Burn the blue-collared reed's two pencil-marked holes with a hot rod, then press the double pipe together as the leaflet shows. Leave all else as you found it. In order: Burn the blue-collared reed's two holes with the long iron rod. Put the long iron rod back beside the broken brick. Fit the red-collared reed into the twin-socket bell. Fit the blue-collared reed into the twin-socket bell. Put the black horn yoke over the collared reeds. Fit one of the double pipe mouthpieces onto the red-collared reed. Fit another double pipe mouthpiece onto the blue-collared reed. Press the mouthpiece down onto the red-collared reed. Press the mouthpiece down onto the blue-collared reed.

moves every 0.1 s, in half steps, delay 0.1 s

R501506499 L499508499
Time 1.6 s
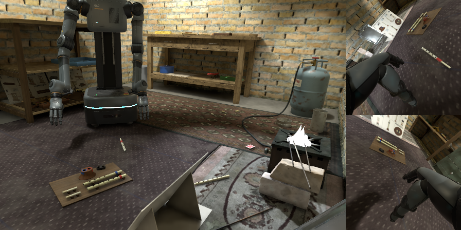C517 R332622605500600500527500404096t517487622i529606624m506607625r482607621e317513690 L452628657500600500473500596096t517513622i529394623m506393625r482393621e434521743

hold
R500504497
Re475506509 Le509508514
Re468512513 L501506499e514512520
Re465514513 Le517516522
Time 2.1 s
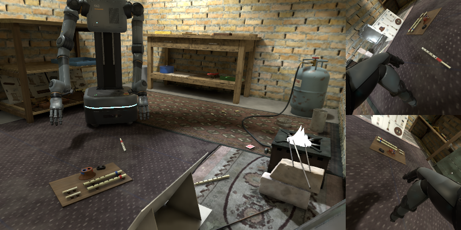C517 R332622605500600500527500404096t517487622i529606624m506607625r482607621e316513690 L451628657500600500473500596096t517513622i529394623m506393625r482393621e434521744

Re463514515 Le517516522
R499504499e461516515 Le517518525
Re461516515 Le519520527
Re459518513 Le520522528
Re459518513 L499504499e520524528
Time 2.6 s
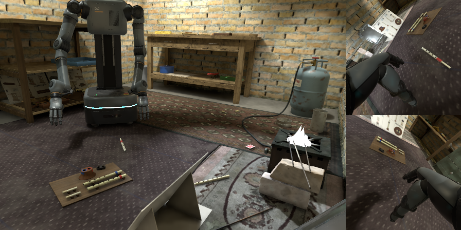C517 R332622605500600500527500404096t517487622i529606624m506607625r482607621e308518693 L452628657500600500473500596096t517513622i529394623m506393625r482393621e438526749

Re459520513 Le522526529
Re458520512 Le520528528
Re459520510 Le520528528
R499502499e459520510 Le522530527
Re461522509 Le522532527
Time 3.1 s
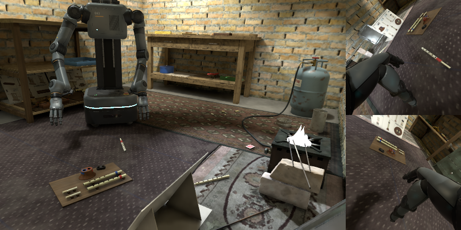C517 R332622605500600500527500404096t517487622i529606623m506607625r482607621e300524696 L451628657500600500473500596096t517513622i529394623m506393625r482393621e442533755

Re461522509 Le520534525
Re462522508 Le520534525
Re463522506 L501502499e519534524
R500502500e465522505 Le517534522
Re466522503 Le517534520
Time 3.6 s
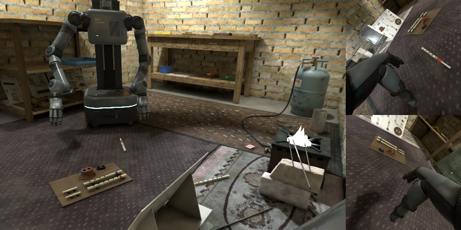C517 R332622605500600500527500404096t517487622i529606623m506607625r482607621e291531698 L451628657500600500473500596096t517513622i529394623m506393625r482393621e446543761

Re469522503 Le517534520
Re470522502 Le516534518
Re470520502 Le514534517
Re472520500 Le514534514
Re473520499 Le514534514
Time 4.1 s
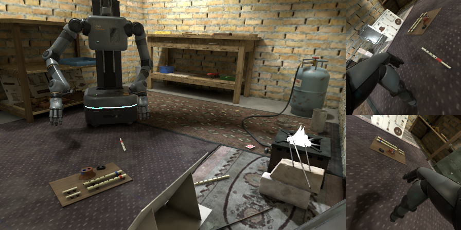C517 R332622605500600500527500404096t517487622i529606623m506607625r482607621e284538698 L451628657500600500473500596096t517513622i529394623m506393625r482393621e450552765

Re475520500 L500502500e513536513
Re475520500 Le513536513
Re476520499 Le513536510
R500502500e476520499 Le513536507
Re477518497 Le513536507
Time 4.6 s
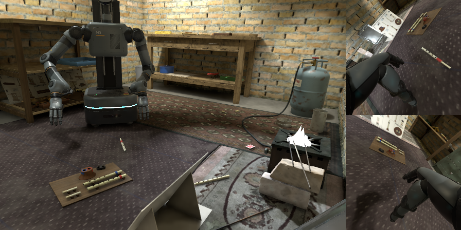C517 R332622605500600500527500404096t517487622i529606623m506607625r482607621e278545699 L451628657500600500473500596096t517513622i529394623m506393625r482393621e453562768

Re479518496 Le511536505
Re480518497 Le511536505
Re480518497 Le510536504
Re482518496 Le510536504
Re482518496 Le510536501
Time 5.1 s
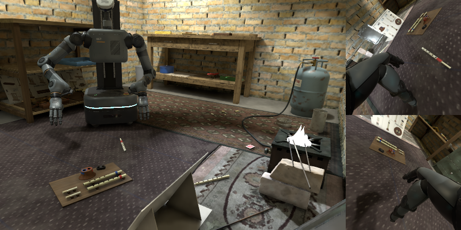C517 R332622605500600500527500404096t517487622i529606623m506607625r482607621e274551698 L451628657500600500473500596096t517513622i529394623m506393625r482393621e455573770

Re483518497 Le510538501
Re484518496 Le510538498
Re484516496 Le510538498
Re484516496 Le508538497
Re484516496 Le510538496
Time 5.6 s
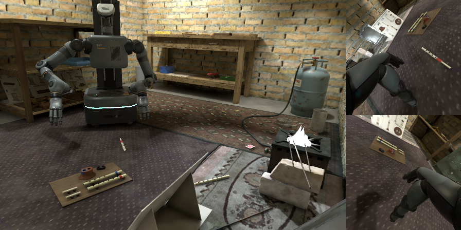C517 R332622605500600500527500404096t517487622i529606623m506607625r482607621e270557697 L451628657500600500473500596096t517513622i529394623m506393625r482393621e458583770

R500504500e487514496 Le510536496
Re487512496 L500504500e507530496
Re490508496 Le506526494
Re491508497 Le506522494
Re491508497 Le506520494
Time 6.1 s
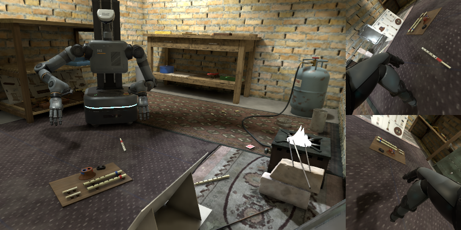C517 R332622605500600500527500404096t517487622i529606623m506607625r482607621e267562697 L451628657500600500473500596096t517513622i529394623m506393625r482393621e459592769

Re491506497 Le506518494
Re494504497 Le504516496
R500504500e494502497 Le503514494
Re496502499
hold
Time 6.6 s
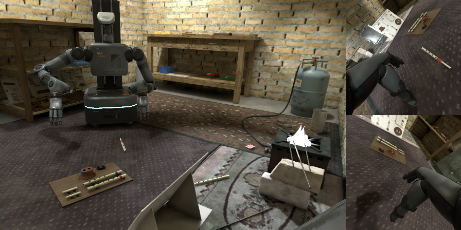C517 R332622605500600500527500404096t517487622i529606623m506607625r482607621e266564696 L451628657500600500473500596096t517513622i529394623m506393625r482393621e460597768

L500504500
hold
hold
hold
Lt509495502i500496498m500499500
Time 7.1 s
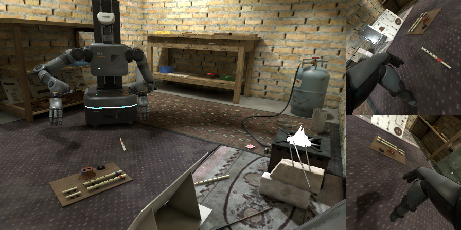C517 R332622605500600500527500404096t517487622i529606623m506607625r482607621e266565696 L451628657500600500473500596096t517513622i529394623m506393625r482393621e460597768

Lt540471501i502485493m500489498r500496499
Lt559440486i503476486m500477494r499485494
Lt550416466i503470479m500463483r498477488
Lt509411453i503473477m500466480r497474484
Lt485438464i502485485m500482487
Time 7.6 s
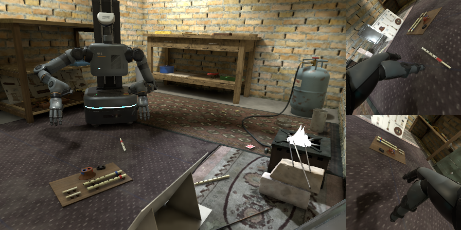C517 R332622605500600500527500404096t517487622i529606623m506607625r482607621e266565696 L451629657500600500473500596064t582446603i532369609m506363615r480375613e460597768

Lt484471482i501491490m500493493r499488491
Lt490491496i500501500m500500499
Li498520511m500512508r500504502
Lt499501502i495544512m500537514r503525512
Li495550504m500555508r504547510
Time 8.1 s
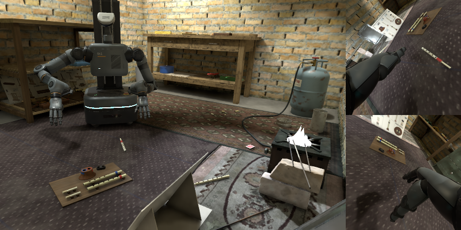C517 R332623605500600500527500404096t517487622i529606623m506607625r482607621e266565696 L451629657500600500473500596020t564400576i532371609m506358610r479363605e460597768

Lt501503503i497537494m500546497r504549500
Lt503503502m500529493r503536492
hold
Li500503498m500505499
Lt501501500r500502499
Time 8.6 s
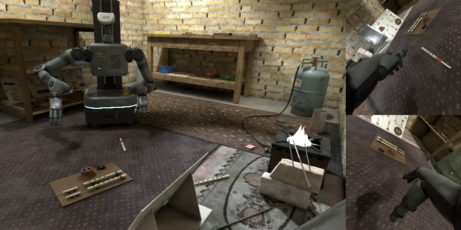C517 R332623605500600500527500404096t517487622i529606623m506607625r482607621e266565696 L451629657500600500473500596000t566404579i527417606m506414611r484420606e460597768

hold
Rr501487501
Rr503461495
Rr505439469
Rr504448452
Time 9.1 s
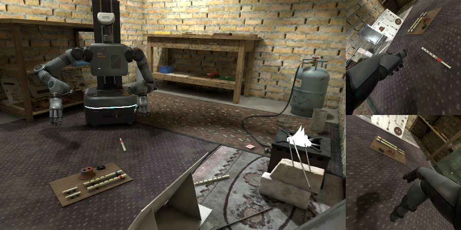C517 R332623605500600500527500404096t517487622i529606623m506607625r484581620e266565696 L451629657500600500473500596000t567405579i527419605m506415611r484421605e460597768

Rr501473452
hold
Rr500500491
Rt500501500i500499500m500499500r500500497
R509504503t500506502i499494501m500493500 L509496508499496499500
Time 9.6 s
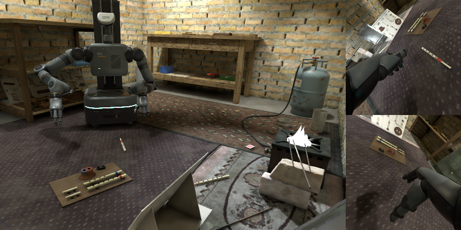C517 R332623605500600500527500404096t517487622i529606624m506607625r487540568e266565696 L451629657500600500473500596000t567405579i527419605m506415611r484421605e460597768

R521506510t500512502i499489501m500488500 L520486520496488496500
R534508516499498501500t500514502i499486501m500488500 L534474531493478493500
R541508521t500511500i499488500m500488500 L544468540491470492500
R544510521497498500500t500509499i499488500m500488500 L549464545490468490500
R546512522497498500500t500509499i499489500m500488500 L549464545490468490500
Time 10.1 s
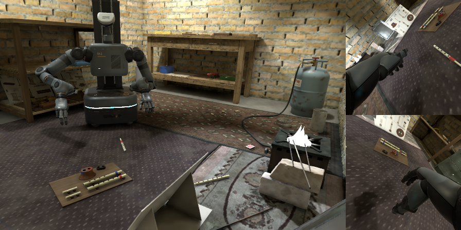C517 R339624609499600499528500404071t517502624i527589625m506592625r487540567e268568696 L460622665506600495456507590000t567405579i527419605m506415611r484421605e458597775

R547510523499498501500t500512500i499488500m500488500 L549464545493468490500
R547510523499498501500t500512500i499488500m500488500 L549464545493468490500e488500527
R546510522497498500500t500511500i499488500m500488500 L549464545490468490500e488498527
R547510523497496500500t500510500i499495500m500490500 L549464545490468490500
R547510523t500509500i500495500m500495500 L549464545493468490500
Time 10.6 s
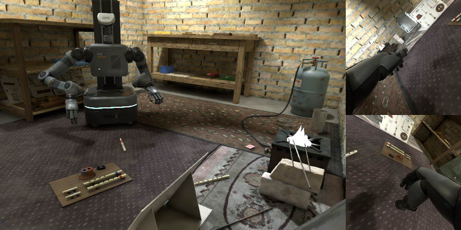C517 R352626615499600497530498405037t517518624i526571625m506573625r487540567e273576695 L473611677517598489433520571000t567405579i527419605m506415611r484421605e453595786

R546512522499498501500t500503499i500496499m500497499 L549464545493468490500
R546512522499498501500t500499500i500499500m500499500 L547464543491468489500
R548512522499498501500t500501500i500499500m500499500e524516490 L547466543491468489500
R547512523499498501500t501512498i500495499m500495499r500500499e524514490 L549466545491468492500
R546510522497498500500t500500501i500499500m500499500 L549464545491468492500
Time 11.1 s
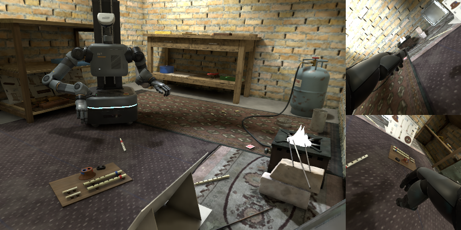C517 R365629621497600496532497405028t517523623i525568625m506568624r487540567e280582694 L487601689529595487417531546000t567405579i527419605m506415611r484421605e447594791

R546510522497498500500t499500500i500501500m500501500r500500501 L547464543491468489500e497504497
R547512523499496501500t499496501m500502501r500500501 L546466542491468489500e500504494
R541510521 L542470538493472490500
R533508515 L534474531496478493500
R521506510 L521486518496486496500
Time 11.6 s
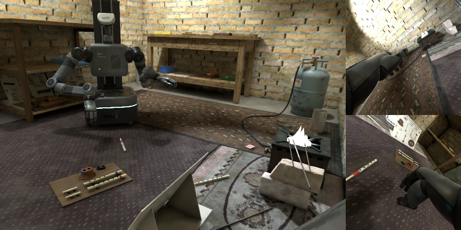C517 R377631627497600494535496406026t517525624i525568625m506568625r487540567e287587693 L499591700540591490411541519000t567405579i527419605m506415611r484421605e444594792

L507496507
L501502501
hold
hold
hold
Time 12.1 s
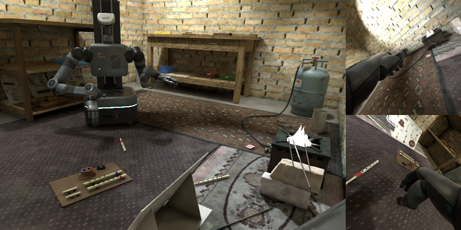C517 R378631628497600494535496406026t517525624i525568625m506568625r487540567e289588692 L501589702541590490411543514000t567405579i527419605m506415611r484421605e444595791

R500504500
L500504500
R500504500
hold
hold
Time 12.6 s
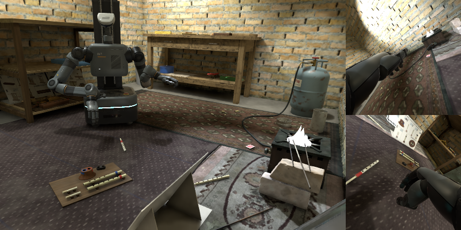C517 R378631628497600494535496406026t517525624i525568625m506568625r487540567e289588693 L501589702542590490411543514000t567405579i527419605m506415611r484421605e444595791

hold
B501500503
B504500509
B508500519
B511500529
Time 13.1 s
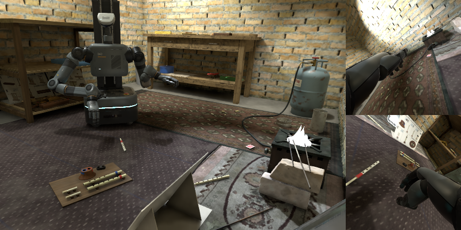C517 R381631627497600494536496407026t517525624i525568625m506568625r487540567e290588691 L503589703542590491410543513000t567405579i527419605m506415611r484421605e444595791

L501504501 B515501537
B518501544
R503504500 B521501551
R503502500497498500500 B524501557
L501502501 B526502564
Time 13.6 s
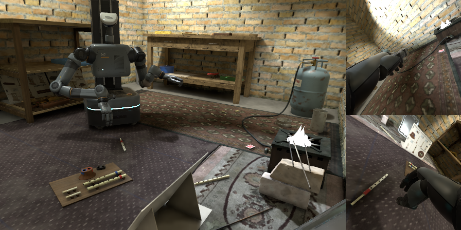C517 R405631621498600494551495414026t517525624i525568625m506568625r487540567e304588672 L513590715543590497410543498000t567405579i527419605m506415611r484421605e441595793

R500504500500500500500 B528502569
B530502572
B532502575
B533502579
L499502501500498500500 B534503582
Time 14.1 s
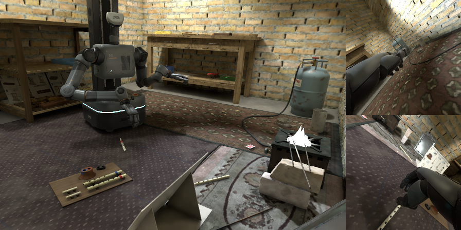C517 R447632620500600493572495431026t517525624i525568625m506568625r487540567e334588642 L525589740542590509413543474000t567405579i527419605m506415611r484421605e435595795

B534503582
L500504500 B534503581
B534503579
B533503578
B531502574
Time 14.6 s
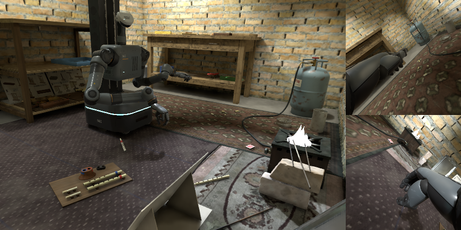C517 R493632632502600493590495457026t517525624i525568625m506568625r487540567e379588619 L531590771537590522426543448000t567405579i527419605m506415611r484421605e428595795

B530502570
B528502567
B525502562
B523502554
B520501547
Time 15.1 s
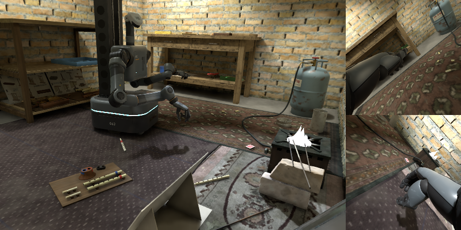C517 R527632653504600494598495481026t517525624i525568625m506568625r487540567e422588611 L528590796530590530442543431000t567405579i527419605m506415611r484421605e422595794

R499502499 L501502499 B517501539
B513501532
B510501525
B507501517
R500502497 L501502499500502500500
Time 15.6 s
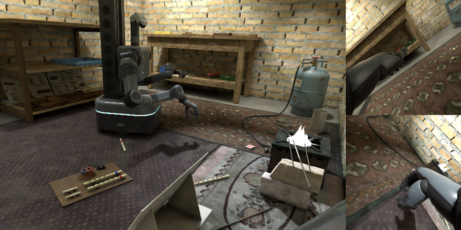C517 R541632666505600494600495494026t517525624i525568625m506568625r487540567e444588611 L524590808526590534451543424000t567405579i527419605m506415611r484421605e419595792

B503501499
B508501489
B515500479
B522500466
L501502499 B529499457
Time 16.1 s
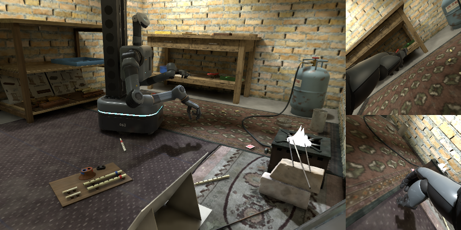C517 R545631661505600494599495491026t517525624i525568625m506568625r487540567e447588610 L532589804527590533448543426000t567405579i527419605m506415611r484421605e424595792

R499502499500502500500 B536499448
L501504499 B541498439
B546497432
R500504500 L500502497 B550496425
B554496422
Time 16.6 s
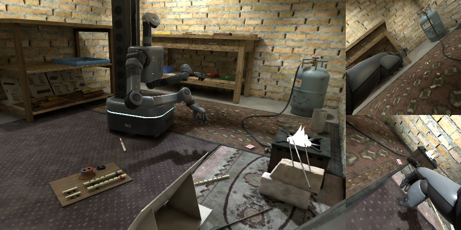C517 R553631633503600493595495470026t517525624i525568625m506568625r487540567e447588603 L569590776533590527434542438000t567405579i527419605m506415611r484421605e459595786

B557495420
B560495417
B561494416
B561494417
B560494419
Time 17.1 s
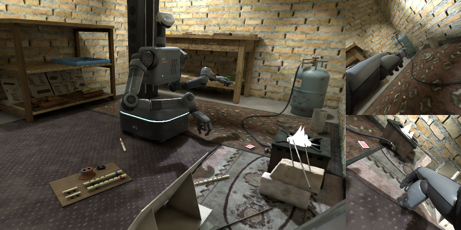C517 R553632589501600493582495443026t517525624i525568625m506568625r487540567e443588592 L612590720540591516419542460000t567405579i527419605m506415611r484421605e509595763

L500502500 B559495423
B556495426
B553495430
B550496435
B545496444
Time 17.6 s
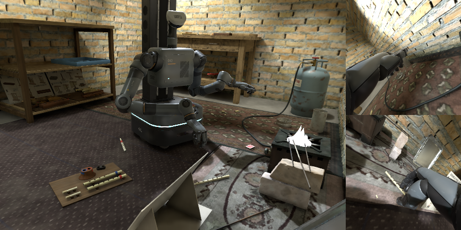C517 R541632548499600493562495422026t517525624i525568625m506568625r487540567e437588583 L635590656542591504411542486000t567405579i527419605m506415611r484421605e550595727

B540497450
B534497457
L500502503 B528498466
B521498475
R503502500 B514498484
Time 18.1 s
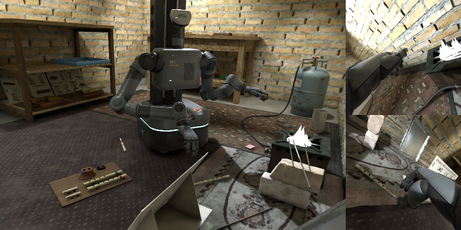C517 R528632525498600493547495412026t517525624i525568625m506568625r487540567e431588578 L640589616542590496409542502000t567405579i527419605m506415611r484421605e570595697

L501502501 B507499492
B502499495
B500499490
B500499480
B501499469
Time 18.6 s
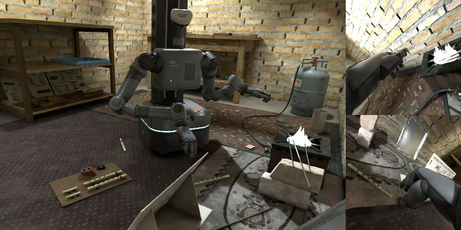C517 R526632522498600493545495411026t517525624i525568625m506568625r487540567e431588576 L640590609542590495410542504000t567405579i527419605m506415611r484421605e573595692

L499502499 B501498461
R499502499 B502498455
B502498449
R499502501 B502498443
R499502501 B502498437
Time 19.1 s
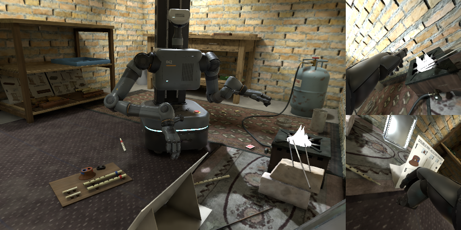C517 R505632519496600494529495404026t517525624i525568625m506568625r487540567e421588588 L632589586541590488412542519000t567405579i527419605m506415611r484421605e579595680

B502498431
L499502499 B503498428
B503498424
B503498422
B502498420
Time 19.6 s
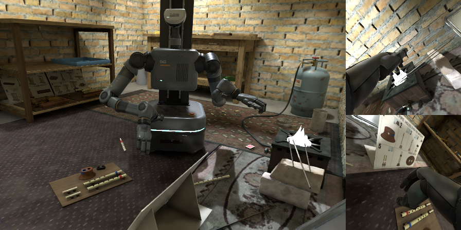C517 R470632523495600495502495400026t517525624i525568625m506568625r487540567e408588611 L610589552536590477420542543000t567405579i527419605m506415611r484421605e585595658

B502498419
B502498419
B502498420
B502498423
B501498425
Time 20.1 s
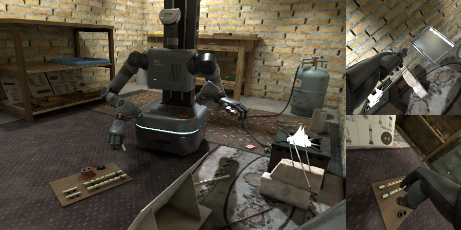C517 R434632538494600497472495404026t517525624i525568625m506568625r487540567e402588640 L577589523527590467437542565000t567405579i527419605m506415611r484421605e584595632

B501497430
B501497434
B501497440
B501497447
B501497453
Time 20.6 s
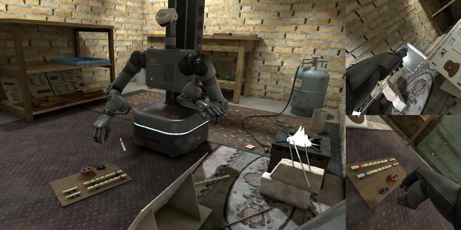C517 R409631558493600498449495414026t517525624i525568625m506568625r487540567e403588666 L544589508518590462455543578000t567405579i527419605m506415611r484421605e578595611

B501497461
R501502499 L503502500 B500497470
B500497479
B500497487
R501502499 L501504501
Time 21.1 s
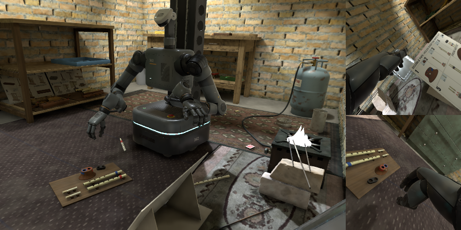C517 R399631569493600499439495421026t517525624i525568625m506568625r487540567e407588679 L527589504514590460465542583000t567405579i527419605m506415611r484421605e573595601

hold
hold
hold
L524508493500496500500 B500500500
L551514482500490500500
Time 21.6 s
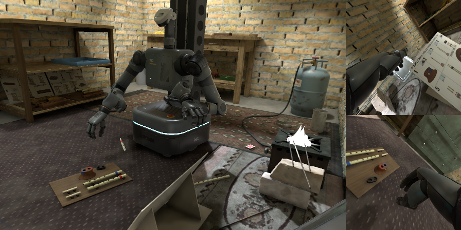C517 R399631570493600499439495421026t517525624i525568625m506568625r487540567e407588679 L528590504514590460465543583000t567405579i527419605m506415611r484421605e572595601

L573518474500486500500
L584520468500482500500e514490511
L591522466500480500500e514490505
L594522466499480499500e511494503
L594522466499482499500e508496500
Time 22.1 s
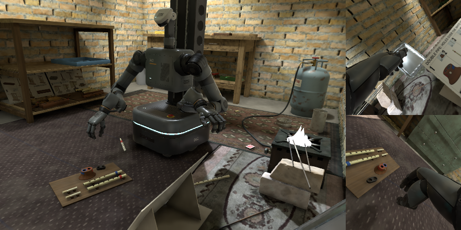C517 R399631570493600499439495421026t517525624i525568625m506568625r487540567e408588679 L549594496519591463452542577000t567405579i527419605m506415611r484421605e575592605

L596522465499482499500e507496493
L596522465499480499500e507496487
L593522465500480500500e507498482
L593522465500482500500e508498477
L593522465499482499500e508498474
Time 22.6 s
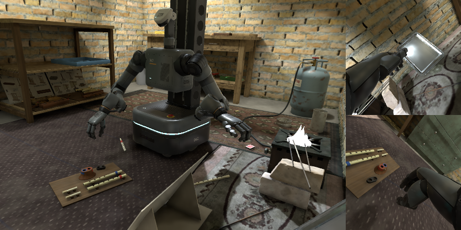C517 R399631570493600499439495421026t517525624i525568625m506568625r487540567e407588679 L575600487525591467439541568000t567405579i527419605m506415611r484421605e577591603

L593522465499480499500e508498469
L596522465499480499500e509496465
L594522463499482499500e509496462
L593522465499482499500e508494457
L593522465499480499500e506492453
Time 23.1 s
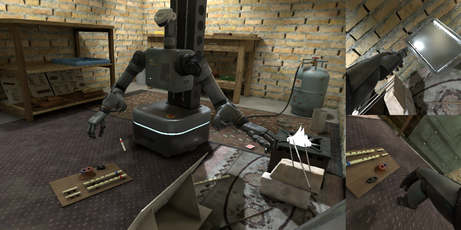C517 R399631570493600499439495421026t517525624i525568625m506568625r487540567e407589679 L601606478531591472429542556000t567405579i527419605m506415611r484421605e579591595

L594522463500480500500e508490449
L593522462500482500500e508488446
L590520465499482499500e506486445
L577518469499484499500e506486450
L559514477499488499500e505486460
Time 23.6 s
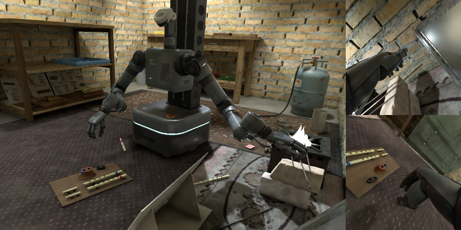C517 R399631570493600499439495421026t517525624i525568625m506568625r487540567e407588679 L627611469535591478420542543000t567405579i527419605m506415611r484421605e581588582

L532508487
hold
hold
hold
L508514494500498500500
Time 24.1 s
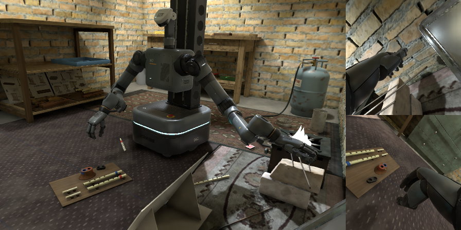C517 R399631570493600499439495421026t517525624i525568625m506568625r487540567e407588679 L633612466537591479418542540000t567405579i527419605m506415611r484421605e582587576

L517526488
L522536483500498500500
L525542483
L524548484499498499500
L522548488
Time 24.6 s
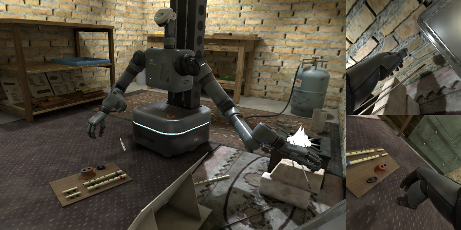C517 R399631570493600499439495421026t517525624i525568625m506568625r487540567e407588679 L638620463537591480418542538000t567405579i527419605m506415611r484421605e580586571

L520548488
L515546490500500500500
L504540496
L492532503
L486524509
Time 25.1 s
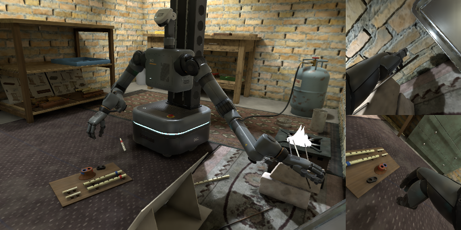C517 R399631570493600499439495421026t517525624i525568625m506568625r487540567e407588679 L641631461537591480418542538000t567405579i527419605m506415611r484421605e578585565

L485514507
L490508504
hold
hold
hold
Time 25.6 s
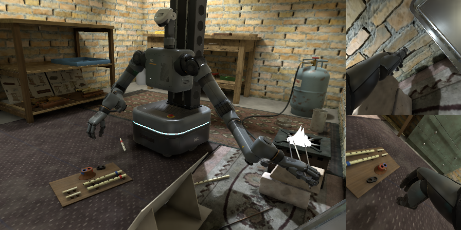C517 R399631570493600499439495421026t517525624i525568625m506568625r487540567e407588679 L639634462537590480418543538000t567405579i527419605m506415611r484421605e577587567

L501502499i499513493m500515492r501514493
hold
L501502499i499512493m500514492r501513492
Li499510491m500511490r501510491
Li499509491m500510490r501509490
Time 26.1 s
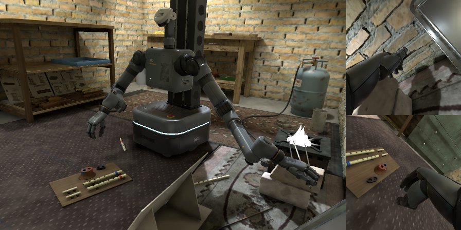C517 R399631570493600499439495421026t517525624i525568625m506568625r487540567e407588679 L639634462537590480418543538000t567405579i526432597m506431602r485436597e577587567

Li499508491m500509489r501508490
Li500507490m500508489r500507489
Li500506490m500507489r500506489
Li500506490m500507488r500506489
Li500506489m500507488r500506489
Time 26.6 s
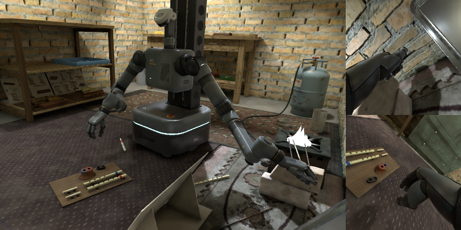C517 R399631570493600499439495421026t517525624i525568625m506568625r487540567e407588679 L639634462537590480418543538000t567405579i526445581m506445584r486448580e577587567

Li500504493m500506488r500506488
Li500499500m500500501r500500501
Lt498499500i500500499m500500499r500500499
Lt496499500m500500499r500500499
Lt496498500m500500498r500500498
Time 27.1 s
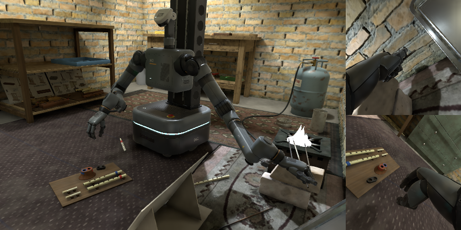C517 R399631570493600499439495421026t517525624i525568625m506568625r487540567e407588679 L639634462537590480418543538000t566405579i525448574m506449576r486452572e577587567

Lt496498499i500500497m500500497r500500498
Lt495498499i500500497m500500497r500500498
L501502499i500500497m500500496r500500497
Lt496499499i500500497m500500496r500500497
L503502497i500500497m500500496r500500497
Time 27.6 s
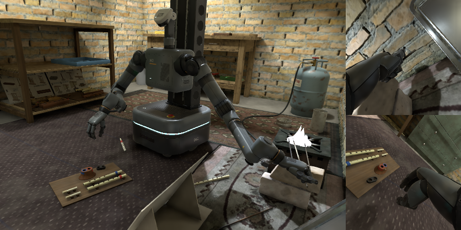C517 R399631570493600499439495421026t517525624i525568625m506568625r487540567e407588679 L639634462537590480418543538000t559402578i525449570m506450570r486453568e577587567

Lt498499499i500500497r500500497
L503500500i500500497m500500497r500500497
L503500500i500500497m500500497r500500497
Li500500497m500500497r500500497
L503502497i500500497m500500497
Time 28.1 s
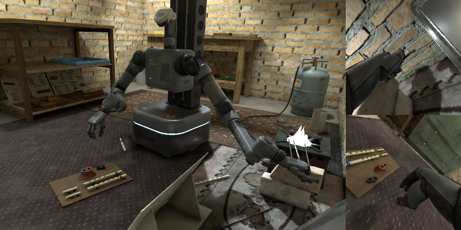C517 R399631570493600499439495421026t517525624i525568625m506568625r487540567e407588679 L640634462537590480418543538000t557401577i526449565m506450565r486452563e577587567

Lm500499497r500500497
L501502499i500500497m500499497
L501502499m500499497
L504502499i500500497m500499496r500499497
hold
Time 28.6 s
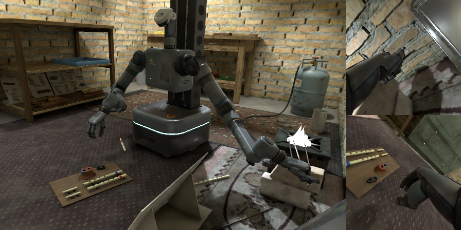C517 R399631570493600499439495421026t517525624i525568625m506568625r487540567e407588679 L640634461537590480418543538000t557401577i526450563m506451563r486453560e577586566

L503502497i500500497m500499496
Lr500499497
L503500497i500499497m500499496
Li500499497r500499497
L504502499m500499496r500499497
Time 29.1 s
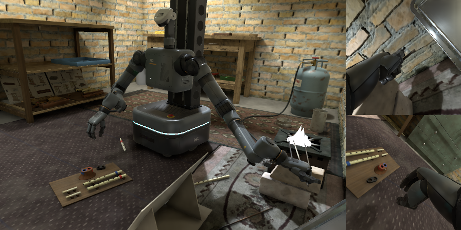C517 R399631570493600499439495421026t517525624i525568625m506568625r487540567e407588679 L641634461537590480418543538000t557401577i525452561m506453560r486454558e577586565

Li500499497
Li500499497m500499496r500499497
L503502497i500499497r500499497
Li500499497m500499497
L503502497m500499497r500499497
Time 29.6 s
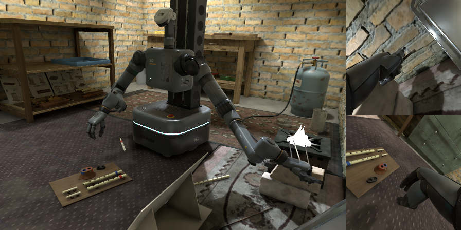C517 R399631570493600499439495421026t517525624i525568625m506568625r487540567e407588679 L642634461537590480418543538000t557401577i525453558m506455556r486455556e577586565

Lm500499497
L503502497r500499497
Lm500498498
L503502500r500499497
L503502500
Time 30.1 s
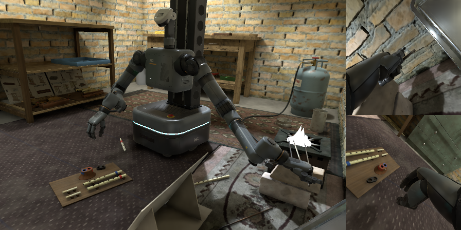C517 R399631570493600499439495421026t517525624i525568625m506568625r487540567e407588679 L642634460537590479418543538000t557401577i525454557m506455554r486456554e577585564

L504502499r500499497
L503502497
L503502497r500499497
hold
L504502499r500499497
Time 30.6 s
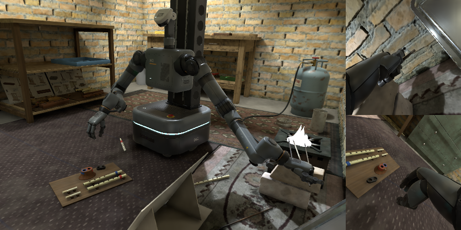C517 R399631570493600499439495421026t517525624i525568625m506568625r487540567e407588679 L643634460537590479418543538000t557401577i525454557m506455554r486457551e577585563

hold
L503502497r500499497
L503502497
hold
L501502499r500498498
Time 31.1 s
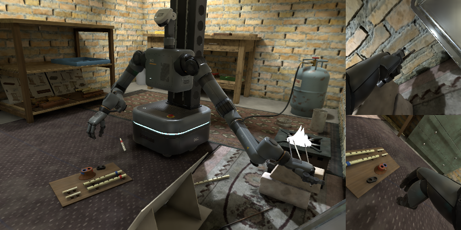C517 R399631570493600499439495421026t517525624i525568625m506568625r487540567e407588679 L644634460537590479418543538000t557401577i525454557m506455554r486458549e577585563

L503502497
L504502499
L504502499t502501501
Lt505502502
L503502497t508503502
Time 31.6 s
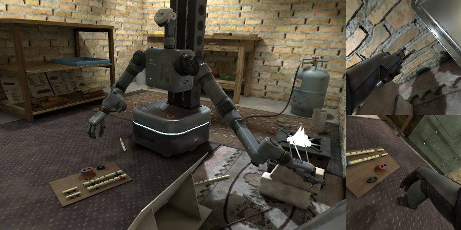C517 R399631570493600499439495421026t517525624i525568625m506568625r487540567e407588679 L645634459537590479418543538000t557401577i525454557m506455554r486458548e577584562

Lt508504502
L501502499t506503501
hold
hold
hold
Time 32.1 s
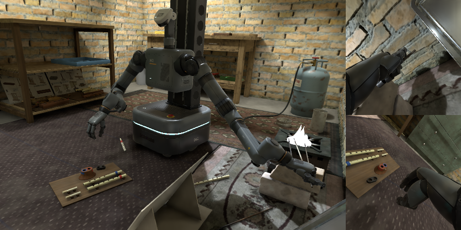C517 R399631570493600499439495421026t517525624i525568625m506568625r487540567e407588679 L645634459537590479418543537000t565404579i525454557m506455554r486458548e577584561

L501482499
L501460499
L500440500
R501502501 L497432503503500500500e524490521
R501502501503498500500 L486426512
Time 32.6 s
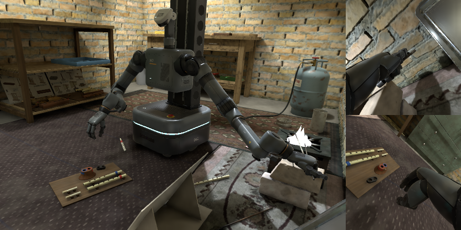C517 R399631570493600499439495421026t517525624i525568625m506568625r487540567e407588679 L645624459537590479418543537000t566404579i525454557m506455554r486458548e579584564

L468428524
L444444538501500501500
L426458545500502503500
R501502501 L413466538499504504500e495520548
L404470524497504506500e491518533
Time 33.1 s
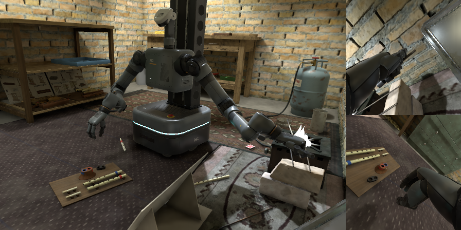C517 R400631570493600500439496421026t517525624i525568625m506568625r487540567e407588679 L631608468535591478418542538000t566404579i525454557m506455554r486458548e581587576

L400474514494506509500e482518519
R500502500503500500500 L400476508493506510500e478518512
L398476504493506510500e477516503
L397476503495506511500
R501502501500498500500 L397476503495508511500
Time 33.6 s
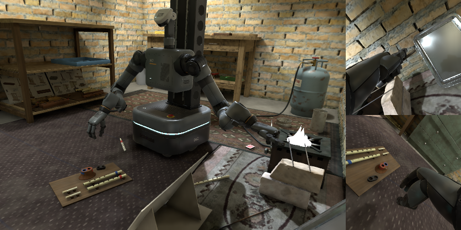C517 R400631570493600502439497420026t517525624i525568625m506568625r487540567e407588679 L604600470527591469417538540000t566404579i525454557m506455554r486458548e577592583

L398476504493508510500
L398476504493508510500
R501502499501500501500 L397476503493508510500e474512483
L397476503493508510500e474510481
R501502501 L400476503493508510500e469510478
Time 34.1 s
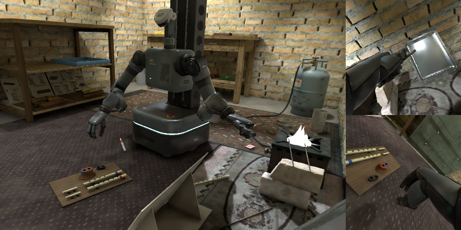C517 R400631570492600502440497420026t517525624i525568625m506568625r487540567e407588679 L575593471515590460416533544000t566404579i525454557m506455554r486458548e568597582

R501502501501500499500 L400476503493506510500e466510475
L398476504493506510500e463508472
L398476504495508511500e461508471
R500502500501498501500 L398476504495508511500e459508471
L400476506493508510500e457508469
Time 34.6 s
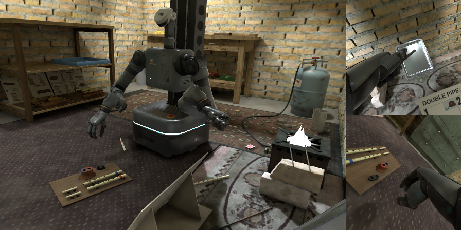C517 R400631570492600503440498420026t517525624i525568625m506568625r487540567e407588678 L547586472503588452416529547000t566404579i525454557m506455554r486458548e559600577

L400476508492508511500e457506472
L400478508492510511500
R501502501 L400480508492510511500
R501502501501500499500 L400482511492508511500
R501502501503498500500 L400480514492508511500
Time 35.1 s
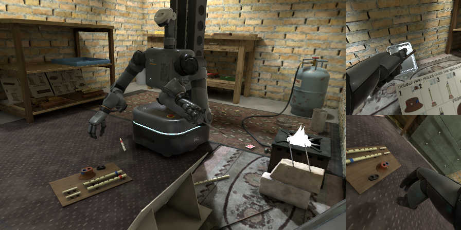C517 R401631571492600504441498419026t517525624i525568625m506568625r487540567e407588678 L519579474490583444417524551000t566404579i525454557m506455554r486458548e548601572

L400480514490510513500e454498478
L400480511490510513500e457496478
L400482511492510511500e450494479
L398482513492510511500e447494482
R501502501501500499500 L400480514490510513500e450492479
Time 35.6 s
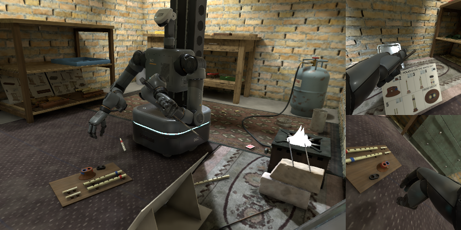C517 R401631571492600505442499419026t517525624i525568625m506568625r487540567e406588678 L491573477476575438419520555000t566404579i525454557m506455554r486458548e535601568

L400480514490510513500e460486469
R500502500501500501500 L401480513490510513500e466482464
L400482511490510513500e456482471
L400482511490510513500e450482477
R501502501501498499500 L398480513490510513500e459476465
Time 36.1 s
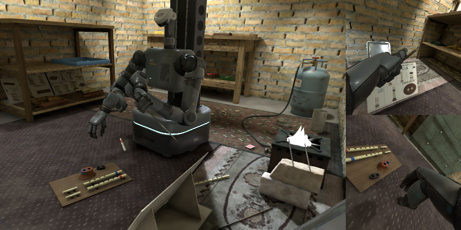C517 R401631571492599506442500419026t517525624i525568625m506568625r487540567e406588678 L463567480462564433422517560000t566404579i525454557m506455554r486458548e524598562

L400480514492510511500e456472465
L401482513492510511500e450474474
R500502500501500501500 L398482513490510513500e454468467
R501502501 L398482513489510511500e454464470
L400480514489510511500e452460472
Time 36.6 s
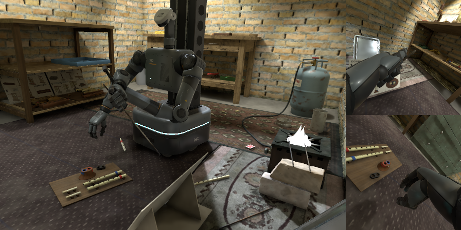C517 R401631571491599507442501418026t517525624i525568625m506568625r487540567e406588678 L435560484450552431425514565000t566404579i525454557m506455554r486458548e513592554

R501504501501498499500 L400480514492510511500e449458472
L400480511492510511500e450452471
R500500500 L398482513490512513500e449450475
L400482511490510513500e445452488
R500502500501500501500 L403482511492510511500
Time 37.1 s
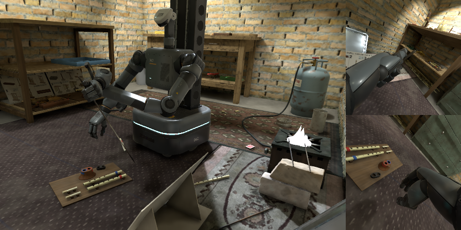C517 R401631571492599508443502418026t517525624i525568625m506568625r487540567e406587678 L407554487439539431430513570000t566405579i525454557m506455554r486458548e500580547

L417484511493510510500
L435488509494508509500
L465494505
hold
L500502500
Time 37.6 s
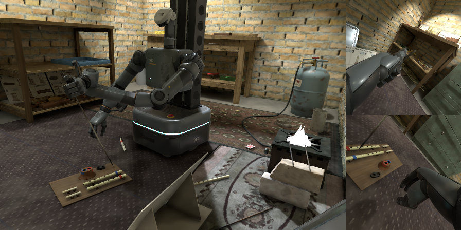C517 R401631571491599508443502418026t517525624i525568625m506568625r487540567e406588677 L390550489433530432432512573000t566405579i525454557m506455554r486458548e488572549

hold
L500502500
L500508500
L499514499
L497520500
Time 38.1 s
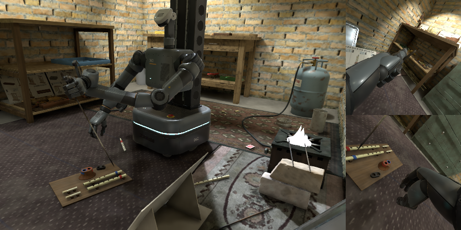C517 R401631571491599508443502418026t517525624i525568625m506568625r487540567e406588677 L390551489432530433433512573000t566405579i525454557m506455554r486458548e488572549

L497526500
L496530499
L496530499
L497522500
L497514500
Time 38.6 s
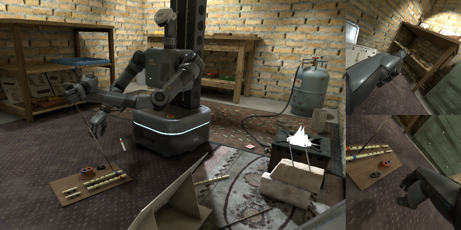C517 R401631571491599508443502418026t517525624i525568625m506568625r487540567e406588677 L389558489432530433433512573000t566405579i525454557m506455554r486458548e488573550

L497508500
hold
hold
hold
hold
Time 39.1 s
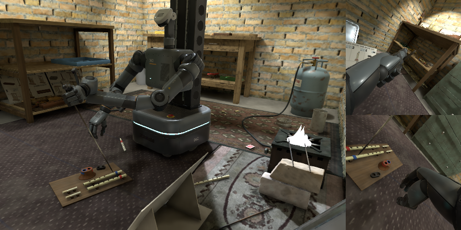C517 R401631571491599508443502418026t517525624i525568625m506568625r487540567e406588677 L388559489432530433433512573000t566405579i525454557m506455554r486458548e488574550

L500502500
L500504500
L501506501
hold
L500504500
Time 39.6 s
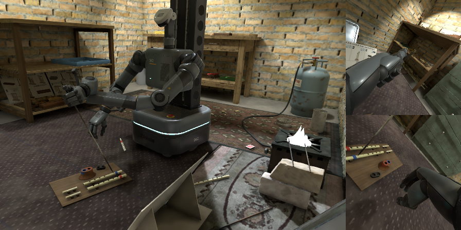C517 R401631571491599508443502418026t517525624i525568625m506568625r487540567e406588677 L388560489432531433433512573000t566405579i525454557m506455554r486458548e488574551

hold
L500502500
hold
hold
hold
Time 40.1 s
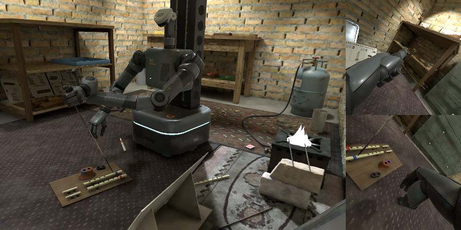C517 R401631571491599508443502418026t517525624i525568625m506568625r487540567e406588677 L388560489432531433433512573000t566405579i525454557m506455554r486458548e488574551

L500504500
hold
L500504500
hold
hold
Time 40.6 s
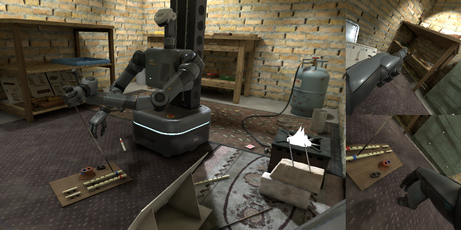C517 R401631571491599508443502418026t517525624i525568625m506568625r487540567e406588677 L388560489432531433433512573000t566405579i525454557m506455554r486458548e488574551

hold
hold
hold
L499504499
hold
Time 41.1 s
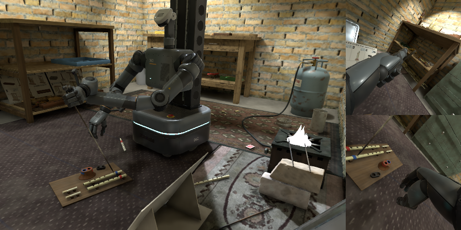C517 R401631571491599508443502418026t517525624i525568625m506568625r487540567e406588677 L388560489432531433433512573000t566405579i525454557m506455554r486458548e488574551

hold
hold
hold
hold
hold
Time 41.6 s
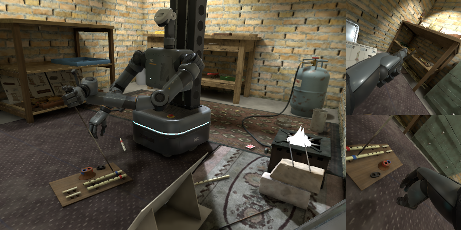C517 R401631571491599508443502418026t517525624i525568625m506568625r487540567e406588677 L388561488432531433433512573000t566405579i525454557m506455554r486458548e488574551

hold
hold
hold
hold
hold
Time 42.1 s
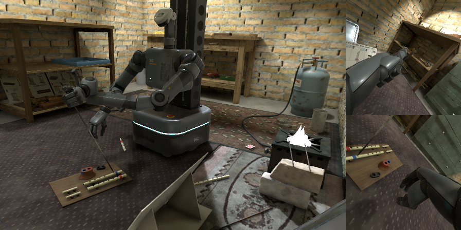C517 R401631571491599508443502418026t517525624i525568625m506568625r487540567e406588677 L388561488432531433433512573000t567405579i525454557m506455554r486458548e488574551

hold
hold
hold
hold
hold
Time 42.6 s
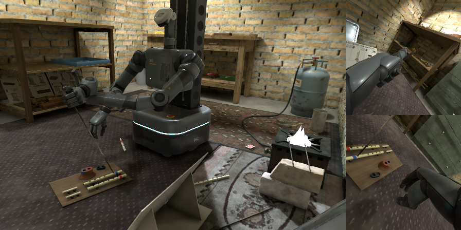C517 R401631571491599508443502418026t517525624i525568625m506568625r487540567e406588677 L388561488432531433433512573000t566405579i525454557m506455554r486458548e488574551

hold
hold
hold
hold
hold
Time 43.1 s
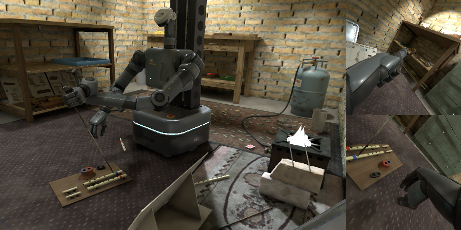C517 R401631571491599508443502418026t517525624i525568625m506568625r487540567e406588677 L388561488432531433433512573000t566405579i525454557m506455554r486458548e488574551

hold
L500498500
L500494500
L497492497
L494496494
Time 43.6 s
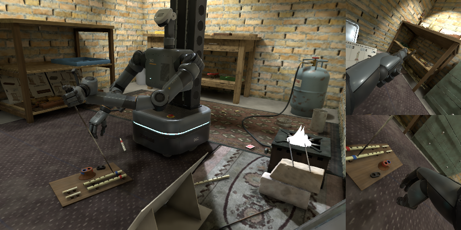C517 R401631571491599508443502418026t517525624i525568625m506568625r487540567e406588677 L388560488432531433433512573000t566405579i525454557m506455554r486458548e488574551

L490500493
L487502490
L486502486
L487502487
L490502490
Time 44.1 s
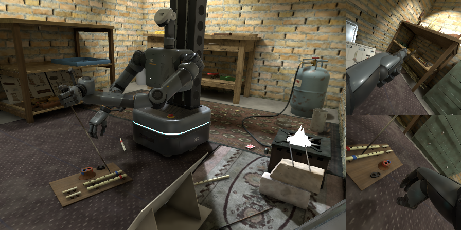C517 R401631571491599508443502418026t517525624i525568625m506568625r487540567e406588677 L385559485433530433433512573000t566405579i525454557m506455554r486458548e485571551

L491502494
hold
hold
hold
L500504500
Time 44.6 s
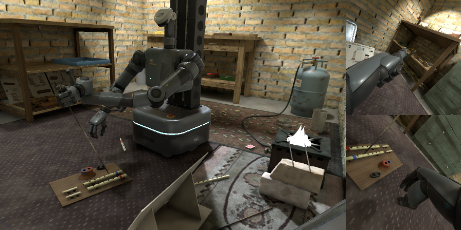C517 R401631571491599508443502418026t517525624i525568625m506568625r487540567e406588677 L384559484432530433433512573000t566405579i525454557m506455554r486458548e484569551

hold
L500506500
L500506500
L500506500
L500506500
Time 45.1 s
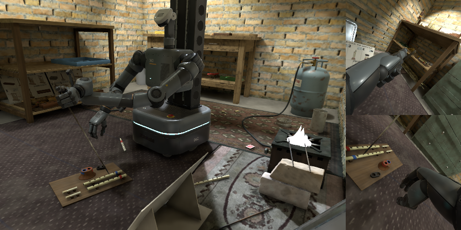C517 R401631571491599508443502418026t517525624i525568625m506568625r487540567e406588677 L384560484432531433433512573000t566405579i525454557m506455554r486458548e484569551

hold
hold
hold
hold
L500500500
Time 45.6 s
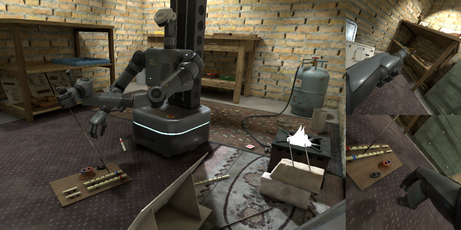C517 R401631571491599508443502418026t517525624i525568625m506568625r487540567e406588677 L384561484432531433433512573000t566405579i525454557m506455554r486458548e484569551

L500498500
L500496500
L500496500
L500496500
hold
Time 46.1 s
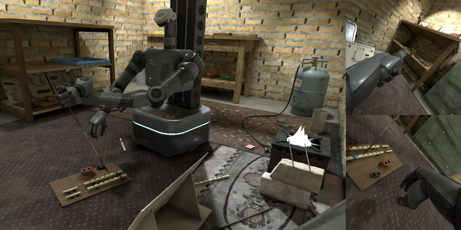C517 R401631571491599508443502418026t517525624i525568625m506568625r487540567e406588677 L384560484432531433433512573000t566405579i525454557m506455554r486458548e484569551

hold
hold
hold
L500500500
L500498500
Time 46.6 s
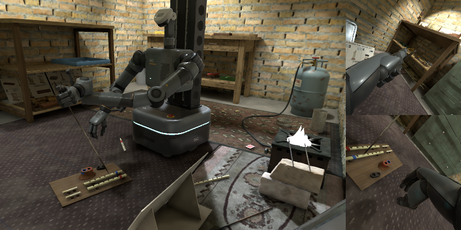C517 R401631571491599508443502418026t517525624i525568625m506568625r487540567e406588677 L384560484432530433433512573000t566405579i525454557m506455554r486458548e484569551

hold
L500500497
L500502497
hold
L500504500
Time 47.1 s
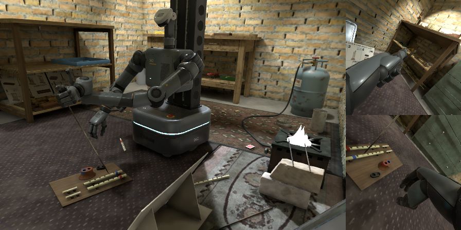C517 R401631571491599508443502418026t517525624i525568625m506568625r487540567e406588677 L384559484432530433433512573000t566405579i525454557m506455554r486458548e484569551

hold
hold
hold
hold
L500502500
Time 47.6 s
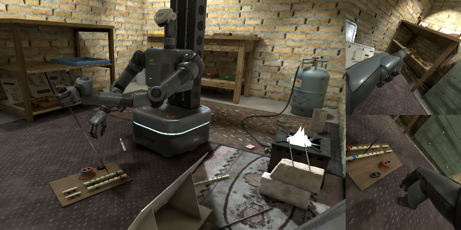C517 R401631571491599508443502418026t517525624i525568625m506568625r487540567e406588677 L384559484432530433433512573000t566405579i525454557m506455554r486458548e484569551

L500504500
L500506500
L500506500
L501506501
hold
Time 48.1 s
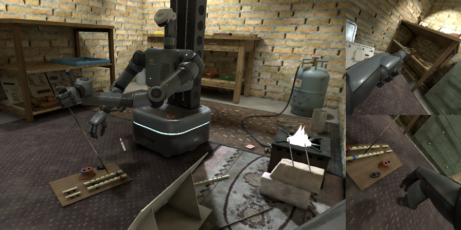C517 R401631571491599508443502418026t517525624i525568625m506568625r487540567e406588677 L384560484432530433433512573000t566405579i525454557m506455554r486458548e484569551

hold
hold
hold
L500502500
hold
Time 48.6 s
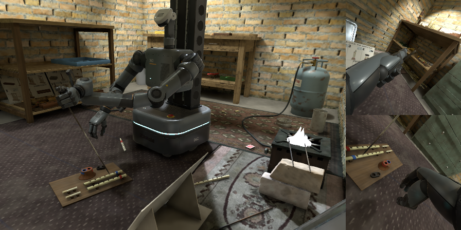C517 R401631571491599508443502418026t517525624i525568625m506568625r487540567e406588677 L384560484432531433433512573000t567405579i525454557m506455554r486458548e484569551

hold
L499504499
hold
hold
hold
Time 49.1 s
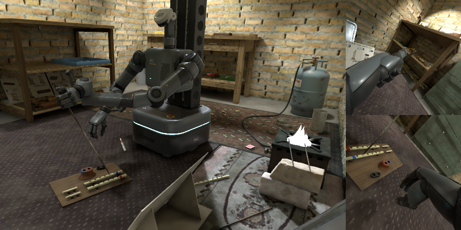C517 R401631571491599508443502418026t517525624i525568625m506568625r487540567e406588677 L384561484432531433433512573000t567405579i525454557m506455554r486458548e484569551

hold
hold
hold
hold
hold
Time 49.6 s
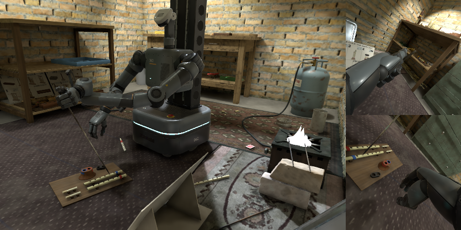C517 R401631571491599508443502418026t517525624i525568625m506568625r487540567e406588677 L384561484432531433433512573000t567405579i525454557m506455554r486458548e484569551

hold
hold
hold
hold
hold
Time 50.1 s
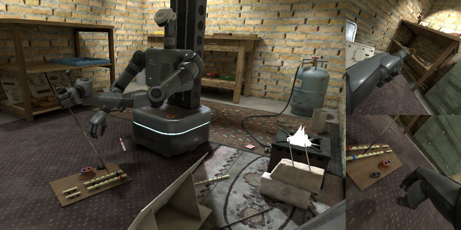C517 R401631571491599508443502418026t517525624i525568625m506568625r487540567e406588677 L384561484433531433433512573000t567405579i525454557m506455554r486458548e484569551

hold
hold
hold
hold
hold
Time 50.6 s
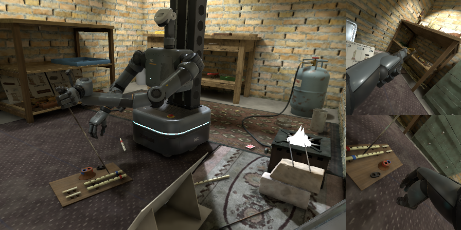C517 R401631571491599508443502418026t517525624i525568625m506568625r487540567e406588677 L384561484433531433433512573000t567405579i525454557m506455554r486458548e484569551

hold
hold
hold
hold
hold
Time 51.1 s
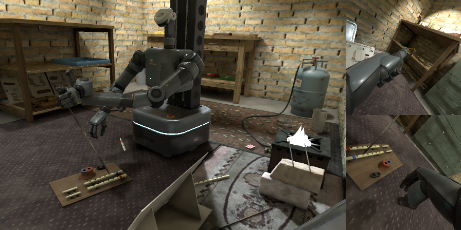C517 R401631571491599508443502418026t517525624i525568625m506568625r487540567e406588677 L384561484433531433433512573000t567405579i525454557m506455554r486458548e484569551

hold
hold
hold
hold
hold
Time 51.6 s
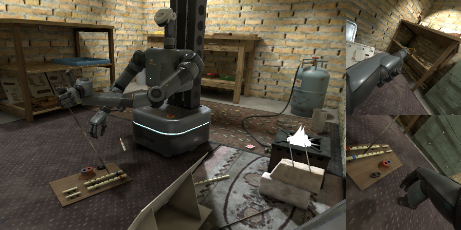C517 R401631571491599508443502418026t517525624i525568625m506568625r487540567e406588677 L384561484433531433433512573000t567405579i525454557m506455554r486458548e484569551

hold
hold
hold
hold
hold
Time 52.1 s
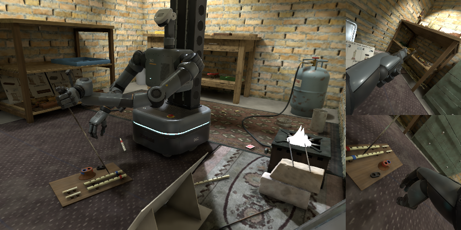C517 R401631571491599508443502418026t517525624i525568625m506568625r487540567e406588677 L384561484433531433433512573000t567405579i525454557m506455554r486458548e484569551

hold
hold
hold
hold
hold
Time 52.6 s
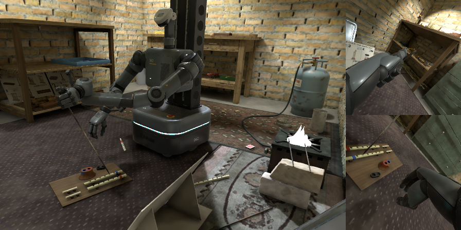C517 R401631571491599508443502418026t517525624i525568625m506568625r487540567e406588677 L384561484433531433433512573000t567405579i525454557m506455554r486458548e484569551

hold
hold
hold
L500504500
hold
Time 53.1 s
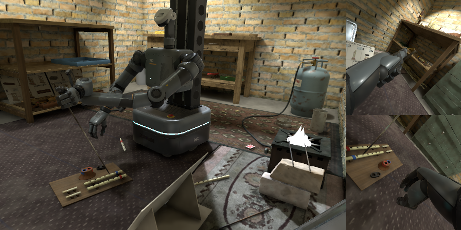C517 R401631571491599508443502418026t517525624i525568625m506568625r487540567e406588677 L384561484433531433433512573000t567405579i525454557m506455554r486458548e484569551

hold
hold
hold
hold
hold
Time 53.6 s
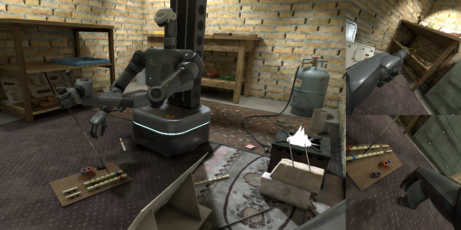C517 R401631571491599508443502418026t517525624i525568625m506568625r487540567e406588677 L384561484433531433433512573000t567405579i525454557m506455554r486458548e484569551

hold
hold
hold
hold
hold
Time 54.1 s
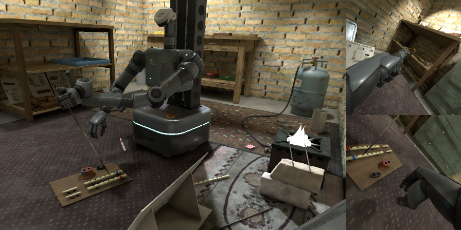C517 R401631571491599508443502418026t517525624i525568625m506568625r487540567e406588677 L384561484432531433433512573000t567405579i525454557m506455554r486458548e484569551

hold
hold
hold
hold
L500496500
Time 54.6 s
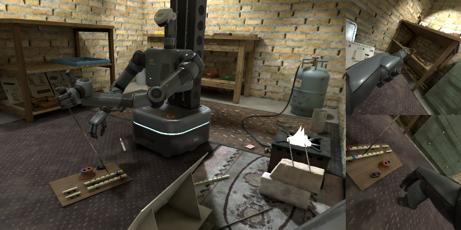C517 R401631571491599508443502418026t517525624i525568625m506568625r487540567e406588677 L384561484432531433433512573000t567405579i525454557m506455554r486458548e484569551

R499502499 L500488500
R496502496499502499500 L501472501e500486489
R494502494 L509462503
R493502496500502500500 L527458501503498497500
R493502496500502500500 L549466498506496494500
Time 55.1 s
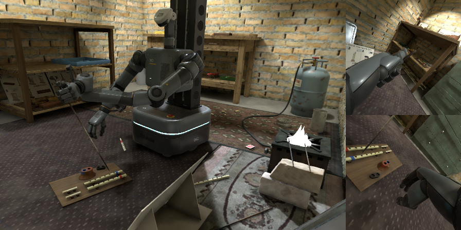C517 R400631571492599508442502418026t517525624i525568625m506568625r487540567e406588677 L385554484433531433433512573000t567405579i525454557m506455554r486458548e484568549

R493502496499502499500 L575484495506496491500
R493502496499502499500 L593504490507494490500
R493504496 L602514487507492490500
R494502494500504500500 L604514487508492489500e563534484
R494502494499504499500 L604514487508492489500e563530486
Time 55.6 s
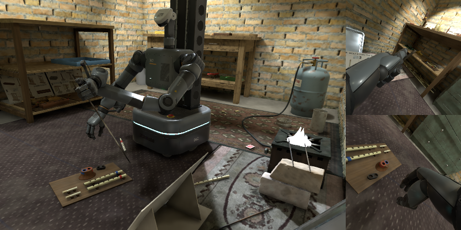C517 R398632570493599508441502420026t517525624i525568625m506568625r487540567e406588676 L408553482439540432430513570000t567405579i525454557m506455554r486458548e497577546

R494502494 L603512489508492489500e561526492
R493504496499502499500 L603514489510492490500e561524495
R493502496 L603514486510492490500e559522496
R493502496500502500500 L602514487508492489500e559518499
R494502494499502501500 L603514489508492489500e559516499
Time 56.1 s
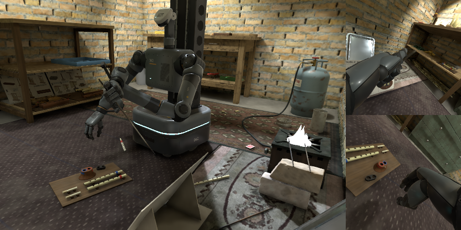C517 R397632568494600507439502421026t517525624i525568625m506568625r487540567e406588675 L436556479447550432427514567000t567405579i525454557m506455554r486458548e515585544

R494504494497502500500 L603514489508490489500e561514501
R493504496499502499500 L602514487510490487500e558510503
R493502496 L602514487510492487500e561508506
R493502496500504500500 L603514489508492489500e562508508
R493502496 L603514489510492490500e561506509
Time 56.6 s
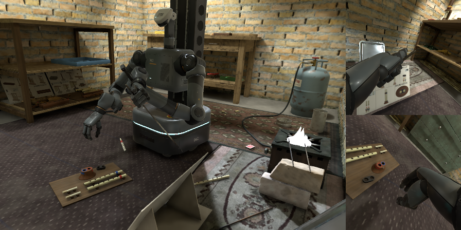C517 R395632567495600506437501422026t517525624i525568625m506568625r487540567e405588674 L465560477457560433424516563000t567405579i525454557m506455554r486458548e533590546

R493502496499502499500 L602514487510492490500e558502512
R494502494499502499500 L600514489508492489500e558500515
R496502496 L602514490510492487500e558498518
R494502497499502499500 L602516490510492487500e557498519
R493504496 L602518490508492489500e555496523
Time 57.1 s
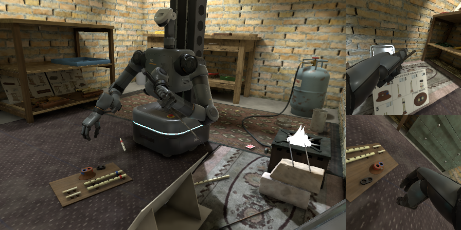C517 R393632566496600505436501424026t517525624i525568625m506568625r487540567e405588672 L493563474467569436421518559000t567405579i525454557m506455554r486458548e551591552

R493504496500502500500 L600520492510492490500e554496528
R494502494499504501500 L599520493508490489500e551492528
R493502496 L600522494510490487500e549492530
R493504496499502499500 L600526494510492487500e546492533
R494502494499502499500 L599526496510492487500e544492535
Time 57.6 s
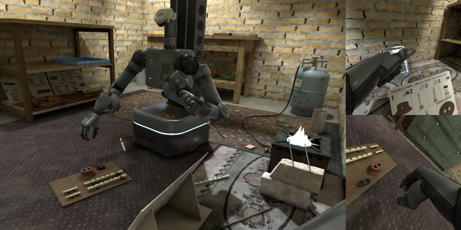C517 R391632564496600504434501425026t517525624i525568625m506568625r487540567e405588671 L521569472479577440419521555000t567405579i525454557m506455554r486458548e567590562

R496504496499502499500 L599528496510492487500e541490535
R493502496 L598530497511490489500e540490536
R493502496500502500500 L596532499511490489500e537488536
R493502496499504499500 L598534500510492487500e533488538
R493502496 L598536500510492487500e530488538
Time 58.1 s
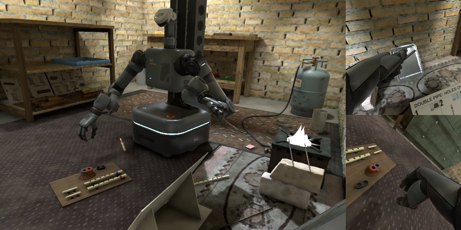C517 R390632563497600504432501427026t517525624i525568625m506568625r487540567e405588670 L548577471492584446418525551000t567405579i525454557m506455554r486458548e578588573

R493504496 L596538501510490487500e529486534
R494502494500502500500 L595536500510490487500e527484529
R494502494 L595536500510492487500e524484527
R493502496499502499500 L596536501510492487500e522484524
R493504496499502499500 L598538500511492489500e520484520
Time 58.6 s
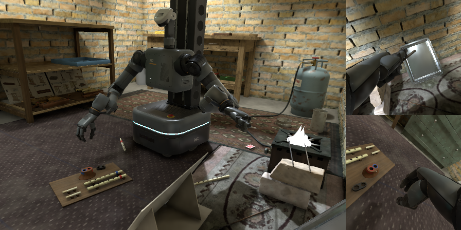C517 R388632562498600503431501428026t517525624i525568625m506568625r487540567e405588669 L575587472505588453417529547000t567405579i525454557m506455554r486458548e586585584

R493504496499504499500 L596538499511490489500e519482512
R494502494 L596538496510490487500e518482507
R494502494499502501500 L595536492510492487500e517482500
R493504496499502501500 L595538489510492487500e514484494
R494504497499502499500 L593538487510492487500e513484487
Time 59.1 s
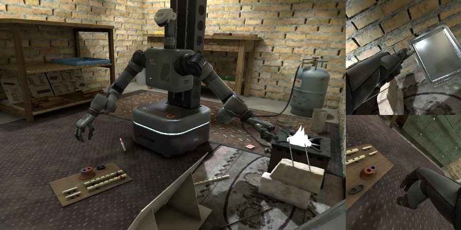C517 R386632561498600502429500430026t517525624i525568625m506568625r487540567e405588668 L602597471518591463417534543000t567405579i525454557m506455554r486458548e590581588

R493502496499502499500 L595538483510492487500e512484479
R494502494499502499500 L593536479510492487500e509484470
R494502494 L592536472510492487500e505484460
R493502496500504500500 L589538466510492487500e501482450
R493504496 L587540465510492490500e495482442
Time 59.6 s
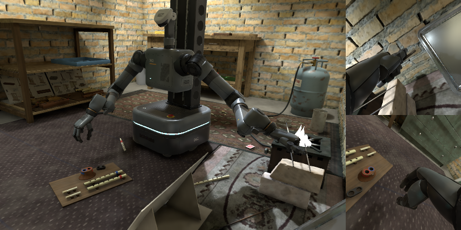C517 R385633559499600501428500431026t517525624i525568625m506568625r487540567e405588667 L628608466530591473417539540000t567405579i525454557m506455554r486458548e593577581

R493504496499502499500 L582542465510492490500e489484439
R493502496499502499500 L558556475506494491500e485494449
R493502496 L534566485503498494500
R496502496499502499500 L514562491501500496500
R497504497 L501550496
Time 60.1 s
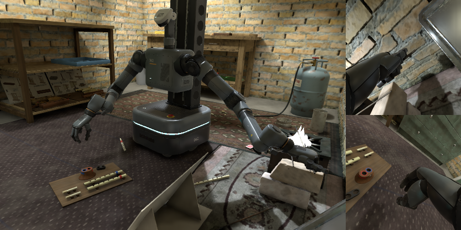C517 R383633558500600501426501433026t517525624i525568625m506568625r487540567e405588665 L645622460537591480418542539000t567405579i525454557m506455554r486458548e589575567

L497530500
R499502499
hold
hold
L499516499503500500500
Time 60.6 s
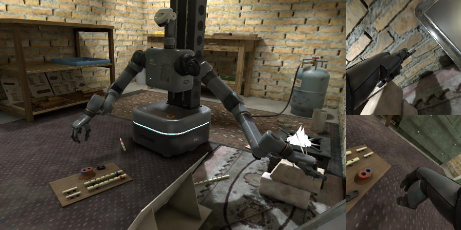C517 R382633558501600500426501433026t517525624i525568625m506568625r487540567e405588665 L645627459538590480418543539000t567405579i525454557m506455554r486458548e587577565

L496530499
L494538500501500501500
L496538501
L499528499
L500518500
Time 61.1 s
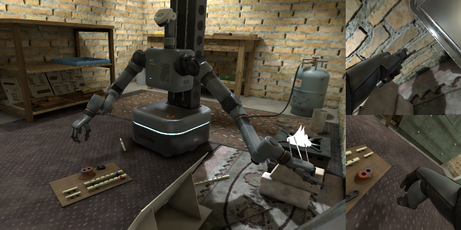C517 R382633558501600500426501433026t517525624i525568625m506568625r487540567e405588665 L644634459537591480418542539000t567405579i525454557m506455554r486458548e584579563

L500510500
hold
hold
L496502501i500499497m500498497r500499498
L492500506i500499502m500499503r500500504
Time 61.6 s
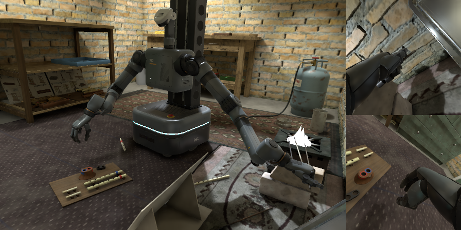C517 R382633558501600500426501433026t517525624i525568625m506568625r487540567e405588665 L644636460537591480418542539000t567405579i525454557m506455554r486458548e583579563

L489498506i500498509m500498514r500498517
L493498504i500494516m500493523r500493523
L496500501i500496516m500494520r500491521
L497502500i500497512r500494513
Li500497506m500497506
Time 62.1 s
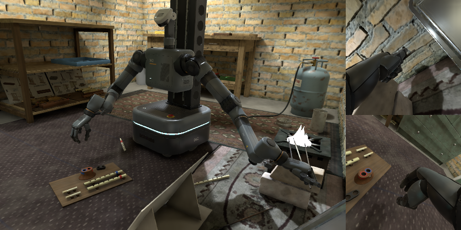C517 R382633558501600500426501433026t517525624i525568625m506568625r487540567e405588665 L642635461537591480418542539000t567405579i525450573m506450576r486452571e584580565

Li500498502m500498503r500499504
hold
hold
L494502503i500497506m500496507r500497506
L489500506i501489517m500488518r500491515
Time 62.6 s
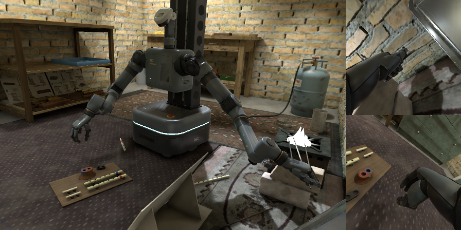C517 R382633558501600500426501433026t517525624i525568625m506568625r487540567e405588665 L641635461537591481418542539000t567405579i525448576m506448580r486451576e584580565

L490498504i502474527m500477526r499480525
L494496503i502474521m500472524r498475522
L497496503i501486509r499484512
L500498500i501492503m500487505r499488505
Li500497501m500495501
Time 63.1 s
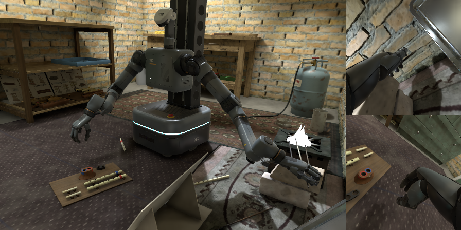C517 R382633558501600500426501433026t517525624i525568625m506568625r487540567e405588665 L639634462537591481418542539000t567405579i527423603m506418611r485426603e584580567

L500500497
hold
hold
L506498497
L510488496
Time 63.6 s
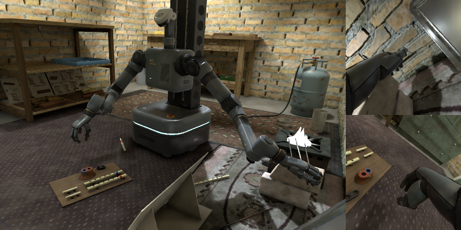C517 R382633558501600500426501433026t517525624i525568625m506568625r487540567e405588665 L640633462537591481418542539000t567405579i527419605m506415611r484422605e584580567

L504470499
L494452506
L485440510e527484529
L476438513e527484529
L469436517e523486531
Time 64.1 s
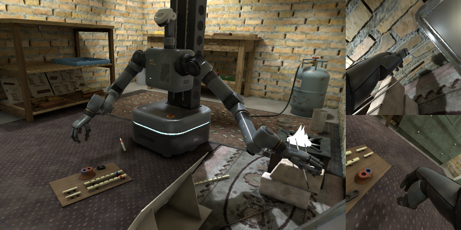C517 R382633558501600500426501433026t517525624i525568625m506568625r487540567e405588665 L638621463537591480418542539000t567405579i527419605m506415611r484422605e588578571

L465438525e519490532
L458440532e517494537
L451444542500500500500e515496542
L445444547e512496545
L444446552500500500500e511498544
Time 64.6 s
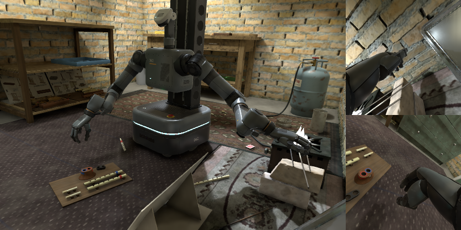C517 R382633558501600500426501433026t517525624i525568625m506568625r487540567e405588665 L627604471537591480418542539000t567405579i527419605m506415611r484422605e593576581

L443448553e508498541
L444450552500500500500e506498534
L453458543e503498525
L462470533e503498517
L479484519501500501500
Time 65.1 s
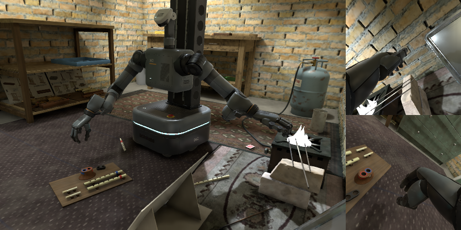C517 R382633558501600500426501433026t517525624i525568625m506568625r487540567e405588665 L612591484537590478418543539000t567405579i527419605m506415611r484422605e594576591

hold
hold
L500502500500500500500
L500502500
B500500497
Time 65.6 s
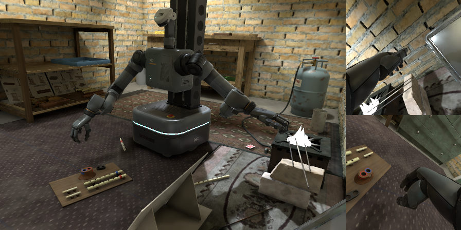C517 R382633558501600500426501433026t517525624i525568625m506568625r487540567e405588665 L611589486537591479418542539000t567405579i527419605m506415611r484422605e594576593

B500500493
B501500486
B501500480
B501500475
R499502501 L499502499 B501500471
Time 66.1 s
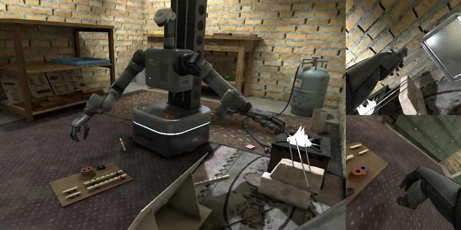C517 R379633563501600500423501436026t517525624i525568625m506568625r487540567e406588668 L603589481536591477420542543000t567405579i527419605m506415611r484422605e592576589

B501500466
B501500461
B501500457
L499502499 B502500453
B502500448
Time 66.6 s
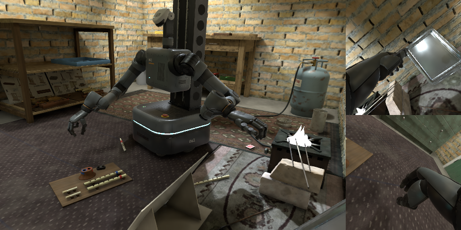C517 R368633582501600500415501448026t517525624i525568625m506568625r487540567e410588681 L579589468532591472427542554000t567405579i527419605m506415611r484422605e584576578

R500502503 B502500443
B502500439
B502500436
B502500433
L499502501 B502500429
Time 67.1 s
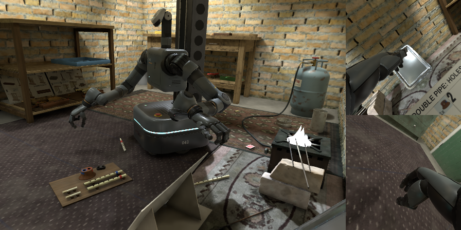C517 R357633614501600500405501468026t517525624i525568625m506568625r487540567e420588701 L537589455525591466441542569000t567405579i527419605m506415611r484422605e567576561

R500502500500502500500 B503500426
B503500423
L499502499 B503500420
B503500418
B503500416
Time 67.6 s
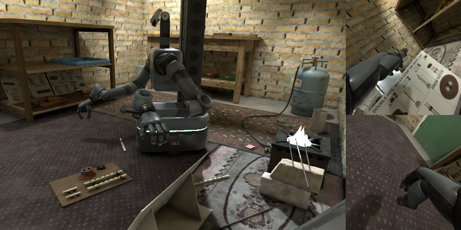C517 R354633656501600500400501497026t517525624i525568625m506568625r487540567e438588721 L482589453514591460463542583000t567405579i527419605m506415611r484422605e541576546

B503500415
R499502501 B503500414
B503500413
B503500413
B503500412
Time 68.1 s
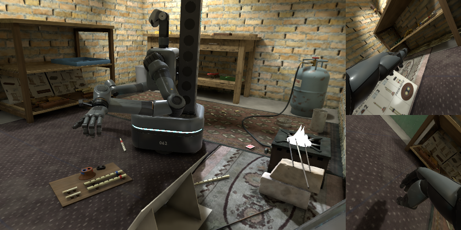C517 R365633702501600499404501529026t517525624i525568625m506568625r487540567e465588737 L422589469501591458491542590000t567405579i527419605m506415611r484422605e508576539

B503500413
B503500412
B503500413
B503500415
B503500417
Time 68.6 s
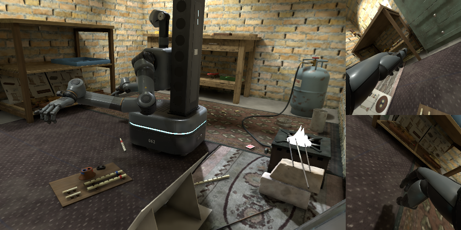C517 R391633743500600499419501558026t517525624i525568625m506568625r487540567e497588744 L370589504488591459520542588000t567405579i527419605m506415611r484422605e473576542

B503500419
B502499420
B502499423
B503499426
R499504499 B503500430
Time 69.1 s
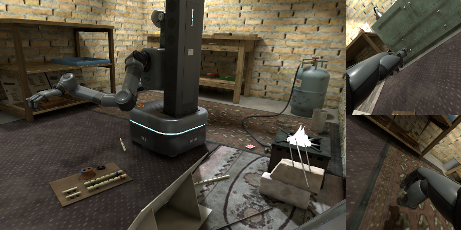C517 R424633771500600499439501580026t517525624i525568625m506568625r487540567e527588741 L334589549476591465545542579000t567405579i527419605m506415611r484422605e444576555

B503500433
L501502499 B502500437
B502500441
B502500445
B502500449
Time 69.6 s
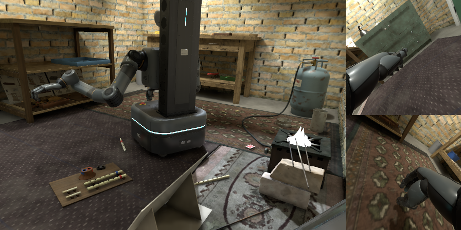C517 R457633786500600499460501592026t517525624i525568625m506568625r487540567e549588732 L316589592468591472563542565000t567405579i527419605m506415611r484422605e424576572

B502500454
B501500459
B501500464
R497500500 L500502497 B501500468
R497502500 B501500473
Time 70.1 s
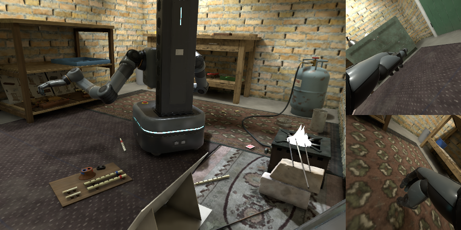C517 R480633792500600499476501597026t517525624i525568625m506568625r487540567e563588723 L310589623464591477572542554000t567405579i527419605m506415611r484422605e413576587

B501500478
B501500484
R499502499500498500500 L500502497 B501500489
B500500494
hold
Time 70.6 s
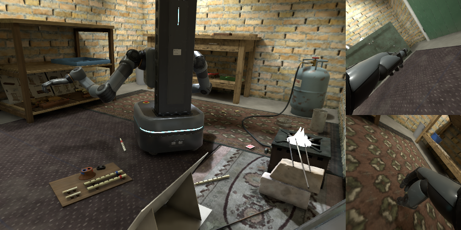C517 R489633793500600499481501598026t517525624i525568625m506568625r487540567e569588718 L309589635463591480576542549000t567405579i527419605m506415611r484422605e409576594

hold
hold
hold
B503500504
B506500510
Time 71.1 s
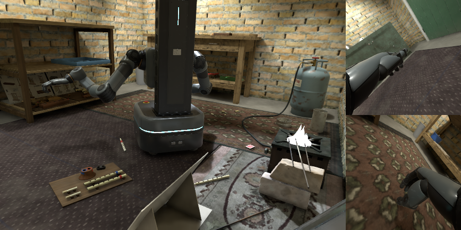C517 R490633793500600499481501598026t517525624i525568625m506568625r487540567e569588718 L309589636463591480576542549000t567405579i527419605m506415611r484422605e409576594

B510500516
B513500521
B516500525
R497502500 L500502497 B519501530
B522501534
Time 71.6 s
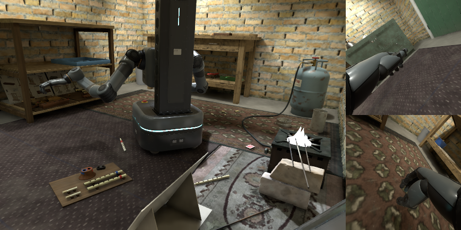C517 R477633798500600499475501597026t517525624i525568625m506568625r487540567e563588727 L308589629464591477572542555000t567405579i527419605m506415611r484422605e410576594

B525501538
B528501541
B531501547
B534502551
B536502556
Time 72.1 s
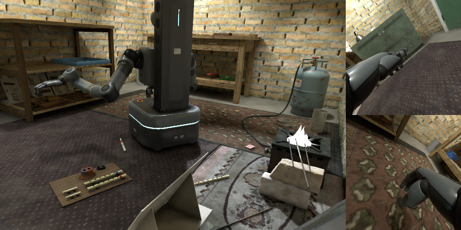C517 R447633807500600499459501591026t517525624i525568625m506568625r487540567e544588750 L307589612468591472563542565000t567405579i527419605m506415611r484422605e414576595

B538502558
R499502499 L501502499 B541502560
B543503565
B545503570
B547503572
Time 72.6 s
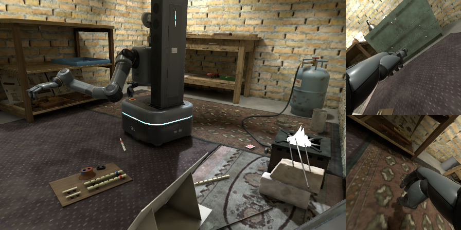C517 R401633811500600499439501579026t517525624i525568625m506568625r487540567e511588777 L312589589476591465545542578000t567405579i527419605m506415611r484422605e419576597

B549504573
B550504576
B552504578
B553504578
B554504582
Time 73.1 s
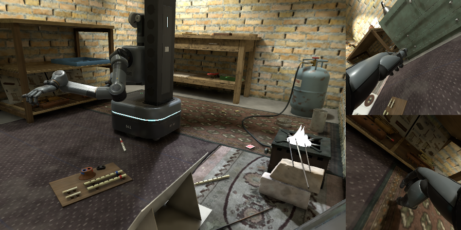C517 R346633801500600499419501559026t517525624i525568625m506568625r487540567e461588800 L324589563487591460521542588000t567405579i527419605m506415611r484422605e424576601

L501502499 B555505584
B555505585
B556505584
B556505583
B556505584
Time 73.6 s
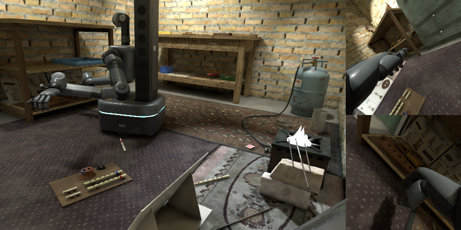C517 R290633772501600499404501529026t517525624i525568625m506568625r487540567e400588808 L346589539501591458492542590000t567405579i527419605m506415611r484422605e429576607

R499502499 B556505585
B556505584
B556505584
B555505583
B554505581
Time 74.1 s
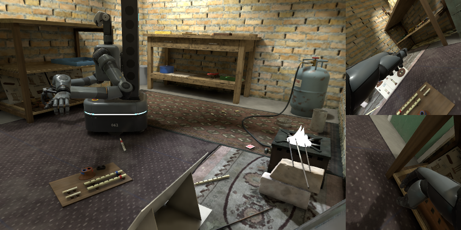C517 R246633725501600500400501497026t517525624i525568625m506568625r487540567e339588795 L375589523514591460463542583000t567405579i527419605m506415611r484422605e431576615

B553505579
B552505578
B550505575
B549504572
B547504568
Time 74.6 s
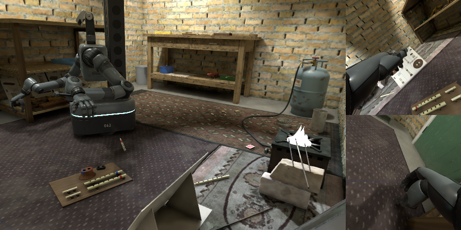C517 R222633671501600500406501467026t517525624i525568625m506568625r487540567e287588765 L405589518526591466440542567000t567405579i527419605m506415611r484422605e431576623

L499504499 B545504565
B543504563
R500502503 B541503558
B539503553
B537502549
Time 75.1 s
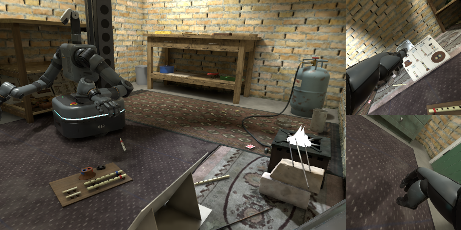C517 R214633622501600500418501443026t517525624i525568625m506568625r487540567e253588729 L431589521534591474424542550000t567405579i527419605m506415611r484422605e429576629

B534502546
B531502542
L500502500 B528502539
L499502499 B525501533
B523501527
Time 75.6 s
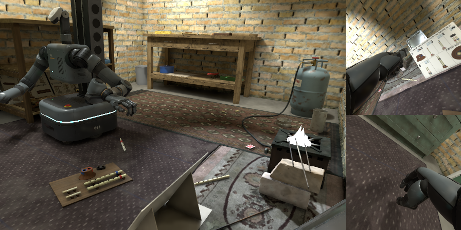C517 R216633588501600500429501430026t517525624i525568625m506568625r487540567e234588696 L448589527538591480417542536000t567405579i527419605m506415611r484422605e426576633

R499502501 B520501524
B516501521
B513501517
R499502501 L499502499 B510500513
B507500510
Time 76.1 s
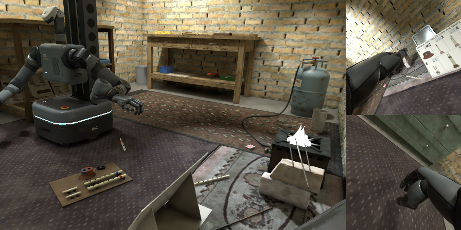C517 R220633568501600500437501423026t517525624i525568625m506568625r487540567e227588678 L456589530540591485413542526000t567405579i527419605m506415611r484422605e424576634

B504500506
B502500505
B501500508
B501500515
B502500524
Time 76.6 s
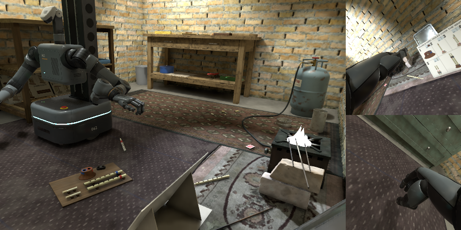C517 R221633564501600500438501421026t517525624i525568625m506568625r487540567e225588674 L458589531540591485413542525000t567405579i527419605m506415611r484422605e423576633

R501502499 L501502501 B503500531
B503501537
R501502499 B504501542
B505501548
B506501554
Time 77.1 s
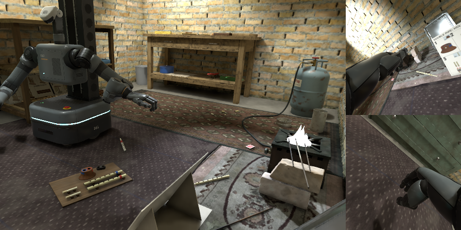C517 R235633549501600500449501414026t517525624i525568625m506568625r487540567e224588660 L475589549541591491410542513000t567405579i527419605m506415611r484422605e426576644

R501502499 L501502501 B506501560
B506501565
L500502503 B507501569
B507501572
B507501576
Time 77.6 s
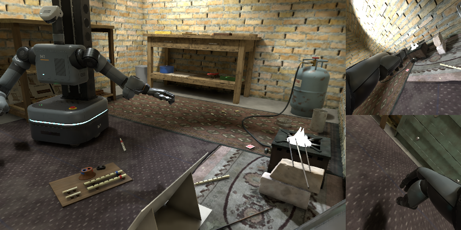C517 R265633526501600501472501404026t517525624i525568625m506568625r487540567e228588632 L497589585542591501410542491000t567405579i527419605m506415611r484422605e427576665

B508501579
B508501581
B508502581
B508502582
R501502499 B508502583
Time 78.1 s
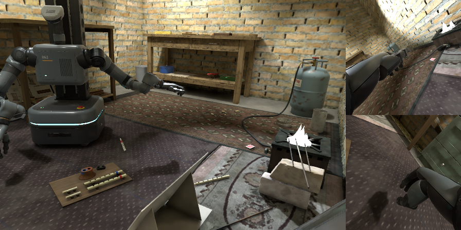C517 R309633509500600501502501400026t517525624i525568625m506568625r487540567e241588600 L513589636540591514417542464000t567405579i527419605m506415611r484422605e422576690

B507502581
B507502579
B507502577
B507502574
B507502571
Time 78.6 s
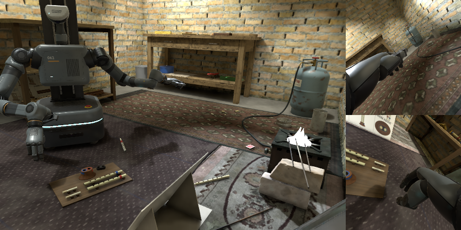C517 R356633507500600501532501405026t517525624i525568625m506568625r487540567e264588572 L512589689534591525432542440000t567405579i527419605m506415611r484422605e408576713

B506502567
B505502561
B504502556
R497504500 L501502499 B504502551
B504502546
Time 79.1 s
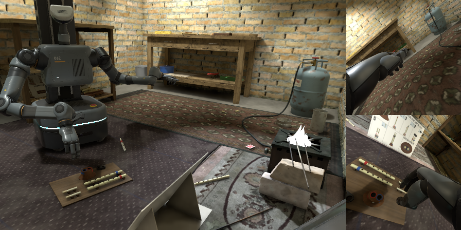C517 R392633515500600501554501416026t517525624i525568625m506568625r487540567e288588556 L500589728527591533448542426000t567405579i527419605m506415611r484422605e393576728

B503502539
B502502531
L501502499 B501502524
B500502518
R499502499 L500502497 B499502510
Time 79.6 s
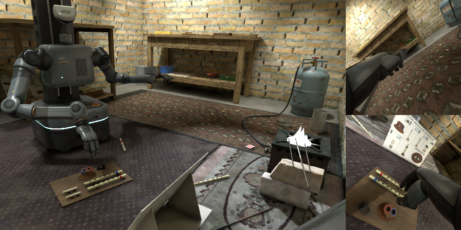C517 R409633522500600501563501423026t517525624i525568625m506568625r487540567e302588549 L491589747523591536457542420000t567405579i527419605m506415611r484422605e384576734

hold
R499502499
hold
hold
hold
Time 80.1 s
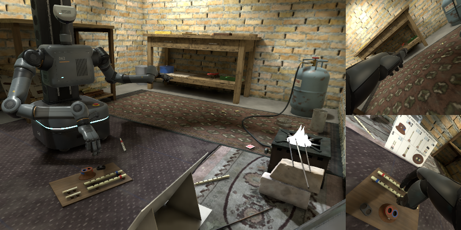C517 R410633523500600501564501423026t517525624i525568625m506568625r487540567e303588549 L490589748523591536458542420000t567405579i527419605m506415611r484422605e382576735

hold
hold
R515516490 B500500500
R532534478
R546548467
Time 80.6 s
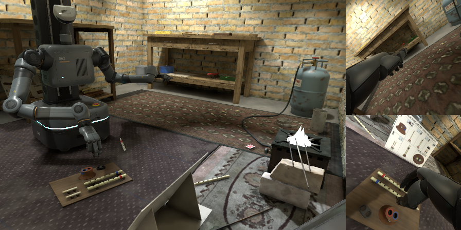C517 R412635521500600501565501424026t517525624i525568625m506568625r487540567e305588549 L490589748522591536458542420000t567405579i527419605m506415611r484422605e382576735

R556554460
R562558457499500499500
R560558458
R549552464
R538540473
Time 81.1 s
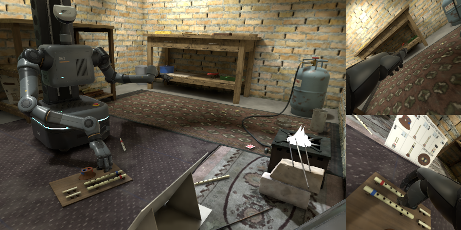C517 R427649511499600501564501424026t517525624i525568625m506568625r487540567e323587550 L490589748522591536458542420000t567405579i527419605m506415611r484422605e382576735

R521522484
R508508494
hold
hold
hold
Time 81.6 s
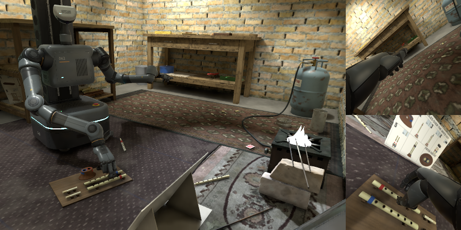C517 R431653508500600500564500424026t517525624i525568625m506568625r487540567e331585552 L490589748522591536458542420000t567405579i527419605m506415611r484422605e382576735

R500518497
R500532497
R501540499
R501538499497500500500
R500532500
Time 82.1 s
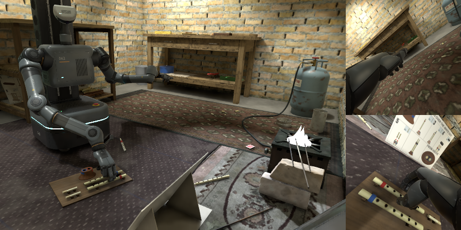C517 R431659508500600500564500424026t517525624i525568625m506568625r487540567e333586554 L490589748522591536458542420000t567405579i527419605m506415611r484422605e382576735

R500524500
hold
hold
hold
R500504500
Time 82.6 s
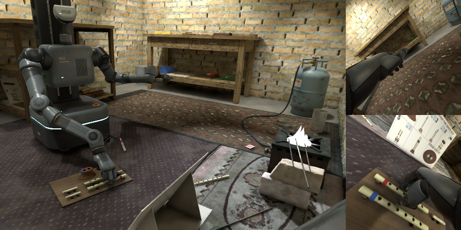C517 R431663507500600499564499424026t517525624i525568625m506568625r487540567e335586556 L490589748522591536458542420000t567405579i527419605m506415611r484422605e382576735

hold
hold
Rt500504500i500498500m500497500
Rt500506500i500496500m500494500
Rt500506500i500496500
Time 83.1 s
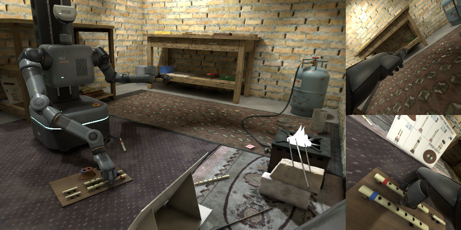C517 R430663508500600499564499423023t517527624i525567625m506567625r487540567e335586556 L490589748522591536458542420000t567405579i527419605m506415611r484422605e382576735

Rt500505500i500495500m500494500
Rt500505500i500495500m500494500
Rt500504500i500495500m500494500
Rt500499500i500495500m500499499
Ri500495500
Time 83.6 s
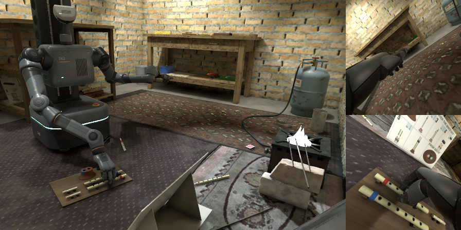C517 R430663508500600499564499424011t516532624i525561625m506560626r487540567e335586556 L490589748522591536458542420000t567405579i527419605m506415611r484422605e382576735

Rt501506498i500499499m500496498
Rt501512497i500498499m500494498r500500498
Rt502517496i500496498m500492498r500500497
Ri500494498m500492497
Rr500500497
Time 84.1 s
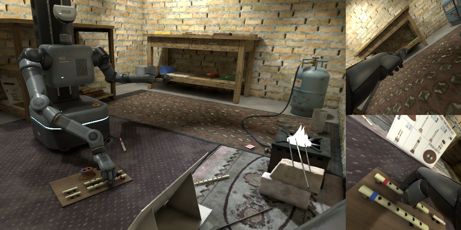C517 R430663508500600499564499424009t517534624i525560625m506559625r487540565e335586556 L490589748522591536458542420000t567405579i527419605m506415611r484422605e382576735

Rr500500497
Rt501514495
Rr500500497
hold
hold
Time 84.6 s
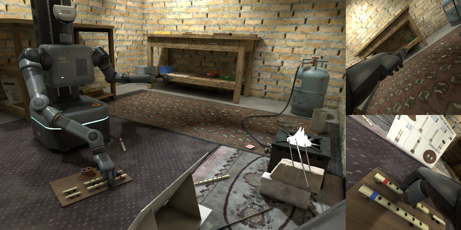C517 R430663508500600499564499424009t516534624i525560624m506559625r487541561e335586556 L490589748522591536458542420000t567405579i527419605m506415611r484422605e382576735

Rr500501497
R501494499
R501480499
R496466501503502494500e464500476
R485456507508504486500t502514496r500501499
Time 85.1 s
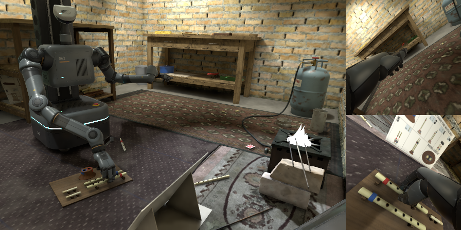C517 R431661507500600499564499424009t516534624i525560625m506559625r487541558e334586555 L490589748522591536458542420000t567405579i527419605m506415611r484422605e382576735

R473454513514504477500
R468458516515506470500
R466464517518508467500
R463466517518508467500
R463466517516506466500
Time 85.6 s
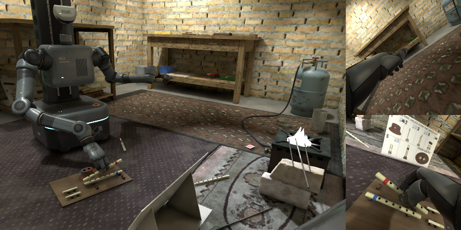C517 R424648512525596512559494419009t517534624i525560625m506559625r486542557e314590552 L490589748523591536458542420000t567405579i527419605m506415611r484422605e382576735

R463466517516506466500
R465468519518506467500
R466468517518508467500
R466470517518508467500
R468474516516506466500
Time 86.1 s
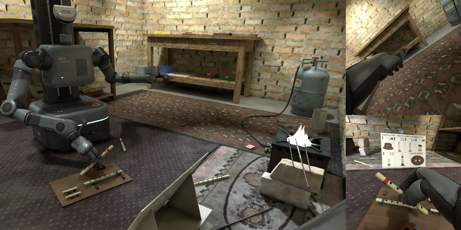C517 R415637517554581523551490414009t517534624i525560625m506559625r486542557e294594559 L490589748523591536458542420000t567405579i527419605m506415611r484422605e382576735

R469478515515506467500
R470482513518508467500
R472486512518508467500
R475490512516506466500
R476492510516506466500
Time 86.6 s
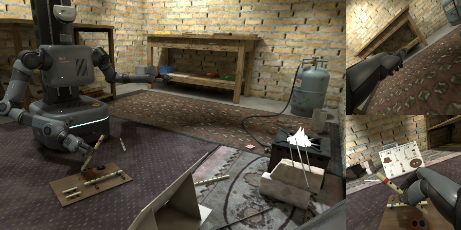C517 R407630521577557529542490410009t517534624i525560625m506559625r486542557e282597569 L490589748522591536458542420000t567405579i527419605m506415611r484422605e382576735

R477496509517506469500
R480500506517508469500
R482504504516508466500
R483508503516506466500
R485508504518506467500
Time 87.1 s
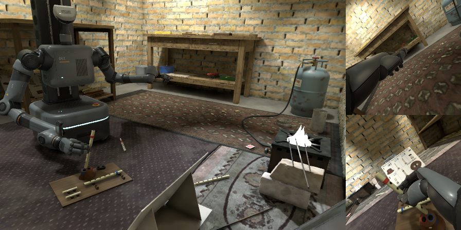C517 R402628523592525530533492406009t517534624i525560625m506559625r486542557e278597576 L490589748522591536458542420000t567405579i527419605m506415611r484422605e382576735

R485508504515506470500
R489508506512506476500
R494504503507504484500
R497502500
R500504500501500499500
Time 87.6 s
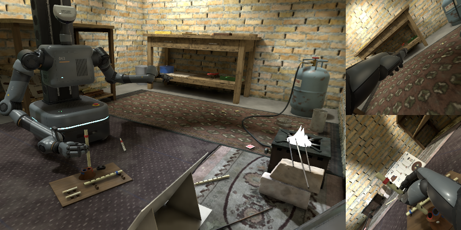C517 R399628524596501527527496404009t517534624i525560625m506559625r486542557e278598578 L490589748522591536458542420000t567405579i527419605m506415611r484422605e382576735

hold
R500502500
hold
hold
R500504500
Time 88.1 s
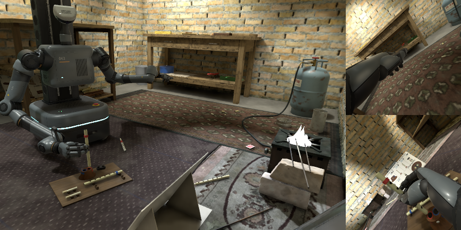C517 R399628524596501527527497404009t517534624i525560625m506559625r486542557e278598578 L490589748522591536458542420000t567405579i527419605m506415611r484422605e382576735

R500508500
R499510501499500501500
R499510501
R499510501499500501500
R499510501
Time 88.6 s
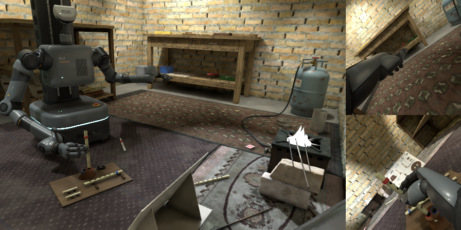C517 R399629524596502527527496404009t517534624i525560625m506559625r486542557e278598578 L490589748522591536458542420000t567405579i527419605m506415611r484422605e382576735

R500512500499500501500
R500514500
R500514500
R500512500
R500512500
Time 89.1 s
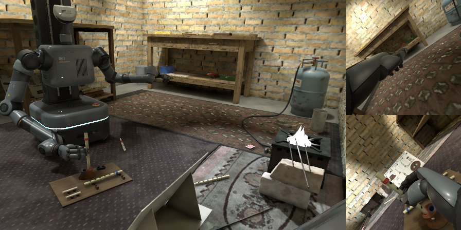C517 R399632525596503527528495404009t517534624i525560625m506559625r486542557e279598577 L490589748522591536458542420000t567405579i527419605m506415611r484422605e382576735

R500514500
R501514499t500514496i500493498
R501514499e506502503
R500512500e503502506
hold
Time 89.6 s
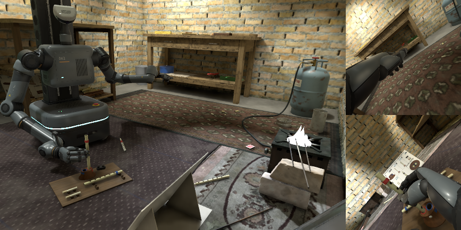C517 R399635524596503527528495404009t516534624i525560625m506559625r486542557e280599577 L490589748523591536458542420000t567405579i527419605m506415611r484422605e382576735

hold
hold
Rt501507498i500497499m500496499
Rt501500500i500499500m500499500
Rt500499500i500501500m500501500
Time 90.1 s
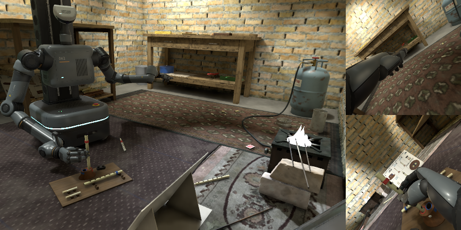C517 R399635525596503527527495404009t516533624i525560625m506559625r486542557e281599577 L490589748522591536458542420000t567405579i527419605m506415611r484422605e382576735

Rt500499500i500502500m500502500
Rt499498500i500503500m500503500
Rt500498500i500503500m500503500
Rt500494499i501507500m500507499r500499504
Ri500505500r500498506
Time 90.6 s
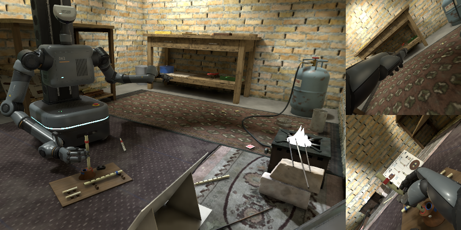C517 R399635525596503527527495404016t516530624i525563625m506563625r486542557e281599577 L490589748522591536458542420000t567405579i527419605m506415611r484422605e382576735

Rr500498507
Rt500499500r500499506
Rr500500504
hold
R496498499
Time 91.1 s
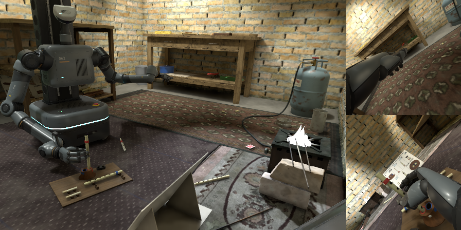C517 R399635525596503527527495404025t516526623i525568625m506568625r487540566e281599577 L490589748522591536458542420000t567405579i527419605m506415611r484422605e382576735

R487490496r500500501
R481478490496496504500
R481462485489492514500
R484454485482490521500
R488454486479488524500
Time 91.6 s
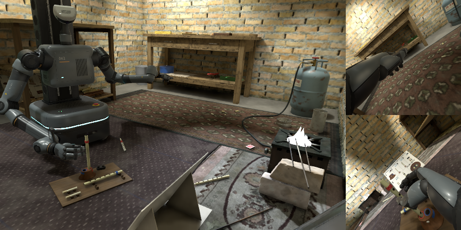C517 R395629522595511531531492405025t516526623i525568625m506568625r487540567e275596575 L490589748523591536458542420000t567405579i527419605m506415611r484422605e382576735

R493458487478488526500
R497464489479488524500
R500468492479488524500
R501472496481488526500
R504474499479488527500
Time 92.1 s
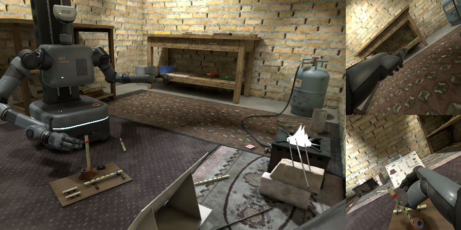C517 R394619520585540535545483412025t516526623i525568625m506568625r487540567e267587565 L490589748523591536458542420000t567405579i527419605m506415611r484422605e382576735

R507478501478488526500
R509480503479486524500
R509482503479486524500
R510484504479488524500
R510486507481488526500
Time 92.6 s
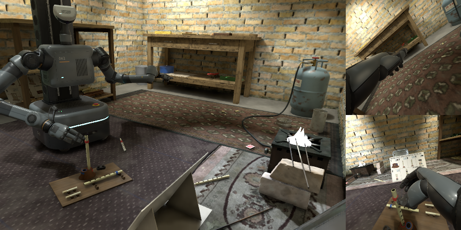C517 R395614520568565534559478423025t516526623i525568625m506568625r487540567e265575552 L490589748522591536458542420000t567405579i527419605m506415611r484422605e382576735

R510486507479488527500
R510486507478488526500
R511488508479488524500e522436449
R511488508481488526500e526436450
R511486508479488527500e529446459
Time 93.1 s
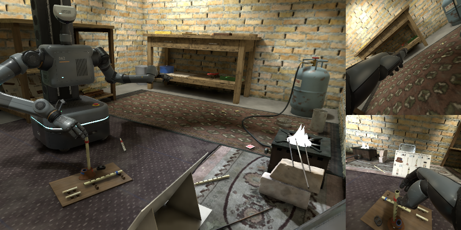C517 R397611522546585525572480434025t516526623i525568625m506568625r487540567e269562539 L490589748523591536458542420000t567405579i527419605m506415611r484422605e382576735

R510488510479486527500
R511488508481486526500
R511490508481488526500
R513488510478488526500
R511490511478488526500
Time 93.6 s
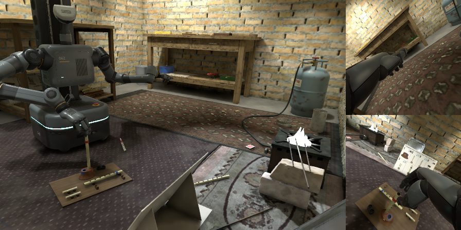C517 R399608524521597511583488446025t516526623i525568625m506568625r487540567e278552531 L490589748522591536458542420000t567405579i527419605m506415611r484422605e382576735

R510490510481488523500
R509492508485490519500
R506496506490494513500
hold
hold
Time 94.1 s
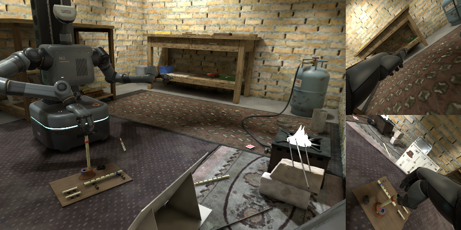C517 R401605525504600498589495455025t516526623i525568625m506568625r487540567e287550527 L490589748522591536458542420000t567405579i527419605m506415611r484422605e382576735

hold
R503514500t501502500i500498500m500499500
R503526500t501506499i500496499m500497499r500500499
R500536500t500502500i500498500m500499500r500499500
R500538500t500499500m500499500r500500501
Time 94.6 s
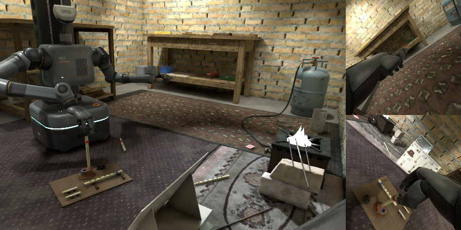C517 R401609525504600498589495455020t517529623i525565624m506566624r487540566e287551527 L490589748522591536458542420000t567405579i527419605m506415611r484422605e382576735

R500534500t500498500i500501500r500500501
R500528500i500501500
hold
R500508500
hold
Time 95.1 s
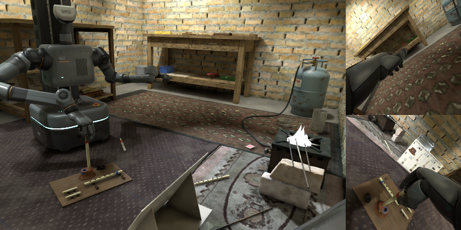C517 R401615525504600498589495455022t517528623i525566625m506566624r487540567e288555528 L490589748522591536458542420000t567405579i527419605m506415611r484422605e382576735

hold
Rt500501500i500497500m500498500
Rt500504500i500495500m500495500
hold
Ri500495500m500495500
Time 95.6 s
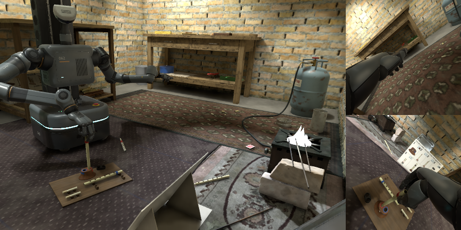C517 R401615525504600498589495455017t517530623i525563625m506563624r487540567e288556528 L490589748522591536458542420000t567405579i527419605m506415611r484422605e382576735

Rt500503500i500495500m500495500
Ri500495500m500495500
Rt500503501i499494500m500495500
Rt500498501i499494500m500495500
Rt500501500i500499500m500499500
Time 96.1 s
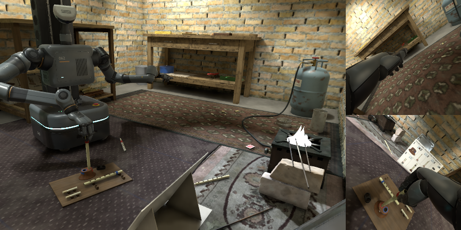C517 R401615525505600498589495455008t517532624i524556625m506557625r487540567e288555528 L490589748522591536458542420000t567405579i527419605m506415611r484422605e382576735

R500502500t500506498i500498499m500499499r500500498
Rt501512496i500498498m500498498r500500497
Ri500496498m500496498
Rt501511497i500494498m500494498r500500497
Rr500500497
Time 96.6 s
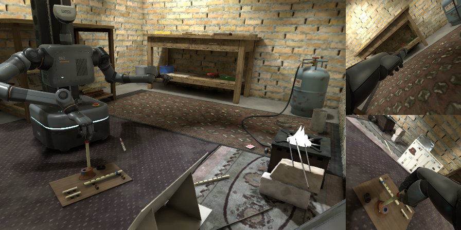C517 R401615525504600498589495455006t517534623i524556625m506556625r487540565e288555528 L490589748522591536458542420000t567405579i527419605m506415611r484422605e382576735

Rr500500497
Rr500500497
hold
Rr500500497
R500504500
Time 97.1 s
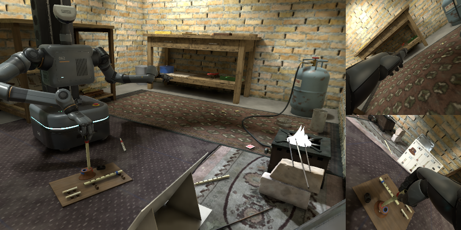C517 R401615525504600498589495455005t517534623i524555625m506556625r487540560e288555528 L490589748522591536458542420000t567405579i527419605m506415611r484422605e382576735

R500506500500502500500
R500506500500522500500r500501498
R500506500500542500500e518522504
R500504500500552500500
R500504500500554500500r500502499
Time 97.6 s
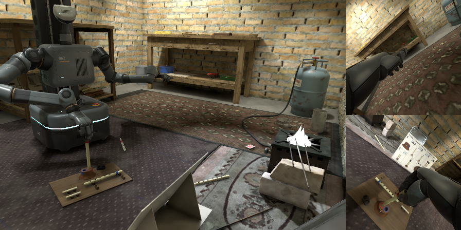C517 R401615525504600497578495438005t517534623i524555625m506556625r487541557e290559529 L490589748523591536458542420000t567405579i527419605m506415611r484422605e382576735

R500506500500552500500
R500506500500552500500
R500504500501554501500e548528508
R501504501501554501500
R501506501499554501500
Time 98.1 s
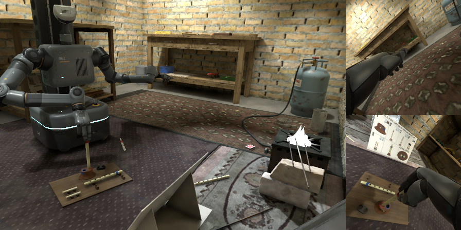C517 R401615525503600496539496408005t517534623i524555625m506555625r486543556e299568532 L490589748522591536458542420000t567405579i527419605m506415611r484422605e382576735

R500504500499554501500
R500504500500552500500
R500506500500548500500e548518516
R500504500500532503500
hold
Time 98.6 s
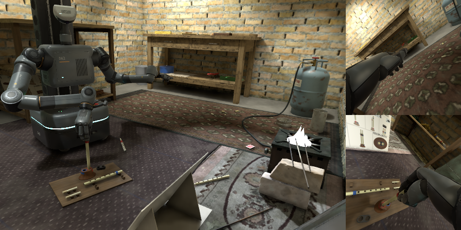C517 R401615525500600495494495400005t517533623i524555625m506555625r486543556e312576537 L490589748522591536458542420000t567405579i527419605m506415611r484422605e382576735

R500504500500502500500
hold
R500506500t502514496i499493498m500494497r500500501
R500510500t503525490i499487495m500488494r500499502
R500516500t505536482i498481491m500483490r500499501
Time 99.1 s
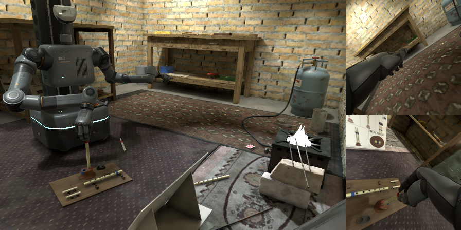C517 R401616525500600495491495401005t517534623i524555625m506555625r486543557e314576537 L490589748523591536458542420000t567405579i527419605m506415611r484422605e382576735

R500522500t505536482
R499526501t505536482i498481491m500482490r500501499
R499528501
R497530503
R497530503
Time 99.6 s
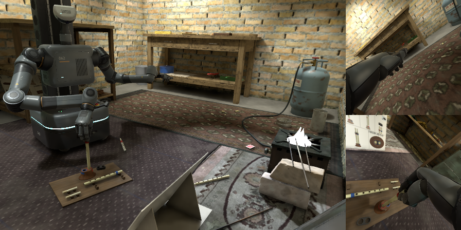C517 R401616525500600494491494401003t517535623i524554625m506555624r486543557e314576538 L490589748523591536458542420000t567405579i527419605m506415611r484422605e382576735

R497530503
R497532503
hold
hold
R496524504
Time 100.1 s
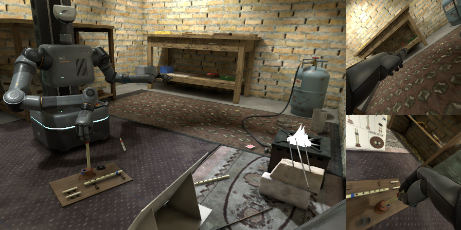C517 R402616525501600494491494401003t517535623i524554625m506555624r486543557e314576538 L490589748523591536458542420000t567405579i527419605m506415611r484422605e382576735

R496514504
R497508503
R499502501
R499498501
R500492500
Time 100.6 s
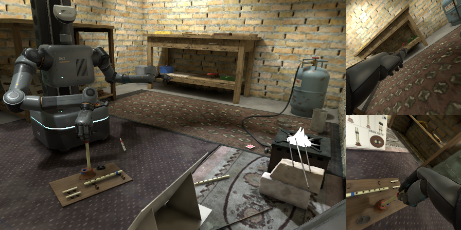C517 R401616525500600495491495400003t516535623i524554625m506555624r486543557e314577538 L490589748522591536458542420000t567405579i527419605m506415611r484422605e382576735

R500488500
R500488500
R500490500
R501494499
R501498499
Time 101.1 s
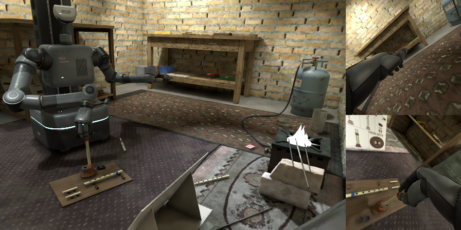C517 R401613525500600495491495400003t516535623i524554625m506555625r486543557e314576537 L490589748522591536458542420000t567405579i527419605m506415611r484422605e382576735

hold
hold
R500490500
R497478497
R484476485
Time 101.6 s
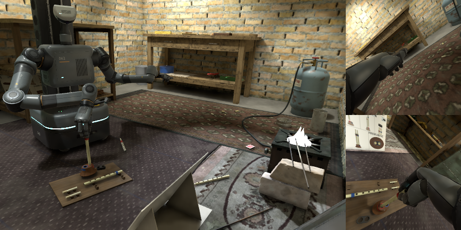C517 R401611525500600495492495400003t516535623i524554625m506555625r486543557e314576537 L490589748522591536458542420000t567405579i527419605m506415611r484422605e382576735

R468482472
R460492464e457480484
R456498460
R454502458
R456502457
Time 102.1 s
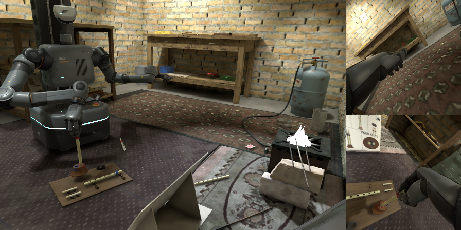C517 R392607517500600495492495400003t516535623i524554625m506555625r486543557e305572534 L490589748522591536458542420000t567405579i527419605m506415611r484422605e382576735

R456502457
R456504460
R457506461e455476495
R463510464t506535483m500481489e460476495
R476522476
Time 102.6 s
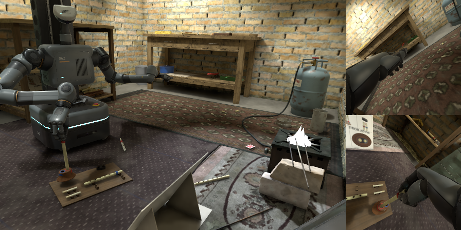C517 R380608505500600495492495400003t516535623i524554625m506555625r486543557e292568533 L490589748523591536458542420000t567405579i527419605m506415611r484422605e382576735

R489534489
R497534497
R500526500
R501518504
R502512507
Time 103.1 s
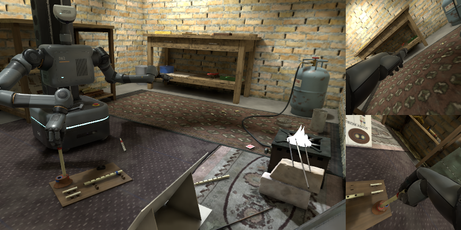C517 R378615503500600495492495400003t517535623i524554625m506555625r486543557e289568534 L490589748522591536458542420000t567405579i527419605m506415611r484422605e382576735

R503506508
R502506507
R500504506
R500504503
hold
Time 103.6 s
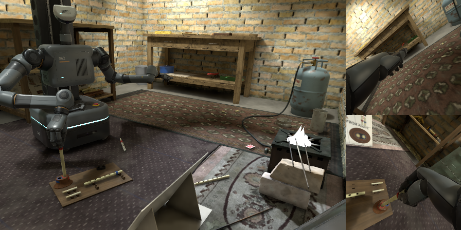C517 R378615505500600495491495400003t517535623i524554625m506555625r486543557e289569535 L490589748522591536458542420000t567405579i527419605m506415611r484422605e382576735

hold
hold
Rt503519493i499490496m500490495
Rt500501500i500499500m500499500
Rt500499500i500501500m500501500
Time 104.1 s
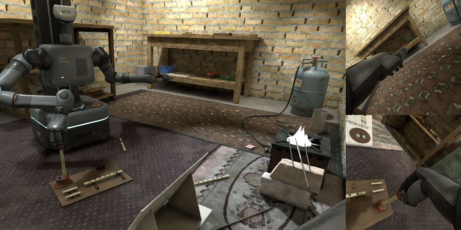C517 R378615505500600495492495400004t517535623i524555625m506555625r486543557e289569535 L490589748522591536458542420000t567405579i527419605m506415611r484422605e382576735

Rt500499500i500502500m500502500
Rt500499499i500502499m500502499
Rt500498500i500503500m500503500
Rt500492500i501511500m500510500r500498504
Ri501510500m500510500r500498506
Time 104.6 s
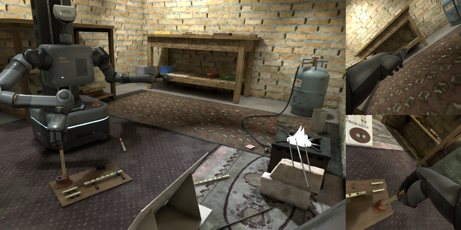C517 R378616505500600495491495400011t517531623i525558625m506559624r486543557e289569535 L490589748522591536458542420000t567405579i527419605m506415611r484422605e382576735

Rt500495500i501507500m500507500r500498507
Rt500501500i500501500m500502500r500499505
Rm500499500r500499504
Rm500499500
R500494500r500500502
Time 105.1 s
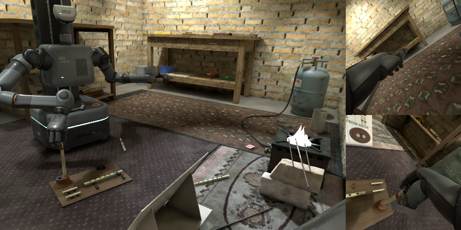C517 R378616505500600495491495400023t517527623i525566625m506566624r487540565e289569535 L490589748522591536458542420000t567405579i527419605m506415611r484422605e382576735

R500482500
R503468500
R504456499500498500500
R524464495500490500500
R555490492501478501500e535488484
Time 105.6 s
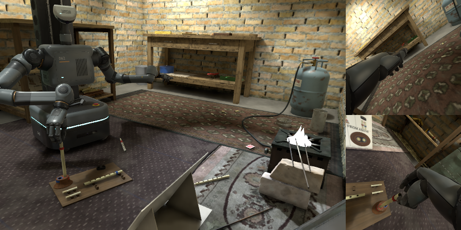C517 R379608505500600495493495400022t517527623i525566625m506566624r487540567e289568534 L490589748523591536458542420000t567405579i527419605m506415611r484422605e382576735

R572522498501470501500e544496487
R572550509503468500500e540508497
R567570515503468500500e535516504
R561578520503468500500e533518509
R560578522501468499500e531518511
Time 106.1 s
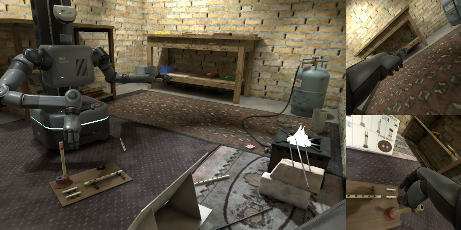C517 R397618506499600497521498402022t517527623i525566625m506566624r487540567e300569532 L490589748522591536458542420000t567405579i527419605m506415611r484422605e382576735

R558580523501468499500e534518511
R558582523501470499500e537520511
R558580523501470499500
R558580523501470499500
R558580523501470499500
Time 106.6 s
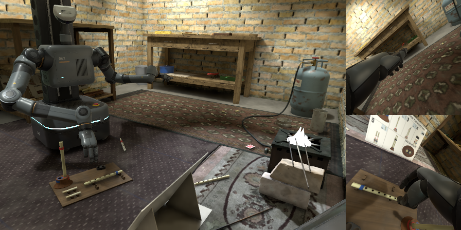C517 R413638512499600499547499412022t517527623i525566625m506566624r487540567e310575536 L490589748522591536458542420000t567405579i527419605m506415611r484422605e382577735

R553572520501472499500
R544560518501476499500
R530542512501484499500
hold
hold
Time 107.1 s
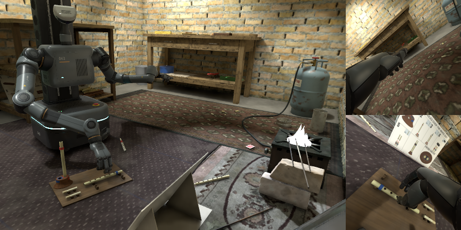C517 R424653517499600500564501423022t517527623i525566625m506566624r487540567e322579541 L490589748522591536458542420000t567405579i527419605m506415611r484422605e382576735

hold
R500504500
hold
hold
R500518500t500498500i500502500m500502500
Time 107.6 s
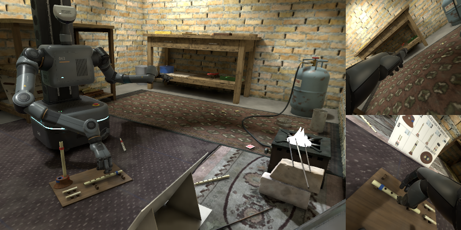C517 R424653517500600500564500423022t517527623i525566625m506566624r487540567e322579541 L490589748522591536458542420000t567405579i527419605m506415611r484422605e382576735

R500532500
R500540500e510504507
R501538499
R503530500
R500524500
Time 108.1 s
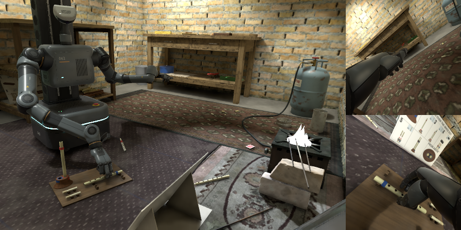C517 R424661517500600500564501423026t517526623i525568625m506568624r487540567e324581544 L490589748522591536458542420000t567405579i527419605m506415611r484422605e382576735

R500514500
hold
hold
Rt500503500i500496500m500497500
Rt500505500i499494500m500495500
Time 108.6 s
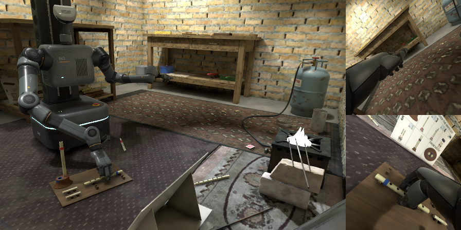C517 R424663517500600500564500423026t517526623i525568625m506568625r487540567e325582545 L490589748522591536458542420000t567405579i527419605m506415611r484422605e382576735

Rt500505500
Rt500504500i499494500m500495500
Rt500504500i499494500m500495500
Rt500504500i499494500m500495500
Rt500499500i500497499m500495500
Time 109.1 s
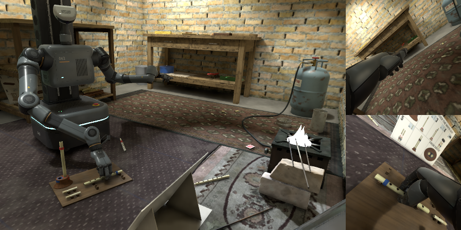C517 R424663517500600500564500423012t517531624i525560625m506560625r487540567e325582545 L490589748522591536458542420000t567405579i527419605m506415611r484422605e382576735

Rt500501500i500497499m500499500
Rt501506498i500495498m500498498r500500499
Rt501512497i499493498m500496498r500500497
Rt501515495i499491497m500495497
Rt501514496r500500497
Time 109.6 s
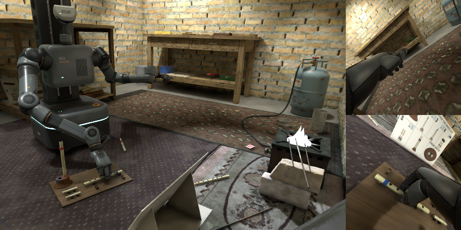C517 R424663517500600500564500423010t517532623i525558625m506559624r487540565e325582545 L490589748522591536458542420000t567405579i527419605m506415611r484422605e382576735

Rm500494497r500500497
Rr500500497
Rr500500497
R500500500
R500488500m500495498r500500497
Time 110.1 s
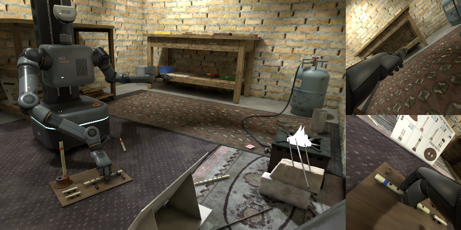C517 R424663517500600500564500423009t516533623i524558625m506559624r487540560e325582545 L490589748522591536458542420000t567405579i527419605m506415611r484422605e382576735

R497472500500502497500
R486458506504504490500
R473452513508506480500t502513496r500501499
R463456517510508473500e413496483
R458462520514508469500
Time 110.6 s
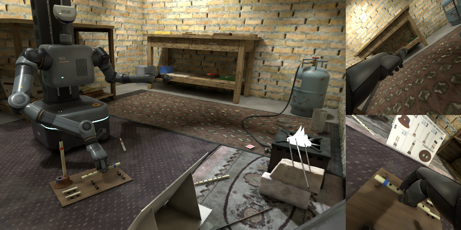C517 R420653519510599504561497421009t516533623i524558625m506559624r487541558e316581542 L490589748523591536458542420000t567405579i527419605m506415611r484422605e382576735

R456466522515510467500r500501499
R454466522514510466500
R454466522514510466500
R455468523515510464500
R455468523515510464500
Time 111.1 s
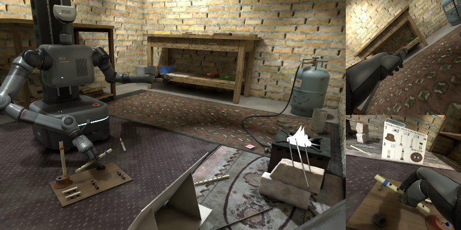C517 R409642525541590513552489415009t516533623i524558625m506559624r487542557e291583544 L490589748523591536458542420000t567405579i527419605m506415611r484422605e382576735

R455470523514510466500
R456470525514508466500
R455470523515508464500
R455470520515510464500
R454470516515510464500
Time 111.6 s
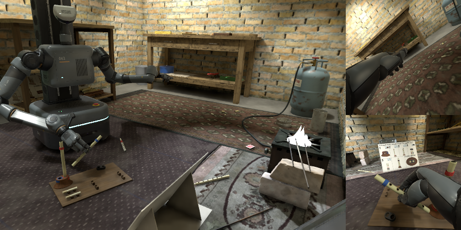C517 R398632531568571520540487410009t516533623i524558625m506559624r487542557e271587561 L490589748523591536458542420000t567405579i527419605m506415611r484422605e382576735

R451472511514510466500
R449472506514510466500
R445474499515510464500
R443474492515512464500
R442474485514512466500
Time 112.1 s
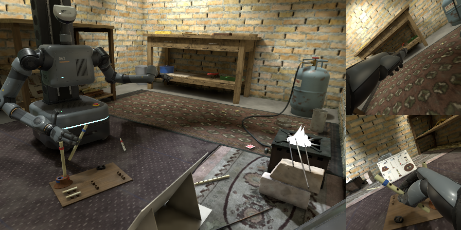C517 R385622533588543520528488405009t516533623i524558625m506559624r487542557e262592590 L490589748523591536458542420000t567405579i527419605m506415611r484422605e382576735

R439476480514510466500
R439480468514510466500
R443486458514510466500e513504532
R457502438512508467500
R473522421511508474500
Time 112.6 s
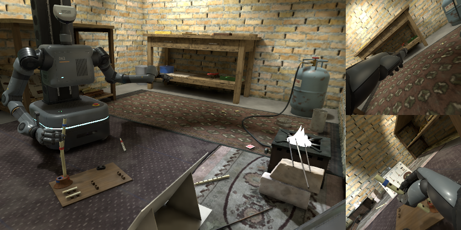C517 R369615524598512515516494401009t516533623i524558625m506559624r487542557e263593606 L490589748523591536458542420000t567405579i527419605m506415611r484422605e382576735

R497542414507504484500
R517554416503502494500
R522550429
R516540446
R509524470
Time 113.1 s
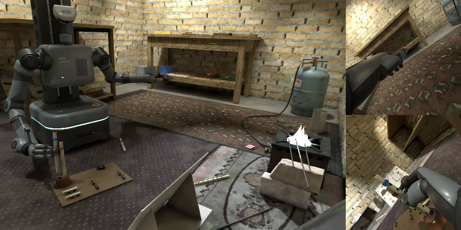C517 R371625503599501513513496401009t516533623i524558625m506559624r487542557e275599591 L490589748522591536458542420000t567405579i527419605m506415611r484422605e382576735

hold
hold
hold
hold
R503508500501500499500
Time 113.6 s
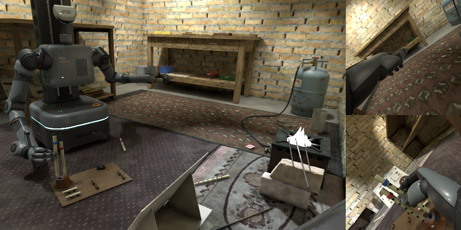C517 R372627501599501512513497401009t516533623i524558625m506559624r487542557e277600588 L490589748522591536458542420000t567405579i527419605m506415611r484422605e382576735

R503512500504500499500
R501512501506500497500
R501512501504500499500
R503514503504500499500
R503514503504500499500
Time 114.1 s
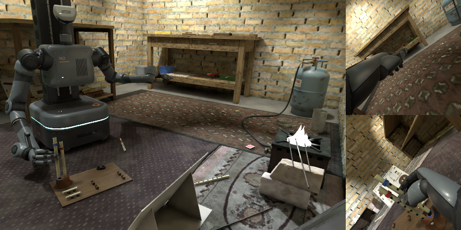C517 R372629501599499512512500401009t516533623i524558625m506559624r487542557e278600588 L490589748522591536458542420000t567405579i527419605m506415611r484422605e382576735

R501514501
R500514500501500499500
R500514500
R501514499
R501514499
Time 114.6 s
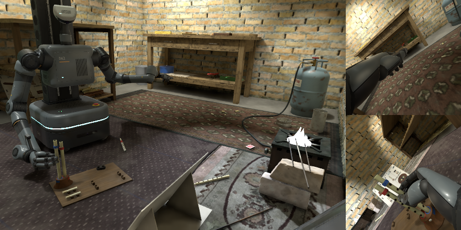C517 R372632501599498512512502401009t516533623i524558625m506559624r487542557e280601588 L490589748522591536458542420000t567405579i527419605m506415611r484422605e382576735

R500514500
R500514500
R499512499
R499510499
hold
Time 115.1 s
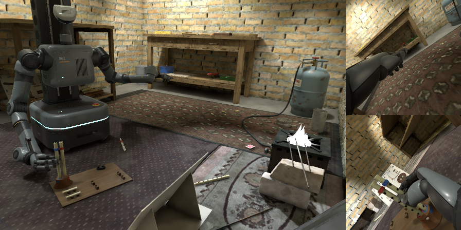C517 R372635501599498512512502401009t516533623i524558625m506559624r487542557e281601587 L490589748522591536458542420000t567405579i527419605m506415611r484422605e382576735

hold
hold
Rt501507498i500495499m500497499
Rt499500500i500499500m500499500
Rt500499500i500501500m500501500
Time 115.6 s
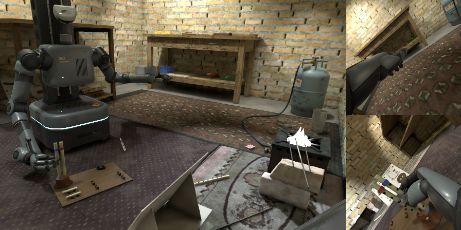C517 R372635501599498512512502401010t516532623i525558625m506559624r487542557e282601587 L490589748522591536458542420000t567405579i527419605m506415611r484422605e382576735

Rt500499500i500502500m500502500
Rt500498500i500503500m500503500
Rt500498500i500503500m500503500
Rt500494500i501508499m500506500r500499504
Rt501496500r500498506
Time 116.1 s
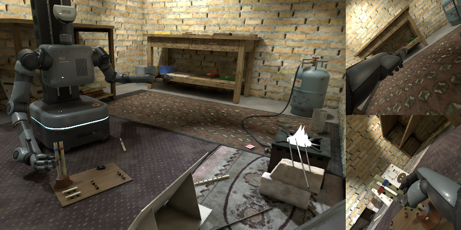C517 R372635501599498512512502401016t516529624i525562625m506562625r487542557e282601587 L490589748522591536458542420000t567405579i527419605m506415611r484422605e382576735

Ri500505500m500504500r500498508
hold
Rr500500504
hold
R496496499
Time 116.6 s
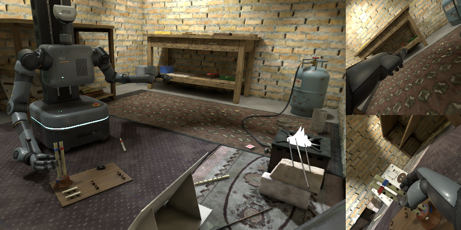C517 R372635501599498512512502401025t517526624i525568625m506567625r487540566e282601587 L490589748522591536458542420000t567405579i527419605m506415611r484422605e382576735

R486490497499500501500
R480480497494500509500
R479468499489502520500
R482460499485502527500
R486460497482502530500
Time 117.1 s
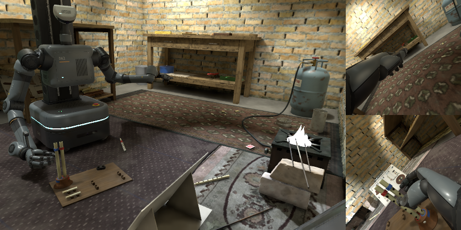C517 R368630501599509511512497401025t517526624i525568625m506567625r487540566e276599588 L490589748523591536458542420000t567405579i527419605m506415611r484422605e382576735

R489464497481502531500
R490466499481502531500
R490464499481502531500
R492464500481502531500
R493464502481502531500
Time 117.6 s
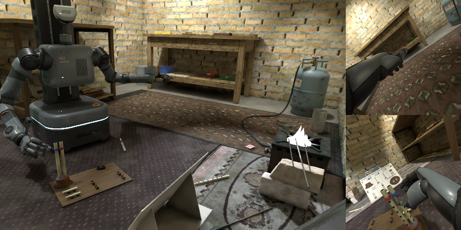C517 R365620500592539505513483402025t517526624i525568625m506567625r487540566e263592587 L490589748523591536458542420000t567405579i527419605m506415611r484422605e382576735

R496464501482502530500
R500462503482502530500
R504458504479504530500e457434441
R516458510481502529500e464426426
R534458514483498526500e480422411
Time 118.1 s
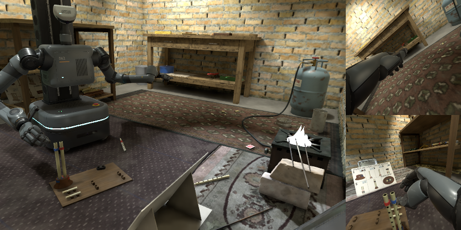C517 R364610501576564493517469406025t517526624i525568625m506567625r487540566e251579577 L490589748523591536458542420000t567405579i527419605m506415611r484422605e382576735

R540470514488490527500e496418404
R528484508492484528500e502406407
R517494503493480530500
R514498500493480530500
R511500500495478531500
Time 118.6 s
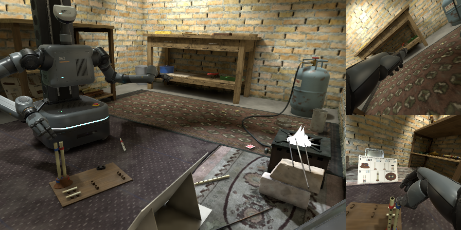C517 R371604503558581493537466413025t517526624i525568625m506567625r487540566e250558554 L490589748522591536458542420000t567405579i527419605m506415611r484422605e382576735

R510502498495478531500
R508502497496480530500
R508502497496480530500
R508502497493478530500
R506502497493478530500
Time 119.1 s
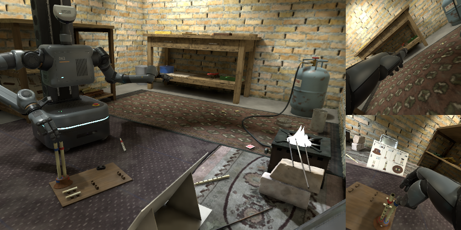C517 R373605503534594498561476424025t517526624i525568625m506567625r487540566e258537540 L490589748522591536458542420000t567405579i527419605m506415611r484422605e382576735

R507502498496480530500
R508502500496480530500
R508504500495480528500
R507504501496482524500
R504502501497488514500
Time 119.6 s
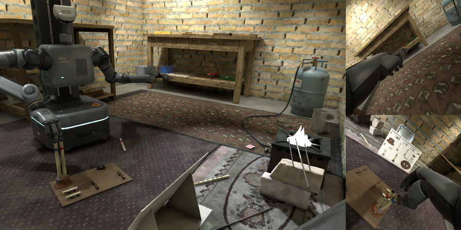C517 R374605502508600497579492439025t517526624i525568625m506567625r487540566e266531534 L490589748522591536458542420000t567405579i527419605m506415611r484422605e382576735

hold
hold
R501504501500500500500
hold
hold
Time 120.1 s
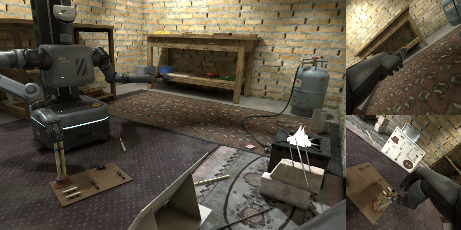C517 R374605502504600497581495442025t517526624i525568625m506567625r487540566e268531533 L490589748522591536458542420000t567405579i527419605m506415611r484422605e382576735

hold
R499512499t500503499i500497499m500499499
R499524496t500507499i500495499m500497499r500500499
R500534497501500501500t500502500i500498499m500499500r500500501
R500536500t500504500i500497500m500498500r500500499
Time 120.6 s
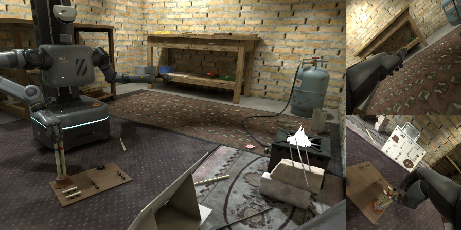C517 R374608502504600497581495442019t517529623i525565624m506566624r487540566e268533532 L490589748522591536458542420000t567405579i527419605m506415611r484422605e382576735

R500534500t500497501i500502501m500501501r500500501
R499526499i500502500
R500516500i500502500
hold
hold
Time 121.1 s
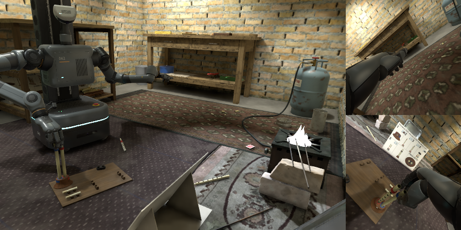C517 R374615502504600498581496442022t517528624i525566624m506566625r487540567e269538532 L490589748522591536458542420000t567405579i527419605m506415611r484422605e382576735

hold
Rt500506500i500495500m500495500
hold
Rt500506500i500495500m500495500
Rt500505500i500495500m500495500
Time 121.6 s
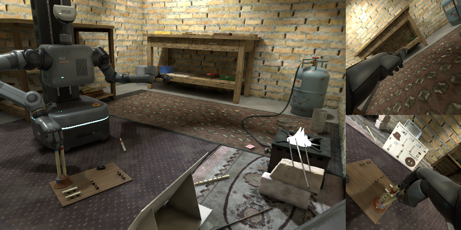C517 R374615502504600498581496442013t517532624i525562625m506562625r487540567e269538532 L490589748522591536458542420000t567405579i527419605m506415611r484422605e382576735

Rt500505500i500495500m500495500
Rt500505500i500495500m500494500
Rt500502499i500499499m500499499
Rt500506498i500498499m500498499r500500499
Rt501511496i500496498m500497497r500500497
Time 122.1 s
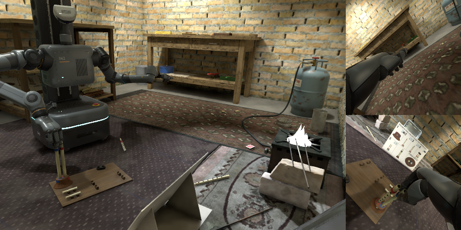C517 R374615502504600497581496442007t517534624i525558625m506558625r487540567e269538532 L490589748522591536458542420000t567405579i527419605m506415611r484422605e382576735

Rt501512496i500495498m500495497
Rr500500497
Ri500494498m500494498r500500497
Rr500500497
Rr500500497
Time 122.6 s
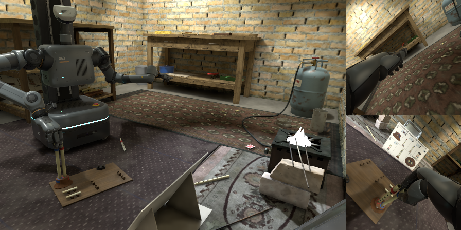C517 R374615502504600497581496442005t517537623i525559624m506558624r487540562e269538532 L490589748522591536458542420000t567405579i527419605m506415611r484422605e382576735

hold
R500504500m500495498r500500497
R500506500
R500506500500514500500
R500504500500534500500r500501499
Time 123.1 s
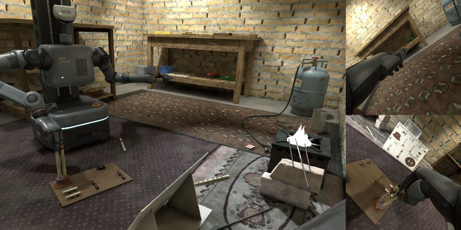C517 R374615502504600497580496441005t517536623i525558624m506558625r487540558e269538532 L490589748523591536458542420000t567405579i527419605m506415611r484422605e382576735

R501504501500548500500
R500504500500554500500e517526494
R500504500500554500500r500501499
R501504501499552501500
R501504501499552501500
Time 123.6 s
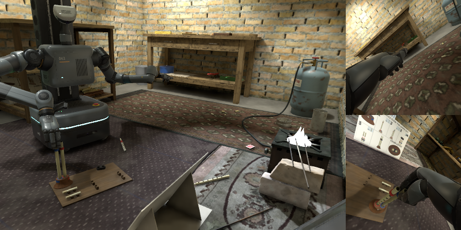C517 R374615502502600496546495411005t517536623i525558624m506558625r487542557e273546531 L490589748522591536458542420000t567405579i527419605m506415611r484422605e382576735

R500504500500554500500
R500504500500554500500
R500504500501554501500
R501504501500542503500
R501504501499520501500
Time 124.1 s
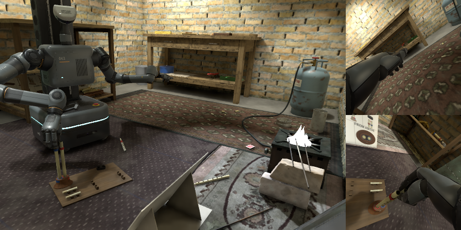C517 R374615502500600496498496400005t517536623i525558624m506558625r487542557e282557531 L490589748522591536458542420000t567405579i527419605m506415611r484422605e382576735

hold
hold
hold
R500508500t502519493i499490497m500490496r500500501
R500512500t504530486i499484494m500485492
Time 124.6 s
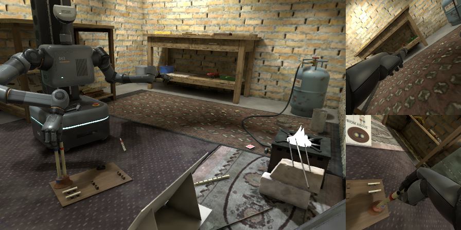C517 R374615502500600495494495400005t517537623i525558624m506558625r487542557e285560531 L490589748523591536458542420000t567405579i527419605m506415611r484422605e382576735

R500518500t505535482i498481492m500482490
R500522500t506535481r500501499
R499526501
R497530503t506535482
R497530503
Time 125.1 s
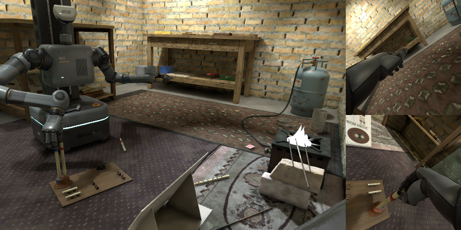C517 R375616501500600494494494400003t517538623i524557624m506557624r486543557e285560531 L490589748523591536458542420000t567405579i527419605m506415611r484422605e382576735

R497532503
R497532503
R496532504
hold
R496532504
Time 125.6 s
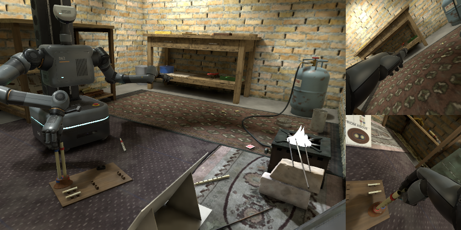C517 R375616501500600493494493400003t517538623i524557624m506557624r486543557e286561531 L490590748523591536458542420000t567405579i527419605m506415611r484422605e382576735

hold
hold
R496524504
R496514504
R497508503
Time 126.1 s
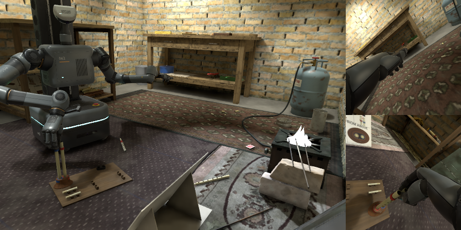C517 R374616502500600494494494400003t517538623i524557624m506557624r486543557e285561531 L490589748523591536458542420000t567405579i527419605m506415611r484422605e382576735

R499502501
R500500500
hold
R500500500
R500500500
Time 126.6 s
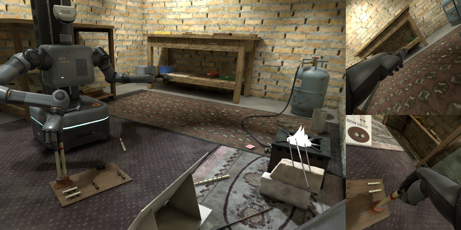C517 R374616502499600495494495400003t517538623i524558625m506558624r486543557e285560531 L490589748522591536458542420000t567405579i527419605m506415611r484422605e382576735

hold
hold
hold
Rt503520492i499489496m500490495
Rt500502500i500499500m500499500
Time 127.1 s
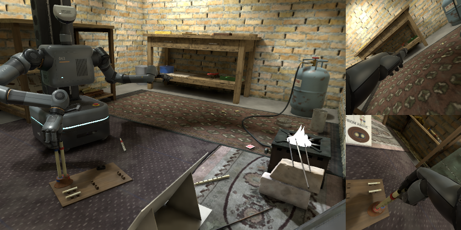C517 R374615502500600495494495400003t517538623i524558625m506558624r486543557e285560531 L490589748522591536458542420000t567405579i527419605m506415611r484422605e382576735

Rt500499500i500501500m500501500
Rt500499500i500502500m500502500
Rt500499499i500502499m500502499
Rt500499500i500502500m500503500
Rt500492500i501507500m500508500r500499503
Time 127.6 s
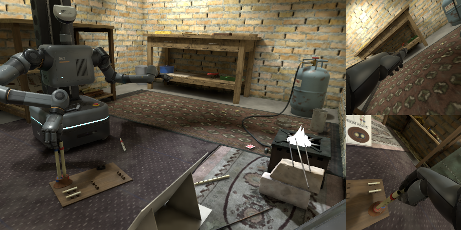C517 R374615502500600495494495400009t516535623i525561625m506560624r486543557e285560531 L490589748522591536458542420000t567405579i527419605m506415611r484422605e382576735

Rt500491500i501507500r500498506
Rt500493500i500504500m500504500r500497507
Rt500498500r500499506
Rm500499500r500500504
Rr500500503
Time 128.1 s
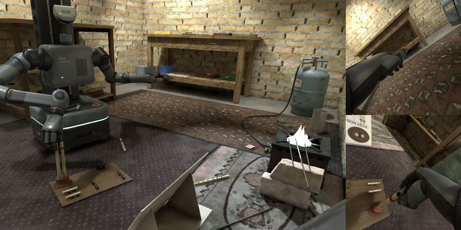C517 R374615502500600495494495400023t516527623i525567625m506567625r487540564e285560531 L490589748522591536458542420000t567405579i527419605m506415611r484422605e382576735

R500496500
R500484500
R501470499
R503456500
R520456505501496501500
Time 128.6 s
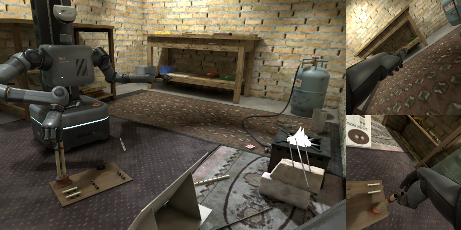C517 R374610502500600495494495400022t516528623i525566625m506566625r487540566e285559530 L490589748522591536458542420000t567405579i527419605m506415611r484422605e382576735

R554468513501488501500e542494485
R575492523503482500500
R574520536503480500500
R561546546503480500500
R549564550501482499500
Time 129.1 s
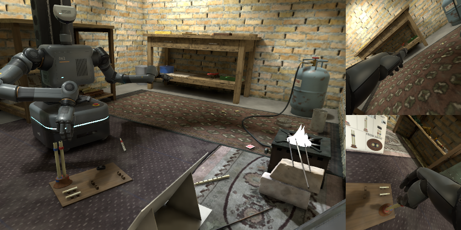C517 R390608509499600497507497400022t516528623i525566625m506566625r487540566e296560528 L490589748522591536458542420000t567405579i527419605m506415611r484422605e382576735

R539572552501484499500
R533576552501486499500e524528512
R530578552501486499500e524524512
R530576552501484499500
R530576552501484499500
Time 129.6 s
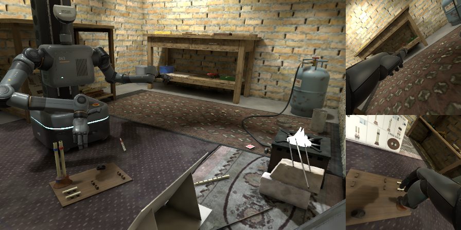C517 R400627523500600498522499402022t516528623i525566625m506566625r487540566e304569532 L490589748522591536458542420000t567405579i527419605m506415611r484422605e382576735

R530578552500486500500
R530578552501486501500
R532576550503486500500e530524521
R528570546501486499500e529520519
R523558539501488499500e521516518
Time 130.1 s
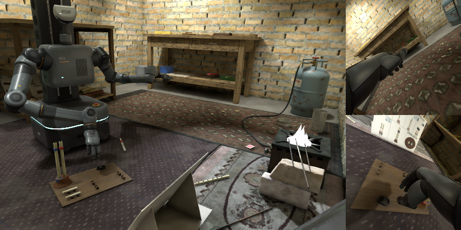C517 R408647537499600500535500406022t516528623i525566625m506566625r487540566e313578539 L490589748522591536458542420000t567405579i527419605m506415611r484422605e382576735

R516540527501492499500
R507520513
hold
hold
R500518500t500497500i500502500m500502500
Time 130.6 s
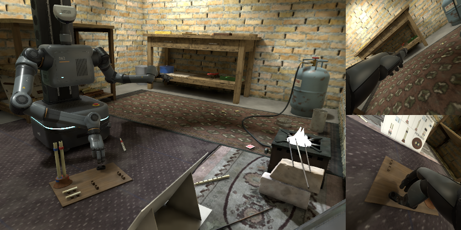C517 R411654542500600500540500408022t516528623i525566625m506566625r487540566e316581542 L490589748522591536458542420000t567405579i527419605m506415611r484422605e382576735

R501534499500498500500t500492500i501508500m500508500
R500540500
R500538500
R500532500
R501524499
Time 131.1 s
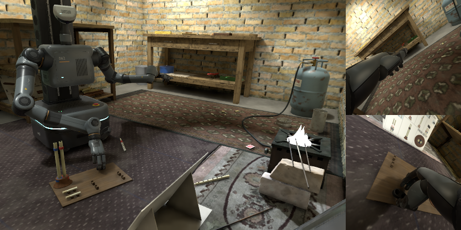C517 R411662542500600500540501409037t516520623i526574625m506574625r487540566e317584545 L490589748522591536458542420000t567405579i527419605m506415611r484422605e382576735

R500514500
hold
hold
hold
Rt501503500i500497500m500497500
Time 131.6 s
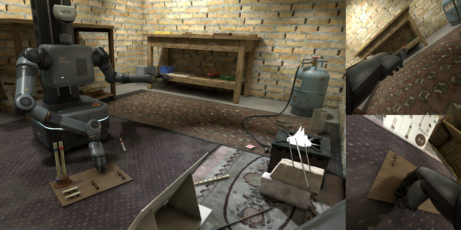C517 R411665542500600500540500409038t516520623i526574625m506574625r487540566e318585546 L490589748522591536458542420000t567405579i527419605m506415611r484422605e382576735

Rt501505500i499495500m500495500
Ri499495500m500495500
Rt500504500i499495500m500495500
Rt500503500i499494500m500495500
Rt500503500i499494500m500495500
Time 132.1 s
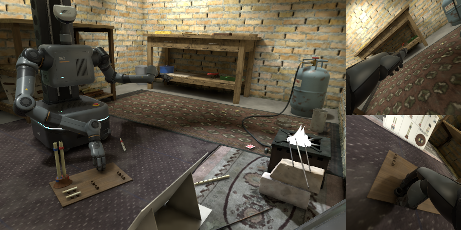C517 R411665542500600500540500409026t517525623i525568625m506568625r487540566e318585546 L490589748522591536458542420000t567405579i527419605m506415611r484422605e382576735

Rt500503500i499494500m500495500
Rt500501500i499494500m500495500
Ri500498500m500499500
Rt500507499i500497499m500498499r500500499
Rt501514497i500495498m500496498r500500497
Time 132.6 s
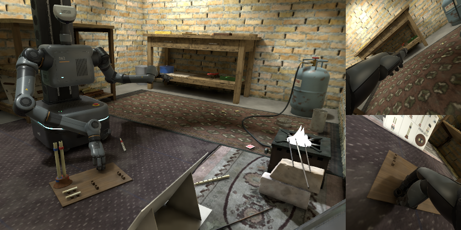C517 R411664542500600500540500409021t517525624i525563625m506563625r487540566e318585546 L490589748522591536458542420000t567405579i527419605m506415611r484422605e382576735

Rt502517495i499493497m500494497
Ri499492497r500500497
Rt502516496i499490497m500492497r500500497
hold
Rr500500497
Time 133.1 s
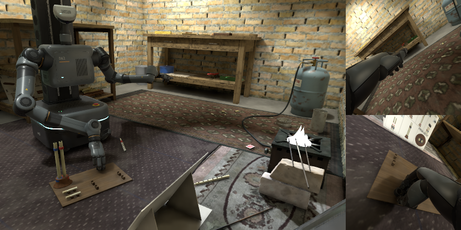C517 R411665542500600500540500409019t517528623i525563625m506563624r487540562e318585546 L490589748522591536458542420000t567405579i527419605m506415611r484422605e382576735

hold
R501500499r500500497
R501488499
R499472499e493486482
R491452492r500501499e481476471
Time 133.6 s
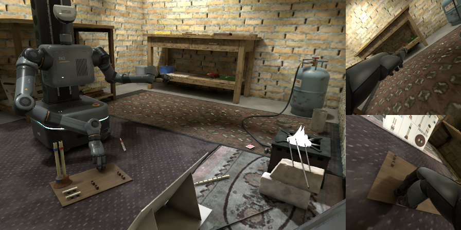C517 R411662542500600500541500409019t517527623i525562625m506563624r487540558e318584546 L490589748522591536458542420000t567405579i527419605m506415611r484422605e382576735

R484436482500498500500e470468465
R476424471500494500500e457460461
R467420462500492500500r500501499e449454458
R463418461500494500500e446450458
R463418461500494500500e447446463
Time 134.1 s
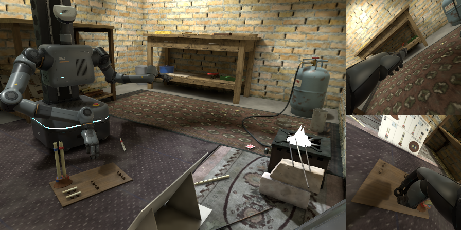C517 R404643535500600500544500410019t517527623i525562625m506563624r487542557e309576537 L490589748522591536458542420000t567405579i527419605m506415611r484422605e382576735

R460418461501494501500
R457418464501494501500
R454420467
R453422465499496501500
R453424460500494503500e442422485
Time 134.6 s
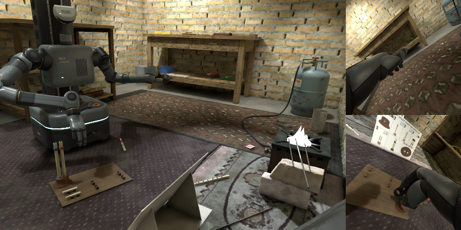C517 R393620525501600500548500413019t517527623i525562625m506563624r487542557e293561529 L490589748523591536458542420000t567405579i527419605m506415611r484422605e382576735

R453430454501490501500e439412491
R451446441501484501500
R450468431501480501500
R459486433500480500500
R471498444500482500500
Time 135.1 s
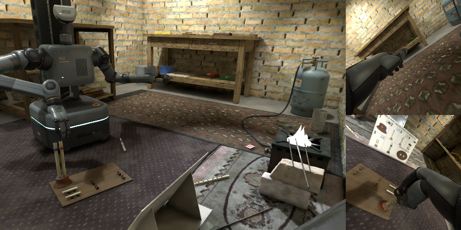C517 R380605509499600501560501420019t517527624i525562625m506563624r487542557e277541528 L490589748523591536458542420000t567405579i527419605m506415611r484422605e382576735

R484504468
R496502487500496500500
hold
R500502500
hold
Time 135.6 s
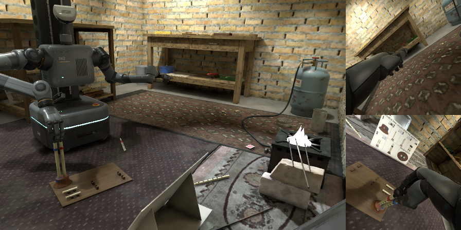C517 R377605504499600501566501425019t517527624i525562625m506563624r487542557e273536530 L490589748522591536458542420000t567405579i527419605m506415611r484422605e382576735

hold
hold
R499506501
R497510503500498500500
R497512503
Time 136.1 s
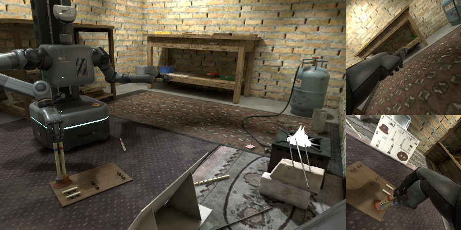C517 R377605504499600501566501425019t517527624i525562625m506563624r487542557e273536530 L490589748522591536458542420000t567405579i527419605m506415611r484422605e382576735

R497512503500498500500
R497512503500498500500
R496512501500498500500
R499512501500498500500
R500512500
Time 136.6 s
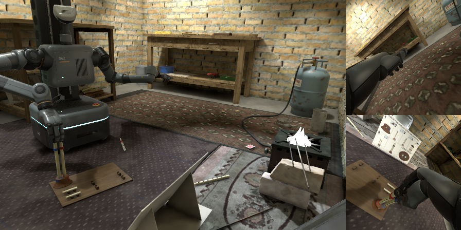C517 R376608504499600501567501426019t517527624i525562625m506563624r487542557e272536530 L490589748522591536458542420000t567405579i527419605m506415611r484422605e382576735

R500512500
R500512500
R500514500
R500514500
R500512500
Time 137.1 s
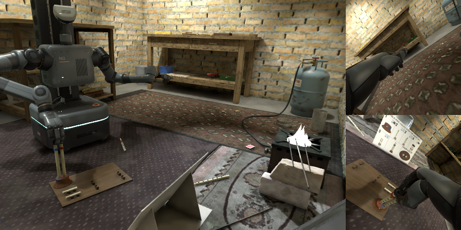C517 R376611504499600501567501426019t517527624i525562625m506563624r487542557e272538530 L490589748522591536458542420000t567405579i527419605m506415611r484422605e382576735

R500512500
R499512501
R500512500
R500512500t503517495r500501500
R500514500
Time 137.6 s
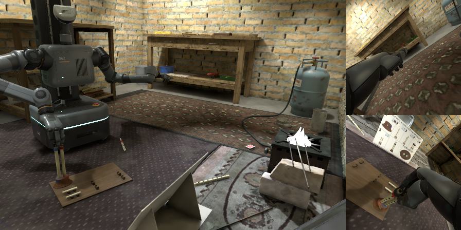C517 R376613505499600501567501426019t517527623i525562625m506563624r487542557e273540530 L490589748522591536458542420000t567405579i527419605m506415611r484422605e382576735

R500512500
R500512500
hold
hold
hold
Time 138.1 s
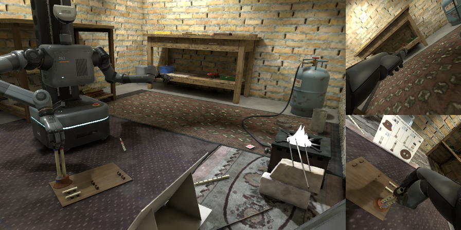C517 R376615504499600501567501426019t517527623i525563625m506563624r486543557e273541530 L490589748523591536458542420000t567405579i527419605m506415611r484422605e382576735

R500506500t503525492i499486496m500489496
R500508500t504532488i499483494m500486494
R500510500t504532487i499482494
R500512500t504533487m500485494
R499512501
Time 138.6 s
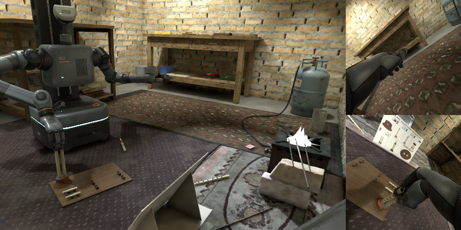C517 R376616504499600500568501426017t517528623i525562625m506562624r486543557e273542530 L490589748523591536458542420000t567405579i527419605m506415611r484422605e382576735

hold
hold
hold
R499508501t502517495i499491497m500493497
R499502501t500501500i500499500m500499500
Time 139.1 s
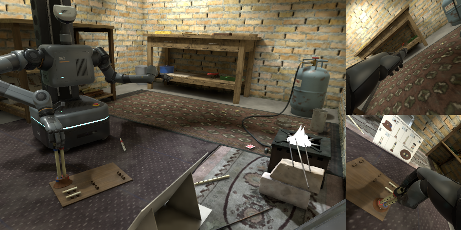C517 R376616504499600500568501426017t517528623i525562625m506562625r486543557e273542530 L490589748523591536458542420000t567405579i527419605m506415611r484422605e382576735

R499500501t500499500i500501500m500501500
Rt500499500i500502500m500502500
Rt500499500i500502500m500502500
R501500499t500498500i500503500m500502500
R500488500t500492499i501510499m500509499r500499504
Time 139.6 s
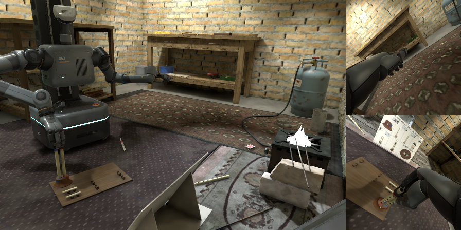C517 R376615505499600501567501426023t517525624i525565625m506565625r486543557e273541530 L490589748522591536458542420000t567405579i527419605m506415611r484422605e382576735

R500474500r500499505
R500458500t500496500m500507500r500499505
R500446500i500502500r500499505
R500446500r500499505
R500456500t500501500r500499504
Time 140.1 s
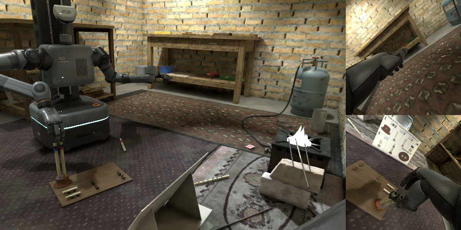C517 R376604505499600501567501426039t517519624i526574624m506574625r487541563e271536531 L490589748523591536458542420000t567405579i527419605m506415611r484422605e382576735

R500476500
R500494500
hold
hold
Rt500499500i500502500
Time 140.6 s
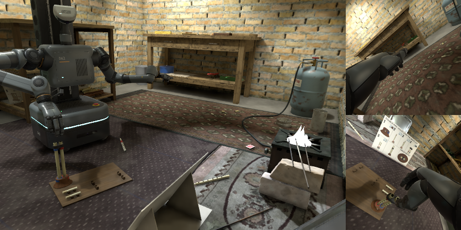C517 R376600505499600501567501426038t517519623i526574625m506574625r487540566e271532531 L490589748522591536458542420000t567405579i527419605m506415611r484422605e382576735

Rt500492501i501509502m500491495
Rt500481501i502520502m500478480
Rt500474499i502526499m500472462
Rt500475497i502522497m500480457
Rm500492471
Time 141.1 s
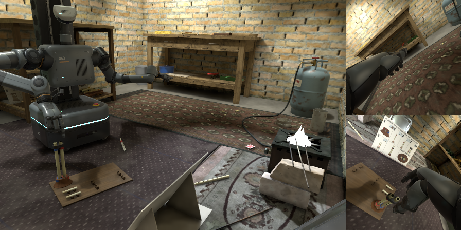C517 R376600505499600501567501426057t517499624i528597626m506548596r487540566e271532531 L490589748522591536458542420000t567405579i527419605m506415611r484422605e382576735

Rm500498490
Rm500500496
Rt500499500
Rt500502501i500499500
R507502493499502501500t500513502i499494501 L496506485500506500500
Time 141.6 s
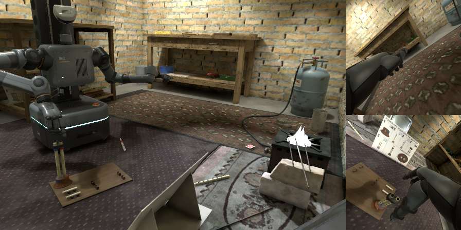C517 R376600505499600501567501426071t517487622i529605624m506544575r487540566e271532531 L490589748522591536458542420000t567405579i527419605m506415611r484422605e382576735

R517502483496504504500t500518502i499489501 L491510461500514500500
R526504473493506507500i499485501 L485516435501522501500
R533504466490508507500t500511500i499487500 L482520415501528501500e473496502
R539504463489510509500t500511500i499488500 L479522404499530501500e473494505
R540504461487512510500t500514500i499488500 L477522403499532501500e476494505
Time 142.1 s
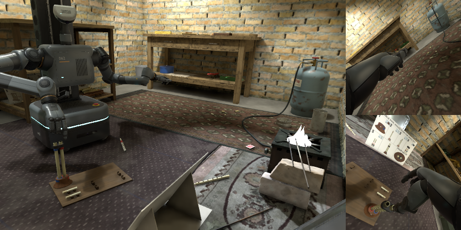C517 R382600498494600495563500423043t517506624i527588625m506544575r487540566e278538528 L486592732528590532444543429000t567405579i527419605m506415611r484422605e377577735

R541508464486512509500t500514500i499488500 L477524403499534501500e480494503
R538512467486512509500i499488500 L480522403499534501500e486494503
R534518474487512510500t500507500i499488500 L480522403500534503500e493494504
R531522483487510510500t500506500i499489500 L479522401500532503500e500494506
R527528490486510509500t500507500i500495500 L477524403499532501500e504494504
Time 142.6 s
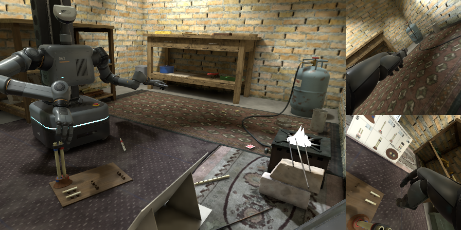C517 R392603489483598485554497416018t517523624i526570625m506544575r487540566e294547524 L481598705535591523424542450000t567405579i527419605m506415611r484422605e372575736

R523534494486512509500t500504500i500496500 L480524403499534501500e507496504
R520538500486512509500t500501499 L480524403499534501500e513500501
R520542505487512510500t500506498i499491498m500500499r500500499 L480522403499534501500e520502500
R516548507487510510500t500501500i500499500m500499500r500500501 L480522403499534501500e525502500
R513554507489510509500 L480522403499534501500e531504497
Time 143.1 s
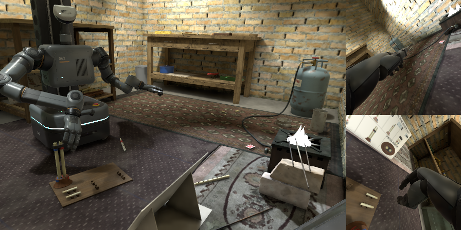C517 R397612488472593476546491411007t517529623i525561624m506544574r487540566e308555525 L475603678540591511412541475000t567405579i527419605m506415611r484422605e375575736

R509558503490508507500m500500501r500500501 L480522403499534501500e535508492
R504560499492506506500 L480524403500532503500e538512490
R503558494493506504500 L480524403500532503500e542514485
R501558493494504503500 L480522403499534501500e542516482
R498558490 L480522403499534501500e544518478
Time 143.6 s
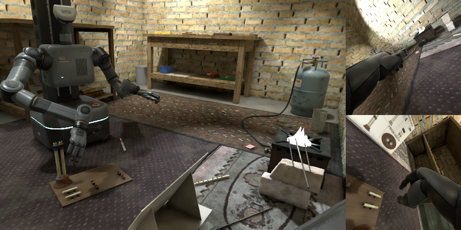C517 R398627488465589471540486409009t517528624i525564625m506544575r487540567e317562529 L470609651540592499408540503000t567405579i527419605m506415611r484422605e385578733

R497556486497502500500 L480522403499534501500e545518474
R494556486 L480524403500534503500e548518471
R494556486 L482522401500534503500e549518467
R496556485 L483522403499534501500e548518463
R494556483 L482522404499532501500e548518460
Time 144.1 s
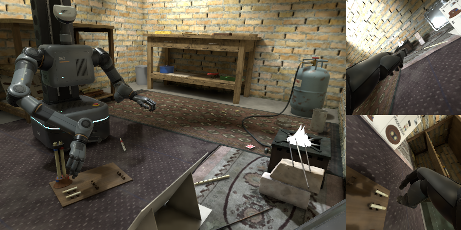C517 R397642484464588470539485409009t517528624i525564625m506544575r487540567e321568533 L464614624536592488413539532000t567405579i527419605m506415611r484422605e397584725

R494556483 L480522403499532501500
R494554483 L482522401499534501500
R494550486 L485520413499530501500
R496542487 L486516428499524501500
R498526493 L492512453499516501500
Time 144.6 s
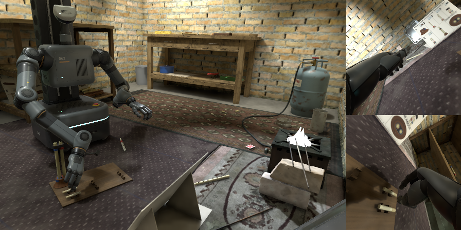C517 R395656480464588470539485409009t517528624i525564625m506544575r487540567e326573538 L459619599531593478426538555000t567405579i527419605m506415611r484422605e408589713

R500512497 L498506482499508501500
R500504497500500500500
R500502500
hold
hold
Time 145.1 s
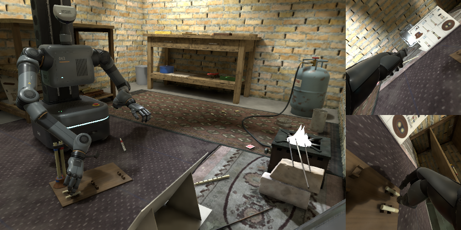C517 R395658479464588470539485409009t517528624i525564625m506544575r487540567e328575540 L458620595529593476429538559000t567405579i527419605m506415611r484422605e410590710

R503504500
R513514504
R521522507
R517528505
R507526501
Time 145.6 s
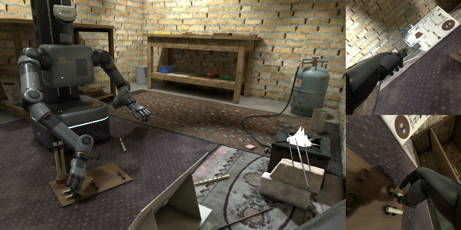C517 R398661480464588470539485409009t517528624i525564625m506544575r487540567e331576542 L458620595529593476429538559000t567405579i527419605m506415611r484422605e410590710

R503518500
hold
hold
Rt500504500i500497500
Rt500506500i499495500
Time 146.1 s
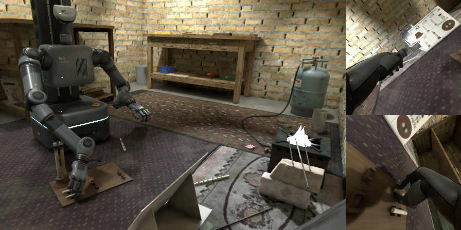C517 R398663480464588470539485409009t517528624i525564625m506544575r487540567e334578545 L459620595529593476429538559000t567405579i527419605m506415611r484422605e410590710

Rt500506500i500494500
Rt500506500i499494500
Rt500500499i499494500
Ri499494500
Rt500502499i499494499
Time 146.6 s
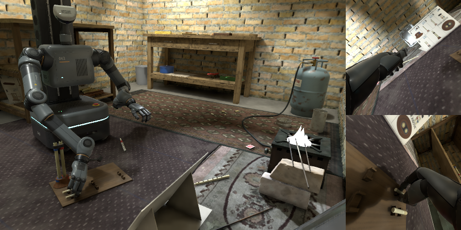C517 R398663480464588470539485409001t517533624i524556626m506544575r487540567e334578545 L458620595529593476429538559000t567405579i527419605m506415611r484422605e410590710

Rt501509498i500494497m500500499r500500499
Rt501514497i499491495m500500497r500500497
Rt501512497i499493496
Rt501509498i499494497m500500497r500500497
Rt501509498i499492497m500500497r500500497
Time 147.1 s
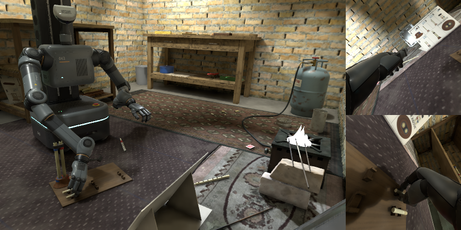C517 R398663480464588470539485409000t516535623i524553624m506544573r487540564e334578545 L459620595529593476429538559000t567405579i527419605m506415611r484422605e410590710

Rt502511497i499490496m500500497r500500497
Rt502513496i499489495m500500497r500500497
Rt502514495i499487494m500500497r500500497
Rt502516495i499486494m500500497
Rm500500497r500501497 Lt499499499i501493504m500497502r500499501
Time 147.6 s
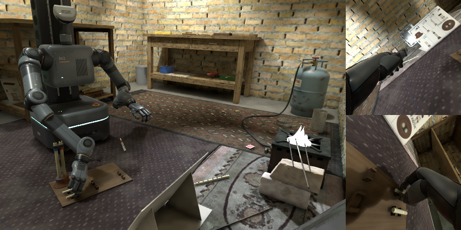C517 R398663480464588470539485409000t516536623i524553624m506544568r487541560e334578545 L459620595529593476429538559000t567405579i527419605m506415611r484422605e410590710

Rm500500497 Lt497496498i502472509m500480508r499490505
Rm500500497 Lt493494497i504455504m500459508r497469509
Rm500501498r500501499 Lt494494496i505449489m500443493r495449500
Lt493495497i504466484m500456486r495450490
Lt496497498i502484488m500478487r497468486
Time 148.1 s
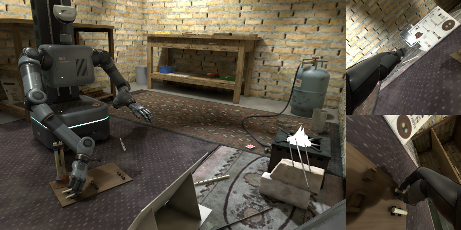C517 R398663480464588470539485409000t516536623i524554624m506545564r487542557e334578545 L459620595529593476429538559017t561399576i532368606m506365615r481381613e410590710

Lm500492493
Lt501503502i499510510m500503503r500496496
Lt500514509i496538526m500539519r502517511
Lt493527513i492571528m500587506r506568516
Lt481540510i492580515m500595471r508596485
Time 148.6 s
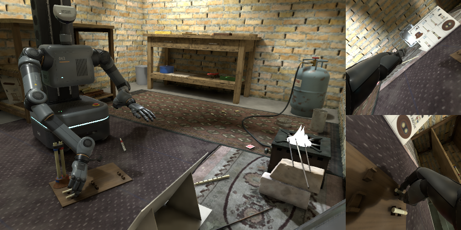C517 R398663480464588470539485409000t516536623i524554624m506545564r487542557e334578545 L459620595529593476429538559010t558403579i531380617m506373620r480369608e410590710

Lt468546499i495556502m500564451r506577457
Lt474534497r502537454
Lt483520494
Lt491506494i500501500m500501496
R500502500 L497502497t492505496i500496502r500500495
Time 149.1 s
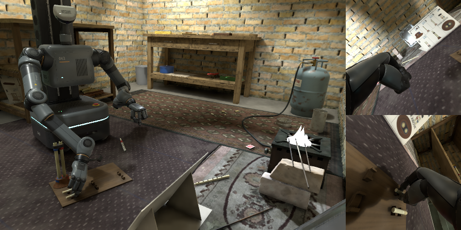C517 R398663480464588470539485409000t516536623i524554624m506545564r487542557e334578545 L458620595529593476429538559000t534452587i523459621m506456576r487460571e410590710

R500488500 L488496486500506500500t492502495m500500499
R500470500500502500500e477478469 L476490473500514500500t497501497i500499500
R496444507504506493500t504509497i499489495m500500499r500501499e454466453 L463484461500520500500i500501500e528492485
R492424514510508484500t505507498i499491496e431460444 L454482453500524500500t499500497i500501500
R486414517512512479500t505509498i499490496e423458450 L453478448500526500500i500499500
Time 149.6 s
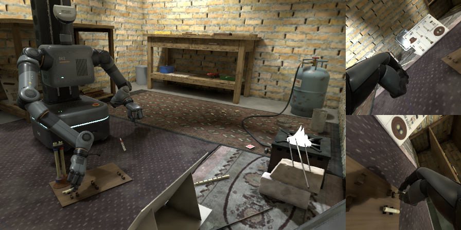C517 R398654482467590473536485408000t515537623i524554625m506545563r486543557e329574540 L452617588526593473436538567000t526458583i523453624m506456575r487460567e413590708

R483416517515514476500t504511496i499489495 L453478448500526500500t500499497
R480428512518516473500t504513495i499487494 L453478448500526500500t500499498i500499500
R476442507519518474500t504515495i499485494 L451478447499526501500
R476454505519516474500 L451478447499526501500t498498499i500498501
R475460503518516473500 L451478450500526500500
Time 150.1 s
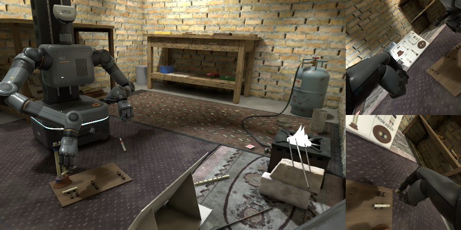C517 R393634486487599490520493402000t516537623i524554625m506545563r486543556e309566530 L439611573519593468454538580000t526458581i523454623m506456575r487460567e420589699

R476464502518518473500 L451478450500528500500t500499499
R476466502519518471500t504510497i499490496e445474494 L453478448499528501500t500499499i500501500
R475470500518516473500t504508497i499492496 L454480447499526501500i500501500
R473472499518516473500t504506498i499494497 L453480448500526500500
R473474499518516473500m500500501 L453478448500526500500
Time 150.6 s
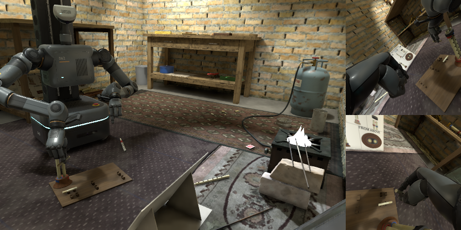C517 R387624487513599507504506400000t516536623i524554625m506545563r486543556e294561529 L426605559510593464475538589000t524456581i524452624m506456575r487460567e428588687

R473472499517516471500t503507498i499493497r500500501 L453478448500526500500e533478443
R473474499517516471500i499493498 L450478448499526501500e532474442
R475476500518516473500 L453476448499526501500e525474440
R475476500518516473500t502506499r500499500 L453478448500526500500
R475476500518516473500 L453478448500526500500
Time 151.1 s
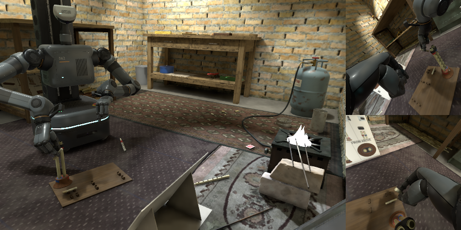C517 R381616487540590518493523403000t517536623i524555625m506545564r486543557e279555531 L412598545502593463498537593000t524456581i524452624m506456575r487460567e435583672

R473478502518516473500 L453478448500526500500
R475478503518516473500 L453478448499526501500
R476478505517516471500e458460515 L453478448499526501500
R476480505517516471500 L453478448500526500500
R475482506518516473500 L451478447500526500500
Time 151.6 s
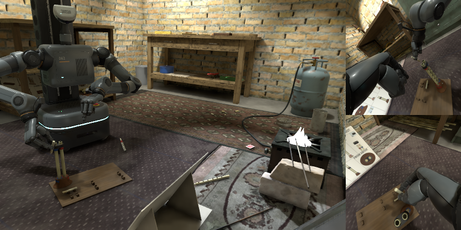C517 R375609488565572523487541410000t517536624i524554625m506545564r486542557e267548535 L399592530492593464521537591000t524456581i524452624m506456575r487460567e438575655

R475482509518516473500t502507498 L453478448499526501500
R476482510517516471500 L453478448499524501500
R477484509515514473500 L453478448500524500500
R480488509514512477500 L460482455500522500500
R486490509511510483500 L470486468499516501500
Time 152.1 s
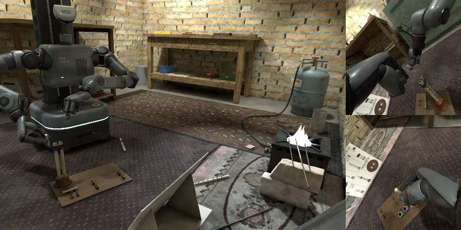C517 R369603490584550522487558420000t517536624i524555625m506545564r486542557e257541541 L386586516484593467542537583000t524456581i524452624m506456575r487460567e437563636

R493496504507506490500 L484494482499508501500
hold
L500502500
L501502501500500500500
hold
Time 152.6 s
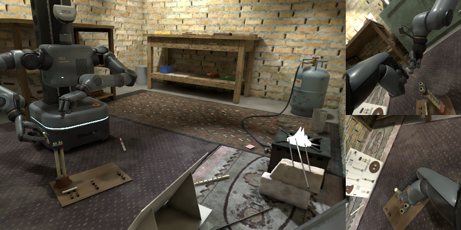C517 R368601491588543521488562423000t517536624i524555625m506545564r486542557e254539544 L383585513482593467546537581000t524456581i524452624m506456575r487460567e435559631

hold
R506504508
R512504520
R517504528
R522504535500498500500
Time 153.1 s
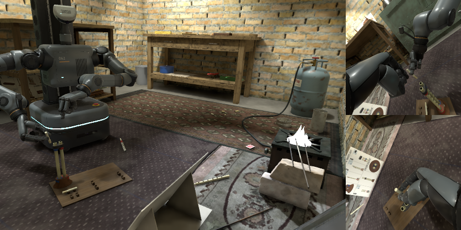C517 R369602494588543521488562423000t517536624i524555625m506545564r486542557e254541544 L383585513482593467546537581000t524456581i524452624m506456575r487460567e436559631

R525506538
R523506536e501514501
R519506532501500501500e504508499
R514504525
hold
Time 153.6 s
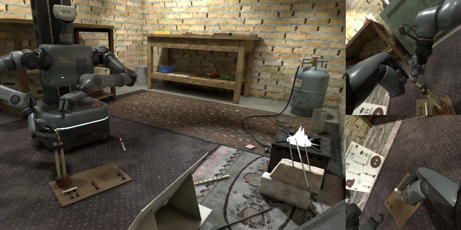C517 R375603503587544522488563423000t517536624i524555625m506545564r486542557e254547545 L383585513482593467546537581000t524456581i524452624m506456575r487460567e436559631

R503502503
hold
hold
hold
R500506500499498501500
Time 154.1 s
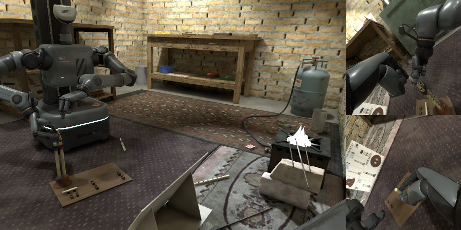C517 R376603504587544522488563423000t517536624i524555625m506545564r486542557e255548545 L383585513482593467546537581000t524456581i524452624m506456575r487460567e436559631

R501510499
R501510496
R500510494
R499508496
R499506496
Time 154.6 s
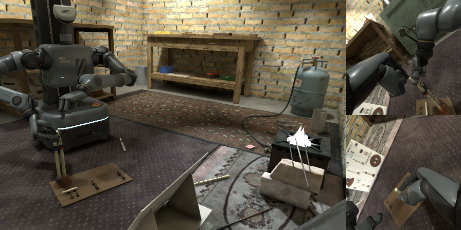C517 R376604503587545522488562423000t517536624i524555625m506545564r486542557e255549545 L383585513482593467546537581000t524456581i524452624m506456575r487460567e436559631

R500506497
R500506497
R500506497
R500506497
R501504499497500500500
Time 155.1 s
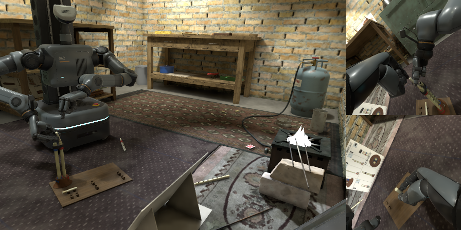C517 R376605502587544522488562423000t517536624i524555625m506545564r486542557e255550545 L383585513482593467546537581000t524456581i524452624m506456575r487460567e436559631

R500502500494500500500
R501502504486500500500
R500502508476500499500
R500500511472502498500t500508497
R499500513469502498500t500510497i499490496
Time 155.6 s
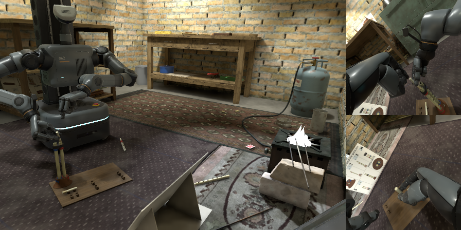C517 R376605503587547517488551415000t517536624i524555625m506545564r486542557e254555548 L383585513482593467546537581000t524456581i524452624m506456575r487460567e436559631

R499502513469500498500t501511496i499489495
R500504514470500499500t502513496i499487495r500501500
R500504511475502498500t503514495i499486494
Rt503515495e497516517
R500502500496500499500
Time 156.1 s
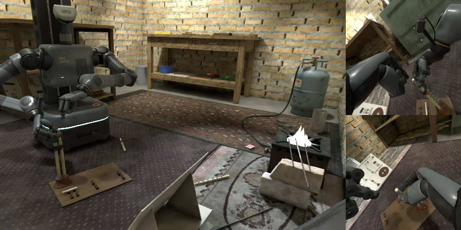C517 R375605506588548504488529405000t515537623i524554625m506545564r486543557e253569559 L383585513482593467546537581000t524456581i524452624m506456575r487460567e436559631

Rt504513496i499487495m500500499
Rt504508498i500492497
R500504500t504505499i500494498
Rm500500501 L496506490
L488518472
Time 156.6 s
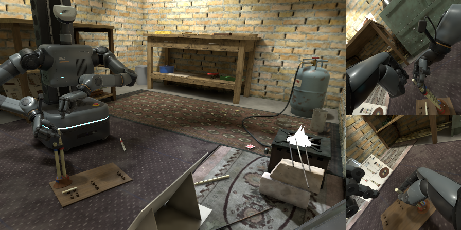C517 R375605506588548504489528405000t516536623i524554625m506545563r486543557e253569559 L383585513482593467546537581000t524456581i524452624m506456575r487460567e436559631

Rt502507498r500499500 L485528463
R503504500 L490532470
L494526483
L498516493
hold
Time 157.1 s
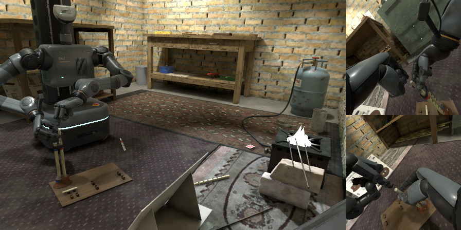C517 R376605506588548504489528405000t517536624i524554625m506545564r486542557e253569559 L380591506482593468546537581000t524456581i524452624m506456575r487460567e430560625

hold
hold
L501506501
L501510501
R499502499 L501512501
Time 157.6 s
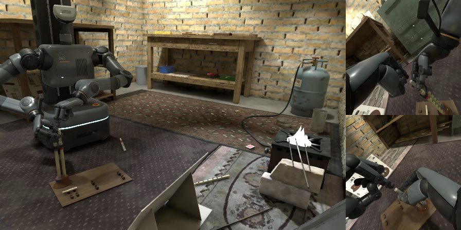C517 R376605506588548504489528405000t517536624i524554625m506545564r486542557e253569559 L380592506482593467546537581000t524456581i524452624m506456575r487460567e430560625

L499514501
R501504499 L499516501
R501506499 L500516500
R500508500 L500514500
Rt501508498i499493497 L500510500
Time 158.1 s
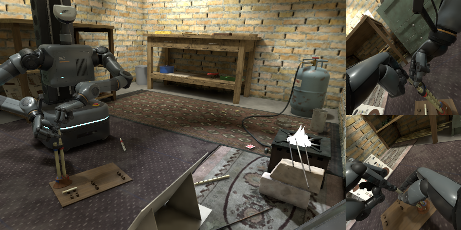C517 R376605506588548504489528405000t517536624i524554625m506545564r486542557e253569559 L381595506482593467546537581000t524456581i524452624m506456575r487460567e429561626

Rt501509497i499491496 L500508500
R500506500t502511496i499490495
Rt502512496i499489495m500500499r500501500 L500506500
Rt502507498i499493498
Rt502506498i500494498 Li500501500
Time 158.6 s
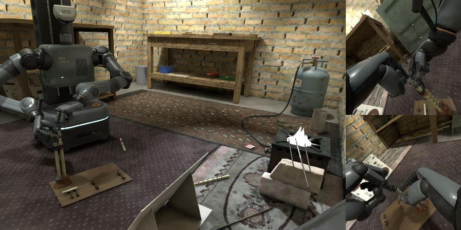C517 R376606506588548504489528405000t516537623i524554624m506545564r486543557e253570559 L380596506482593467546537581000t524456581i524452624m506456575r487460567e429562626

hold
Rm500500501
Rr500499500 Lt499500500i500502499
hold
L500506500i500503499
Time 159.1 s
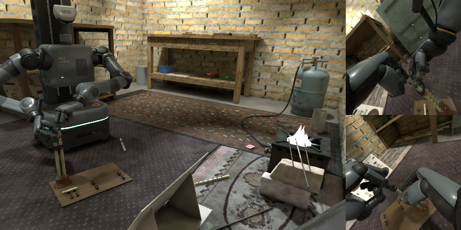C517 R376606506588548504489528405000t516536623i524554625m506545564r486543557e253570559 L380596506482593467546537581000t524456580i524453624m506456575r487460567e429562626

R500504500 L500510500
L500512500
R500506500 L501514499i500502499
L503516500
R500506500 L501518501
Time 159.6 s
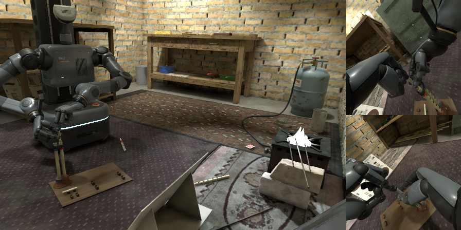C517 R376606506588548504489528405000t517536623i524555625m506545564r486542557e253570560 L380596506482593467546538580000t523457581i523453624m506456575r487460567e429562626

L501520501i500501500
R500506500 L500520500i500500501
hold
Li500502499
hold
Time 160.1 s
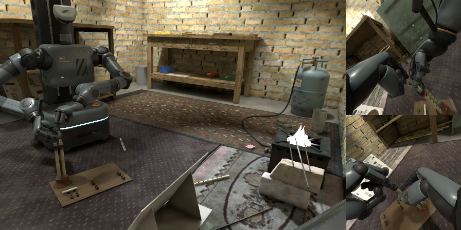C517 R376607506588548504489528405000t517536623i524555625m506545564r486542557e254570560 L380596506481592466546538580000t523456581i524451624m506456575r487460567e429563626

Li500504499
Li500505498
Li500504499
hold
L503522500i500504498
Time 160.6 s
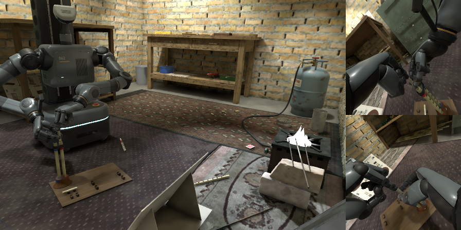C517 R376607506588548504489528405000t517536623i524555625m506545564r486542557e253570560 L380596506481592466546539580000t523456581i524452624m506456575r487460567e429563626

Li500504499
L503522503
Li500502499
Li500504499
Li500505498
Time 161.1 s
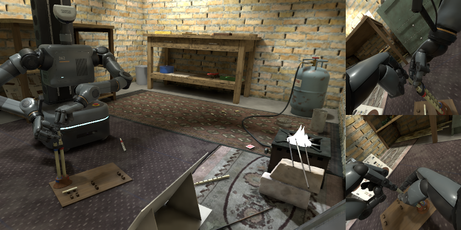C517 R376607506588548504489528405000t517536623i524555625m506545564r486542557e254570560 L380596506481592466546539580000t523456581i524452624m506456575r487460567e429563626

Li500503499
Li500505498
Li500506498
hold
R501506499
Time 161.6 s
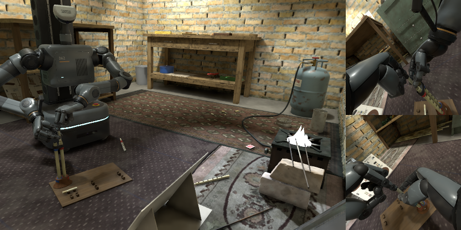C517 R376607506588548504489528405000t517536623i524555625m506545564r486542557e253570560 L380597506481592466546539580000t523456581i524452624m506456575r487460567e429563626

L503522500
hold
L501522501
R500506500
Li500506498
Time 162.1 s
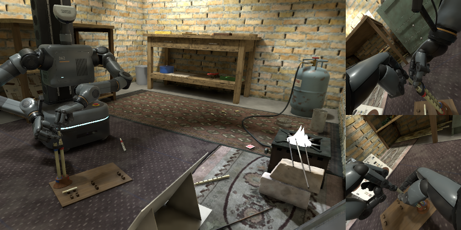C517 R376607506588548504489528405000t517536623i524555625m506545564r486542557e254570560 L380597506481592466546539580000t523456581i523453624m506456575r487460567e429563626

hold
L501524501t500499500
hold
Rt502508498i499491497 Li500504498
Rt503509497i499490496
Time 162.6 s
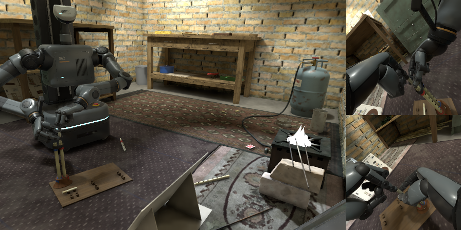C517 R376608506588548504489528405000t516536623i524555625m506545564r486542557e254571560 L380598506481593467546538580000t523457581i523454623m506456575r487460567e428563626

Rt503511497i499488495m500500499r500501500 Li500503499
Rt504512496i499487494
Rt504514496i499486494
Rt505515495i499486494
L501508501
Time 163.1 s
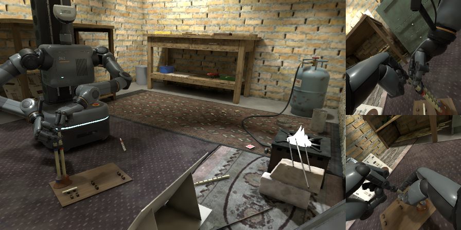C517 R376608506588548504489528405000t515537623i524554625m506545563r486543557e254571560 L380598506482593467546538580000t523457581i523454624m506456575r487460567e428563626

R499504499t505514495 L501500501
R499506499 L503486503
L503470506
Rt504509497i499490496 L504460513i500501500e523478505
Rt504505499i500493498 L507456521i500499500
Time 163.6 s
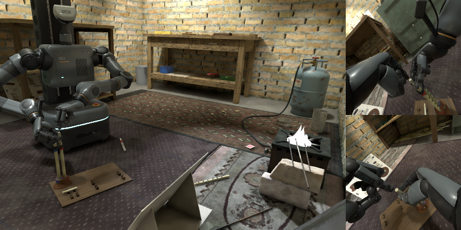C517 R376608506588548504489528405000t515538623i524554625m506545563r486543557e254571560 L381593507482593467546537581000t523456581i523454623m506456575r487460567e430562626

L510458527
R500502500m500500501 L512466525
L507480518i500499500
L503492508
hold
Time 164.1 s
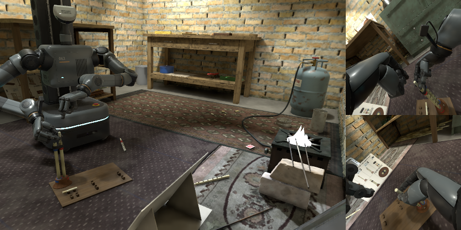C517 R376608506588548504489528405000t516536623i524554625m506545564r486543557e254571560 L383584513482593467546537581000t523457581i523453624m506456575r487460567e436559631

L500502500
hold
hold
hold
hold
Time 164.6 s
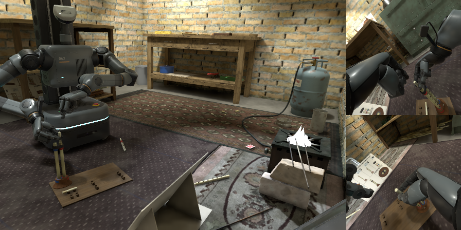C517 R376608506588548504489528405000t516536623i524554625m506545564r486543557e254571560 L383584513482593467546537581000t523457581i523453624m506456575r487460567e436559631

R500500500
hold
hold
hold
R500504500t502504499i500496499
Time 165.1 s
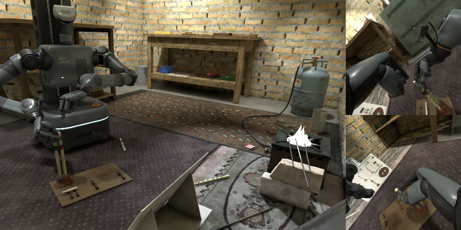C517 R376608506588548504489528405000t516536623i524554625m506545564r486543557e254571560 L383584513482593467546537581000t523457581i523453624m506456575r487460567e436559631

Rt500501500i500499500
Rt500499500i500501500
R499502501t500498500i500502500
R492492500t500498500i500502500
R483484503500500503500t500497500i500503500
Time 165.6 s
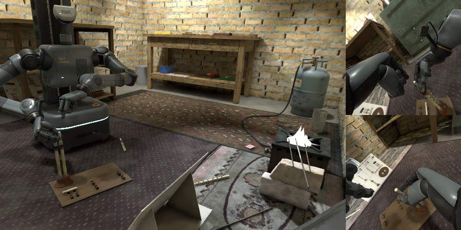C517 R375607506588548504489528405000t516534624i524556625m506545564r486543557e254571560 L383584513482593467546537581000t523457581i523453624m506456575r487460567e436559631

R472488517496496510500t501493500i501508500m500499504r500499503
R467500534493494516500t501495500m500500506r500499505
R471520553490492524500m500500506r500499505e476458502
R480536564489490531500m500500506r500499505
R498546571488488533500m500499505r500499505
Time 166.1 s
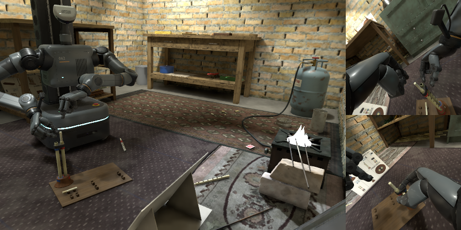C517 R368608515579561505490521403009t517528624i525564625m506545570r487542562e247563561 L383584513482593467546537581000t523457581i523453624m506456575r487460567e436558631

R521552573488488533500r500499504
R542552563488488533500r500499503
R556550552488488533500m500500501
R558544532488488533500e584554459
R560538513489488534500
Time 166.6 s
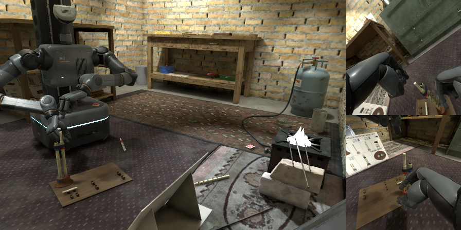C517 R376622531557582503496506400009t517528624i525564625m506544575r487540567e258572557 L383584513482593467546537581000t523457581i523453624m506456575r487460567e436558631

R558532495488488536500
R558528484488488536500
R558524475488488533500
R555524470488488533500
R548526465488488533500
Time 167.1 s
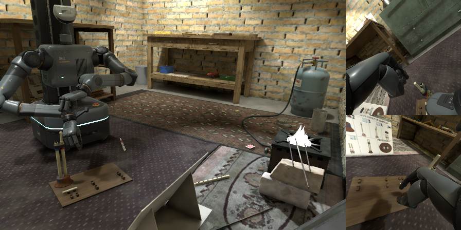C517 R390630528528596497507494400009t517528624i525564625m506544575r487540567e283582548 L383584513482593467546537581000t523457581i523453624m506456575r487460567e436558631

R542530463488488533500e576494473
R533532460488488533500e570490476
R525536454488488533500e562490482
R516540452488488533500e554490488
R508544449488490533500e548488491
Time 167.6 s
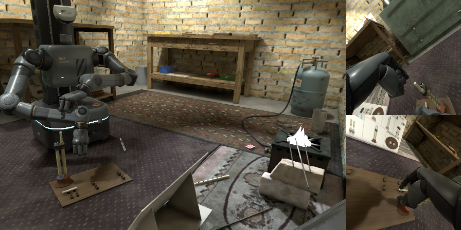C517 R399639516497599486521487403009t517528624i525564625m506544575r487540567e303582542 L383584513482593467546537581000t523457581i523453624m506456575r487460567e436559631

R498548445488490533500
R489550442486488531500
R485552441488488530500
R481552439489490528500
R477542444492492520500
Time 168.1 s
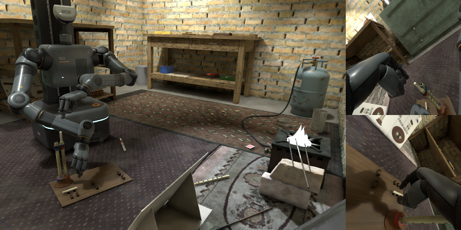C517 R396652500470591473535485408009t517528624i525564625m506544575r487540567e315580541 L383584513482593467546537581000t523457581i523453624m506456575r487460567e436558631

R472532451496496510500
R473522459497498503500
R478518471
R487510485
hold
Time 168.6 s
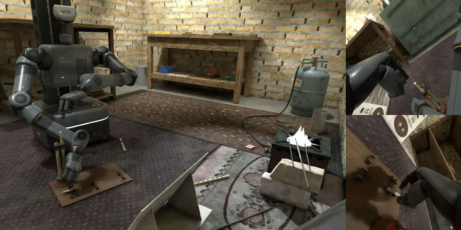C517 R389658489464588469539485409009t517528624i525564626m506544575r487540567e317580542 L383584513482593467546537581000t523457581i523453624m506456575r487460567e436558631

R500502500
hold
hold
R510514501
R517526503
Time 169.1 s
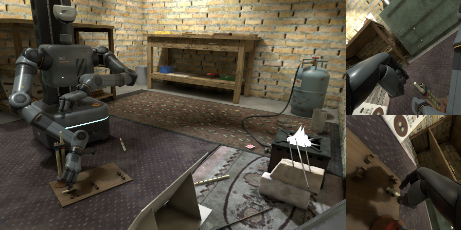C517 R389658489464588469539484409009t517528624i525564626m506544575r487540567e316580541 L383584513482593467546537581000t523457581i523453624m506456575r487460567e436558631

R513528504501500499500e518500504
R504522501
R501514499
hold
hold
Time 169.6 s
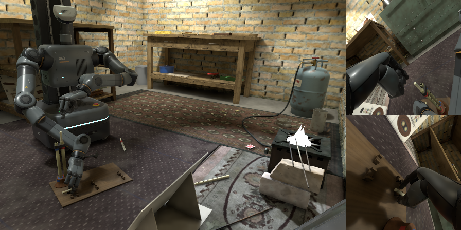C517 R391664489464588470539485409009t517528624i525564626m506544575r487540567e321581544 L383584513482593467546537581000t523457581i523453624m506456575r487460567e436558631

hold
Rt500505500i500493499
hold
Rt500505500i500493500
Ri500495500
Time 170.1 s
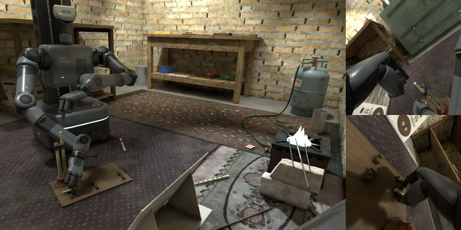C517 R391663489465588470539485409003t517531624i525559625m506544575r487540567e321581544 L383584513482593467546537581000t523457581i523453624m506456575r487460567e436558631

Rt500499500i500495500
Rt500499500i499494500
Rt501504499i500497499
Rt501509498i500493497m500500498r500500498
Rt501509498i500493496m500500497r500500497
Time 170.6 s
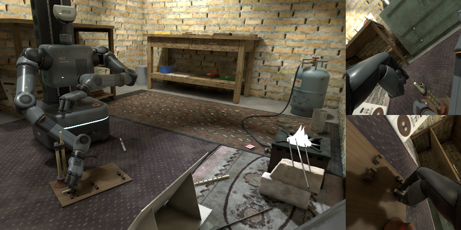C517 R391663489465588470539485409000t517532624i524553626m506544575r487540567e321581544 L383584513482593467546537581000t523457581i523453624m506456575r487460567e436558631

Rt501511498i499492497
Rt501512497i499491496m500500497r500500497
Rt501510498i499491497m500500497r500500497
Rt501508498m500500497
Rt502508498i499490496m500500497r500500497
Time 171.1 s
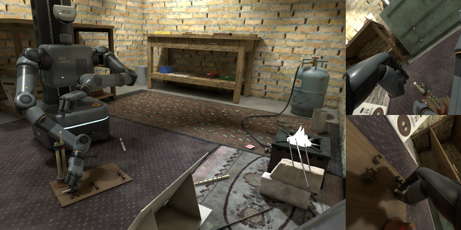C517 R391663489465588470539485409000t516535624i524554626m506544570r487540562e321581544 L383584513482593467546537581000t523457581i523453624m506456575r487460567e436558631

hold
R500494500m500500497r500500497
R501480501
R506468520504504496500
R516462552510510487500m500501498r500501499
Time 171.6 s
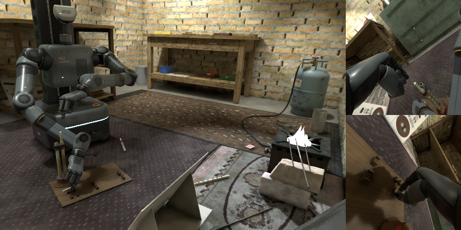C517 R391660490465589470539485409000t516535624i524553625m506544566r487540558e320581543 L383584513482593467546537581000t523457581i523453624m506456575r487460567e436558631

R524462576512514479500t502509497i499490496
R527464587515514476500t503511497i499488495m500501498
R522466589517514474500t503513497i499487495r500501499e476508505
R514466586518516473500t504514496i499485494e472508503
R498466576518518473500t504516495i499484493r500501499
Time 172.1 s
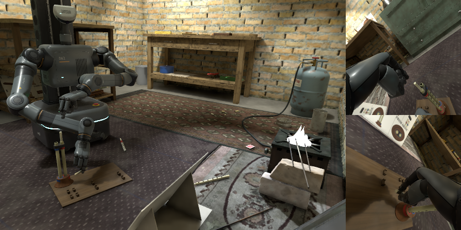C517 R398650512482597486525491404000t516536624i524553625m506545564r487542557e313582543 L383584513482593467546537581000t523457581i523453624m506456575r487460567e436558631

R481464562518518473500t504516494i499482492
R462464547518518473500
R444468535518516473500i499483492
R428466525518516473500e397486509
R421462518518516473500e388474511
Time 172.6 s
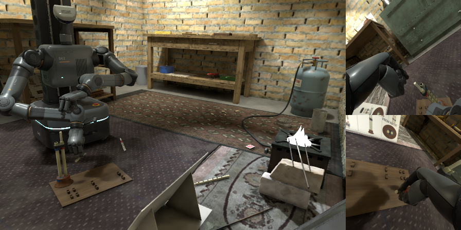C517 R389640527508600504508503400000t515536623i524552625m506545564r486542557e296585546 L383584513482593467546537581000t523457581i523453624m506456575r487460567e436559631

R420458517518516473500e386464517
R420454520519518471500e387454524
R423446522519518471500
R428436525518516473500t506516495
R447444521514512477500
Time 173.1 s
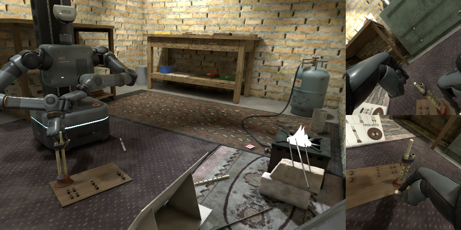C517 R368625533536592517495520402000t515537623i524553625m506545564r486542557e265575552 L383584513482593467546537581000t523457581i523453624m506456575r487460567e436558631

R470468507507508487500
R487488499506504494500
R493492496504504496500t506514496i499486494
R493492496503504494500t506509497i499490496m500500499
R491490497503504494500t505508498i499492497e486478500
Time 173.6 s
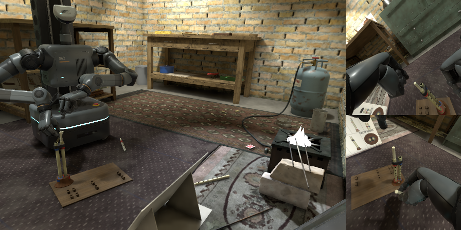C517 R363617534546586521492527404000t515536624i524553625m506545564r486542557e252566557 L383584513482593467546537581000t523457581i523453624m506456575r487460567e436558631

R493490499504502496500i499491497m500500501e487486504
R504486501501500493500m500500501e499548550
R507484498500500492500i499490496e520614609
R491490494503504494500i499489496e546636648
R476490479510510493500t503511497i499488495e558608635
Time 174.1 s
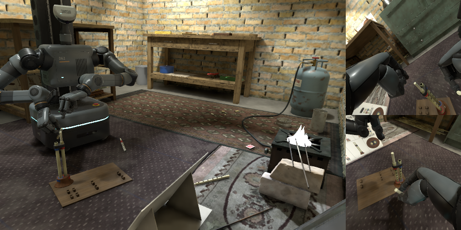C517 R362613534552582522492530405000t517535624i524553626m506545564r486542557e252576569 L383584513482593467546537581000t523457581i523453624m506456575r487460567e436558631

R478480456514514483500t503513496i499486494e546558576
R491474432515516476500t503511497i499488495m500500499
R503476414515516473500t503509498i499491497
R507480404517516474500t503510497i499490496
R511486399517516474500t503512496i499488495
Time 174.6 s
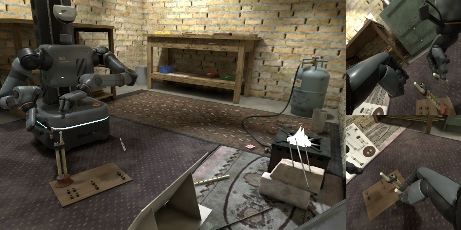C517 R360607517570567525487545412000t517535624i524554626m506545563r486542557e263592586 L383584513482593467546537581000t523457581i523453624m506456575r487460567e436558631

R516488398515514476500t503513496i499486494
R518490398514514477500t504514496i499485494
R516490406512514479500t504516495i499484493
R513494423510512481500t504517494i498482492
R508496449505508489500
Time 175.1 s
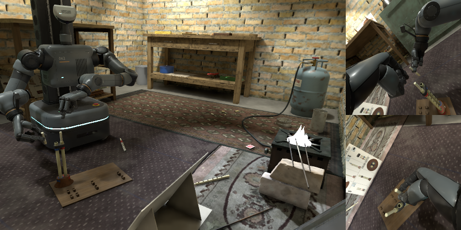C517 R365602493584548524488559420000t517536624i524553625m506545563r486542557e276595572 L383584513482593467546537581000t523457581i523453624m506456575r487460567e436558631

R504500479i499483492
R501502496500502500500t505514496i499485494
R500502500500502500500t505509497i499490496
R500502500t504508498i499492497
Rt504508498i499490496m500500501
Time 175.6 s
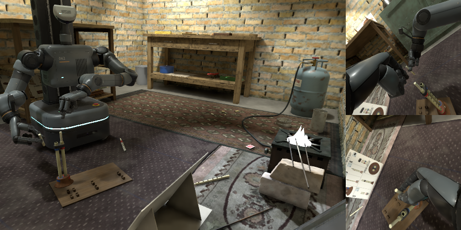C517 R366601486588543522489562423000t517536624i524554626m506545563r486542557e280595569 L383584513482593467546537581000t523457581i523453624m506456575r487460567e436558631

hold
R503502506
R507504515
R512504528501500501500
R516506538
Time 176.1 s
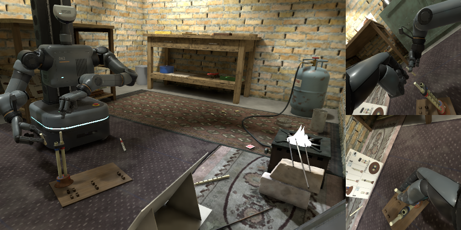C517 R367602488587543522488562423000t517535624i524553625m506545564r486542557e280596570 L383584513482593467546537581000t523457581i523453624m506456575r487460567e436558631

R518506542501500501500
R519506544504498501500
R518504539
R515504531
R509504520501500501500
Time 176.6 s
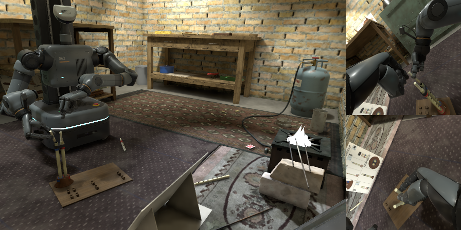C517 R372603499587544523488564424000t517535624i524553625m506545564r486542557e280598575 L383584513482593467546537581000t523457581i523453624m506456575r487460567e436558631

R504502510
hold
R500502500
hold
hold
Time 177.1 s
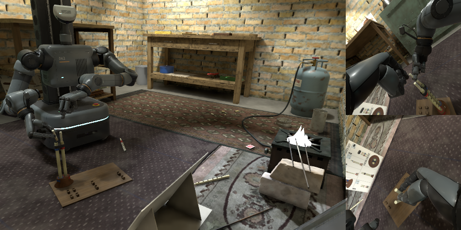C517 R372603501586544523488564424000t517535624i524553625m506545564r486542557e280598576 L383584513482593467546537581000t523457581i523453624m506456575r487460567e436558631

hold
R500504497
R500508494
R498508493t502510497i499491497r500500501
R498508493
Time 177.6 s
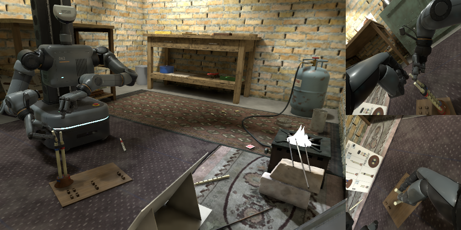C517 R372604501587544523488564424000t517535624i524553625m506545564r486542557e280598576 L383584513482593467546537581000t523457581i523453624m506456575r487460567e436558631

R499508496
R499508496
R499506496
R500504497
R500504497
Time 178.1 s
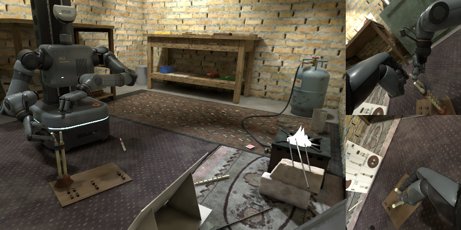C517 R372605499586544523488564424000t517536624i524554626m506545564r486542557e280598576 L383584513482593467546537581000t523457581i523453624m506456575r487460567e436558631

R500506497
R501504499497500500500
R501504501494500500500
R500502506486500500500e487498510
R500500508476500499500
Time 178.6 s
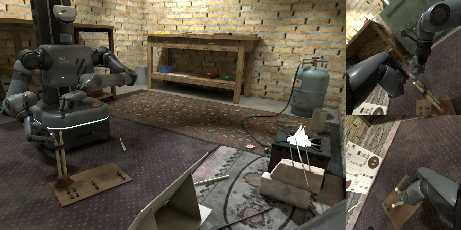C517 R372605499586545522488562422000t517536624i524554626m506545564r486542557e280598576 L383584513482593467546537581000t523457581i523453624m506456575r487460567e436558631

R500500511470500499500
R499500513469500498500t502510497i499489496
R500500514469500498500t502512497i499487495r500500499
R500502514469502498500t503514496i499486494
R500502511476502499500t503515495i499484493
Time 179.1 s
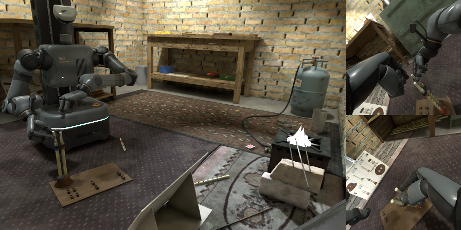C517 R372605502587548509488538408000t517536624i524554626m506545564r486542557e276599585 L383584513482593467546537581000t523457581i523453624m506456575r487460567e436558631

R500504506489500500500t504517494i499483492m500500499
Rt504515495i499485494
Rt503510497i499491497
Rt503508497i499492497
Ri499490496m500500501 L496506493
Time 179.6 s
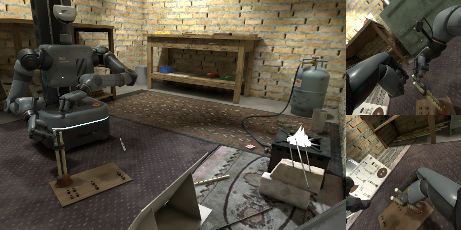C517 R372605503587549505488530405000t516536624i524554626m506545563r486542557e275599590 L383584513482593467546537581000t523457581i523453624m506456575r487460567e436558631

Rt503508498 L487512479
R500502500i499491497 L478516465
L472522454
L475524459499500501500
L486526478
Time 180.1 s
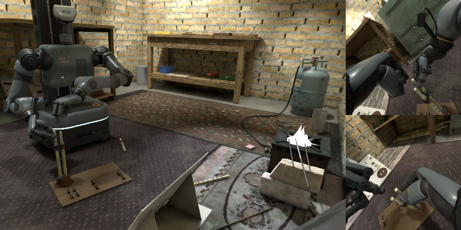C517 R372605503587549505488530405000t517535624i524554626m506545564r486542557e275599590 L378588505482593468546537581000t523457581i523453624m506456575r487460567e430558624

R500502503 L494518492
L499510499
R500502500 L500504500
hold
hold
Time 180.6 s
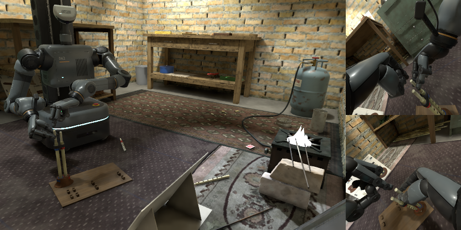C517 R372605503587549505488530405000t517535624i524554626m506545564r486542557e275599591 L377591503481593467546538580000t523457581i523453624m506456575r487460567e427559622

hold
L499508499
L496512499
L496514499
L499516499
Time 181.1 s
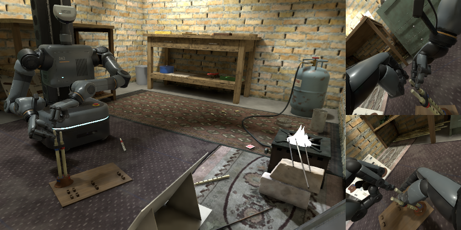C517 R372605503587549505488530405000t517535624i524554626m506545564r486542557e275599590 L377592503481593467546538580000t523457581i523453624m506456575r487460567e427560622

R500504500 L499518499
R500506500 L499516499
L500512500
R500506500 L501510501
R500506500 L500510500i500498501
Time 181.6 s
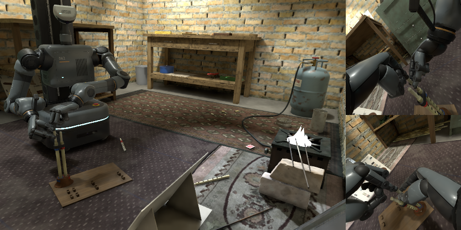C517 R372605503587549505488530405000t517535624i524554626m506545564r486542557e275599591 L376595503481592467546538580000t523457581i523453624m506456575r487460567e426561622

hold
hold
Li500501500
hold
hold
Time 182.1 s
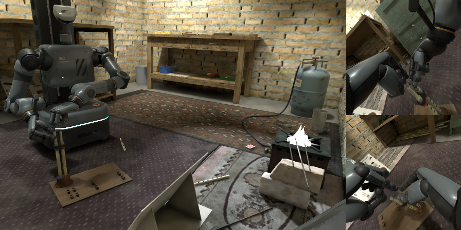C517 R372606503587549505488530405000t517536624i524554626m506545564r486542557e275599591 L376596503481592467546538580000t523456581i524452624m506456575r487460567e426561622

R501504501 L501508499
L501510499
R500504500 L501512501i500501500
R500506500 L501516501i500501500
L500516500
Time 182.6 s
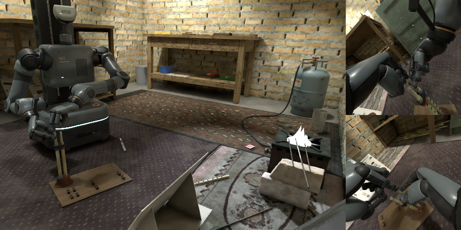C517 R372606503587549505488530405000t517536624i524554626m506545564r486542557e275599591 L376596503481592467546538580000t523456581i524452624m506456575r487460567e425561622

R500506500 L500518500
L500520500i500502499
R501506499 L501520501
Li500502499
Li500503499
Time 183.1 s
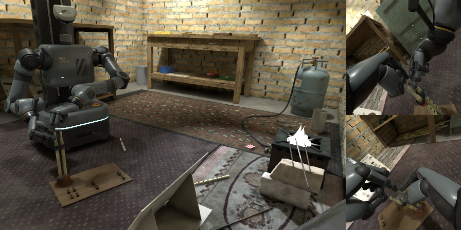C517 R372607503587549505488530405000t517536624i524554626m506545564r486542557e275599591 L376597503481592466546539580000t523456581i523453624m506456575r487460567e425562622

R500500500t503510497i499490496 Li500502500
Rt503511496i499488495
Rt504513496i499487495
Rt504514496i499485494m500500499
Rt504516494i498482492
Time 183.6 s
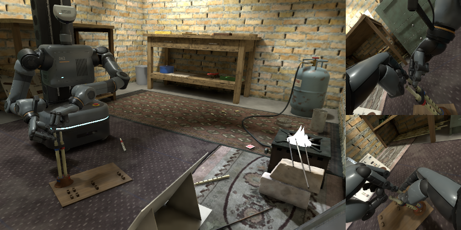C517 R372607503587549505488531406000t516537623i524554626m506545564r486542557e276599591 L376598503481592467546538580000t523456581i523453624m506456575r487460567e425562622

R500500500t504516494 L500504500
R500502500t505516494 L501494501
Ri499483493 L506480506i500501500
L510464513
Rt505511496i499488495 L517458525
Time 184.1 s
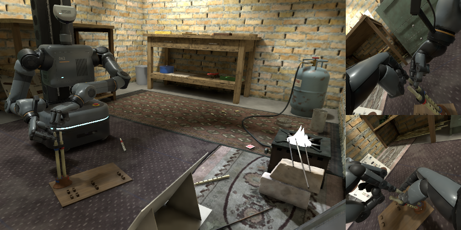C517 R372607503587549505488530405000t515537623i524554626m506545563r486542557e276599591 L377595504481593467546538581000t523456581i523453624m506456575r487460567e426561623

Rt504507499i499491497 L523458536i500499500
R500502500t504507498i499490496 L526464539i500499500
Rm500500501 L523472536i500501500
L514488522i500500501
L504498507
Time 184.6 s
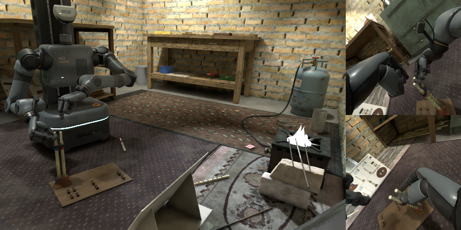C517 R372607503587549505488530405000t516536624i524553625m506545564r486542557e276599591 L383585513481592467546538580000t523456581i523453624m506456575r487460567e435560630

hold
hold
R500504500t503507499i499493498
Rt501502499i500498499
Rt500499500i500501500
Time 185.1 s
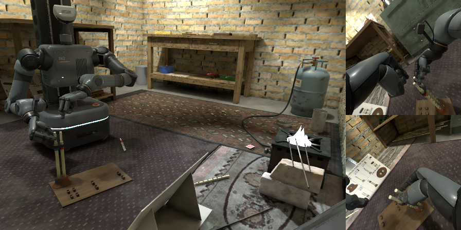C517 R372607503587549505488530405000t516536624i524554626m506545564r486542557e276599591 L383584513481593467546538580000t523456581i524452624m506456575r487460567e436560631

Rt500498500
Rt500498500i500502500
R500504500t500497500i500502500
Ri500504500m500500501r500500501
R494498500t501496500i501506500m500499503r500499502 L503500506
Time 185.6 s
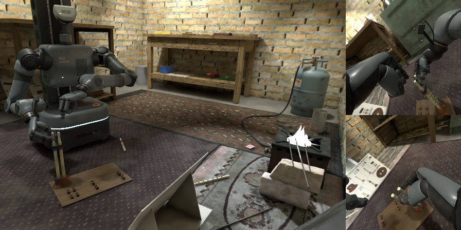C517 R372607503587549505488530405002t516532624i524556626m506545564r486542557e276599591 L383585513481593467546538580000t523456581i524452624m506456575r487460567e435560631

R489488500t501491500i501510499m500499505r500499505 L510498515
R479476496t501487500i501514499m500500506r500499505 L514494525e521488518
R466468489t500488500i501513500m500500506r500499506 L519492532
R452464478t500494500m500500505r500499505 L520492536
R440462464m500499504r500499504 L523492536
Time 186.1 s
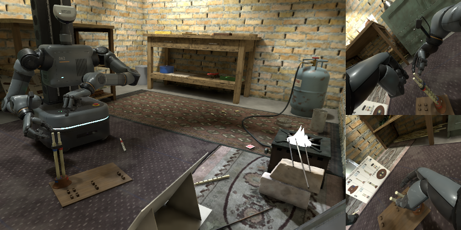C517 R366601501587549505488530405022t517519624i526572625m506544572r487541563e272598590 L386583519481592467546538580000t523456581i524452624m506456575r487460567e439559636

R441464463i500501500e459472471 L519494532
R450470468m500500501 L516494527
R469482481 L510498518
R486494492
hold
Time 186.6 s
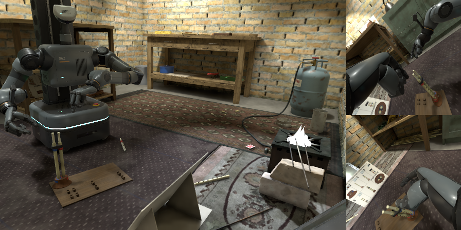C517 R354593494587549505488530405024t516519624i526574625m506544575r487540566e264592585 L390581526481592467546538580000t523456581i524452624m506456575r487460567e444559643

hold
hold
Lt500500503i500497501m500500501
Lt499503519i502482504m500498513
Lt496521539i504461504m500488534
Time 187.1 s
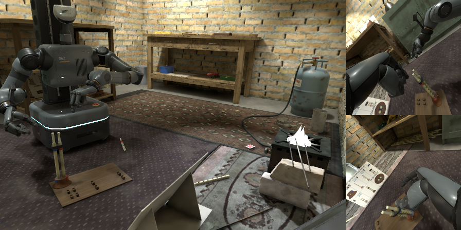C517 R354593493587549505488530405024t516519624i526574625m506544575r487540566e263592585 L390581526481593467546538581000t523456582i524451625m506456576r487460567e444558643

Lt494544539i505451500m500458546
Lt495553523i504456496m500445535
Lt498537506m500450516
Lt499519499m500474502
Lt500507498m500488499
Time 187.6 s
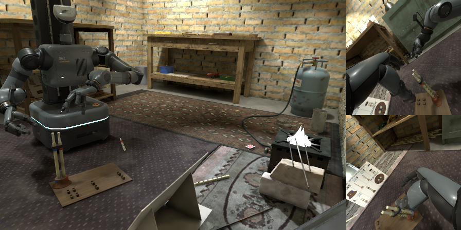C517 R354593493587549505488530405024t516519624i526574625m506544575r487540566e264592585 L390581526481593467546538581093t517508623i529397624m506401625r487460567e444558643

Lm500495500
Rt500501500i500498500 Lt499500500i500501500m500501500
R503502500497496503500t500506500i499494500 L501504499501498504500t500488502i499506501m500509501
R506500500494490509500 L504510499504494510500t500482502i499511501m500512500
R510498501490486513500t500505500i499494500 L506518497506490517500t500484501i499509499m500512500
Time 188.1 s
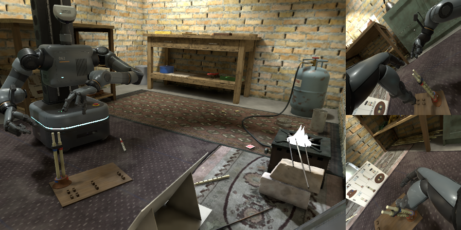C517 R354593493586550506490529405019t516521624i526571625m506544575r487540566e263592585 L390581526479592468544538581089t517506623i528402626m506399625r487460567e444559643

R511496503489482517500t500505500i499496500 L506522497507488521500t500489500m500511500
R513496504486478520500t501504499i500494499 L507524498507486524500t500489500i500505499m500512500
R514494505486478520500t500502500i500498500 L508524497507486527500t500486500i499509500m500512500
R514494505486478520500t500501500 L508526497509486525500t500486500i499512500m500512500
R514494505486478520500i500501500 L507526496507486524500t500490500i499511500m500512500
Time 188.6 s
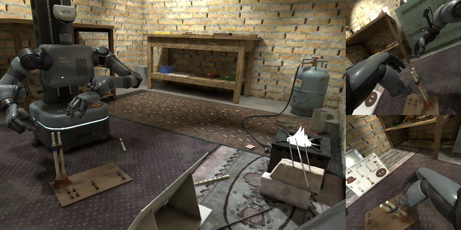C517 R357592495575565514504517402010t517527623i525564625m506544575r487540566e260587576 L392587525463588471525540588052t517485624i527415625m506418625r487460567e442565646

R516496504486478520500 L507526496507486524500t500499500i499511500m500510500
R516496504486478520500 L508528497509486525500t500498500i500505500m500505500
R516498504486478520500 L507526496509486525500t500498500i499506500m500503500
R517498505488478519500 L507528496507486524500t500497499i500502499m500502499
R517498508488478519500 L504532496507486524500t501486497i499508499m500508498r500500497
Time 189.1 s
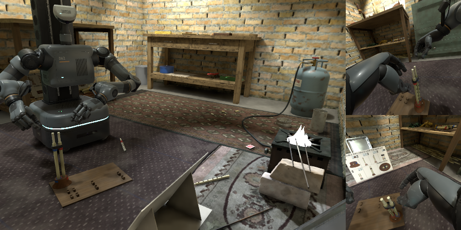C517 R361591496557580518522506403010t517527624i525565625m506544575r487540566e258581566 L393593524447580471504536593033t517478624i526427625m506429625r487460567e438571648

R519498510486478520500 L503532494507486527500t500497499i500502499m500502499r500500499
R521500510486478520500 L504536493509486525500t501490498i500505499m500505499r500500498
R523500508485478519500 L506538491507486524500t499506501i500498500m500496501r500500502
R521502510486478520500 L503540489507486524500i500498501
R523502511486478520500 L501544487509486525500
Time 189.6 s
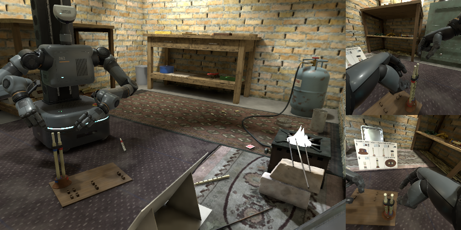C517 R365591499538591517542500409010t517527624i525565625m506544575r487540566e260574556 L394602522434568469484528595022t517471622i525432624m506433624r487460566e433578650

R524502512488478519500 L497548486509486525500
R524504512488478519500 L498552484507486524500
R526504514486478520500 L498554482507486524500
R526506514486478520500 L495558479507486524500
R524506512486478517500 L494560477507486524500
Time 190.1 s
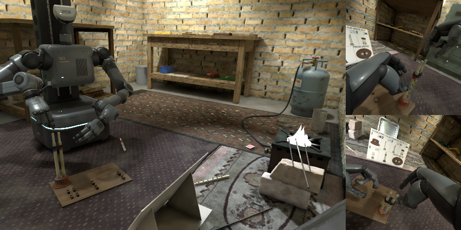C517 R371592502517598510560498420010t517527624i525565625m506544575r487540566e264568547 L393614518423553464467514593030t516476623i526430625m506430624r487460567e426584648

R524506512488478519500 L494562477509484525500
R524504512489480517500 L495556479509486523500
R519504510489484514500 L497548483506490517500
R511504505493490510500 L497532489503494511500
R506502503497496503500
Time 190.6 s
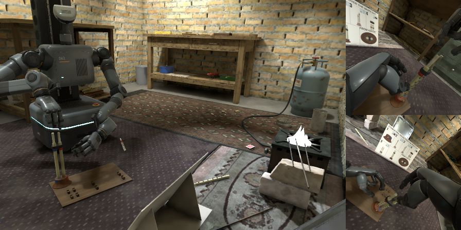C517 R376593504500600500573500432010t517527624i525565625m506544575r487540566e270564539 L391627513418539458455501589030t516476623i526430625m506430624r487460567e416587641

hold
hold
hold
hold
L501504499
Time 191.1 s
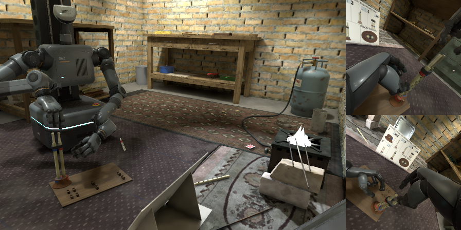C517 R377593505500600500574500432010t517527624i525565625m506544575r487540566e271563539 L390628512418539458454500589030t516476623i526430625m506430624r487460567e415587641

L503504497
L503504497
L503504497
hold
hold
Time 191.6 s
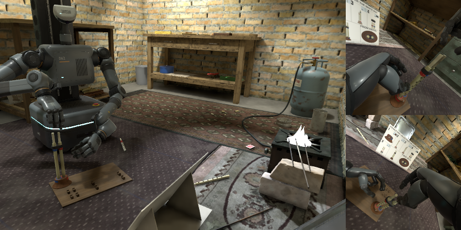C517 R377593505500600500574500432010t517527624i525565625m506544575r487540566e271563539 L391628512418539458454500589030t516476623i526430625m506430624r487460567e415587640

L500504497
R501510501 L491508494
R501520501 L481512490500498500500
R503526500 L472516486
R501528499 L466518484
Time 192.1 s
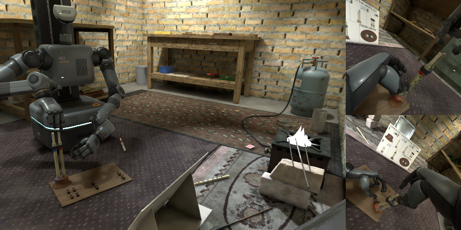C517 R377595505500600500574500432010t517527624i525565625m506544575r487540566e271564539 L388630511418539457454500589030t516476623i526430625m506430624r487460567e413587639

R500528500 L467516482
R500526500 L470510482
R500522500 L476506485e496492485
R500518500 L483506489
R500510500 L491506492
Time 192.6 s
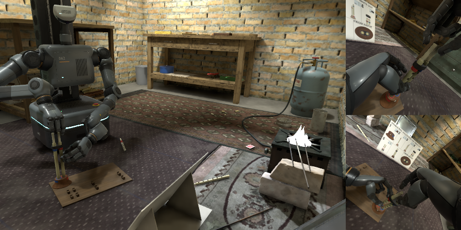C517 R377601505500600500574500432010t517527624i525565625m506544575r487540566e271567541 L380632507418539457454500589030t516476623i526430625m506430624r487460567e408587634

R500504500
L501504499
hold
L501504499
hold
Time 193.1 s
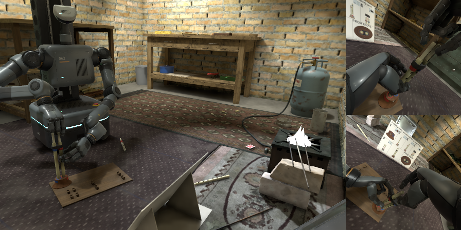C517 R377602505500600500574500432010t517527624i525565625m506544575r487540566e271567541 L379632506418539457454500589030t516476623i526430625m506430624r487460567e408586633

Lt500498500i500503500m500502500
Lt500496500i500505500m500504500
Lm500504500
Lt500496500i500505500m500505500
Li500505500m500505500
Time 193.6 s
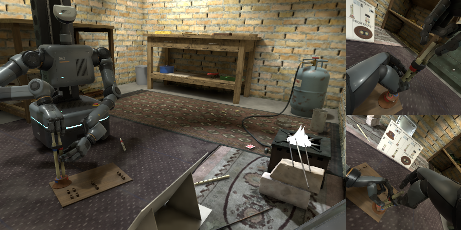C517 R377602505500600500574500432010t517527624i525565625m506544575r487540566e271567541 L379632506418539457454500589022t517472623i525434625m506434624r487460567e408586633

Lt500497500i500505500
Lt500497500i499505500m500505500
Lt500497500i499505500m500505500
Lt500497500i499506500m500505500
Lt500501500i500501499m500502500
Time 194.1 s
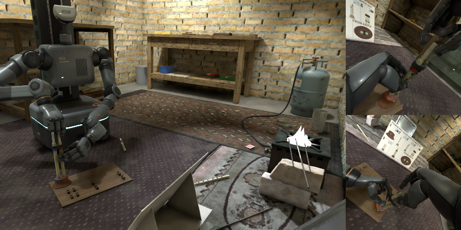C517 R377602505500600500574500432010t517527624i525565625m506544575r487540566e271567541 L379632506418539457454500589012t517469623i525441625m506440625r487460567e408586633

Lt501495499i500503499m500501499r500500499
Lt501488497i500505498m500504498r500500497
Lt502484495i499507498m500506497
Li499508497r500500497
Lt502485496i499509497m500508497r500500497
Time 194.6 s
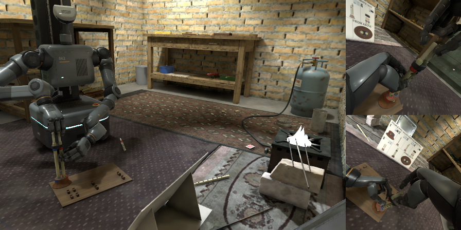C517 R377602505500600500574500432010t517527624i525565625m506544575r487540566e271567541 L379632506418539457454500589009t517467623i525442625m506441624r487460564e408586633

Lr500500497
Lr500500497
Lm500507497r500500497
Rt500506500i500495500
Lt502485495r500499497
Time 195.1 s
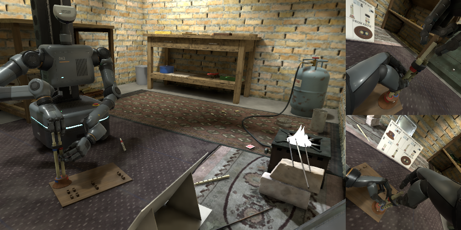C517 R377602505500600500574500432010t517527624i525565625m506544575r487540566e271567541 L379632506418539457454500589009t517467623i524442625m506442624r487460560e408586633

R500502503 L501506499
Rt500505500i499495500 L501508499
Rt500505500i500495500 Lr500499499
Rt500505500i499495500 L501510499
Rt500500499i499494500
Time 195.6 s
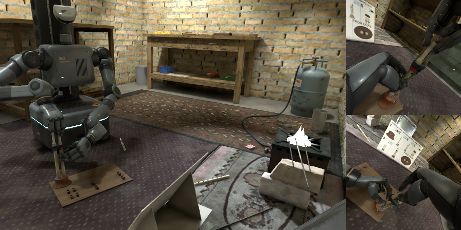C517 R377602505500600500574500432000t517535624i524557625m506544575r487540566e271567541 L379632506418539457454500589009t517467623i524442625m506442624r487458557e408586633

R500502500501500499500t501503499i500497499 L501510499
Rt501509497i499491496m500500498r500500499 L501512499
R500504500t502516495i499488494m500500497r500500497
Rt501510497i499493497
Rt502507498i500496498m500500497r500500497
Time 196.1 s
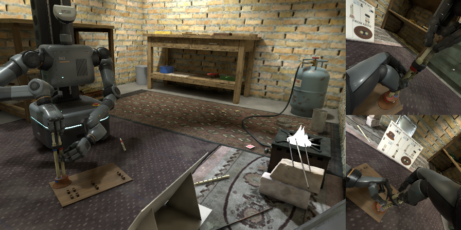C517 R377602505500600500574500432000t516538623i524554624m506544572r487540564e271567541 L379632506418539457454500589009t517467623i524442625m506442624r487458557e407586633

R500502500m500500497r500500497
Ri500495498m500500497
Rm500500497r500500497
hold
Rm500500497r500501498 Lt500486495r500499499
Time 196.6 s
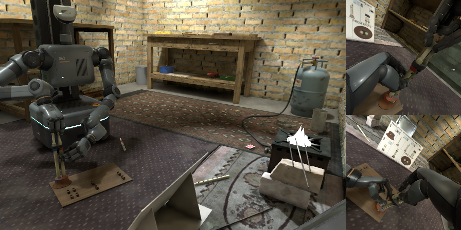C517 R377602505500600500574500432000t516538623i524555624m506544568r487540560e271567541 L379632506418539457454500589009t517467623i524442625m506442624r487458557e407586633

hold
hold
R500500500m500501498r500501498
R500498500
hold
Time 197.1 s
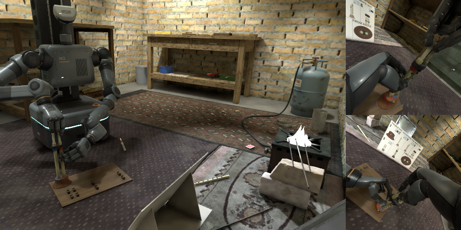C517 R377602505500600500574500432000t516538623i524555624m506544565r487542558e271567541 L379632506418539457454500589009t517467623i524442625m506442624r486457556e407586633

R501498499
hold
hold
hold
Rt502507498i499493498r500501500
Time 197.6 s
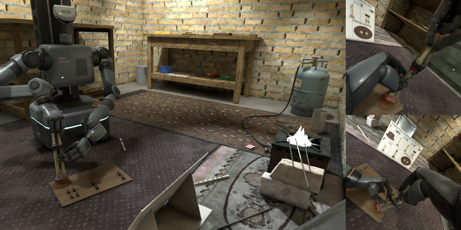C517 R377601505500600500574500432000t516538623i524554624m506545564r487542557e271567541 L379632506418539457454500589009t517467623i524442625m506442624r486457556e407586633

Rt502509498i499492497
Rt503510497i499490496
Rt503512496i499489495m500500499
R500500500t503511496i499490496r500500499
Rt501507497i500495497
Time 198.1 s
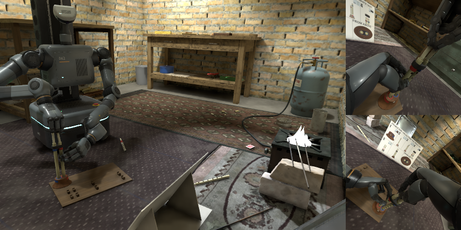C517 R377601505500600500574500432000t517542622i524548622m506545564r486543557e271567541 L379632506418539457453500589009t517467623i524442625m506442624r486457556e407586633

R500500500t501507497i500496498
R500498500t500496501i500505502m500499512r500497510e498488493
Rt501495502i500503503
Ri500502503
R500502500t500499501
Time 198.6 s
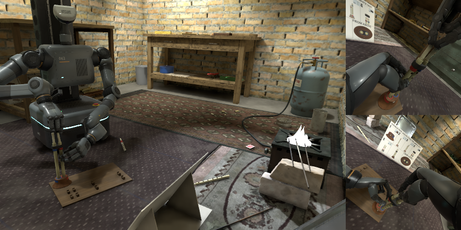C517 R377600505500600500574500432000t517538623i524552625m506543574r487540565e271566540 L379632506418539457454500589009t517467623i524442625m506442624r486457556e407586633

Rt501508498i500494497m500500499r500501500
Rt501515495i499488494m500500497r500500497
Rt502517494i499486493
Rt501511497i499491497m500500497r500500497 Lt499486495
Rt502505499i500497499m500500497r500500497 L501506499500500500500
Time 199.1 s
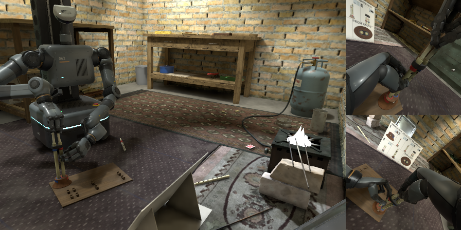C517 R377600505500600500574500432000t516542622i524547623m506544572r487540564e271566541 L379632506418539457453500589009t517467623i524442625m506442624r486457556e407586633

Rt502505499m500500497r500500497
R500504500m500500497r500500497
Rm500500497r500500497
Rm500500497r500501498
Rm500500497
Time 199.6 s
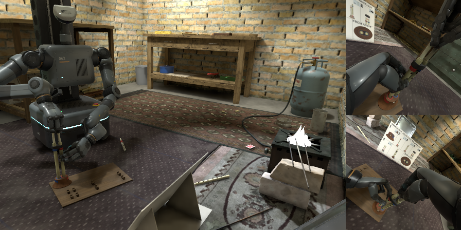C517 R377600505500600500574500432000t515543623i523547623m506544568r487540559e270566541 L379632506418539457453501588009t516467623i524442625m506442624r486457556e407586633

Rt503503499i500499500m500500499
Rt503496500i501507501m500500503r500500503
Rt503488501i502515502m500500506r500499506
Rt502485501i502517502m500500506r500500507
Ri501514501m500500506r500500506
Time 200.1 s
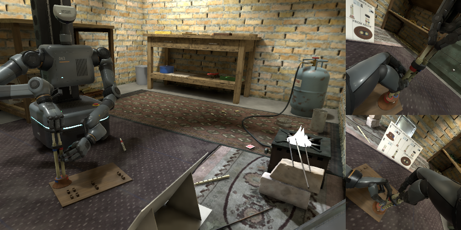C517 R377600505500600500574500432000t517536623i524556624m506544570r487540563e270566541 L379632506418539457453501589009t516467623i524442625m506442624r486457556e407586633

Rr500500503
Ri500502500
hold
hold
hold
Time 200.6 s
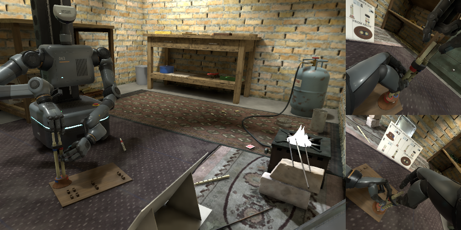C517 R377600505500600500574500432010t517528624i525565625m506544575r487540567e271566541 L379632506418539457454500589009t516467623i524442625m506442624r486457556e407586633

R500494497506504494500t500499500i500501500
R499488496511510489500
R497484494517514483500
R497484494521518481500
R497492494522520480500 Lt501485496
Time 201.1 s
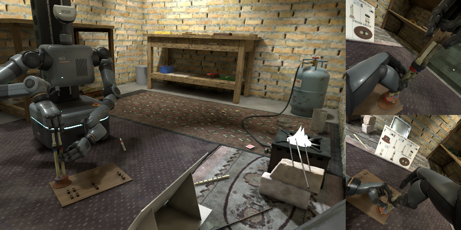C517 R377597505511599510568500427011t517527624i525566625m506544575r487540567e269567542 L379632506418539457454500589009t516467623i524442625m506442624r486457556e407586633

R496500496521520478500
R494504497521518478500
R494504497521518478500
R496504499521520478500
R496506499521520478500
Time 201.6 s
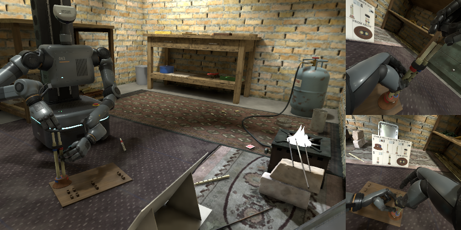C517 R376596504533591525554504416011t517527624i525566625m506544575r487540567e266572548 L379632506418539457454500589009t516467623i524442625m506442624r486457556e407586633

R496506499522518480500
R496506499522518480500
R496506499521520478500
R496508499521520478500
R496508499521518478500
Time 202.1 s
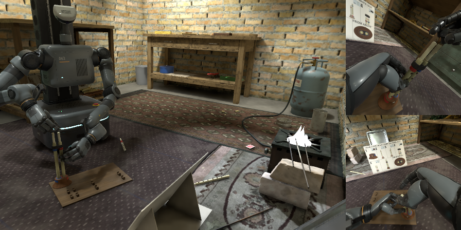C517 R376596504555576535539513409011t517527624i525566625m506544575r487540567e265579557 L379632506418539457454500589009t516467623i524442625m506442624r486457556e407586633

R496508499521518478500
R497512500522520477500
R497516500521518478500
R496516501518516484500
R499512501513512487500
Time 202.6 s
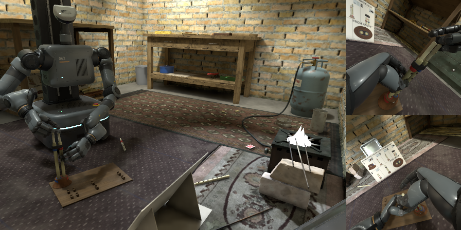C517 R376598504575555537527525407011t517527624i525566625m506544575r487540567e265586567 L379632506418539457454500589009t516467623i524442625m506442624r486457556e407586633

R500508500507506493500
R500504500503502497500
hold
hold
R499512499
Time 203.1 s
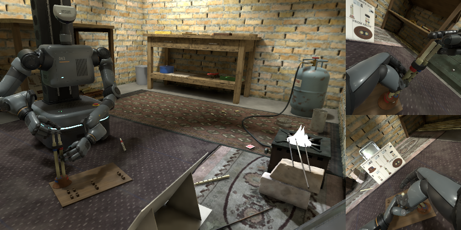C517 R376599505579550536524528407011t517527624i525566625m506544575r487540567e265588570 L379632506418539457454500589009t516467623i524442625m506442624r486457556e407586633

R499522499
R497528500 L501510499
R499526501
R500522500
R500516500 L501510499
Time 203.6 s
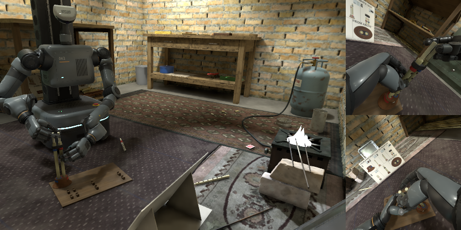C517 R375604505579550536524528407011t517527624i525566625m506544575r487540567e265589572 L379632506418539457454500589009t516468623i524442625m506442624r486457556e407586633

R500510500
hold
hold
hold
Rt500505500i499494500
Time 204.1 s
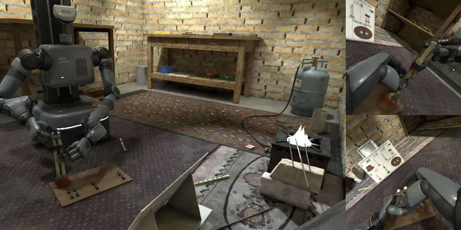C517 R375605505579550536524528407011t517527624i525566625m506544575r487540567e265589572 L379632506418538457454501589009t516468623i524442625m506442624r486457556e407586633

hold
Rt500505500i499494500
Rt500504500i499494500
Rt500504500i499494500
Rt500504500i499494500 Lt502485495m500506498
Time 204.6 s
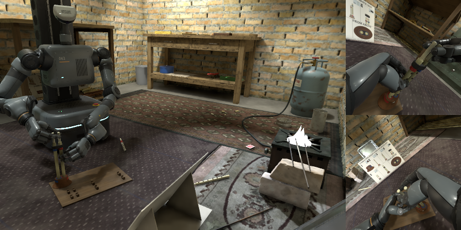C517 R375605505579550536524528407002t517533624i525558625m506544575r487540567e265589572 L379632506418538457454501589009t516468623i524442625m506442624r486457556e407586633

Rt500504500i499493499
Rt500501500i500497499
Rt501506498i500493497m500500499r500500499
Rt501511496i499489495m500500497r500500497
Rt502514495i499486494
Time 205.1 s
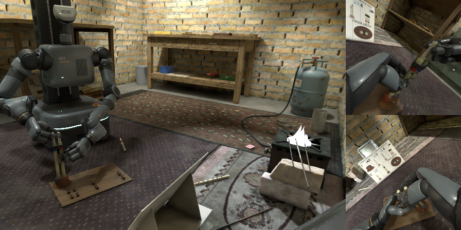C517 R375605505579550536524528407000t517535624i524554625m506544574r487540566e265589572 L379632506418539457454501589009t517467623i524442625m506442624r486457556e407586633

Rm500500497r500500497
Rm500500497r500500497
Rm500500497r500500497
Rm500500497r500500497
hold
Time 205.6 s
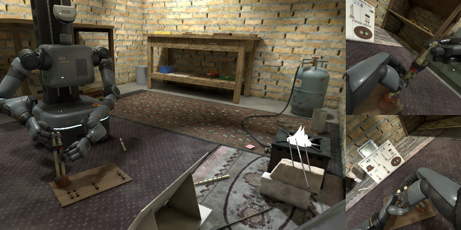C517 R375605505579550536524528407000t516536623i524554625m506544569r487540561e265589572 L379632506418539457454501589009t517467623i524442625m506442624r486457556e407586633

Rm500500497r500500497
R500502500 L501510499
R500500500
R500498500m500500497r500501499
R500496497
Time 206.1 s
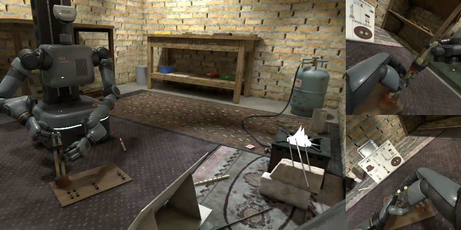C517 R375605505579550536524528407000t516536623i524554625m506544566r487540558e265589572 L379632506418539457454501589009t517467623i524442625m506442624r486457556e407586633

R500496497 L501512499
R500496500t504512496m500501499r500501499
R500496500
hold
Lt500485495
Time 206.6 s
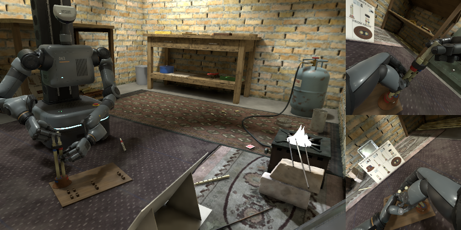C517 R375604504579550536524528407000t515537623i524554625m506545563r487542557e265589572 L379632506418538457454501589009t517467623i524442625m506442624r486457556e407586632

hold
hold
hold
R500500500
hold
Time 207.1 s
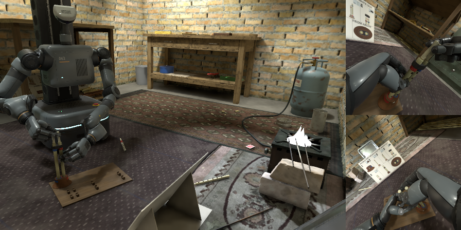C517 R375604504579550536524528407000t515537623i524554625m506545563r487542557e265589572 L379632506418538457453501589009t517467623i524442625m506442624r486457556e407586632

hold
Rt506512496i499486494r500501500
hold
hold
R499502499t502506498i499493497
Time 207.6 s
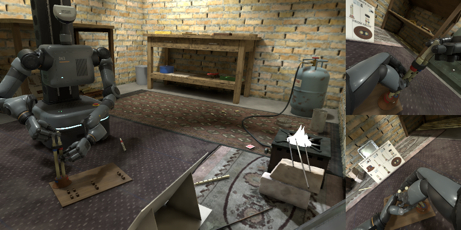C517 R376604505579550536524528407000t516537623i524554625m506545563r486543557e265589572 L379632506418538457453501589009t517467623i524442625m506442624r486457556e407586632

R500506500t499500500i500499500r500499500 Lt499485495
Rt499499500i500501500
Rt500499500i500502500
Rt500498500i500502500
Rt500498500i500503500
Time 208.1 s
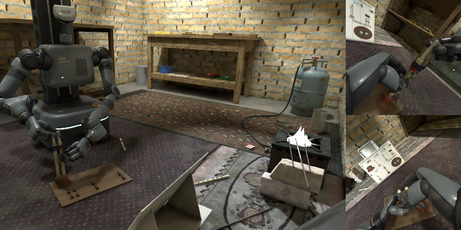C517 R376604505579550536524528407000t515534623i524556625m506545563r487542557e266589572 L379632506418538457453501589009t517467623i524442625m506442624r486457556e407586632

Rt501492500i501509500m500499504r500499504
Rt502493500m500500506r500499505
R496504496t502496501m500500506r500499505
R489504492m500500506r500500506
R483504489m500500505r500499505
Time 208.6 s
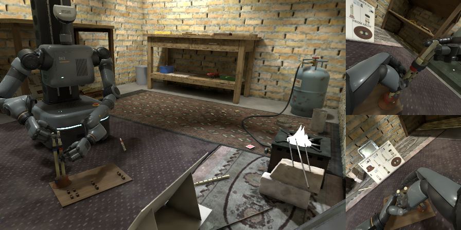C517 R375604504579550536524528407011t516527624i525565625m506545569r487541562e265589572 L379632506418538457453501589009t517467623i524442625m506442624r486457556e407586633

R481504488m500499505
R484504487r500500502
R489504489
R493504493
R497502497
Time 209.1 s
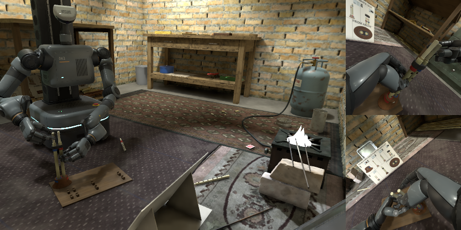C517 R371604501579550536524528407010t517528624i525565625m506543575r487540567e263588571 L379632506418538457453501589009t517467623i524442625m506442624r486457556e407586632

hold
hold
hold
Rt500507500i499494500
hold
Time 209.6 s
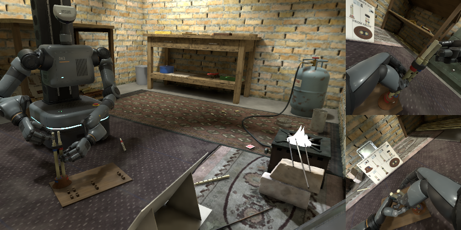C517 R371604501579550536524528407010t517528624i525565625m506543575r487540567e263587571 L379632506418538457453501589009t517467623i524442625m506442624r486457556e407586632

Rt500507500i499494500
Rt500506499i499493499
Rt500506500i499494500
Rt500504500i499494500
Rt501504498i500497498
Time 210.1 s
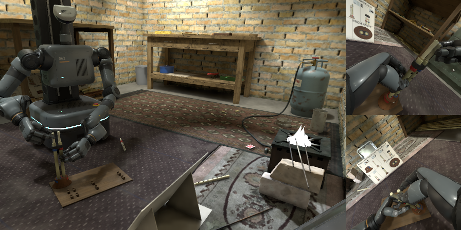C517 R371604501579550536524528407000t516536624i524557626m506543575r487540567e263587571 L379632506418538457453501589009t517467623i524442625m506442624r486457556e407586632

Rt501509496i499492496m500500498r500500498
Rt502514494i499488494m500500497r500500497
hold
Rm500500497r500500497
Rt503512496m500500497r500500497
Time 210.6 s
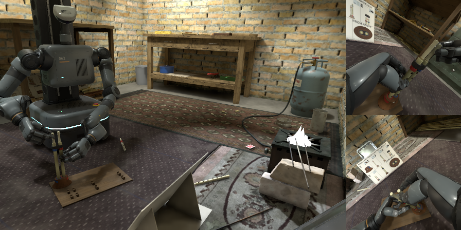C517 R371604501579550536524528407000t516538623i524556625m506543572r487540564e263587571 L379632506418538457453501589009t517467623i524442625m506442624r486457556e407586632

Rm500500497
Rm500500497r500500497
hold
Rm500500497r500500497
R500500500
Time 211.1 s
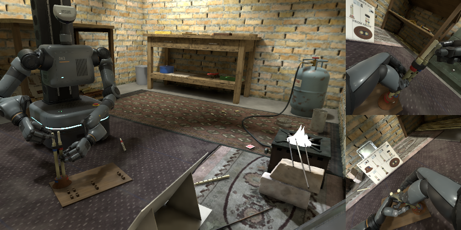C517 R371604501579550536524528407000t516538623i524556625m506544568r487541560e263587571 L379632506418538457453501589009t517467623i524442625m506442624r486457556e407586632

Ri499487495m500500497r500501498
R499498499
hold
R501498499m500501499r500501499
hold
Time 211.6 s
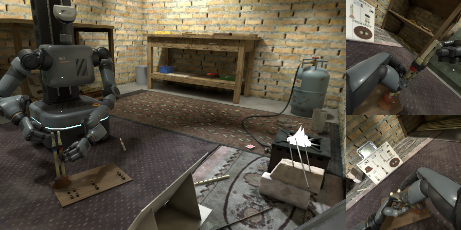C517 R370604501579550536524528407000t515538623i524556625m506544565r487541558e263587571 L379632506418538457453501589009t517467623i524442625m506442624r486457556e407586632

hold
hold
hold
R500502500t502506499i500494498 L500510500
R500506500t500499500i500500501 L500508500
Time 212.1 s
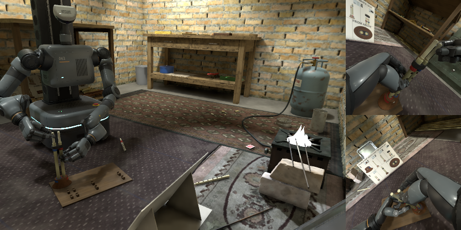C517 R371604501579550536524528407000t515538623i524556625m506545564r487542557e263587571 L379632506418538457453501588009t517467623i524442625m506442624r486457556e407586632

Ri500501500 L500504500
Rt500498500i500501500 L500502500
Rt500498500i500502499
Rt500498500i500503500 L501504499
Rt501491500i501509500m500499504r500499504
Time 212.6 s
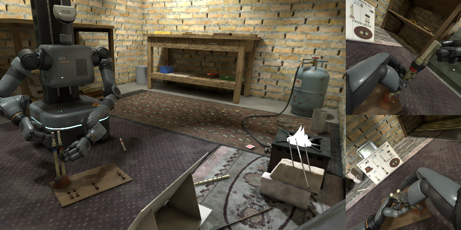C517 R371604501579550536524528407000t515535623i524558625m506545564r487542557e263587571 L379632506419539457453500588009t516467623i524442625m506442625r486457556e408586633

Rt501489500i501511500m500500506r500499505
Rt501499500i500501500m500500506r500499505 Lt501488497i500507498m500505498
Rt501497500i500502500m500500506r500499505 Lt500496499i500502499m500502499
Rt501494500i501506500m500500505r500499505 Lt500501500i500499500m500499500
Rt501490500i501510500m500500504 Lt500501500
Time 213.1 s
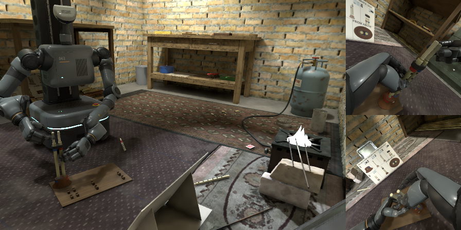C517 R371604501579550536524528407010t517528623i525565625m506544572r487541563e263587571 L379632506419539457453500588010t516468623i525442625m506442625r486457556e408586633

Rt500492500 Lt500501500i500498500m500498500
Rr500500501 Lt500502500i500498500m500498500
Lt500505500i501494500m500494500r500500501
Lt501510500i501489500m500489500r500501505
Lt501507500r500503506
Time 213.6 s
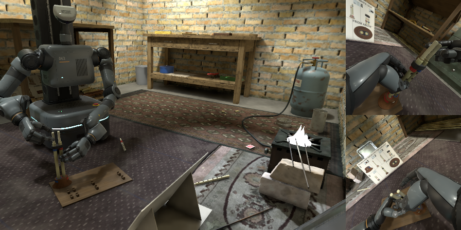C517 R371604501579550536524528407024t517519623i526574625m506544575r487540567e263587571 L379632506418539457453500589019t516472623i525437625m506437625r486457557e408586633

Lt501504500r500502507
Lm500498500r500501506
hold
hold
R496500499 Lr500500501
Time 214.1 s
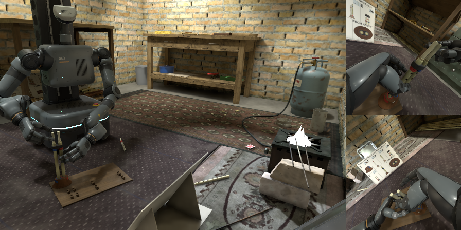C517 R371604501579550536524528407024t517519623i526574625m506544575r487540567e263587571 L379632506418539457453500589033t517478623i526429625m506429625r487459566e408586633

R494498497
R489492495
R483486492
R476480490 L504504499
R469478486 L510504501
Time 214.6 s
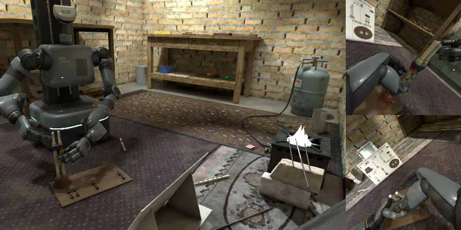C517 R368601500579550536524528407024t517519623i526574625m506544575r487540567e262586571 L379632506418539457453500589033t517478623i526429625m506429625r487459566e408586633

R464476485 L518502507
R462474482e476476493 L527500512
R462476482 L538496518
R463478484 L550492523
R467482485 L557488527
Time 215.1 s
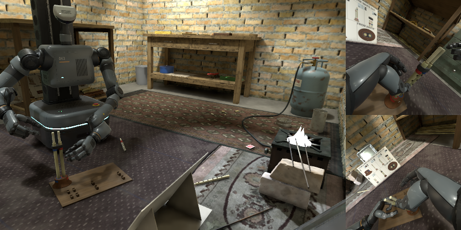C517 R358594495579550536524528407024t517519623i526574625m506544575r487540567e256581570 L386630510419539457453500588033t517478623i526429625m506429625r487459566e411587637

R473488488 L561484529
R479492490 L556486526
R484494493 L546488522
R490498496 L528492514
L516496507
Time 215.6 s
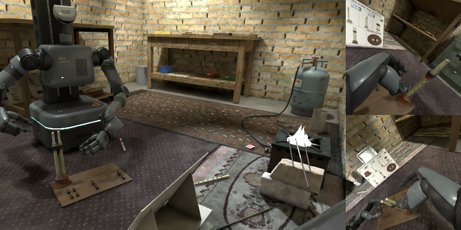C517 R352591492579550536524528407024t517519623i526574625m506544575r487540567e254579570 L400626517419539457453500588033t517478623i526429625m506429625r487459566e419588645

R499500499 L509498503
hold
R500502500
hold
hold
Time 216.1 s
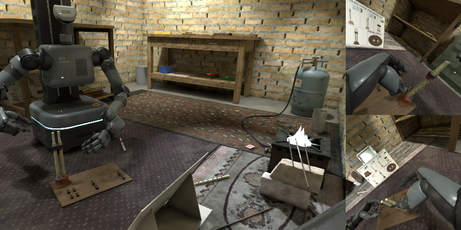C517 R351590492579550536524528407024t517519623i526574625m506544575r487540567e254579570 L401625517418539457453500588033t517478623i526429625m506429625r487459566e421588647

hold
hold
hold
hold
hold
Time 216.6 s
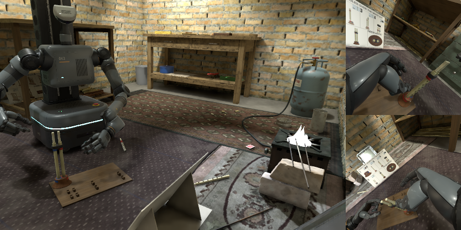C517 R351591492579550536524528407024t517519623i526574625m506544575r487540567e254579570 L401625517418539457453500588033t517478623i526429625m506429625r487459566e421588647

hold
hold
hold
hold
hold
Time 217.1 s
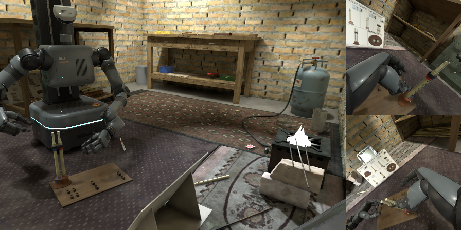C517 R351591492579550536524528407024t517519623i526574625m506544575r487540567e254579570 L401625517418539457453500589033t517478623i526429625m506429625r487459566e421588647

hold
hold
hold
hold
hold
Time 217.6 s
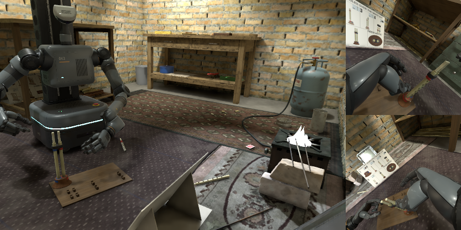C517 R351591492579550536524528407024t517519623i526574625m506544575r487540567e254579570 L401625517418539457453500589033t517478623i526429625m506429625r487459566e421588647

done
